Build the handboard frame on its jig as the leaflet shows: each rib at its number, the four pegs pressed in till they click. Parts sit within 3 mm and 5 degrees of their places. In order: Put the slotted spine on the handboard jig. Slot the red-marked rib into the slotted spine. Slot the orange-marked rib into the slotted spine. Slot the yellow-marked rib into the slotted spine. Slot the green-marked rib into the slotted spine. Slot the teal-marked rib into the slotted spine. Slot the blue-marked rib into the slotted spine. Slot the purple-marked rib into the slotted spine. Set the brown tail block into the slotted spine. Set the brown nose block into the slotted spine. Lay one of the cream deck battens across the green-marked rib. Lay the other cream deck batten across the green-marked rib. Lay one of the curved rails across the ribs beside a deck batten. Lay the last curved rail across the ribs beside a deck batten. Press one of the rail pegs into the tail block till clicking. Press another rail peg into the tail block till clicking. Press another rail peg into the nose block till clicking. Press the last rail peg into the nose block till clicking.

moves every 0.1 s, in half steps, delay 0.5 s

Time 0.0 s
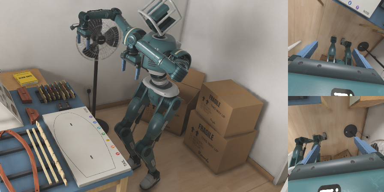C531 R414724784500600500434500575110e464675840 L504703650501600500434500575110e566674617

hold
B502501501
B508505502
B517510504
B525515507
B532520509
B538524510
B544528512
B549530514
B553533515
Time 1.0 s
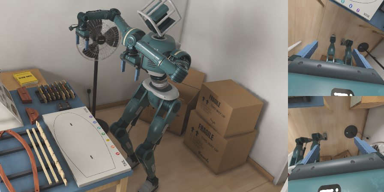C531 R412724777500600500433500574110e463675835 L503703644501600500433500574110e566674614

B555534515
B556535515
B556536515
B556535515
B554534515
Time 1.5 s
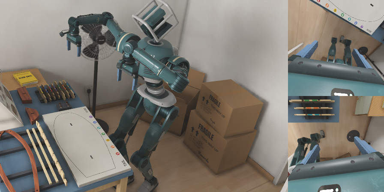C531 R402724739500600500429500571110e449675798 L499703611501600500429500571110e564674582

B551532515
B546529513
B541526511
B535522510
B529518508
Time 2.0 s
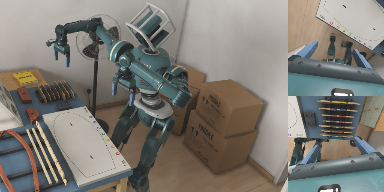C531 R394724699500600500426500567110e438675764 L498703576501600500426500567110e563675554

B522513506
B514508504
hold
hold
hold
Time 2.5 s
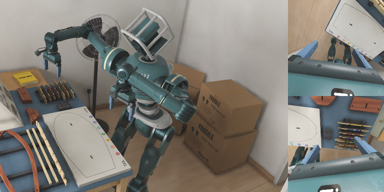C531 R388724663500600500422500563110e428675726 L498703545501600501422500563110e565675524

hold
hold
hold
hold
hold
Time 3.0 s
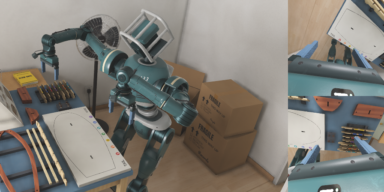C531 R387724659500600500422500563110e427675722 L498703542501600500422500563110e565675520

R497504497499500502500
R492512494498498506500
R482526487497496513500e496514502
R474536478495494522500e495524503
R470544464490490528500e495526503
R469546450486484532500e492530501
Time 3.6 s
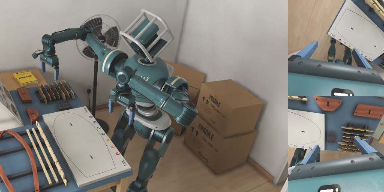C531 R387724658500600500422500563110e427675722 L498703541501600500422500563110e565674520

R473544433482476537500e488536498
R483536415478470539500e488536498
R497526401475464539500e485536493
R516514391471458538500e486532491
R537500385468454536500e486528488
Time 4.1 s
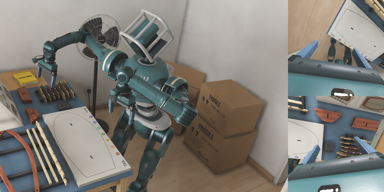C531 R381734651482598493419489557110e426679722 L498703541501600500422500563110e565675520

R554492389469452531500e485526487
R565484398471454525500e483522486
R569480414475458521500e485516487
R565482435479464516500e491510489
R553486456484474510500e494506492
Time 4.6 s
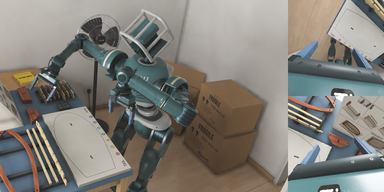C531 R382741622457579456410468530110e421690720 L498703541501600500422500563110e565675520

R533492476491484505500e495502496
R513496490e498500499
R501498498499498502500e500500500
Re502500501
R500500500
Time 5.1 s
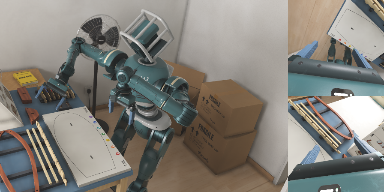C531 R399736602465559427410456507110e418694717 L498703541501600500422500563110e565675520

hold
R498498496499498502500
R496492486496494505500
R493482471493490512500
R492472454486482520500
R492462438483476527500
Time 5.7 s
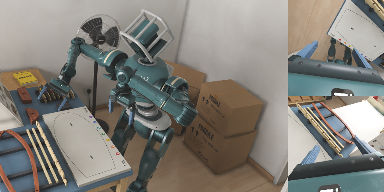C531 R401736600468556424411454504110e418694716 L498703541501600500422500563110e565675520

R498454428480470536500
R507448420478462542500
R519446412477456549500e465508445
R535448409477450556500e465502436
R553454412479444563500e467502428
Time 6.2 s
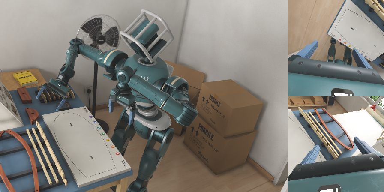C531 R400732593470548418415447500110e415695713 L498703541501600500422500563110e565675520

R569470417482438568500
R581486425484434572500e474494416
R590508437488432576500e478496411 Le497504500
R591534451494430579500e485490406
R582554464500428581500e489484404
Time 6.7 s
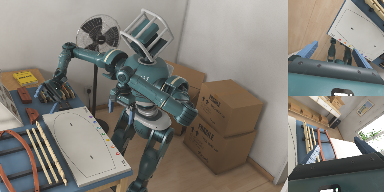C531 R404718570491520402449415487110e406698699 L498703541501600500422500563110e565674520

R566574480504428582500e496482408
R543588492512430583500e503474406
R516590500519434581500e509472411
R489582507522440576500e515472413
R467572511526446572500e520470420
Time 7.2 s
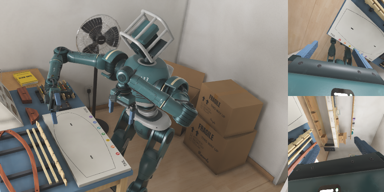C531 R427718551543519412526404492110e400696675 L498703541501600500422500563110e565675520

R452556514527454567500e522472430
R442538514528462563500e524474437
R437520513526468556500e524476447
R441508511524476549500e523478454
R450498507522482539500e521482465
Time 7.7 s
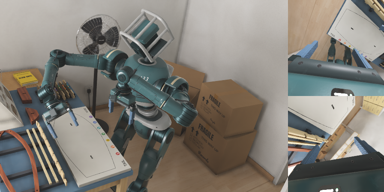C531 R434743550553574459585453525110e402688645 L498703541501600500422500563110e565675520

R461494506517488530500e516488472
R472492505512492520500
R485496503507496511500
hold
R500500500500500503500
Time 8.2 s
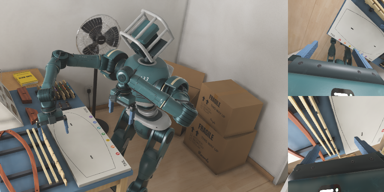C531 R419750553517598490588490546110e408683633 L498703541501600500422500563110e565675520

hold
hold
R500516500501500498460 L513502485e522494502
R502534501500500497460 L527506468e546488504
R502554501498500499460 L545508444e567488507
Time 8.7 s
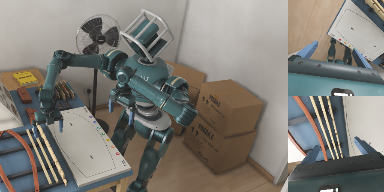C531 R413748554500600500585500552110e410681629 L498703541501600500422500563110e565675520

R500564500500500500460 L560512425e582490511
R502556501500500500460 L567514417e579504511
R502536501500500500460 L567512420e566522508
R500516500500500500460 L558510431e549522507
R500504500500500500462 L546510445
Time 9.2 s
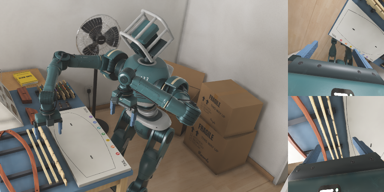C531 R413752554501600500585499552096e410683628 L501704538501600500422500563110e570673520

L531506463
L518504479
L507502488
L501500496
hold
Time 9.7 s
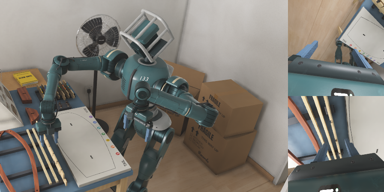C531 R413764554501600500585499552047e410688627 L519707516500600501422500563110e591677523

hold
hold
R500512503502500501500
R500526506503500503500
R500536503 L500500500
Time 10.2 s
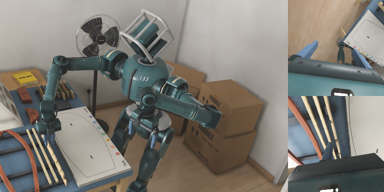C531 R413764554501600500585499552022e410688627 L523708511501600501422500563110e592678524

R500536500
R500528500
R500518500
hold
hold
R500500500500500500478
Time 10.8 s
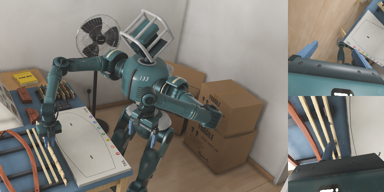C531 R413768555499600501585500552022e410690626 L522708511501600500422500563110e592678524

hold
hold
hold
hold
hold
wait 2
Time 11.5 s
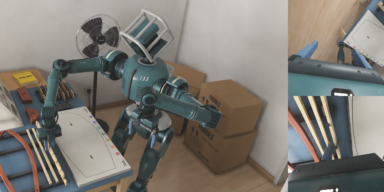C531 R413773555499600501585500552022e411693626 L522708511501600500422500563110e592678524

hold
hold
R500484500
R502464501
R509438505
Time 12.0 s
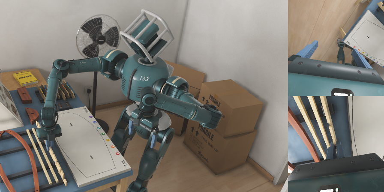C531 R413773555500600501585500552006e411693626 L522708511501600500422500563110e592678524

R520424514
R544446537
R566478558
R575496566
R578500565e490478534
R577500567
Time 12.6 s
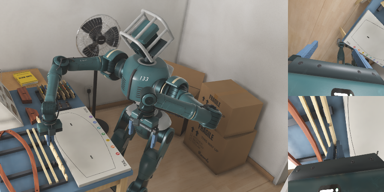C531 R415761557499600501585500552006e409686629 L522708511501600500422500563110e592678524

R575504566
R568522559
R555538546
R532538527
R512532510
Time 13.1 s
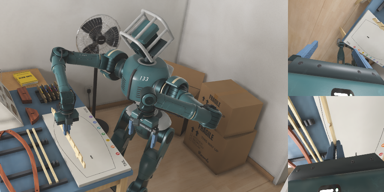C531 R435758574499600501585501552006e406680639 L523708511501600501422500563110e592678524

R502522501
R500510500
hold
R500500500
hold
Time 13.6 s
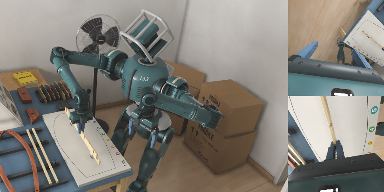C531 R447766585499600501585500552006e405682640 L522708511501600500422500563110e592678524

hold
R498504499
R497510500
R499512502
R500508500
R500506500
R497504500
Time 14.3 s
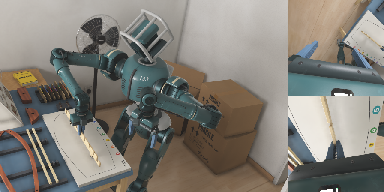C531 R447767585499600501585500552006e405683640 L522708511501600500422500563110e592678524

R500504500
R503504500
R501508498
R499510502
R499510502
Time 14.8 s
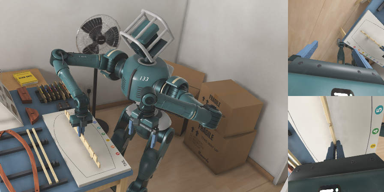C531 R447770585499600501585500552006e405685639 L523708511501600500422500563110e592678524

R500508500e504500493
R500504500e504496493
hold
hold
hold
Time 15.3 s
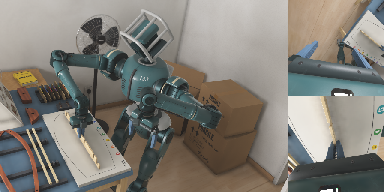C531 R447772585499600501585500552006e405686639 L522708511501600500422500563110e592678524

R500504500500500500516
hold
hold
hold
R500496500
R500482500
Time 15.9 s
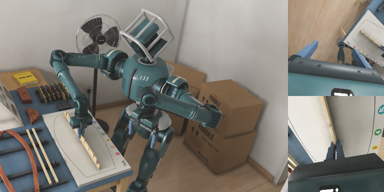C531 R447772585499600501585500552006e405685638 L522708511501600500422500563110e593677524

R497464503
R488450521
R475446542
R459468565
R450492581
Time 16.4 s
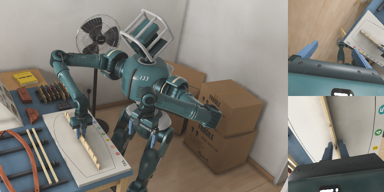C531 R447772585499600501585500552022e405685639 L522708511501600500422500563110e593677524

R446502590e490506614
R445500587
R445500587
R445502587
R446502590
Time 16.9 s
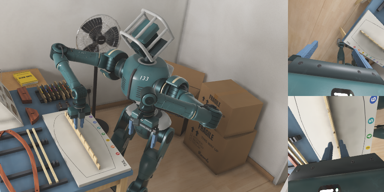C531 R441761593499600501585500552022e402680652 L523708511501600500422500563110e593677524

R444502592
R444502589
R444502589
R444502589
R443502590
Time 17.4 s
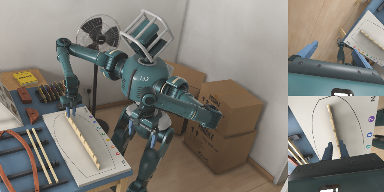C531 R424761620500600501585500552022e405688694 L522708511501600501422500563110e592678524

R444500589
R443500590
R443502590e558526540
R443502590e550522531
R444500589e542514525
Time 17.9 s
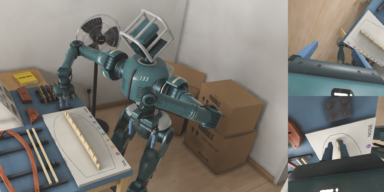C531 R409762645500600501585499552022e422702721 L522708511501600501422500563110e592678524

R445500587e533512517
R444500589e524506512
R444500589e515502507
R448504584e507500504
R453506575e500498500
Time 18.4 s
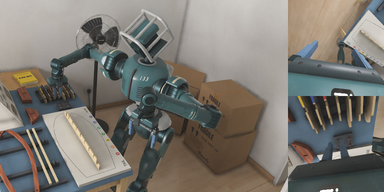C531 R394762670501600501585499552022e438709732 L523708511501600500422500563110e592678524

R468510554
R481514529
R493512512
R497508503
hold
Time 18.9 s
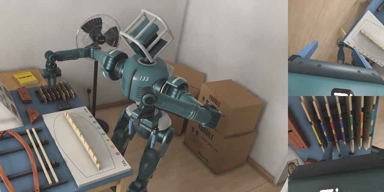C531 R379763693501600501585498552022e442710734 L522708511501600500422500563110e592678524

hold
hold
R500512500
R500524500
R500530500e497506497
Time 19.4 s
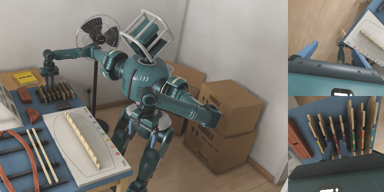C531 R375765699501600501585499552022e442710734 L522708511501600500422500563110e592678524

R498532499e500512497
R498524499e497504497
R500516500e498500499
hold
hold
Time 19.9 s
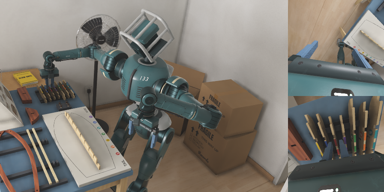C531 R375770699501600501585498552022e441710734 L523708511501600500422500563110e592678524

R500500500
R500500500500500500478
hold
hold
hold
hold
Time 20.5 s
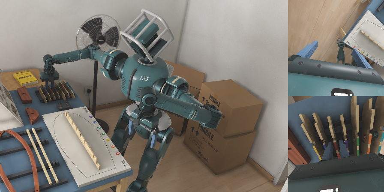C531 R375774699501600501585499552022e441711733 L522708511501600500422500563110e592678524

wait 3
R500484500
R500462497
R506436490500496500500e503498503
R513422475500492500500e496496499
R530442449500486500500e494496498
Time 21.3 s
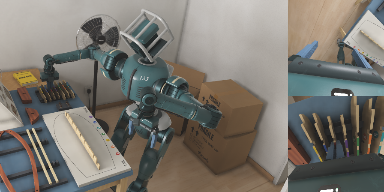C531 R375774699501600501585499552005e441711733 L522708511501600500422500563110e592678524

R544472422501478498500e493498496
R550492412501474498500e485496493
R553500409498474499500e479492490
R554502407498474499500e473488488
R551500407498474499500e463486479
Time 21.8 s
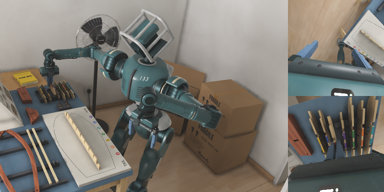C531 R377759695500600501583499556005e441710734 L523708511501600500422500563110e592678524

R550500409498474499500e457484474
R553500409498474499500e449480465
R554500407498474499500e442474457
R553500409498474499500e439470449
R552500410500474500500
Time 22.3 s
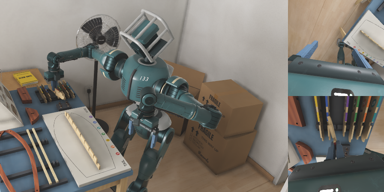C531 R391757673500600502569499573005e437708731 L523708511501600500422500563110e592678524

R553500409500474500500
R553500409498474499500
R553500406498474499500
R551500407498474499500
R551500407498474499500e459460387
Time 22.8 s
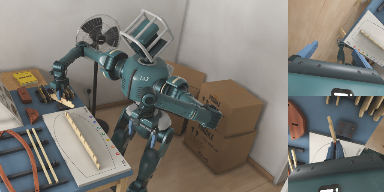C531 R405758648500600502548498588005e422701721 L522708511501600500422500563110e592678524

R553498406498474499500
R551498407497474500500
R553500409498474499500
R553500409498472499500
R553500409498474499500e511488384
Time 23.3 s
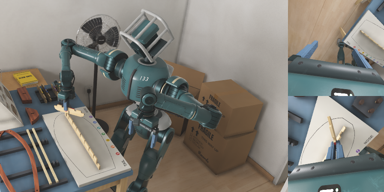C531 R420758623500600502524498597005e405690694 L522708511501600500422500563110e592678524

R551500407499474502500e520488386
R552498410497474500500e528494395
R552500410498474499500
R552498410498474499500
R552500410500474500500
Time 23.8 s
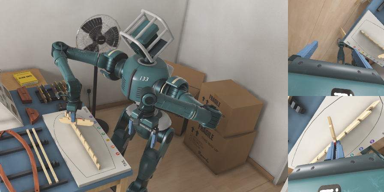C531 R435758598500600502499498600005e400683661 L522708511501600500422500563110e592678524

R553500409499474502500
R552500410497474500500
R548500415498474499500
R541502423498478499500
R530504442499484502500
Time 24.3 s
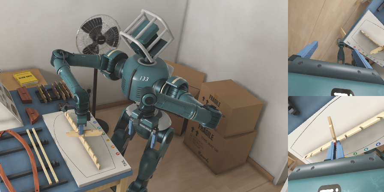C531 R451758570500600502471498596005e411683626 L522708511501600500422500563110e592678524

R518508466499490502500
R507508485
R498506496
R497504500
hold
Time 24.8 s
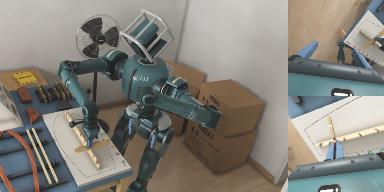C531 R464758548500600502452498587005e424687610 L522708511501600500422500563110e592678524

hold
hold
hold
R500506500
R499514502
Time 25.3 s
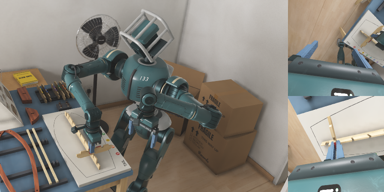C531 R467760544499600501448498585005e428689606 L522708511501600500422500563110e592678524

R499522502
R498528499
R498528499
R500524500
R500522500e503506497
R500522500e504504498
R500522500
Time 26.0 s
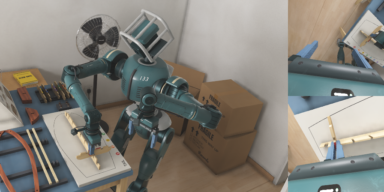C531 R466764544499600501448498585005e428690606 L522708511501600500422500563110e592678524

R500518500
R500508500
R499506502
hold
hold
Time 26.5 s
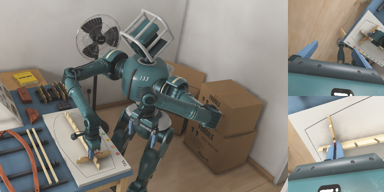C531 R466771544499600501448498585005e429694605 L523708511501600501422500563110e592679524

R499506502500500500515
hold
hold
hold
R500496500
R500482500
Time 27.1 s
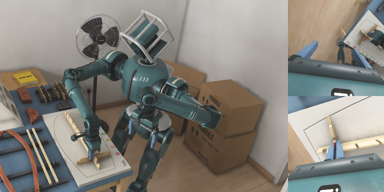C531 R466772544499600501448499585005e429694605 L523708511501600500422500563110e592678524

R497464503
R489452522500506500500
R477450546500512500500
R462468570500520500500
R454490586500524500500
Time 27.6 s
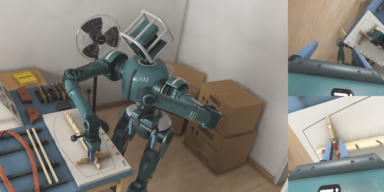C531 R466772544499600501448499585020e429694605 L522708511501600500422500563110e592678524

R451500590501526498500
R453502591501526498500
R450502594502526501500e454486586
R450502594502526501500e461488587
R451502592503526500500e463492597
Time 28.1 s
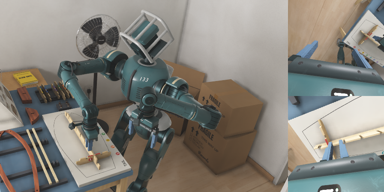C531 R460761556499600500458499591020e417686618 L523708511501600500422500563110e592678524

R450502591501526498500e471500601
R450502591501526498500e478506604
R450502594502526501500e484506612
R451502592502526501500e494510613
R450500591503526500500
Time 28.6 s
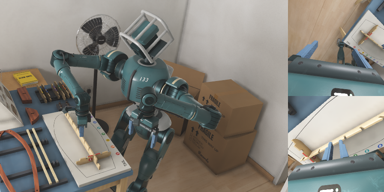C531 R446761582499600500482499598020e404683643 L522708511501600500422500563110e592678524

R451500592503526500500
R453502594500524500500
R454502595500524500500
R457500595502526501500
R457502595502526501500
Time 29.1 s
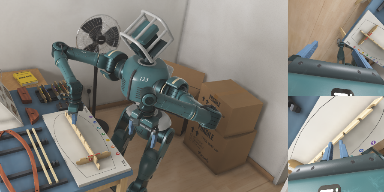C531 R433762605500600500504500600020e400685668 L522708511501600501422500563110e592678524

R459502596502526501500
R460500597503526500500e582554589
R462500599503526500500
R463502600502526501500
R465502601502524501500
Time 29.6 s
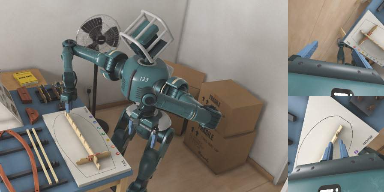C531 R421762631500600500529499596020e409695704 L522708511501600501422500563110e592678524

R466500602503524500500e585530545
R468500601503526500500e577526533
R468500601502526501500e570518525
R469500602502526501500
R472500602502526501500e551484520
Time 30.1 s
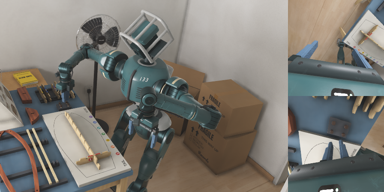C531 R409762660501600500554499584020e438710732 L522708511501600501422500563110e592678524

R471500601502524501500
R472502596500524500500
R475506586500522500500
R483512561502516501500
R490514534503508500500e506506500
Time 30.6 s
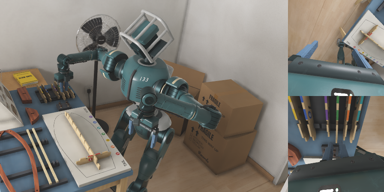C531 R402762685501600501571499570020e454714738 L522708511501600500422500563110e592678524

R497512513
R497508503500502500500
R500504500
hold
hold
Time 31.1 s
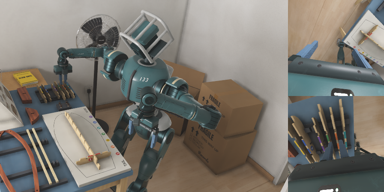C531 R395764710501600500585499553020e463712741 L522708511501600500422500563110e592678524

hold
R500512500
R500524500
R500532500502500501500
R500534500
R502526501e506510500
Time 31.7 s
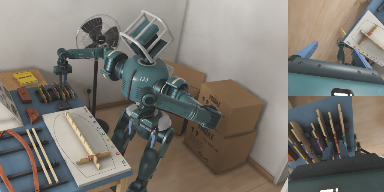C531 R394765711501600501585498552020e463712741 L522708511501600500422500563110e592678524

R500514500
R500506500
hold
hold
R500500500500500500480
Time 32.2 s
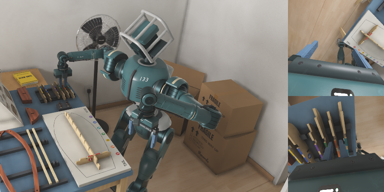C531 R394772711501600501585498552020e463713741 L522708511501600500422500563110e592678524

hold
hold
hold
hold
hold
hold
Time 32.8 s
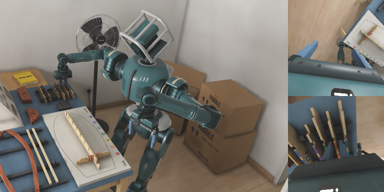C531 R395774711501600501585499552018e463714741 L522708511501600500422500563110e592678524

hold
R500484500
R501462498
R503436490500496500500e500490503
R506422474500492500500
R513442443500484500500e480466502
R522472414500476500500
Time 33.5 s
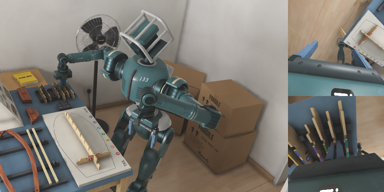C531 R395773711501600501585498552005e463714741 L522708511501600500422500563110e592678524

R527492400500472500500
R528498398498472499500
R528500398498472499500e443498481
R528500398498472499500e437498479
R528500401498472499500e429488472
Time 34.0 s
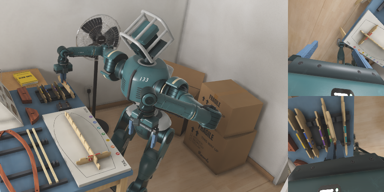C531 R397758702500600502580499560005e461709741 L523708511501600500422500563110e592678524

R531500401500472500500e423486464
R531500398500472500500e417486456
R532500399498472499500e413480442
R535500402498472499500e415476434
R537500403498472499500e418478421
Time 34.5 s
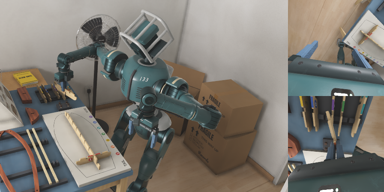C531 R405757674500600502561499579005e447705737 L522708511501600500422500563110e592678524

R537500403498472499500
R538500401500472500500
R541500404500472500500
R543498405498472499500
R544498404498472499500e457476383
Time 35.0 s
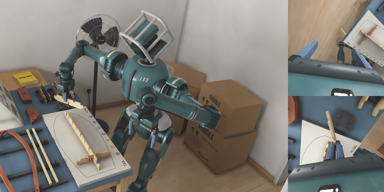C531 R415758646500600502537498593005e423700722 L522708511501600500422500563110e592678524

R546500405497472500500e470478381
R547500406497474500500e482482381
R549500408500472500500
R547498409500472500500
R547500409498472499500
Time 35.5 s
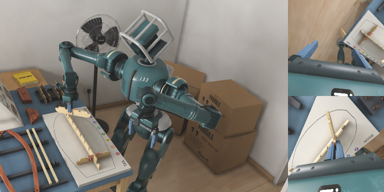C531 R426758619500600502511498599005e404694693 L522708511501600500422500563110e592678524

R547500406498472499500
R549500408498472499500
R549500408497472500500
R547500409499472502500e540496408
R543500414500474500500
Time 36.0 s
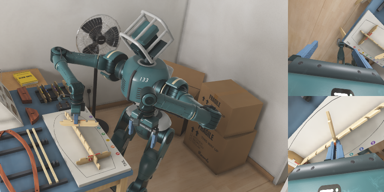C531 R441758591499600502481498598005e401689652 L522708511501600500422500563110e592679524

R540502421498476499500
R528506442497482500500
R515508466497490500500
R507508485
R501506496500498500500
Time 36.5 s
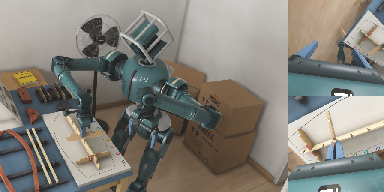C531 R454758566499600502456498590005e411689625 L523708511501600500422500563110e592679524

hold
hold
hold
hold
R497506500500502500500 Le503492500
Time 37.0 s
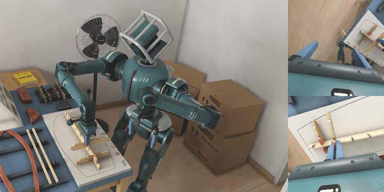C531 R459760557499600501448499585005e417691617 L522708511501600500422500563110e592679524

R497514500
R499524502
R499530502
R498526499
R500524500
R502524501
R499524502
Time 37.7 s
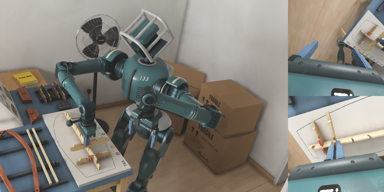C531 R458762557499600501448499585005e417692617 L522708511501600500422500563110e592678524

R499520502
R499518502
hold
hold
hold
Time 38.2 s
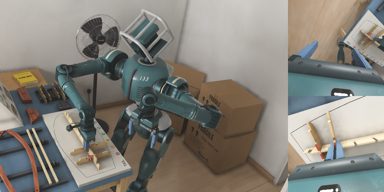C531 R458769557499600501448499585005e417696617 L523708511501600500422500563110e592678524

R499506502500500500515
hold
hold
hold
hold
hold
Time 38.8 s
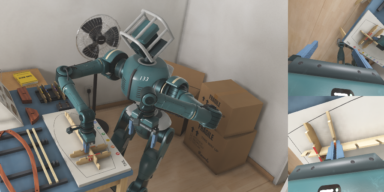C531 R458772557499600501448499585005e417697616 L523708511501600500422500563110e592678524

R498488499
R500472500
R493456512500504500500
R476448535500512500500
R458458559500520500500
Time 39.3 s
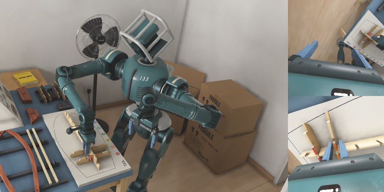C531 R458773557499600501448499585020e417698617 L523708511501600500422500563110e592678524

R446482577500526500500
R441498586500528500500
R440502588503528500500e461492593
R437502588503528500500e469494596
R438502586500530500500e474498606
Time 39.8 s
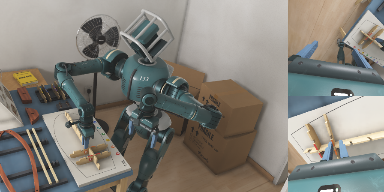C531 R454763562499600501453499588020e411691625 L523708511501600501422500563110e592678524

R438502589500530500500e484500606
R440500588503528500500
R437500588503530500500
R437502588500530500500
R438502589500528500500
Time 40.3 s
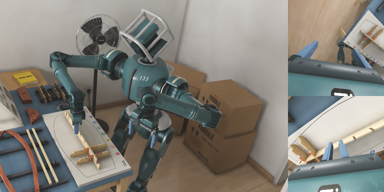C531 R439761583499600501476499597020e402690646 L522708511501600500422500563110e592677524

R440502588502528501500
R438500586502530501500
R438500586502530501500
R438500586502528501500
R437502588500528500500
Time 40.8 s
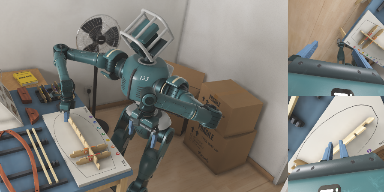C531 R420762611500600501508499600020e401692685 L522708511501600501422500563110e593678524

R438502589501530498500
R438500589503530500500e549516557
R438500586502528501500e545522548
R438500586500528500500e541516542
R440502588500530500500
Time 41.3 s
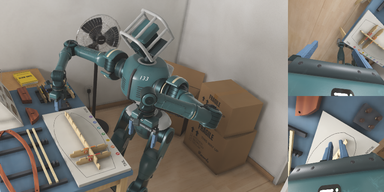C531 R405762632500600501533499595020e410695706 L522708511501600501422500563110e593678524

R438502589502530501500
R438500586502528501500
R437500588502528501500
R441502586500528500500e509506508
R442504582500528500500e502506501
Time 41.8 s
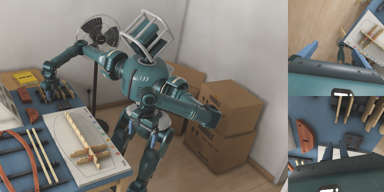C531 R385762659501600501560498580020e425700724 L522708511501600500422500563110e592678524

R453508565502522501500e497502497
R469512540502514501500e495498496
R485514518e495502496
R495510506502502501500
R499506502
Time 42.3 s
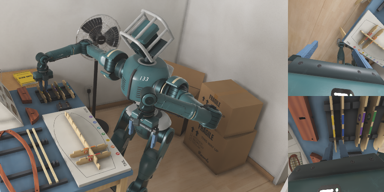C531 R370762681502600501578498563020e428700727 L523708511501600500422500563110e592678524

hold
hold
hold
R501512498
R501524498
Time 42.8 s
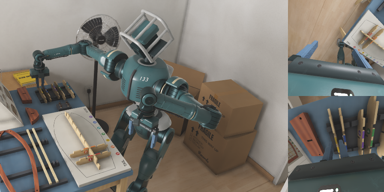C531 R362765691501600501585498552020e428701726 L522708511501600500422500563110e592678524

R500530500
R500532500499500502500
R500526500
R500516500
hold
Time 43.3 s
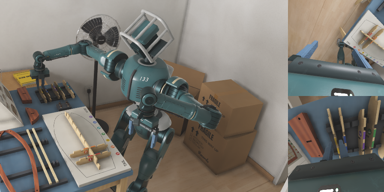C531 R363768691501600502585498552020e427701726 L523708511501600500422500563110e592678524

hold
R500500500500500500480
hold
hold
hold
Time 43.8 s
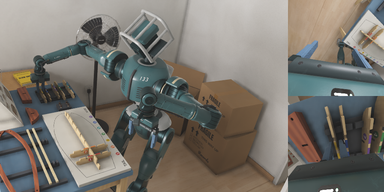C531 R363774691501600501585499552020e427700725 L522708511501600500422500563110e592678524

hold
hold
hold
hold
R500482500
R503460497
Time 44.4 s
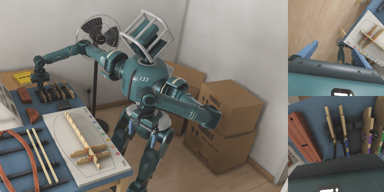C531 R363774691501600501585499552005e427700725 L522708511501600500422500563110e592678524

R509434489500496500500
R518420476500490500500e512506507
R536444447500480500500e505504504
R554478423500472497500e498500499
R563494412501468498500e494504495
R562498411500468500500
R563502412498468499500
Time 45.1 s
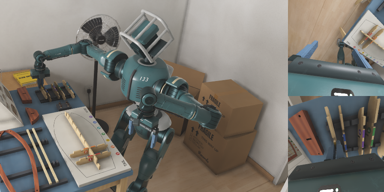C531 R365760689500600501583499556005e429701727 L522708511501600500422500563110e592678524

R563502412498468499500
R563500409498468499500
R563500409500468497500
R563500412501468498500
R563500412500468500500
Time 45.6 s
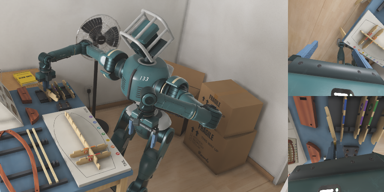C531 R381758666500600501564499577005e427700725 L522708511501600500422500563110e592678524

R563500412498468499500
R563500412498468499500
R562500411498468499500e453482419 Le500500500
R563500412498466499500e456478409
R562498414500468500500
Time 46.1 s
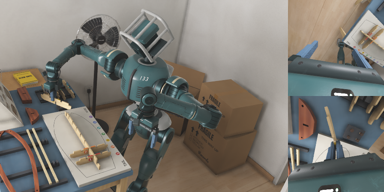C531 R399758641500600502537498593005e415696713 L522708511501600500422500563110e592678524

R563500412500468500500
R563500412498468499500
R563500412498468499500
R562500414500468500500e495488384
R563498412500468500500e503490388
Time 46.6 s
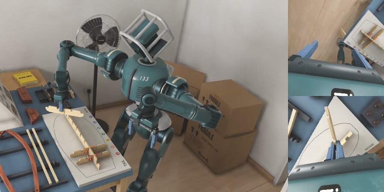C531 R417758617500600502506498600005e403692689 L522708511501600500422500563110e592678524

R563498412498468499500e513494391
R562500414498468499500e523498391
R559500417497470500500e529502399
R554502423497472500500e532502412
R539506444500478500500
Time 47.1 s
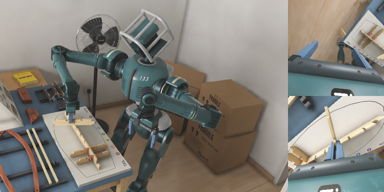C531 R432758595499600502478498597005e399689663 L522708511501600500422500563110e592678524

R523508467500488500500
R510508485
R503506497498498499500
hold
hold
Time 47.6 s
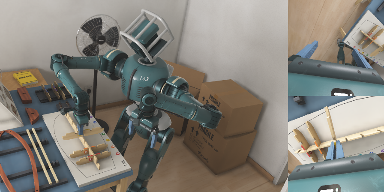C531 R449759571499600502450498586005e408689631 L523708511501600500422500563110e592678524

hold
R499506502
R497514500
R497522500
R500526500
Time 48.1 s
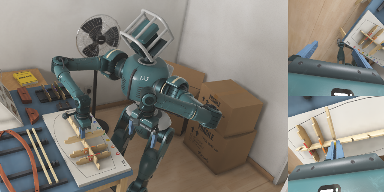C531 R451760570500600501447499585005e408690630 L522708511501600500422500563110e592678524

R500528500
R500524500
R500522500499500502500
R499524502
R499522502
R497518500
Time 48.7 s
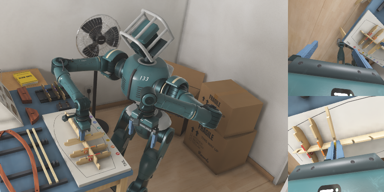C531 R450764570500600501447499585005e409692629 L522708511501600500422500563110e592678524

R499510502
hold
R499506502
hold
R499506502500500500515
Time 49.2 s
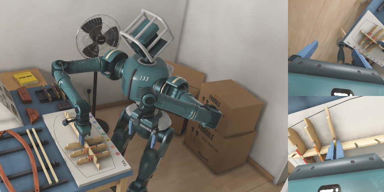C531 R451771570499600501447499585005e409696629 L523708511501600500422500563110e592678524

hold
hold
hold
R500494500
R501480498
R497464503500502500500
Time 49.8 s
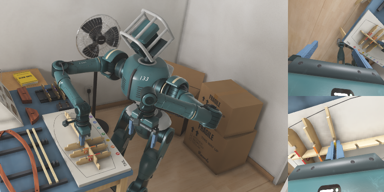C531 R450772570499600501447499585015e409697629 L522708511501600500422500563110e592678524

R488452527500510500500
R478450552500516500500
R467470574500524500500
R460492589501530498500e471488591
R456502596503532500500
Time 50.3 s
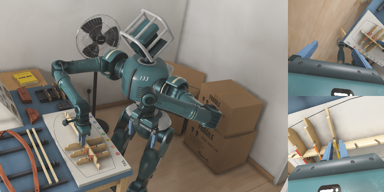C531 R451769570499600501448499585020e409696629 L522708511501600500422500563110e592678524

R458502597502532501500
R458502597500530500500
R456500596500530500500
R456502596503532500500
R456502596503532500500
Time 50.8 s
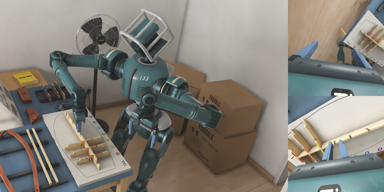C531 R441761591499600501470499595020e401690652 L522708511501600500422500563110e593677524

R456500596500532500500
R456500596500532500500
R458502597502532501500
R458502597502530501500e574522608
R456500596502530501500e581528599
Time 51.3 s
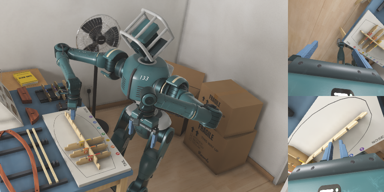C531 R430762615500600501497499600020e400692679 L522708511501600501422500563110e593677524

R455500598501532498500
R456502596501532498500
R458502597502532501500
R458500597502532501500e578516547
R455500598502532501500e572514539
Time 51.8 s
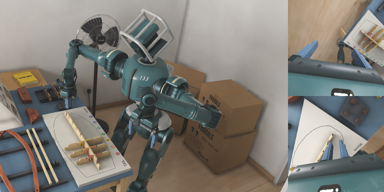C531 R416762645500600501530499595020e420698719 L523708511501600501422500563110e592678524

R455502598500532500500e562508529
R456500596500530500500e553508521
R456500596502530501500e544508516
R457502595503532500500e534506513
R460502592500530500500e525502508
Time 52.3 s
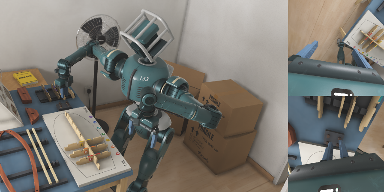C531 R405762669501600501555499583020e439702734 L523708511501600500422500563110e592678524

R463506584500528500500e515500504
R472512558502520501500e504502501
R484514531502510501500
R494512513502504501500
R499508504
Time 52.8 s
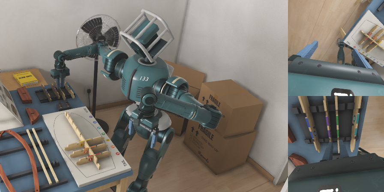C531 R392762698501600500579499561020e454704740 L522708511501600500422500563110e592678524

hold
hold
hold
R498512499
R498524499
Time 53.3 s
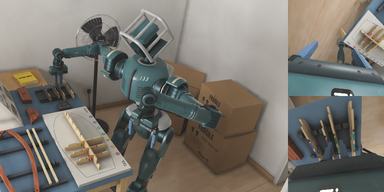C531 R388765707501600501585499552020e455705740 L523708511501600500422500563110e592678524

R500532500
R502534501
R500526500e498506499
R500516500e497508497
Re498504499
hold
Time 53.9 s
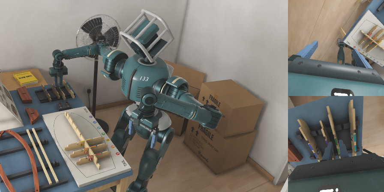C531 R388769707501600501585499553020e454705740 L522708511501600500422500563110e592678524

R501500498500500500480
hold
R500502500
hold
hold
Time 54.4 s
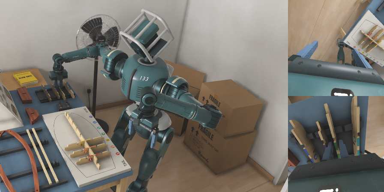C531 R388774707501600501585499553020e454706740 L522708511501600500422500563110e592678524

hold
hold
hold
R500482500
R501460498
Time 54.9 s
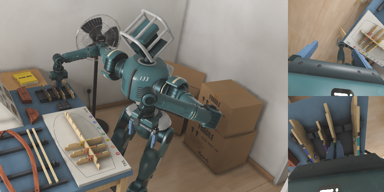C531 R388774707501600501585499553005e454706740 L523708511501600500422500563110e592678524

R505434488500496500500e506496502
R510422472500490500500e502494501
R523444444500480500500e491492498
R535474415501470498500e483496496
R540492403501464498500e472498493
R542500400498464499500e463494488
R544502401498466499500e456494484
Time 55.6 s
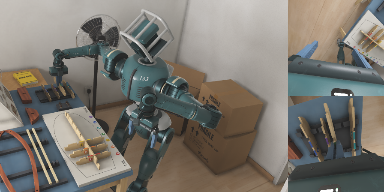C531 R389763705500600501584499554005e455705740 L522708511501600500422500563110e592678524

R544500401498464499500e447492479
R544500401498464499500e438490471
R541500401498466499500e430492462
R541500401498464499500
R542500403500464500500
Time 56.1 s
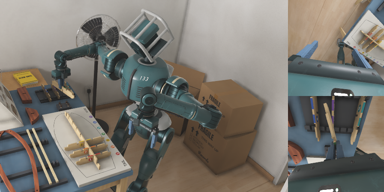C531 R399758681500600502564498577005e449703738 L522708511501600500422500563110e592678524

R544500401500466500500
R544500401498466499500
R542500403498464499500
R542498403498464499500
R542498403498466499500e442478386
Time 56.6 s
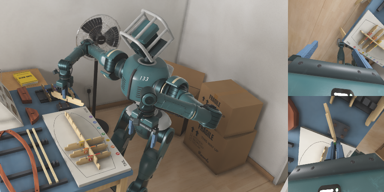C531 R412758651500600502531498595005e426699724 L522708511501600500422500563110e592678524

R541500401498466499500
R541500401499464502500
R542500403499464502500
R542498403498466499500
R544500404498466499500e499488382
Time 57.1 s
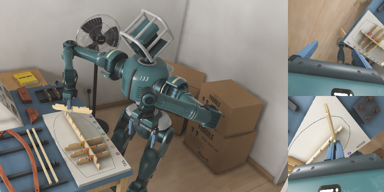C531 R425758624500600502497498600005e405693695 L522708511501600500422500563110e592678524

R541500407500466500500
R537500416500468500500
R526504438498478499500
R515508463497486500500
R506508484
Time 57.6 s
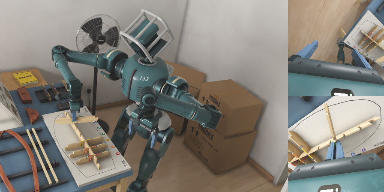C531 R437758597500600502464498593005e400690660 L522708511501600500422500563110e592678524

R501506496
hold
hold
R499500502
hold
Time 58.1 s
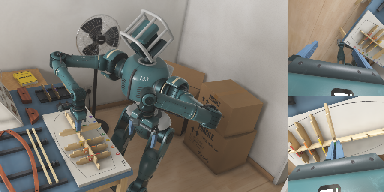C531 R443759582499600501447498585005e403690644 L522708511501600500422500563110e592678524

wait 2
R500508500
R502516501
R502522501
R500526500
R500526500
R500524500
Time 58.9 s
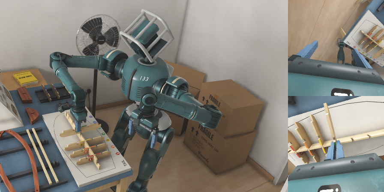C531 R443760582499600501447499585005e403691644 L522708511501600500422500563110e592678524

R500524500
R500524500
R498522499
R500518500
hold
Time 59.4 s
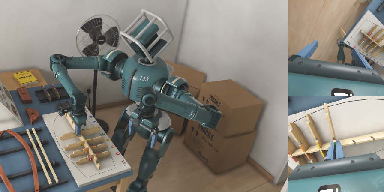C531 R443767583499600501448499585005e403694643 L522708511501600500422500563110e592678524

hold
R500506500500500500515
hold
L500500500
hold
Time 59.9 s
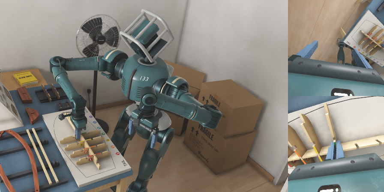C531 R443772582499600501447499585005e403697642 L523708511501600500422500563110e592678524

R500496500
R500480500
R498462506500502500500
R488452527500510500500
R476452550500518500500e487470559
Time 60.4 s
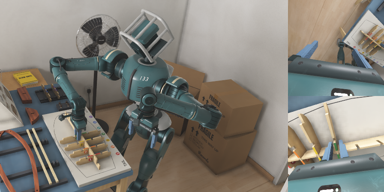C531 R443773582499600501447499585020e403697642 L522708511501600500422500563110e592678524

R464470574500526500500e486478585
R455490591501532498500
R453500596501534498500
R453500596500534500500
R453502596502534501500
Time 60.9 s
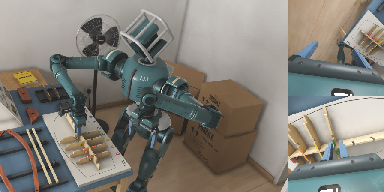C531 R441764586499600501452499588020e401692650 L523708511501600501422500563110e592678524

R456502596503534500500
R458502597502534501500
R459500599500534500500
R461500600500534500500
R462502601502534501500
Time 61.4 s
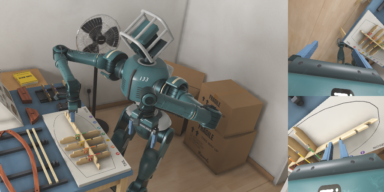C531 R430761609500600501478499597020e400693676 L522708511501600501422500563110e592678524

R466502600503534500500
R468500601501534498500e590516586
R471502603500536500500e596518575
R474502603502536501500e595514564
R478500604503534500500e593512551
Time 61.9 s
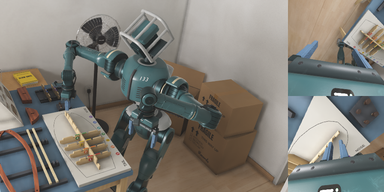C531 R418761636500600500511500599020e413697711 L523708511501600501422500563110e592678524

R478500604502534501500e592508543
R480502605502534501500e585508532
R481500607500534500500
R484500606500534500500
R485502605503534500500e556502511
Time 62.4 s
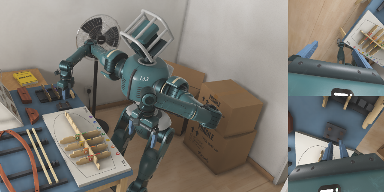C531 R409762667501600501546499589020e444702736 L523708511501600500422500563110e592678524

R485504599503532500500e546506507
R485506589500530500500
R490510565500522500500
R495514535502512501500
R497512513
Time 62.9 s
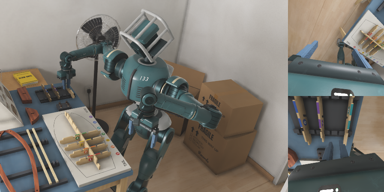C531 R404762694501600500570499571020e462702742 L522708511501600500422500563110e592678524

R499508504
R500504500
hold
hold
hold
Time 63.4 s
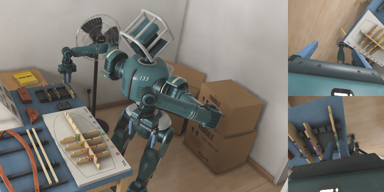C531 R401764714501600500585499553020e470703743 L523708511501600500422500563110e592678524

R500512500
R500526500
R500532500e497516497
R500534500
R502526501
R502516501
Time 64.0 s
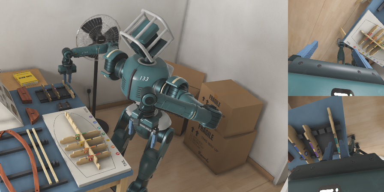C531 R401765715501600501585499552020e470703743 L523708511501600500422500563110e592678524

hold
hold
R500500500500500500480
hold
R500502500
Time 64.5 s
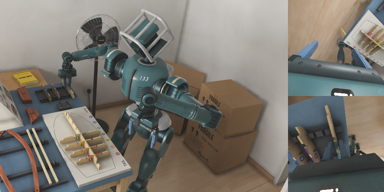C531 R401773715501600501585499553020e469706743 L523708511501600500422500563110e592678524

hold
hold
hold
hold
hold
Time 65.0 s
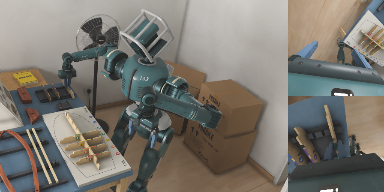C531 R401774715501600501585499552006e469706743 L523708511501600500422500563110e592678524

R500484500
R500462497
R502436488500496500500e502488501
R504422477500490500500e499486502
R508442447498480499500e484488500
R512472417500470497500e464494496
R514492402501466498500e457498495
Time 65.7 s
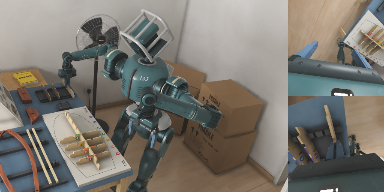C531 R401771715501600501585499553005e469705743 L522708511501600500422500563110e592678524

R515498401500464500500e450498492
R517500402497464500500e443498487
R517500402498466499500e433496483
R516500403500466500500e424492476
R517500402500464500500e419496469
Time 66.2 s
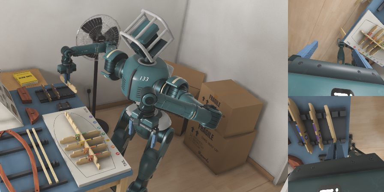C531 R404757698501600502572498569005e463702742 L522708511501600500422500563110e592678524

R518498403497464500500e418494460
R523500404498464499500e415492452
R523500404500466500500e411490441
R524500406500466500500
R527500405498464499500
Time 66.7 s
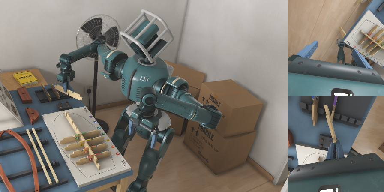C531 R408757671501600502544498590005e444700736 L522708511501600500422500563110e592678524

R530500405498464499500
R531500406498466499500
R533500408500464500500
R535498409499464502500
R537498409497466500500e458484394
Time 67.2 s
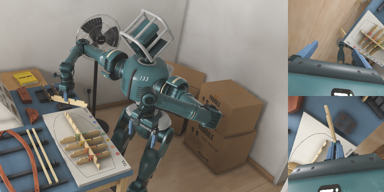C531 R414758647500600502515498599005e424698723 L522708511501600500422500563110e592678524

R539500410498466499500
R539500410500464500500
R536500413498466499500
R533502423498470499500
R525504445500478500500
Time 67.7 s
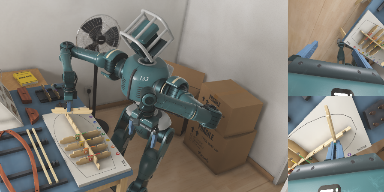C531 R425758618500600502477498597005e403693689 L522708511501600500422500563110e592678524

R514508468499486502500
R504508485
R501506496
R500504500
hold
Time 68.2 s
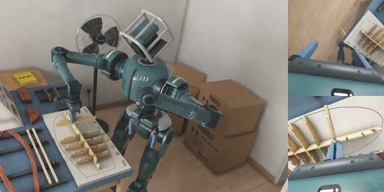C531 R434758597500600502450498586005e399692662 L523708511501600500422500563110e592678524

hold
hold
R500506500501500498500
R500512500
R500522500
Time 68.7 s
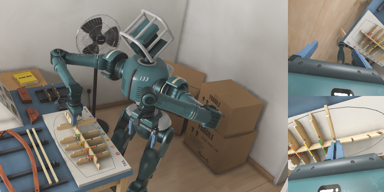C531 R435760595499600501448499585005e399693660 L523708511501600500422500563110e592678524

R500528500
R500526500
R500524500
R499524502
R499524502
R500520500
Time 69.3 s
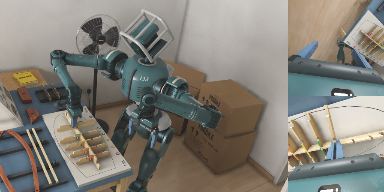C531 R435764595500600502447498585005e399694659 L523708511501600500422500563110e592678524

R500516500
R500510500
hold
hold
R502504501500500500515
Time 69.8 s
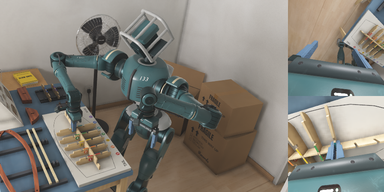C531 R435770595500600502448499585005e400697659 L523708511501600500422500563110e592678524

hold
hold
R500500500
R500496500e499492502
R500480500e499482502
R497462503500502500500
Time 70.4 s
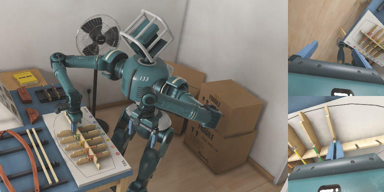C531 R435772595500600501448499585013e400699658 L523708511501600500422500563110e592678524

R484452523500510500500
R469452547500520500500
R456470568500530500500
R449492580500536500500
R446502583500538500500
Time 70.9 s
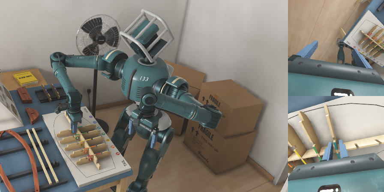C531 R435769595500600501448499585020e399696659 L522708511501600500422500563110e592678524

R446502583500536500500
R443500583500536500500
R446500583501536498500
R445502584503538500500
R446502583502538501500
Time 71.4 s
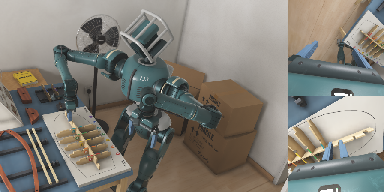C531 R426761609500600501467499595020e400694679 L523708511501600501422500563110e592678524

R446502583502538501500
R443500583502536501500
R445500582500536500500
R446502583500538500500e550510547
R445502584502538501500e546512541
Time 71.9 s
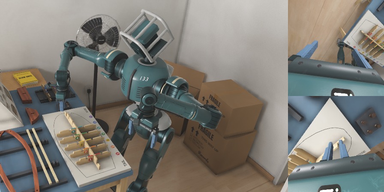C531 R410761632501600501503499600020e410696707 L523708511501600501422500563110e592678524

R446500583502536501500e540508533
R446500583500536500500e533502525
R446502583500538500500e527504520
R446502583502538501500e520504514
R446500583502536501500e512502507
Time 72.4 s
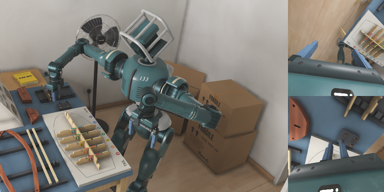C531 R395762655501600501538499592020e425698724 L523708511501600501422500563110e592678524

R447500578500534500500e509504505
R452506572500532500500
R468512551502524501500
R481516529502514501500
R491514514
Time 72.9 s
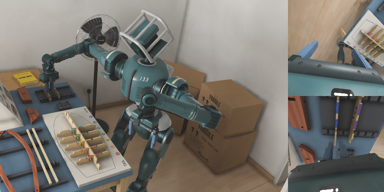C531 R380762679501600501569499573020e433699730 L523708511501600500422500563110e592678524

R497508503
hold
hold
hold
R500512500
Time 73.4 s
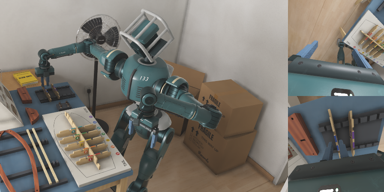C531 R369765695501600501585499552020e434699731 L523708511501600500422500563110e592678524

R500526500
R500532500
R500534500
R500526500
R500516500
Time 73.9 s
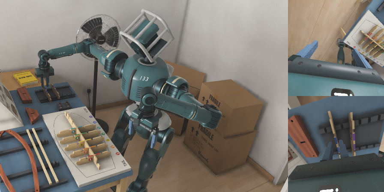C531 R369765695501600501585499553020e434699731 L523708511501600500422500563110e592678524

hold
hold
R500500500500500500480
hold
hold
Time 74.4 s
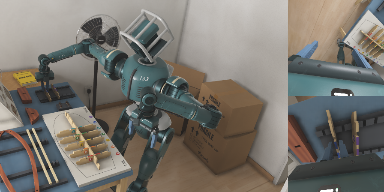C531 R369773695501600501585499553020e432699730 L522708511501600500422500563110e592678524

hold
hold
hold
R500484500e503504503
R501462498e510508506
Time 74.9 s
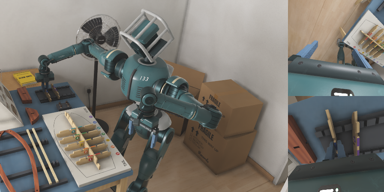C531 R369774695501600501585499553006e432699730 L523708511501600500422500563110e592678524

R506436492500496500500
R511422481500490500500
R525444461501480498500
R539472441501470498500
R545490431500466500500e497506497
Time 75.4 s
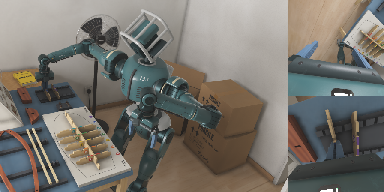C531 R369770695501600501585499553005e433700730 L522708511501600501422500563110e592678524

R545498431500464500500
R545500431500464500500
R546502429498464499500
R548500430498466499500
R547500432498466499500
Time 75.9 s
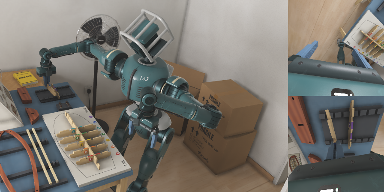C531 R376758685501600502574498567005e434699731 L523708511501600500422500563110e592678524

R545500431500464500500
R545500431500464500500
R545500431498466499500
R545500431498466499500
R545500431500464500500
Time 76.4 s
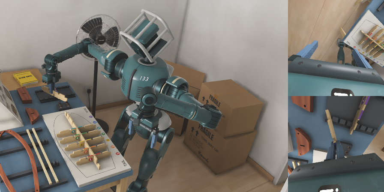C531 R389757666500600501547499588005e431698728 L523708511501600500422500563110e592678524

R545500431500464500500
R545500431500466497500
R547500432500466497500
R547500432500464500500
R545498431499464502500e461488428 Le500500500
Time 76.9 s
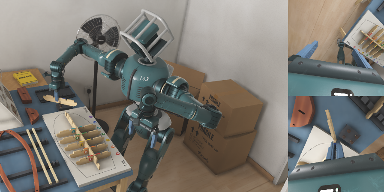C531 R402758647500600501514499599005e421697720 L523708511501600500422500563110e592678524

R545498431498466499500
R544498432498466499500
R544502435500466500500
R539502441500470500500
R527504458500478500500
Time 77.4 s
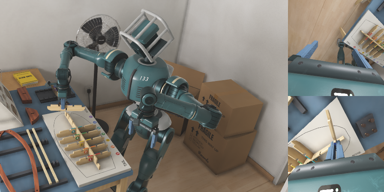C531 R414758627500600502480498598005e409696703 L522708511501600500422500563110e592678524

R516508474498486499500
R507508488
R503506497
R500504500
hold
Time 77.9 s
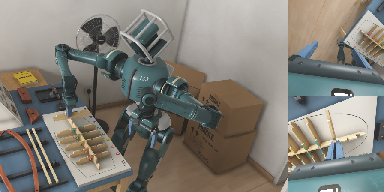C531 R426758610500600502451498587005e401693681 L523708511501600500422500563110e592678524

hold
R499506502
R499514502502500501500
R499524502
R500528500
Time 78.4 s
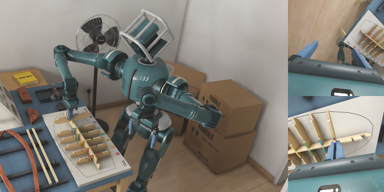C531 R427760608500600501448499585005e400694677 L523708511501600500422500563110e592678524

R500526500
R500524500
R500524500
R499524502
R499520502
R499518502e498498499
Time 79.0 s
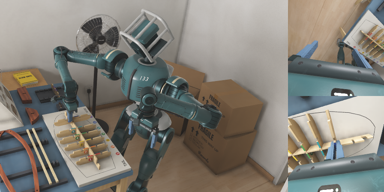C531 R427764608500600502447498585005e400696676 L523708511501600500422500563110e592678524

hold
hold
hold
R499504502499500502515
hold
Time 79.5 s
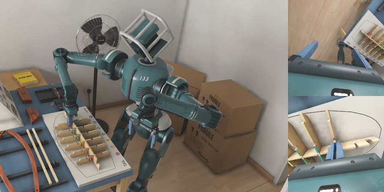C531 R427771608500600502448499585005e400698675 L523708511501600500422500563110e592678524

hold
R500500500
R500490500
R500472500
R494456510500506500500
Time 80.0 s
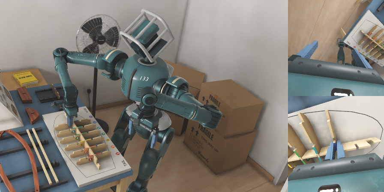C531 R427772608500600501448499585017e400698675 L522708511501600500422500563110e592678524

R483448533500516500500
R475460555500526500500
R468482570501532498500
R464498577501536498500
R462502580502538501500
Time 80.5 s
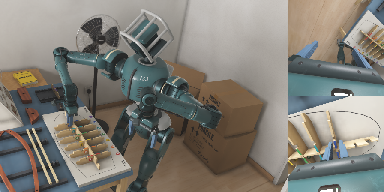C531 R427767609499600501449499586020e400696678 L523708511501600500422500563110e592678524

R462502580502538501500
R463500579500536500500
R463500579500536500500
R463502579500538500500
R463502579502538501500e561510561
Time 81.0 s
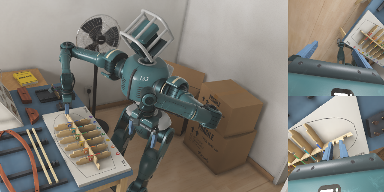C531 R418761628500600501478499598020e408696701 L522708511501600501422500563110e592678524

R463500579502536501500
R463500579500536500500
R463502579501536498500
R462502580501538498500e550504534
R463500579502538501500e548508530
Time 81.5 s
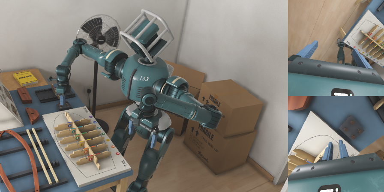C531 R407761650500600501514499599020e423697722 L523708511501600501422500563110e592678524

R463500579502536501500e542506525
R463502579500536500500e537506518
R463500579500538500500
R463502579500538500500
R464504577502536501500
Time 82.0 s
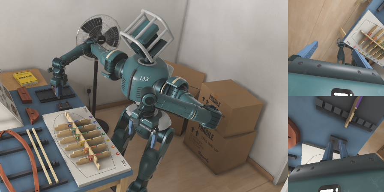C531 R398762670501600501545499589020e436698732 L523708511501600501422500563110e592678524

R465502573502534501500e513506506
R473506561500528500500
R482512540500518500500
R489514519502510501500
R495512506
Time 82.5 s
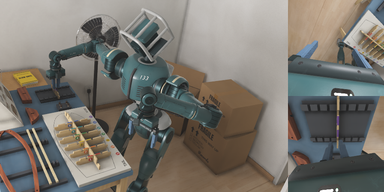C531 R387762692501600501574499568020e445699737 L523708511501600500422500563110e593677524

R500506500
hold
R500500500
hold
hold
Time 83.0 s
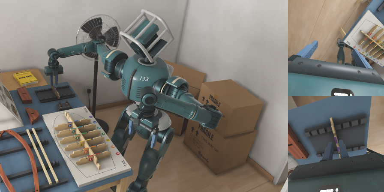C531 R382765703501600501585499552020e447700738 L523708511501600500422500563110e592678524

R500512500
R500524500
R500532500
R500534500e498508499
R500528500
R500516500
R500508500
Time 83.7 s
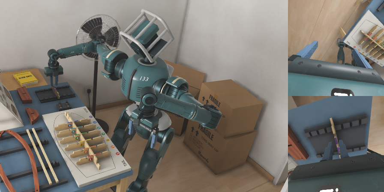C531 R382767703501600501585499552020e447700738 L523708511501600500422500563110e592678524

hold
hold
R500498500500500500480
R500500500
hold
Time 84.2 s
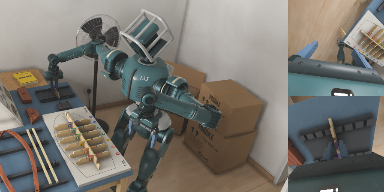C531 R382774703501600501585499552020e446701737 L522708511501600500422500563110e592678524

hold
hold
hold
hold
hold
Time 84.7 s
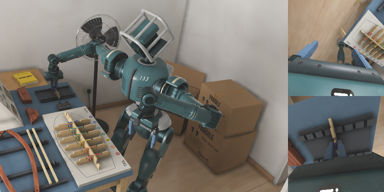C531 R382774703501600501585499552008e446701737 L523708511501600500422500563110e592678524

R500484500
R501462498500498500500
R504436493500496500500e507494504
R508420484500490500500e506498502
R516442462500480500500
R525474442498470499500
R528492435500464497500
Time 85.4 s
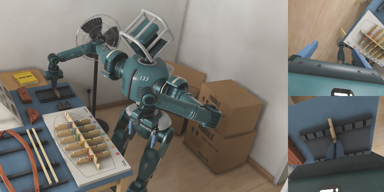C531 R382770703501600501585499553005e447700737 L522708511501600500422500563110e592678524

R530498433500464500500e484504492
R530500433500466500500
R528500435500466500500
R530502436500464500500
R531500435498464499500
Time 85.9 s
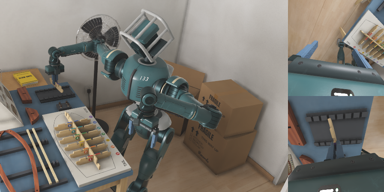C531 R387758692501600501571498570005e446699737 L522708511501600500422500563110e592678524

R530500436498466499500e467500483
R528500435500466500500e464502480
R530498433500464500500e459502474
R528498435500464500500e456498468
R528500435498466499500
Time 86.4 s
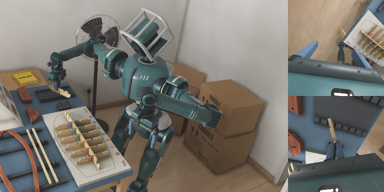C531 R395758673501600501543498590005e439698734 L523708511501600500422500563110e593677524

R528500435498466499500
R528500435500464500500
R530500436500464500500
R531500435500466500500
R530500433498466499500
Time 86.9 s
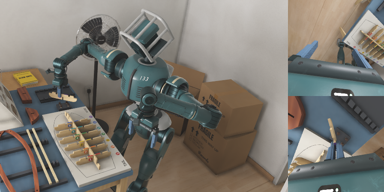C531 R404757655500600501511499599005e427698726 L523708511501600500422500563110e592678524

R528500435498464499500
R530500436500466500500
R529500438500468500500
R525502445500470500500
R518504460498478499500
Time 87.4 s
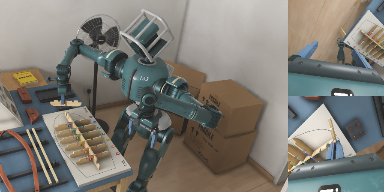C531 R412758637500600501477499597005e414696712 L523708511501600500422500563110e592678524

R511506475498486499500
R506508490
R501508498
hold
hold
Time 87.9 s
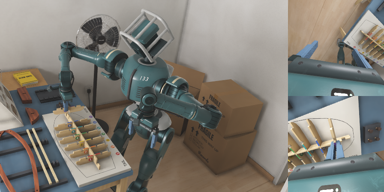C531 R419758622500600502450499587005e405695695 L523708511501600500422500563110e592678524

hold
R498506499
R498514499
R500524500
R500528500
R500528500
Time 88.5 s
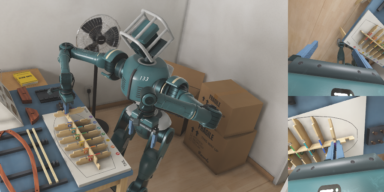C531 R420760621500600501448499585005e404696693 L523708511501600500422500563110e592678524

R500524500499498502500
R499522502e498498496
R502524501500500500500
R500522500
R499518502
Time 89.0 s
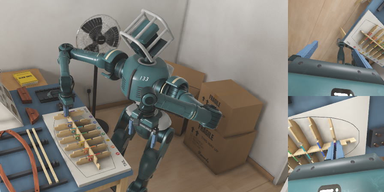C531 R419765620500600501448499585005e404697693 L523708511501600500422500563110e592678524

hold
R500504500
hold
hold
R500504500500500500515
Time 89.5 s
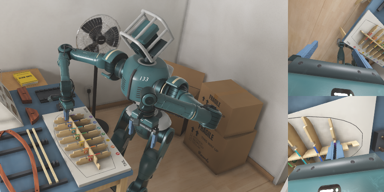C531 R420772621500600501447499585005e403698691 L523708511501600500422500563110e592678524

hold
hold
hold
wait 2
R500490500
R500474500
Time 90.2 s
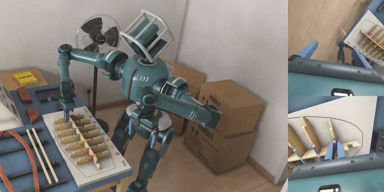C531 R420772621500600501447499585019e403698691 L522708511501600500422500563110e592678524

R491460508500506500500
R476448519500514500500
R459456533500522500540
R444480545500530500540
R438498550500534500540
R435502550502534501538
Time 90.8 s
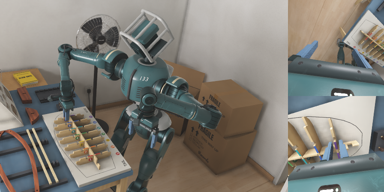C531 R419768621500600501448499585020e404697693 L523708511501600500422500563110e592678524

R435500550502534501500
R435500550500536500500
R436502551500536500500
R436502551500536500500
R435500550500534500500
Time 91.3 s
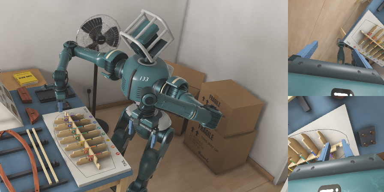C531 R406761631500600501472499596046e411696707 L522708511501600500422500563110e592678524

R435500550502534501500
R436502551502536501500
R436500551500536500500
R435500550500534500500
R435500550500534500500
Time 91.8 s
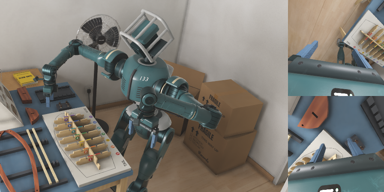C531 R389761644500600501502499600070e415696713 L523708511501600500422500563110e592678524

R436502551502534501500
R436502551502536501500
R436500548499536502500
R436500548499534502500
R436500551502534501500
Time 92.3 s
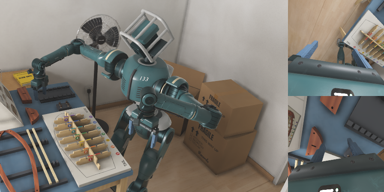C531 R371762658501600501535499594070e417696716 L523708511501600500422500563110e592678524

R436502551502534501500
R439508548502534501500
R443520543500532500500e472500458
R457528532500522500500e475502461
R476530516502512501500e484502476
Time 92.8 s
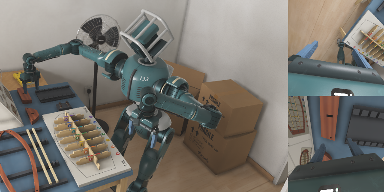C531 R351762673501600501567499574070e414696711 L523708511501600500422500563110e592678524

R492526506
R499514502
R499508502
hold
hold
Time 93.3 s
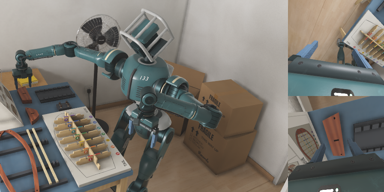C531 R338766684502600501584498554070e408697703 L522708511501600500422500563110e593677524

R501500498
hold
hold
R500512500
R502526501
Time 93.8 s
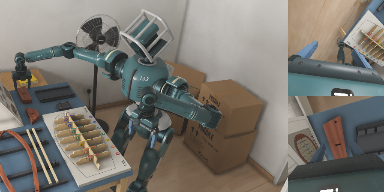C531 R336769685501600501585498552070e407698700 L522708511501600500422500563110e592678524

R502536501
R500538500499500502500
R500528500
R500516503
R500508500
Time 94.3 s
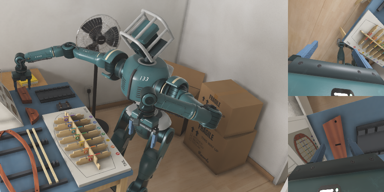C531 R337771685501600501585498552070e407698700 L523708511501600500422500563110e592678524

hold
hold
R500500500500500500460
R500500500500500500460
R500500500500500500460
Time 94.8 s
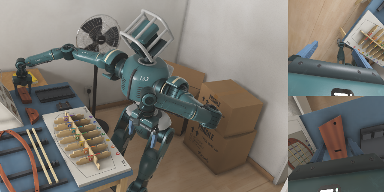C531 R337779685501600501585499552070e406700699 L523708511501600500422500563110e592678524

R500500500500500500460
R500500500500500500490
R500500500500500500490
R500500500500500500490
hold
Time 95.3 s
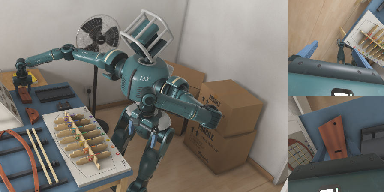C531 R337779685501600501585499552055e406700699 L523708511501600500422500563110e592678524

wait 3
R500482500
R500458500
R503428497500498500500
R510412488500496500500
R535434461500490500500
R557468435501482498500
R568488422500476497500
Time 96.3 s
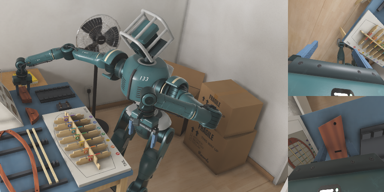C531 R337775685501600501585499552055e407699700 L522708511501600500422500563110e592678524

R571498418498476499500
R574502418498478499500
R575500417498476499500
R574500418500476497500
R572502417500476497500
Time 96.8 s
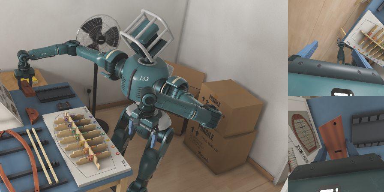C531 R345760674500600502579499561055e411696708 L523708511501600500422500563110e592678524

R573502415498476499500
R574502418498476499500
R574500418501476498500
R572500417501478498500e476492457 Le500500500
R571500418498478499500
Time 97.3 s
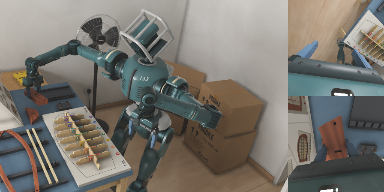C531 R368760650500600501561499579055e412696709 L522708511501600500422500563110e592678524

R571498418498476499500
R574502421500476500500
R572500420500476500500
R571498418498476499500e479494422
R571498418498478499500e483492415
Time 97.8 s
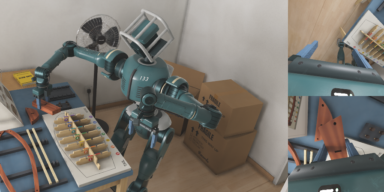C531 R388760627500600501542499591055e406695699 L522708511501600500422500563110e592678524

R572500420500478500500e486494408
R572500420500476500500e492496407
R571498418498476499500
R571498418498476499500
R572500420500476500500
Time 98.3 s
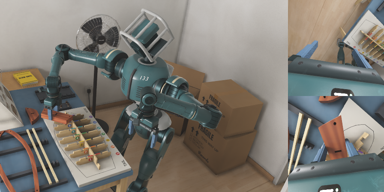C531 R408761605500600501520499598055e400694678 L522708511501600500422500563110e592678524

R574500418500476500500
R571498418498478499500
R570498420498478499500e536500405
R571500421500476500500e543500405
R572498420500476500500e550502409
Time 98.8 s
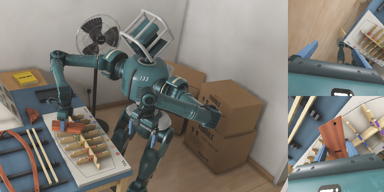C531 R429761582499600502497498600055e401694650 L522708511501600500422500563110e592678524

R572498420498476499500e556502414
R570500420498476499500
R571500418497478500500
R571500421497478500500
R567504423500478500500
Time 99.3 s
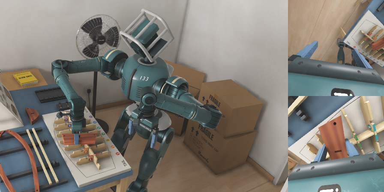C531 R449761560499600502475498597055e412695623 L522708511501600500422500563110e592678524

R562508429500480500500
R543514452497486500500
R521520475497492500500
R503518490
R498510499
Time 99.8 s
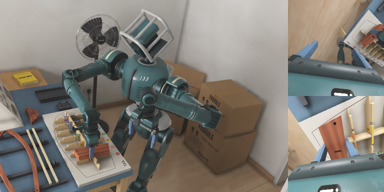C531 R469761538499600502454498589055e433697602 L523708511501600500422500563110e592678524

hold
hold
hold
R500504500
R501510498
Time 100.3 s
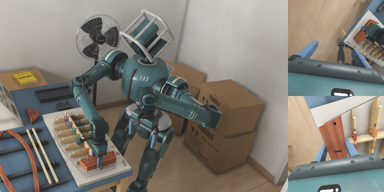C531 R475765531499600501448499585055e442700597 L522708511501600500422500563110e592678524

R501512498
R500512500
R498508499
R500504497
R501504498
R502504501
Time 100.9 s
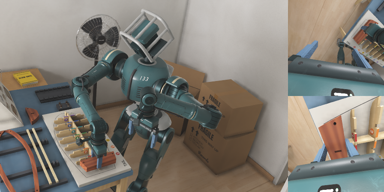C531 R475767531499600501448499585055e442701597 L523708511501600500422500563110e592678524

R500506503
R499506502
R500504500
hold
R500500500
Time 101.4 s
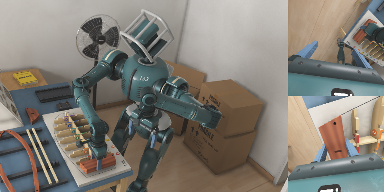C531 R475769530499600501448499585055e442702597 L523708511501600500422500563110e592678524

hold
R500502500
R499512502
R499522502
R500522500
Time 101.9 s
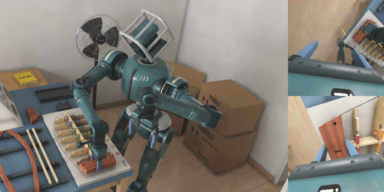C531 R475770531499600501448499585055e442702597 L523708511501600500422500563110e592678524

R500518500
R500510500
R500504500500500500515
hold
R500504500
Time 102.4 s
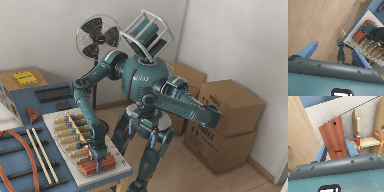C531 R475773531499600501448499585055e443704597 L523708511501600500422500563110e592678524

hold
R500496500
R500482500
R499462502
R487440513500504500500
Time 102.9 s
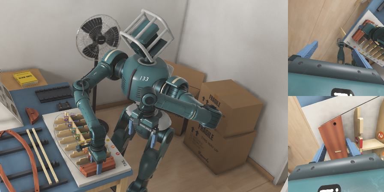C531 R475775531499600501448499585070e443705597 L522708511501600500422500563110e592678524

R471430528500512500500
R449454549500522500500
R431486567501530498500
R423500574501532498500
R420500577500532500500
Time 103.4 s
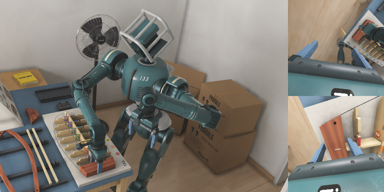C531 R475771531499600501448499585070e442703597 L523708511501600500422500563110e592678524

R422502578502534501500
R421504575503534500500
R421502575501532498500
R420502577500532500500
R420502577502534501500
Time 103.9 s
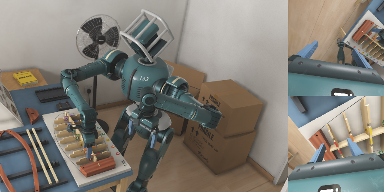C531 R457761547499600500470499595070e419696614 L522708511501600501422500563110e592678524

R421502575503534500500e469494586
R421500575501532498500e475488589
R423500576500532500500e480496593
R423502576502532501500e487502593
R421502575502532501500e493500586
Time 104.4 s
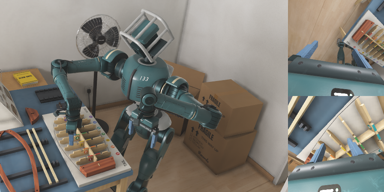C531 R435762568499600500502500600070e404695639 L522708511501600501422500563110e592678524

R423500574500532500500e499500585
R421500575500534500500
R421502575502534501500
R421502575502532501500
R421500575500532500500
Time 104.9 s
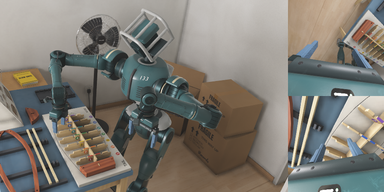C531 R414762589500600501533499594070e399694664 L523708511501600500422500563110e592678524

R420500577500532500500
R423502576500532500500
R424504575500532500500
R428512570502530501500
R437522560502526501500
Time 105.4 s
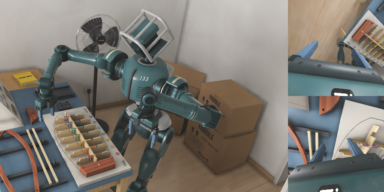C531 R392762610500600501561499579070e402695685 L523708511501600500422500563110e592678524

R461530538500518500500
R483530517500508500500
R495522503
R498512499
hold
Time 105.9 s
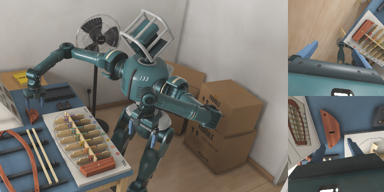C531 R371764630500600501582499557070e405697696 L523708511501600500422500563110e592678524

hold
hold
R503512500
R503526500
R500536500e495500491
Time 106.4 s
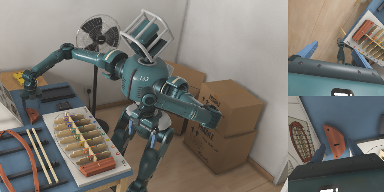C531 R367770634501600501585499552070e405698696 L523708511501600500422500563110e592678524

R499536502
R500528500
R502518501
R500506500
R500502500
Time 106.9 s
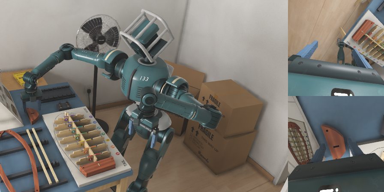C531 R367775634501600501585499552070e405698695 L522708511501600500422500563110e592678524

R500500500500500500460
R500500500500500500460
R500502500500500500460
R500502500500500500460
R500502500500500500490
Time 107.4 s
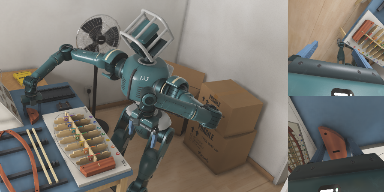C531 R367779634500600501585499552070e404699694 L523708511501600500422500563110e592678524

R500502500500500500490
R500502500500500500490
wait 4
R500484500
R500462500
R501430498500498500500
R504412498500496500500
R517432499500484500500
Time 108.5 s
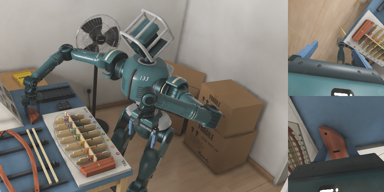C531 R367779634500600501585499552055e404699694 L523708511501600500422500563110e592678524

R530464499501470498500
R534488500501464498500
R536498501500464500500
R537500500500464500500
R535500498500464500500
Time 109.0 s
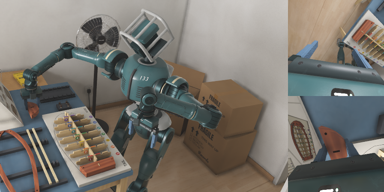C531 R368763634500600501583500555055e406696698 L523708511501600500422500563110e592678524

R536500501500464500500
R537500500500464500500
R537500500500464500500
R537500500500464500500
R537500500498466499500
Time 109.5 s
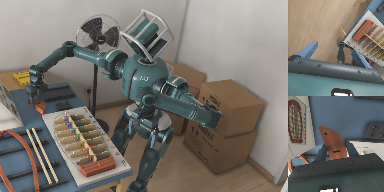C531 R378761634500600501560499580055e408696702 L523708511501600500422500563110e592678524

R534500500498464499500
R534500500501464498500
R537500500501464498500
R537500500500464500500
R537500500500464500500
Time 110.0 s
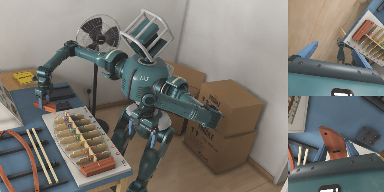C531 R388761634499600501529499596055e410696705 L522708511501600500422500563110e592678524

R537500500500464500500
R536500501500466500500
R536500501501466498500
R537500500501464498500
R534502500500466500500
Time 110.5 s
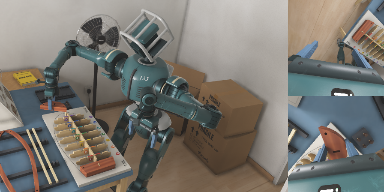C531 R397761634500600501497499600055e411696707 L522708511501600500422500563110e592678524

R531506500500470500500
R521516500500478500500
R510522501500488500500
R504516501
R501508498
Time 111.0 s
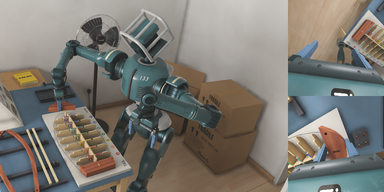C531 R408761634500600501460499592055e411696708 L522708511501600500422500563110e592678524

R500504500
hold
R500500500500498500500
hold
hold
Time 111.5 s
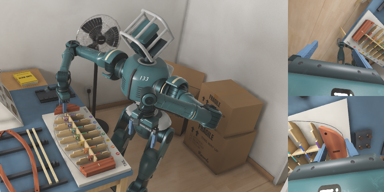C531 R412765634500600501448499585055e411697708 L522708511501600500422500563110e592678524

R499504502
R499508502501502498500
R500510503
R500510500
R497508500
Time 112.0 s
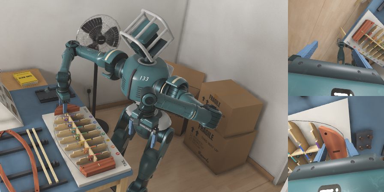C531 R412765634500600501447499585055e411697708 L523708511501600500422500563110e592678524

R497506500
R502504501
R504504501
R503506500
R498508499
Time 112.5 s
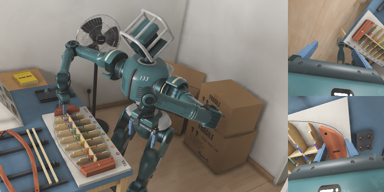C531 R412767634501600502448499585055e411697707 L522708511501600500422500563110e592678524

hold
hold
hold
R500512500
R500524500
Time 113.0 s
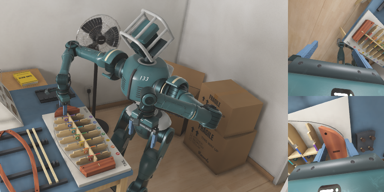C531 R412769634501600502448499585055e411697707 L523708511501600500422500563110e592678524

R500524500
R500518500
R500510500
R500504500500500500516
hold
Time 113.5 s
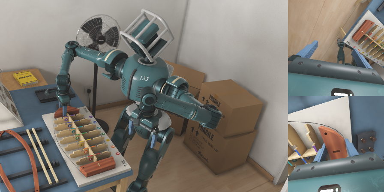C531 R412771634501600502448499585055e411697707 L523708511501600500422500563110e592678524

hold
R500502500
R500498500
R500482500
R501462498
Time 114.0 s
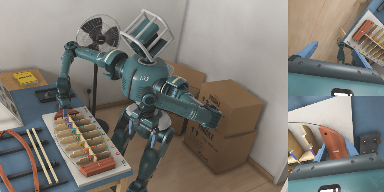C531 R412774634501600501448499585055e410698706 L523708511501600500422500563110e592678524

R499442492500506500500
R498432477500512500460
R495454459500522500460
R494486445498532499460
R493500440498536499460
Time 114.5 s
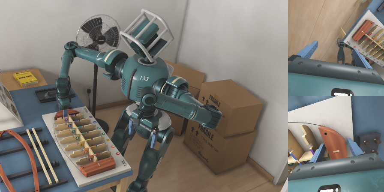C531 R412773634501600502448499585071e410698706 L522708511501600500422500563110e592678524

R492500438500536500500
R492500438500536500500
R493502440500536500500e479496441
R493502440500534500500
R492500438499534502500
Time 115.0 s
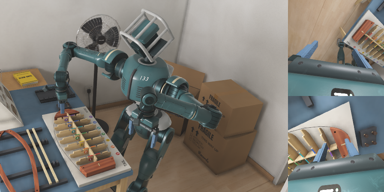C531 R411761624501600501466500594047e406697697 L523708511501600500422500563110e592678524

R493500440499536502500
R492500441500536500500
R490500440500536500500
R493502440499536502500
R493502440499534502500
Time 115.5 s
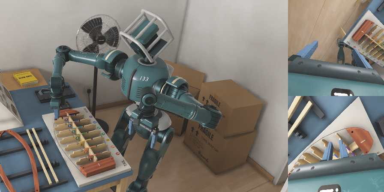C531 R409762607501600501500499600020e400698679 L523708511501600500422500563110e592678524

R492500441498534499500
R492500441498536499500
R492500438500536500500
R493502440502534501500
R493502440499534502500
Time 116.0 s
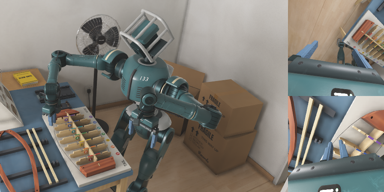C531 R407762592500600501531499595020e399699666 L522708511501600500422500563110e592678524

R493500440499536502500
R492502441500536500500
R492514444500532500500
R494526451499528502500
R496532468499518502500
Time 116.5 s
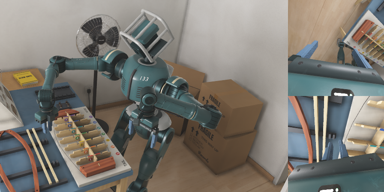C531 R405762575500600502562499579020e401700649 L523708511501600500422500563110e592678524

R497530487500508500500
R498520499
R500510500
R500504500
hold
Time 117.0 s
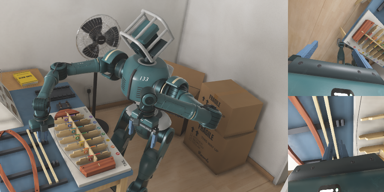C531 R403766558500600501584499554020e408703632 L523708511501600500422500563110e592678524

hold
R499512502
R499524502
R499530502
R500530500499498502500
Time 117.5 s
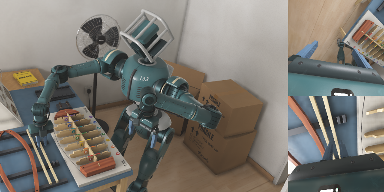C531 R403770557500600501585499552020e408704631 L523708511501600500422500563110e592678524

R500524500
R500514500
R500506500
R500502500
hold
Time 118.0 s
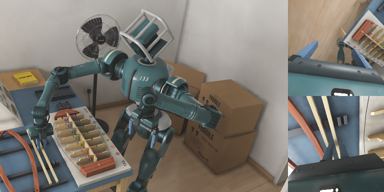C531 R403776558500600501585500553020e409707631 L523708511501600500422500563110e592678524

R500500500500500500480
hold
hold
hold
hold
hold
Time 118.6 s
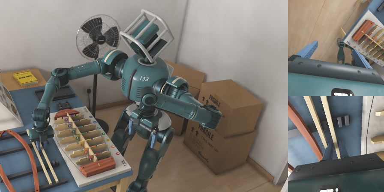C531 R403778558499600501585500553020e409708631 L523708511501600500422500563110e592678524

R500484500
R502464501
R510438506
R523426516
R549448535
R572482555e480484546
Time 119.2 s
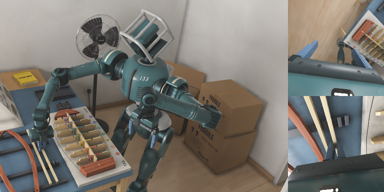C531 R403778558499600501585500553009e409708631 L523708511501600500422500563110e592678524

R579498564
R581500565
R582502564
R582502564
R582502564501502498500
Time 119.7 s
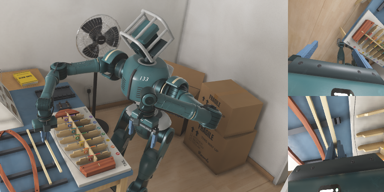C531 R409764562499600501585501553009e405701637 L523708511501600500422500563110e592678524

R582502564
R578504560
R572504555
R552506541e501500498
R530508523
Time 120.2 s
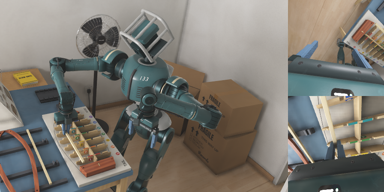C531 R431763580499600500585501553009e401700648 L523708511501600501422500563110e592678524

R514510509501500498500
R503508503
R500504500
hold
hold
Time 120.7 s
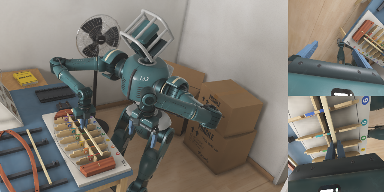C531 R450764596499600500585501552009e401702651 L523708511501600500422500563110e592678524

hold
R498504499
R497508500500498500500
R499510502
R500510500
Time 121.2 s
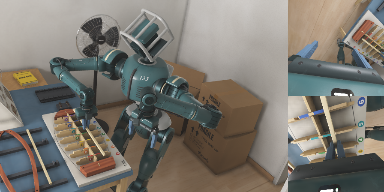C531 R452765596500600501585500552009e401702651 L523708511501600500422500563110e593678524

R500512500
R500512500
R500514500
R500510500
R500506500
hold
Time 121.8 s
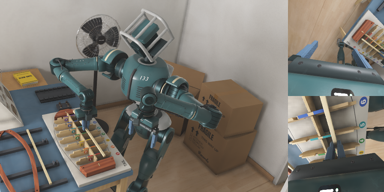C531 R451768596500600501585500553009e401703651 L523708511501600500422500563110e593678524

hold
R500502500502500501515
R500502500502500501511
R500502500
hold
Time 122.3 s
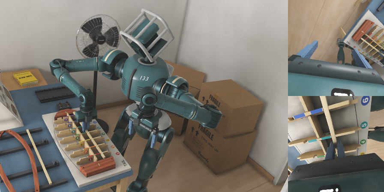C531 R451770596500600500585500553009e401705651 L523708511501600500422500563110e593678524

R500490500
R500470500
R485460487
R456460466
R431472448
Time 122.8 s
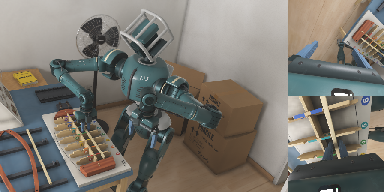C531 R451770596499600501585500553020e401705651 L523708511501600500422500563110e593678524

R419488438
R415498434
R413500432
R412502434e507496470
R413502435e510494464
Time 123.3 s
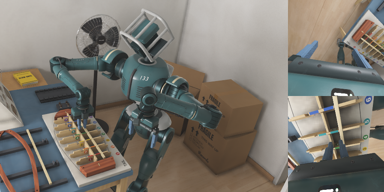C531 R443762589499600501585500553020e401700651 L523708511501600500422500563110e593678524

R415502434e513498459
R413502432e519504446
R416510435e524508440
R422524440499502502500e530512436
R441532456e528514445
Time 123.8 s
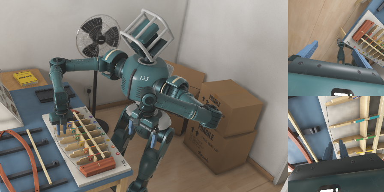C531 R421762573500600502585499553020e402700645 L523708511501600500422500563110e593678524

R470534477
R491528492
R497518497
hold
hold
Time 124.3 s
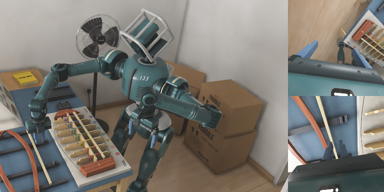C531 R398766554500600502585499552020e410702627 L522708511501600500422500563110e593678524

hold
hold
R500512500
R500524500
R500532500500498500500
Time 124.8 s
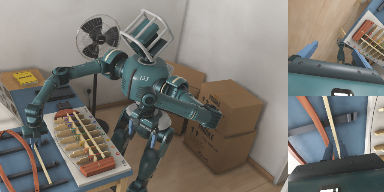C531 R397770553500600502585500552020e411704626 L523708511501600500422500563110e593678524

R500532500
R500524500
R500514500
R500506500
hold
R500500500500500500480
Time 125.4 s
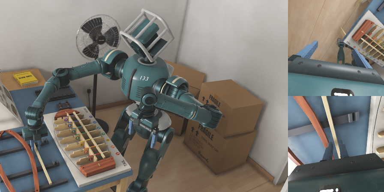C531 R397775553499600502585500553020e412707625 L522708511501600500422500563110e593678524

hold
hold
hold
hold
hold
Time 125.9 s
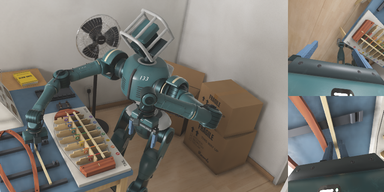C531 R397778554499600501585500553020e412708625 L523708511501600500422500563110e593678524

R500484500
R502464501
R509438508
R521428518
R544448537
R566480555
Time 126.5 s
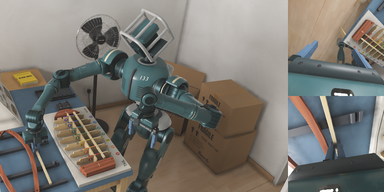C531 R397778554499600502585500553009e412707625 L523708511501600500422500563110e593678524

R577498564
R578500565
R578502565
R578502565
R575504563
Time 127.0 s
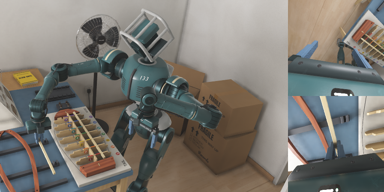C531 R402764558499600501585500553009e407701632 L523708511501600501422500563110e593678524

R567504556
R548508540e496496517
R529510522e499498504
R514508509
R505508504
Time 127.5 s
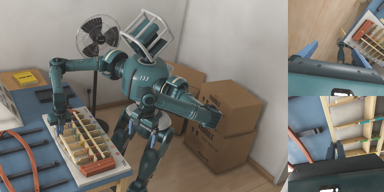C531 R423763576499600501585501553009e402701648 L523708511501600501422500563110e593678524

hold
hold
hold
R498504499
R498510499
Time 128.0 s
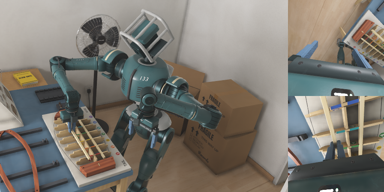C531 R435765586499600501585500553009e401701652 L523708511501600501422500563110e592678524

R500512500
R500510500498502499500
R500510500
R500512500500500500500
R499514502
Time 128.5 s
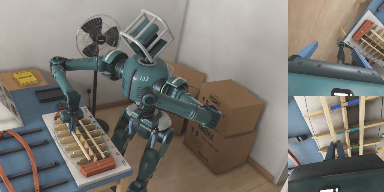C531 R434767586499600501585500553009e401702652 L523708511501600500422500563110e592678524

R500510500
R500506500
hold
hold
R500502500498500499515
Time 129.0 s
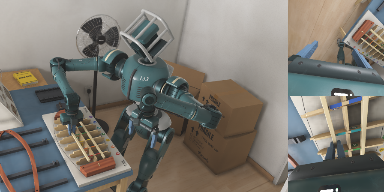C531 R434770586500600501585500552009e401703652 L522708511501600500422500563110e592678524

R500502500498500499511
hold
hold
hold
R501492498
R501480498
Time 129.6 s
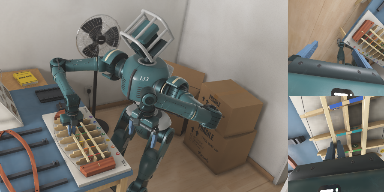C531 R434770586499600501585500552012e401703652 L523708511501600500422500563110e592678524

R500468500
R499462502
R500468500
R500478500
hold
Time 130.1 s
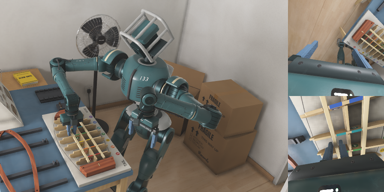C531 R434769586500600501585500552020e401703652 L522708511501600500422500563110e592678524

hold
hold
R501500498 B500500503
B501500512
B502499524
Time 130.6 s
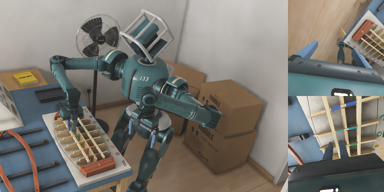C531 R434761586500600501585500552020e400700653 L523708511501600500422500563110e592678524

B503499537
B503500548
R500500500 B504500558
B505499565
B506499570
B506499573
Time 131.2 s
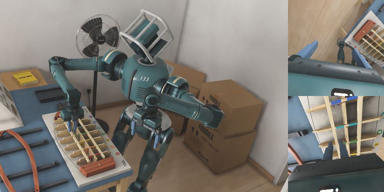C531 R437761580500600501582500557020e399700643 L529708511501600500419500558110e600678528

B506500574
B505500572
B505499569
B505499563
B505499555
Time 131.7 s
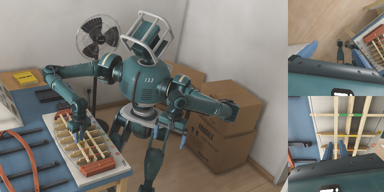C531 R450761560500600501568500573020e400700616 L555708512501600501408500540110e619678542

B503500544
B502500534
R500500500500500500500 B502500522
R500500500 B501500509
hold
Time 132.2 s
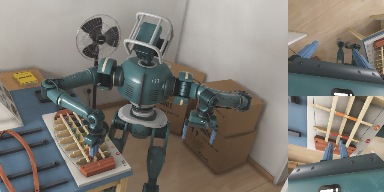C531 R473761540499600501546500589020e409700579 L586708521500600501401500513110e640678568

hold
hold
hold
R480500499500504500514
R456500500500506500500
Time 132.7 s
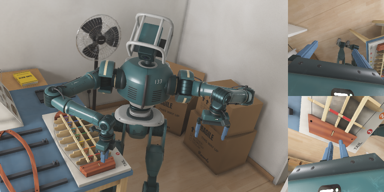C531 R484761533499600501536500593020e416700565 L599708527500600501400500502110e647678580

R428500499500510500500
R405502499500516500500
R392502498500516500500
R390500497500516500500
R390500497500518500500
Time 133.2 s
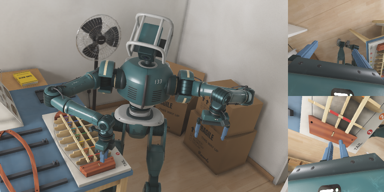C531 R482761533499600501537500593024e415700566 L599708527500600501400500502110e647678580

R390502497502518501500
R389502498500516503500
R392500498499516502500
R392500498500518500500
R390500497500518500500
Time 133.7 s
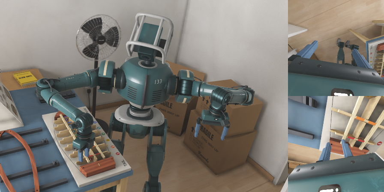C531 R456761532500600501549499587034e402699583 L599708528500600501400500502110e647678580

R390500497499516502500
R392500498500516503500e492492522
R392500498502518501500e497492513
R390500497500518500500
R389502498499516502500
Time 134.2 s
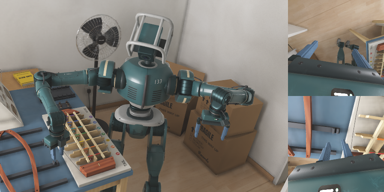C531 R423762531500600501564499576034e394698601 L599708528500600501400500502110e647678580

R390502497499516502500
R390500497500516500500
R393502497500516500500
R400514497500516503500
R413524498500514503500
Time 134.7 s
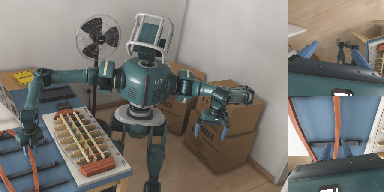C531 R395762531500600502575499566034e393697605 L599708527500600501400500502110e647678580

R443530497499508502500
R477532496499504502500
R494522498
R498510499
R501506498
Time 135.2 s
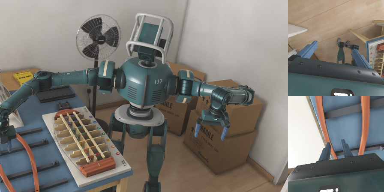C531 R365763530500600502585499553034e395699598 L599708528500600501400500502110e647678580

hold
hold
hold
R500510500
R499520502
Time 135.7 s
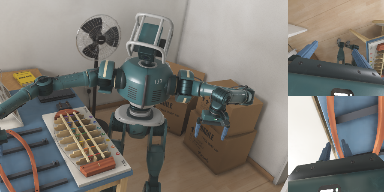C531 R357769530500600501587499550034e398702591 L599708528500600501400500502110e647678580

R499528502
R500530503
R499524502
R500514500
R501506498
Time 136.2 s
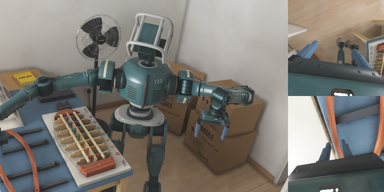C531 R357771530500600501587499550034e398702591 L599708528500600501400500502110e647678580

hold
hold
R500500500502500501466
hold
hold
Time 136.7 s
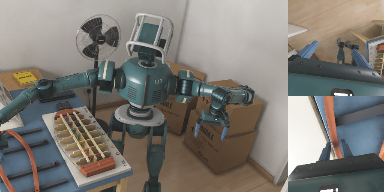C531 R357777530500600501587499550034e399705590 L599708528500600501400500502110e647678580

hold
hold
hold
hold
hold
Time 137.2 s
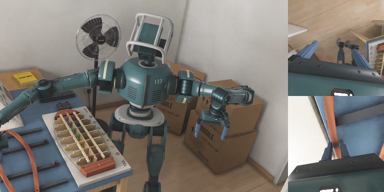C531 R357777530499600502587500550018e399705589 L599708528500600501400500502110e647678580

hold
R499500502
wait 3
R502482501
R503460503
R515436507
R533428517
R555452533
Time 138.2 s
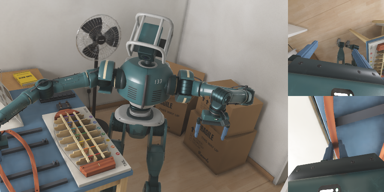C531 R357777530499600502587500550017e399705590 L599708528500600501400500502110e647678580

R574482546
R586498553500500497500
R592502556
R592502559
R591502560
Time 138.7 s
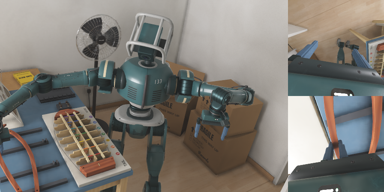C531 R362764533499600502587500550017e393699603 L599708527500600501400500502110e647678580

R589502564e500494562
R585502566e503498562
R583502569e504498561
R582502571e509496557
R580502570
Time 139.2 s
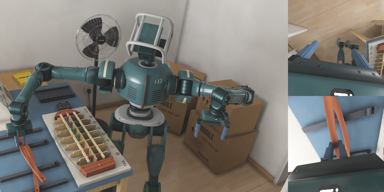C531 R383763547499600501587501550017e391696620 L599708528500600501400500502110e647678580

R575504566
R557506550
R536508532
R517510514
R505508504
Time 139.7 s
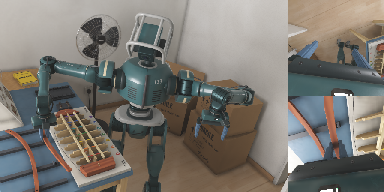C531 R407763566499600501587501550017e392695638 L599708528500600501400500502110e647678580

R500504500
R500502500
hold
hold
R500506497
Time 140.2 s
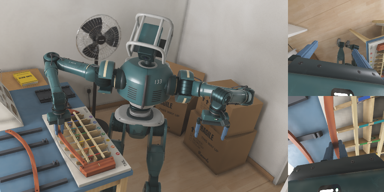C531 R420764577499600501587500550017e394693646 L599708528500600501400500502110e647678580

R498514496
R500518497
R500518500
R500516500
R500512500
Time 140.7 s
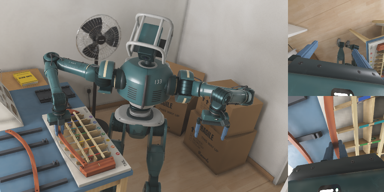C531 R420765577500600501587500550017e394693645 L599708528500600501400500502110e647678580

R500506500
hold
hold
R500504500500500500517
hold
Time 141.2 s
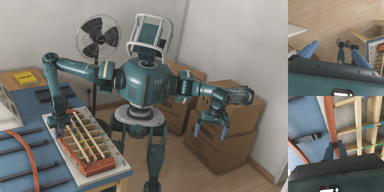C531 R420770577500600501587500550017e394693643 L599708528500600501400500502110e647678580

hold
hold
R500490500
R500474500
R489464488
R464460468500498500500
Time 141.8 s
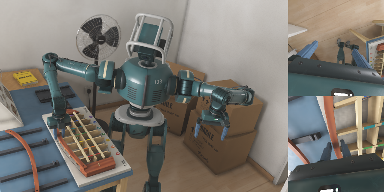C531 R420770577499600502587500550033e393693643 L599708527500600501400500502110e647678580

R443470450501496498500
R430488437501496498500
R424500431500496500500
R423502433499494502500
R428510437
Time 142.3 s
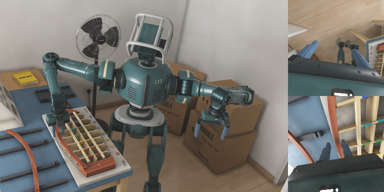C531 R416763574499600501587500550034e393693643 L599708528500600501400500502110e647678580

R432522441499496502500
R448530456499496502500
R474532478
R492526494
R497516500
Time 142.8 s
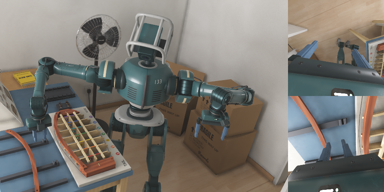C531 R396763555500600502584499554034e391695629 L599708528500600501400500502110e647678580

hold
R500502500
hold
hold
R500512500
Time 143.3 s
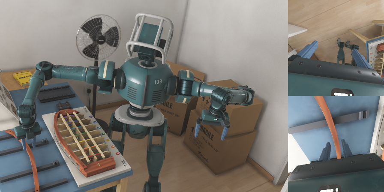C531 R389769549500600501583499555034e391696622 L599708528500600501400500502110e647678580

R500524500
R500530500
R500530500
R499524502
R499514502
R500506500
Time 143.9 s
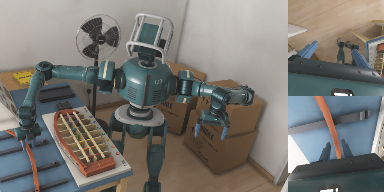C531 R389772549500600501583499555034e391697621 L599708528500600501400500502110e647678580

hold
hold
R500500500502500501466
hold
R500502500
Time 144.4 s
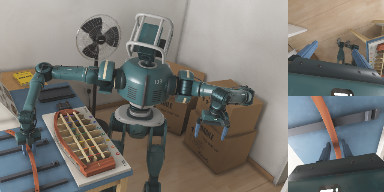C531 R389778550500600501583499555034e391697620 L599708528500600501400500502110e647678580

hold
hold
hold
hold
hold
R500484500
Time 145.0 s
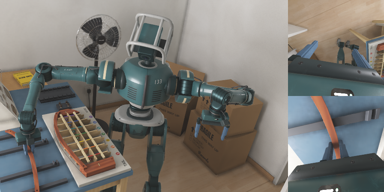C531 R389778549499600502583500555018e391698620 L599708528500600501400500502110e647678580

R502464501
R513438506
R527426515
R552450531
R576482546e502498544 Le500498500
R588498550500498497500
R592500546500496497500
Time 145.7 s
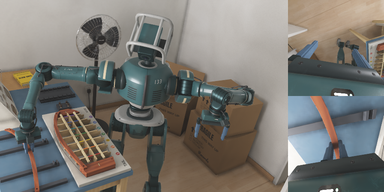C531 R389774550499600502583499555017e391697621 L599708527500600501400500502110e647678580

R597500537501490498500
R602500525500486500500
R603500511500480500500
R604500501501474498500
R603502495501472498500
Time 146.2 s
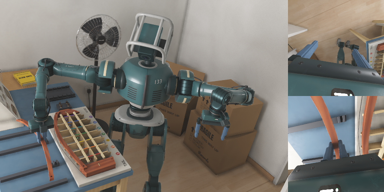C531 R408763560499600501583500556017e391695632 L599708528500600501400500502110e647678580

R603500492501472498500
R604498491501472498500e509512398
R604500491498472499500e520508392
R601500491498470499500
R601498491500470500500
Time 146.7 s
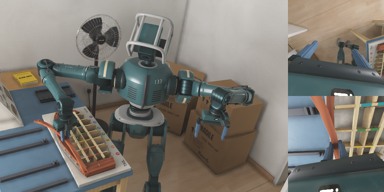C531 R433763565499600501573500568017e391696625 L599708528500600501400500502110e647678580

R599498491500472500500
R589500494501476498500
R564500496500482497500
R539498497498488499500
R518498497
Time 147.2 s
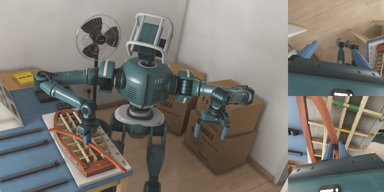C531 R462763563499600501551500586017e396699596 L599708528500600501400500502110e647678580

hold
R500500500
hold
B500500499
B499501493
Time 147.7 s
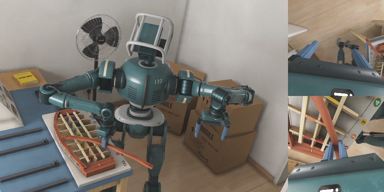C531 R482763561499600501533500594017e409703573 L599708528500600501400500502110e647678580

B498503482
B497506470
B496508458
B496509448
B495510439
B494512433
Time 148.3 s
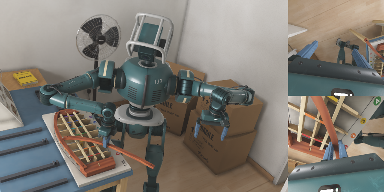C531 R482763562499600500534500594017e408703576 L597708527500600501400500504110e646678577

B494513428
B494513426
B494513427
B493513428
B494512433
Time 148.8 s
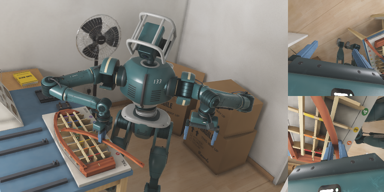C531 R474763574499600501551500586017e404703604 L580708517500600501403500523110e637678556

B495511439
B496509448
B496507458
B497506469
B498504481
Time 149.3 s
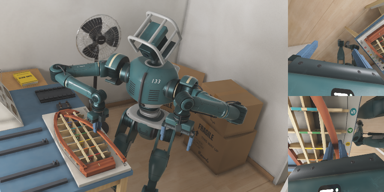C531 R467763593499600501573500568017e408703642 L553708509501600501413500549110e618678531

hold
hold
hold
hold
hold
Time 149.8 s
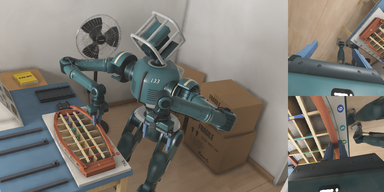C531 R465763605499600501583500555017e414703659 L537708508501600500422500563110e607678521

R503506497
R504512495500498500500
R503516497
R500518500
R500520500
R500518500
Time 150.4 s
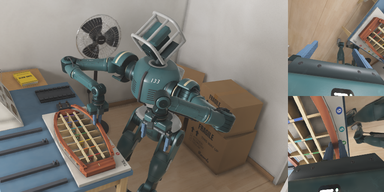C531 R465763606499600501584500555017e415703660 L536708508501600500423500563110e606678520

R500516500
R500514500
hold
hold
R500500500
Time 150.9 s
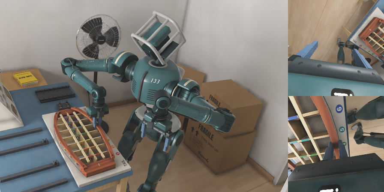C531 R466768605499600501583500555017e415706659 L536708508501600500423500563110e606678520

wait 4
R498500499
hold
hold
hold
R500500500498500499517
hold
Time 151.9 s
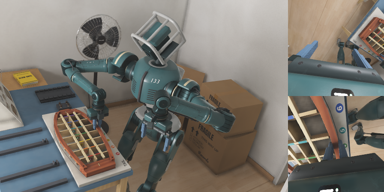C531 R466770605499600501583500555017e415706659 L536708508501600500423500563110e606678520

hold
hold
hold
hold
R500492500
R500476500
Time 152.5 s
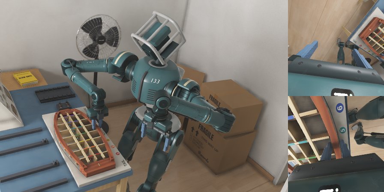C531 R466770605500600501583500555034e415706660 L536708508501600500423500563110e606678520

R485462508
R457460524
R433470540502500501493
R419486550
R417498558500502500500
R421502567
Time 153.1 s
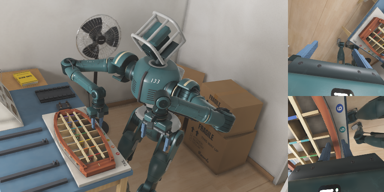C531 R464765606500600500583500555034e415704662 L536708508501600500423500563110e606678520

R427502575
R432502578502502501500
R436502582
R441502583
R442502585500502500500
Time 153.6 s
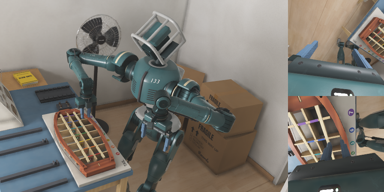C531 R443761620500600501584500554027e419699691 L536708508501600501423500563110e606678520

R442502587e563490568
R445502584e557494553
R449508580e549498541
R460514563e535494527
R476520535
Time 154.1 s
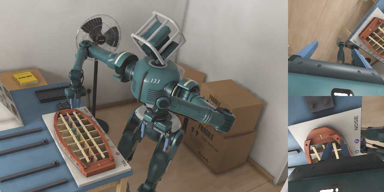C531 R427762640500600501585499553027e431696712 L536708508501600501423500563110e606678520

R490520515
R497512503500502500500
R500506500
hold
hold
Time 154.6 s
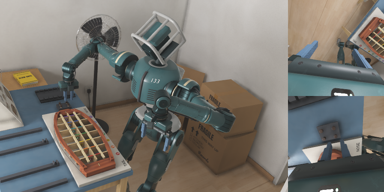C531 R414765661501600501585499553027e446693726 L536708508501600500423500563110e606678520

hold
R500510500
R502520501
R500526503
R500526503
R500520500
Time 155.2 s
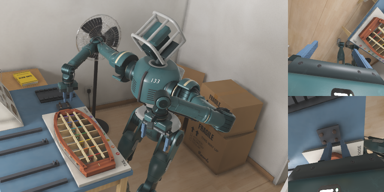C531 R413767662501600501585499552027e446693726 L536708508501600500423500563110e606678520

R500512500
R502506501
R500502500
hold
R500500500500498500473
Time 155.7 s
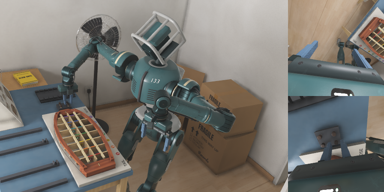C531 R414772662501600501585499552027e445693725 L536708508501600500423500563110e606678520

hold
R500500500
hold
hold
hold
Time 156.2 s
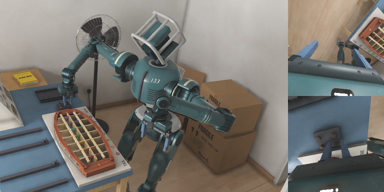C531 R414774662501600501585499553023e445693725 L536708508501600500423500563110e606678520

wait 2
R500482500
R500460500
R501432498
R505414494e512508507
R521428468501488498500
R540454440501476498500
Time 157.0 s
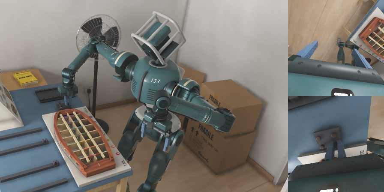C531 R414773662501600501585499553011e445693725 L536708508501600500423500563110e606678520

R553478422500470500500
R558494413500468500500
R559500411500466500500
R558502413500466500500
R559502414498466499500
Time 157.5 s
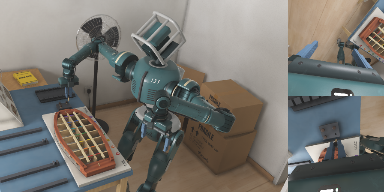C531 R416756659501600501583499556011e447693726 L536708508501600500423500563110e606678520

R560500412500466497500
R560500412500468500500e443508390
R558500413500468500500e453504385
R559500411498466499500e465504377
R560500412498466499500e476504376
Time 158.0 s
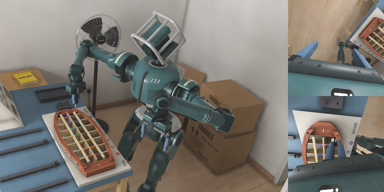C531 R433754633500600502559499581011e426696705 L536708508501600500423500563110e606678520

R559500414498466499500
R558500413498466499500
R558500413498466499500
R559498414500466500500
R559498414500468500500
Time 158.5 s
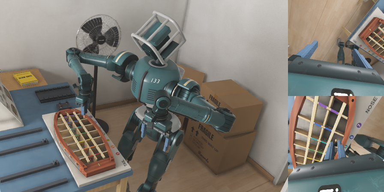C531 R450754609500600502530498595011e415698671 L536708508501600500423500563110e606678520

R559500411497468500500
R558500413497466500500
R558500413498466499500
R558500413498466499500
R558500413497466500500
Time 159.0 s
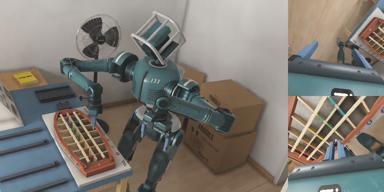C531 R464754587500600502501498600011e417700644 L536708508501600500423500563110e606678520

R555500416497468500500
R550502425498472499500
R535504446498480499500
R521506465497486500500
R506506484
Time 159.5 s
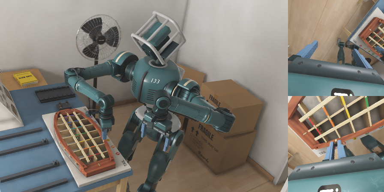C531 R483754561499600502466498594011e433700613 L536708508501600500423500563110e606678520

R501506496
hold
R499502502
hold
hold
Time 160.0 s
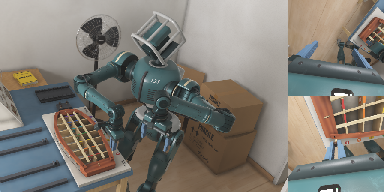C531 R493755545499600501447499585011e445700602 L536708508501600500423500563110e606678520

R497514497
R495526496502500501500
R498522499
R500514500
R500512500
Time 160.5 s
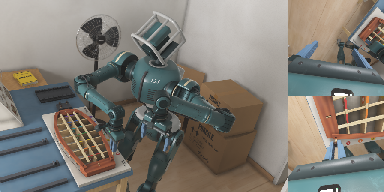C531 R493755545499600500447499585011e444700602 L536708508501600500423500563110e606678520

R502510501
R502510501
R502512501
R500516500
R499520502
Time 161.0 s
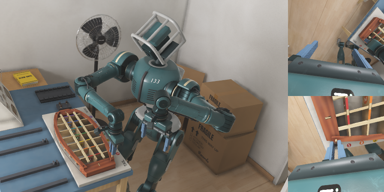C531 R493760545499600501447498585011e445703602 L536708508501600500423500563110e606678520

hold
hold
R500506500
hold
R500508500
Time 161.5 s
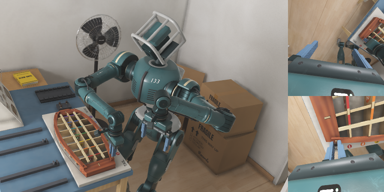C531 R493763545499600501447498585011e445704602 L536708508501600500423500563110e606678520

R499514502
R499522502
R499524502
R499522502
hold
R500514500
hold
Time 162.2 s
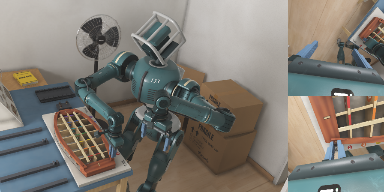C531 R493765545499600500447499585011e445705602 L536708508501600500423500563110e606678520

hold
R500508500
R500504500501500498516
R500502500
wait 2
R498496499
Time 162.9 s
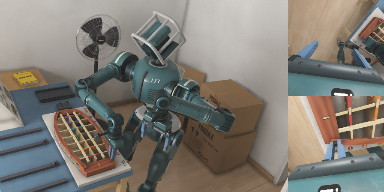C531 R493766545498600501447499585011e445706602 L536708508501600500423500563110e606678520

R498480499
R497462503
R485446521500508500500
R468442541500518500500
R450468563500526500500
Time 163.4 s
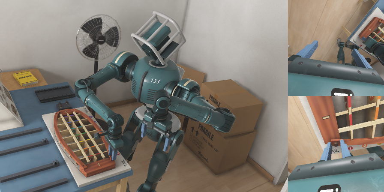C531 R493766545499600501447498585027e445706602 L536708508501600500423500563110e606678520

R439494579500532500500
R434506585500534500500
R432508587503534500500
R432508587503534500500
R431508586502536501500
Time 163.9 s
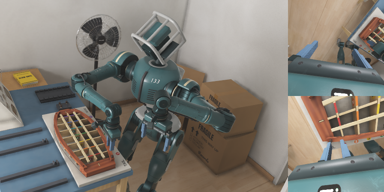C531 R486754553499600501458499591027e436700610 L536708508501600500423500563110e606678520

R431508586500536500500
R432510587501534498500e469496612
R432508587503534500500
R431508586502534501500
R431508586500536500500
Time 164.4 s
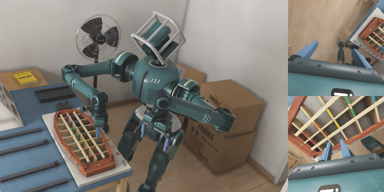C531 R467756577499600501490499600027e420701635 L536708508501600501423500563110e606678520

R431506586500536500500
R431506586502534501500
R432508587503534500500
R434508585501534498500
R431506586500534500500
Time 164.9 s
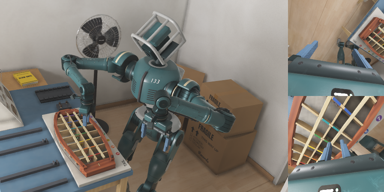C531 R450758599500600501521499598027e414700661 L536708508501600501423500563110e606678520

R431506586502534501500
R431506586502536501500
R432506584502534501500
R434508585500534500500
R435510581500534500500
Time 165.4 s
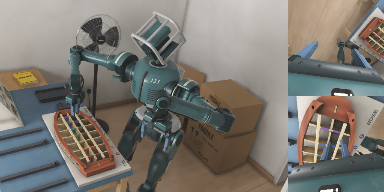C531 R429760625501600501555499584027e423698700 L536708508501600501423500563110e606678520

R441514573502530501500e531496534
R459520552502520501500e517502520
R478522526500510500500
R492518509
R500510503
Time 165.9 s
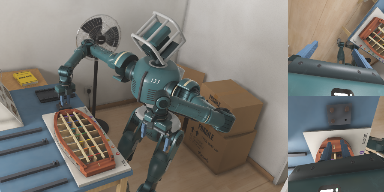C531 R410762648501600501579498561027e436694717 L536708508501600500423500563110e606678520

R500504500
hold
hold
hold
R501508498
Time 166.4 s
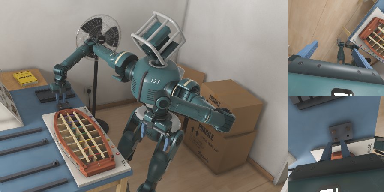C531 R404767656501600501585498553027e438694720 L536708508501600500423500563110e606678520

R501518498
R500526500
R500528500500500503500
R500520500
R502512501
hold
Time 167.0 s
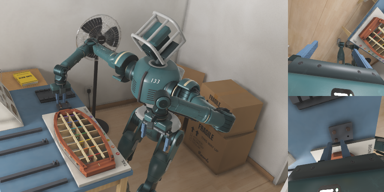C531 R404768656501600501585498553027e438694720 L536708508501600500423500563110e606678520

hold
R500500500500500500473
hold
hold
hold
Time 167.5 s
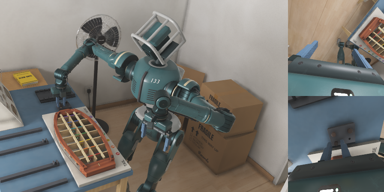C531 R404774656500600501585499553027e437694719 L536708508501600500423500563110e606678520

hold
hold
hold
hold
R500482500
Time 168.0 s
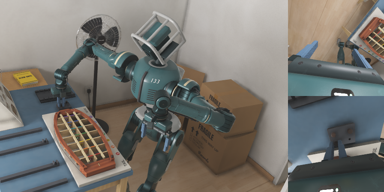C531 R404774656500600501585499553012e437694719 L536708508501600500423500563110e606678520

R500460500
R501432498
R504414493498498499500
R515428463500488500500
R529454431501478498500
R538480411501470498500
R540494406500466500500
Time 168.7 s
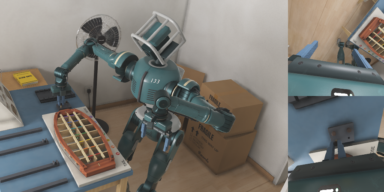C531 R404769656500600501585499553011e438694719 L536708508501600500423500563110e606678520

R542500403500466500500
R542500403500468500500
R541500401498468499500e451508412
R542500403498466499500e458502407
R542500403500466500500
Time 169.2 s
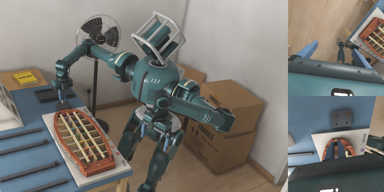C531 R410754643500600501576499565011e433695714 L536708508501600500423500563110e606678520

R541500404500466500500
R541500401498466499500
R542500403498468499500
R541500404500468500500
R542500403499466502500
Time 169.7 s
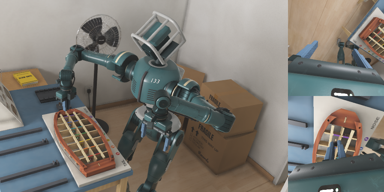C531 R422753616500600501551499586011e419697690 L536708508501600500423500563110e606678520

R542500403497466500500e511494400
R540500403498466499500e519494399
R540500403500468500500
R542500403499468502500
R541500404497466500500
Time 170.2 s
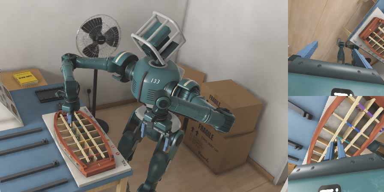C531 R435754586500600502518498598011e415700654 L536708508501600500423500563110e606678520

R540500406498466499500
R541500404500466500500
R540500403499466502500
R537502406497468500500
R535502415497472500500
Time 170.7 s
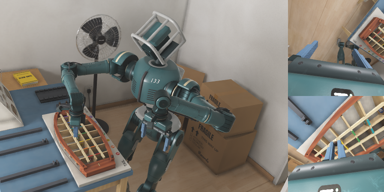C531 R447754559499600502485498599011e424699627 L536708508501600500423500563110e606678520

R526502438499480502500
R514504462499486502500
R504506483
R498508496
hold
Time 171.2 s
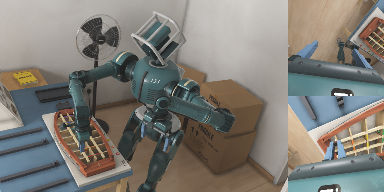C531 R458754533500600502455498589011e443699603 L536708508501600500423500563110e606678520

hold
hold
R502512501
R503524500
R501524498
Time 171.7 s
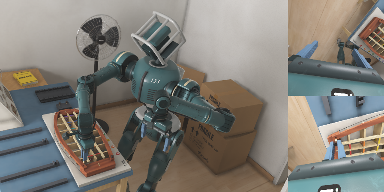C531 R461755525499600501447498585011e449699599 L536708508501600500423500563110e606678520

R500518500
R499512502
R497510500
R497510500
R500512500
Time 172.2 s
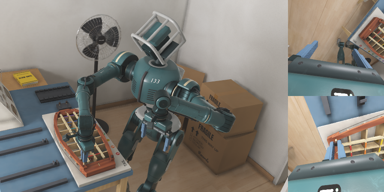C531 R461759525499600501448498585011e449701599 L536708508501600500423500563110e606678520

R500516500
R500520500
hold
R500508500
hold
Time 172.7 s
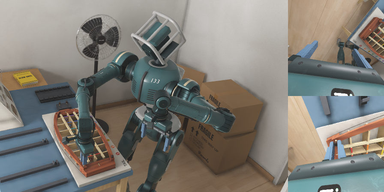C531 R461762525499600501448498585011e449702599 L536708508501600500423500563110e606678520

hold
R500514500
R500522500
R500526500
R500524500
R500518500
hold
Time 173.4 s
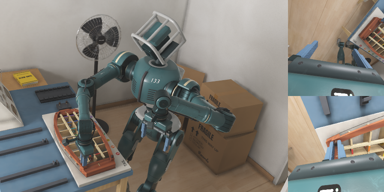C531 R461764525499600501448498585011e450703599 L536708508501600500423500563110e606678520

hold
R500510500
R500504500500500500516
hold
hold
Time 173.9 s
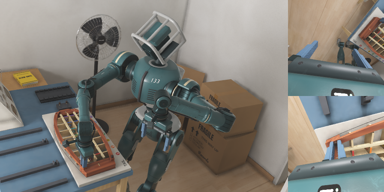C531 R461766525499600501448499585011e450704599 L536708508501600500423500563110e606678520

hold
R502496501
R500480500
R497462503
R492446522500506500500
R486440545498514499500
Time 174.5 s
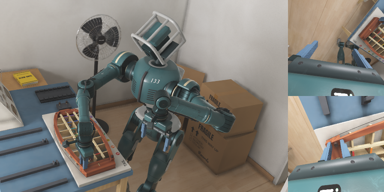C531 R461767525499600501448498585027e450705599 L536708508501600500423500563110e606678520

R475464573500524497500
R467494595501530498500
R464506603503532500500
R464506603503534500500
R464508603501534498500
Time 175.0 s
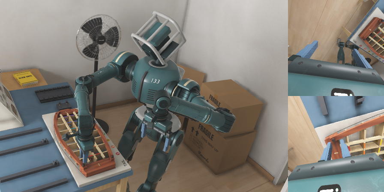C531 R459756530499600500452499588027e442699604 L536708508501600500423500563110e606678520

R464508605501532498500
R464508605501532498500
R464508603501532498500
R464508603503534500500
R464508603503534500500
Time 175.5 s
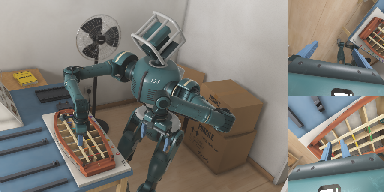C531 R449755557499600500481499598027e423700628 L536708508501600501423500563110e606678520

R464508603501532498500
R464508603500532500500
R464508603502532501500
R464506603503532500500
R464506603501532498500
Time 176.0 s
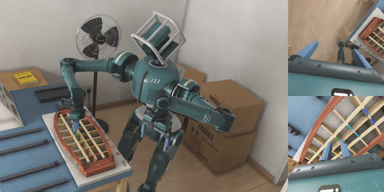C531 R439757586500600501512499599027e415701657 L536708508501600501423500563110e606678520

R464506603500532500500
R464506603502532501500
R464506603503532500500
R465506601501532498500
R465506601500532500500
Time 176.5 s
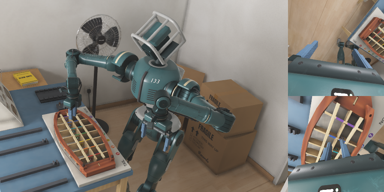C531 R429759615500600501542499591027e419699689 L536708508501600501423500563110e606678520

R464506603500532500500e566486574
R464508603500532500500
R466510594500530500500
R469514586503526500500
R480520559502518501500
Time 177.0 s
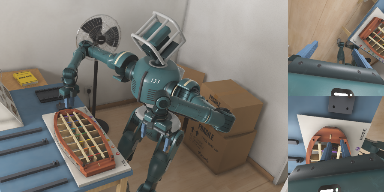C531 R419761643501600501568499574027e434694715 L536708508501600501423500563110e606678520

R490524531500510500500
R495518512
R497510503
R500504500502500501500
hold
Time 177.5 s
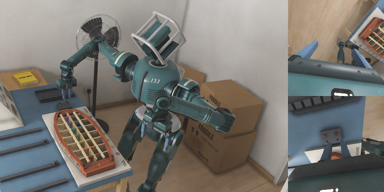C531 R410764667501600501584499554027e449691728 L536708508501600500423500563110e606678520

hold
hold
R500508500
R500518500
R500526500
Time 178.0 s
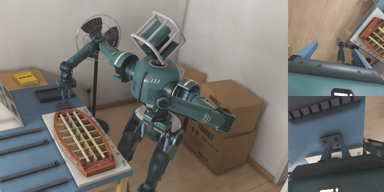C531 R410767668501600501585499552027e449690728 L536708508501600500423500563110e606678520

R498526499
R500520500
R500512500
R500506500
Re502508501
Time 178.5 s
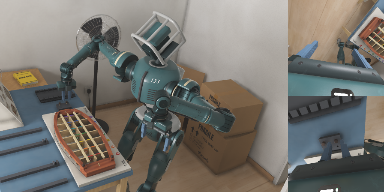C531 R410770668501600501585499553027e448690727 L536708508501600500423500563110e606678520

hold
R500498500500500500473
R500500500
hold
hold
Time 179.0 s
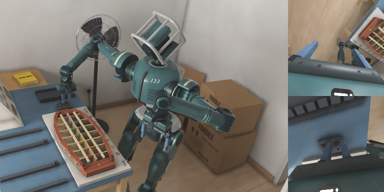C531 R410774668501600501585499552027e447691727 L536708508501600500423500563110e606678520

hold
hold
hold
hold
R500484500
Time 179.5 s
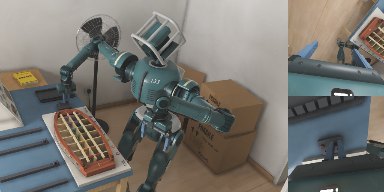C531 R410773668501600501585499552011e447692727 L536708508501600500423500563110e606678520

R500462500
R501434498
R504416495
R522426471
R539450444
R552476426e462514476
R558494418
R557502420
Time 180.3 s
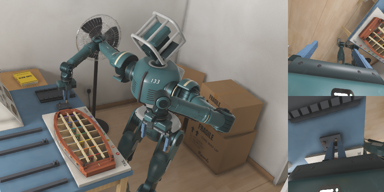C531 R410763668501600501585499552011e451691729 L536708508501600500423500563110e606678520

R553504427
R539504447
R523504470
R510506485
R504506495
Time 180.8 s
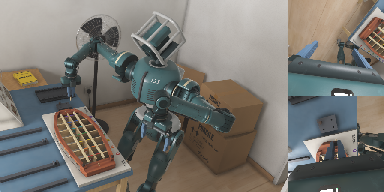C531 R421753653500600502585499552011e443693724 L536708508501600500423500563110e606678520

R500504500
hold
hold
R497514500
R497526500
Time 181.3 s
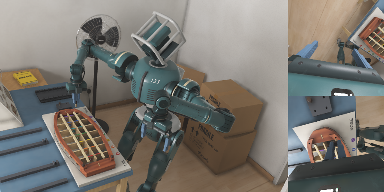C531 R430754640500600502585499552011e434695715 L536708508501600500423500563110e606678520

R497524500
R500516500
R502512501
R502510501
R500510500
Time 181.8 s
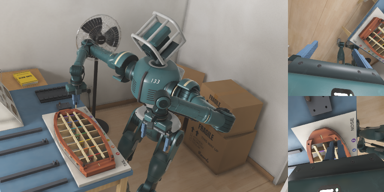C531 R430758640500600502585499552011e433695714 L536708508501600500423500563110e606678520

R500510500
R500516500
R500520500
R500514500
hold
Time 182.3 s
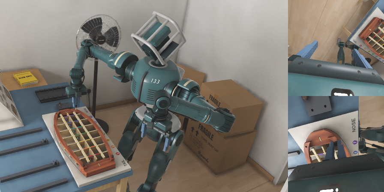C531 R430761641500600501585499552011e433695714 L536708508501600500423500563110e606678520

hold
R499514502
R499522502
R499524502
R499520502
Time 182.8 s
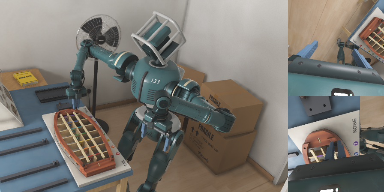C531 R430764640500600501585499552011e433695714 L536708508501600500423500563110e606678520

R499516502
hold
hold
hold
R499506502
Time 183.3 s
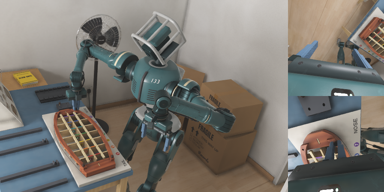C531 R430766640500600501585499553011e433695714 L536708508501600500423500563110e606678520

R499502502500500500516
hold
hold
R500498500
R500496500
R500482500
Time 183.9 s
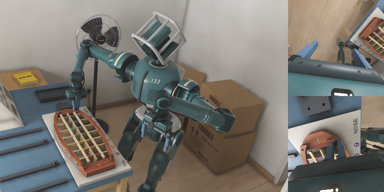C531 R430766640500600501585499553013e433695714 L536708508501600500423500563110e606678520

R497466500
R487452510
R471446522
R447472539
R429506553e528500532
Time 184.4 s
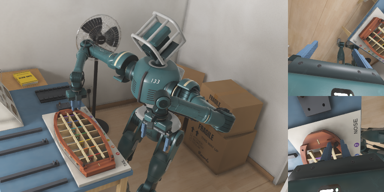C531 R430766641500600501585499552027e433695714 L536708508501600500423500563110e606678520

R423524558e526500525
R423524558e517496514
R428526555
R437528547
R460530532
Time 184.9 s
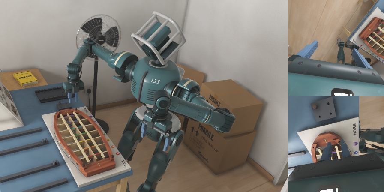C531 R423755645500600501585499552027e437693719 L536708508501600500423500563110e606678520

R480526515
R493516505
R499508502
R500504500
hold
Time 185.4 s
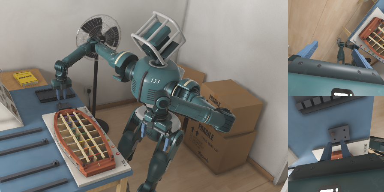C531 R402763661501600501585499552027e441692722 L536708508501600500423500563110e606678520

hold
R501508498
R501518498
R500526500
R500528500
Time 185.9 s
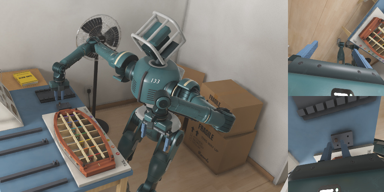C531 R400767663501600501585499552027e441692722 L536708508501600500423500563110e606678520

R500522500
R500512500
R500506500
hold
hold
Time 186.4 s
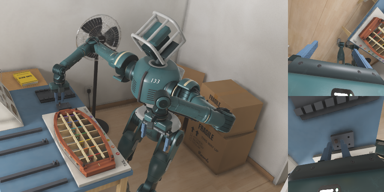C531 R400771662501600501585499553027e440693721 L536708508501600500423500563110e606678520

R500500500500500500473
hold
hold
hold
hold
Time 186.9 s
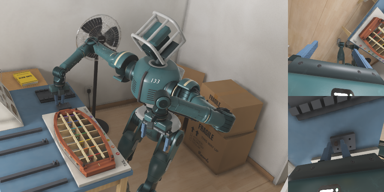C531 R400774662501600501585499553027e439693721 L536708508501600500423500563110e606678520

hold
hold
hold
R500482500
R500458500
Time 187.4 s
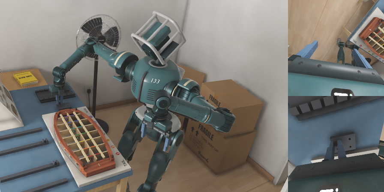C531 R400774662501600501585499553011e439693721 L536708508501600500423500563110e606678520

R501428498
R501412490e508502506
R505428457e482512485
R510458422
R513482401
R513496394
R512500398
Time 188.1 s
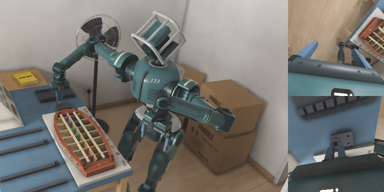C531 R400762662500600501585499552011e442692723 L536708508501600500423500563110e606678520

R511502405
R508504431
R506504458
R503506481
R500506494
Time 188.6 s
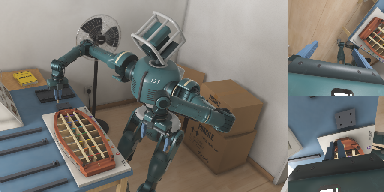C531 R403754641500600502585499552011e430695711 L536708508501600500423500563110e606678520

R500504500
hold
hold
hold
R500514500
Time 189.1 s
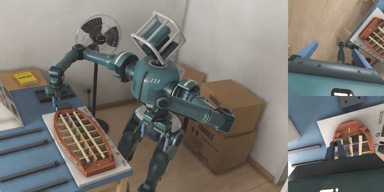C531 R405755625500600501585499552011e422698698 L536708508501600500423500563110e606678520

R498526499
R498524499
R499516502
R500512503
R500510503
R502510501
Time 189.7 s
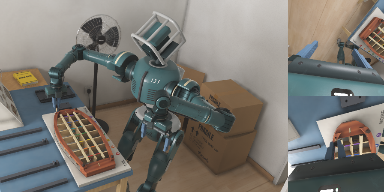C531 R405757625500600501585499552011e422698698 L536708508501600500423500563110e606678520

R500512500
R500516500
R500520500
hold
hold
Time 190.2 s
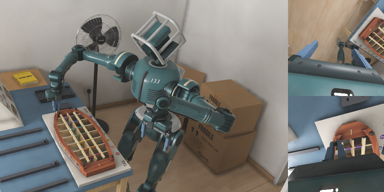C531 R405761625500600501585499553011e422699698 L536708508501600500423500563110e606678520

hold
R500514500
R500522500
R499526502
R499522502
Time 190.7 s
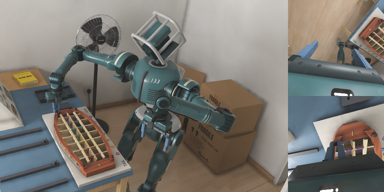C531 R405764625500600501585499553011e422699697 L536708508501600500423500563110e606678520

R499516502
R499514502501500498500
hold
hold
R499508502
R499504502500500500516
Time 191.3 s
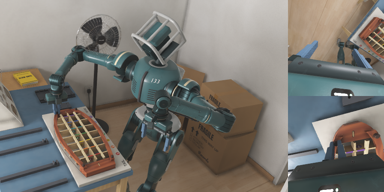C531 R405766625500600501585500553011e422700697 L536708508501600500423500563110e606678520

hold
R499502502
hold
R501496498
R501484498
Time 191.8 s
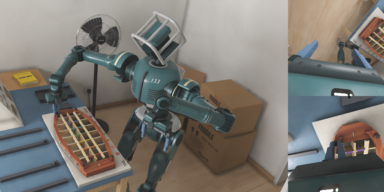C531 R405766625500600501585499553012e422700697 L536708508501600500423500563110e606678520

R499466502
R497442510
R492426522501500498523
R484432547
R478446570500500500500
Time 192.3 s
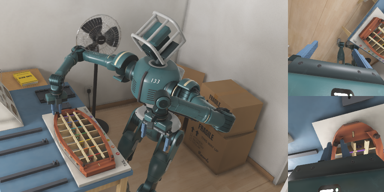C531 R405765625500600501585499553027e422700697 L536708508501600500423500563110e606678520

R475454583
R473456582
R474458578500500500500
R478464570
R483474551e519500524
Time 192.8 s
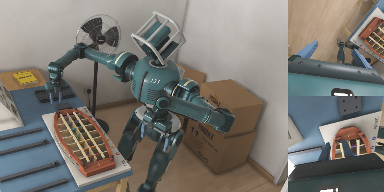C531 R401748635500600501585499552046e427696706 L536708508501600500423500563110e606678520

R490484531e510504513
R494494513e505502504
Re500502503
hold
hold
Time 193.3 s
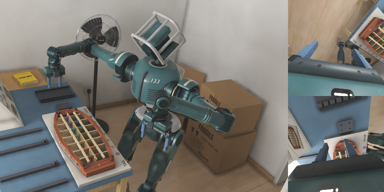C531 R395738655501600501585499552050e436694717 L536708508501600500423500563110e606678520

hold
hold
hold
hold
hold
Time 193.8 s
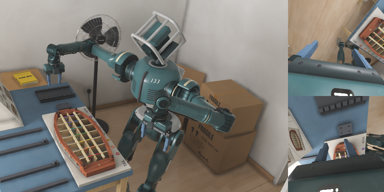C531 R394737657501600501585499552050e436694717 L536708508501600500423500563110e606678520

hold
hold
hold
hold
hold
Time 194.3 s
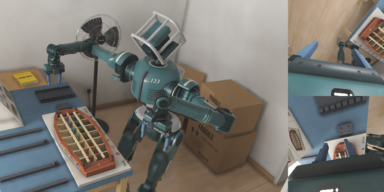C531 R394737656501600501585499552050e436694717 L536708508501600500423500563110e606678520

hold
hold
hold
hold
hold
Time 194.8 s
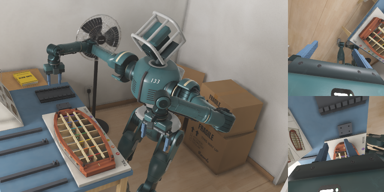C531 R394737656501600501585499552050e436694717 L536708508501600500423500563110e606678520

done
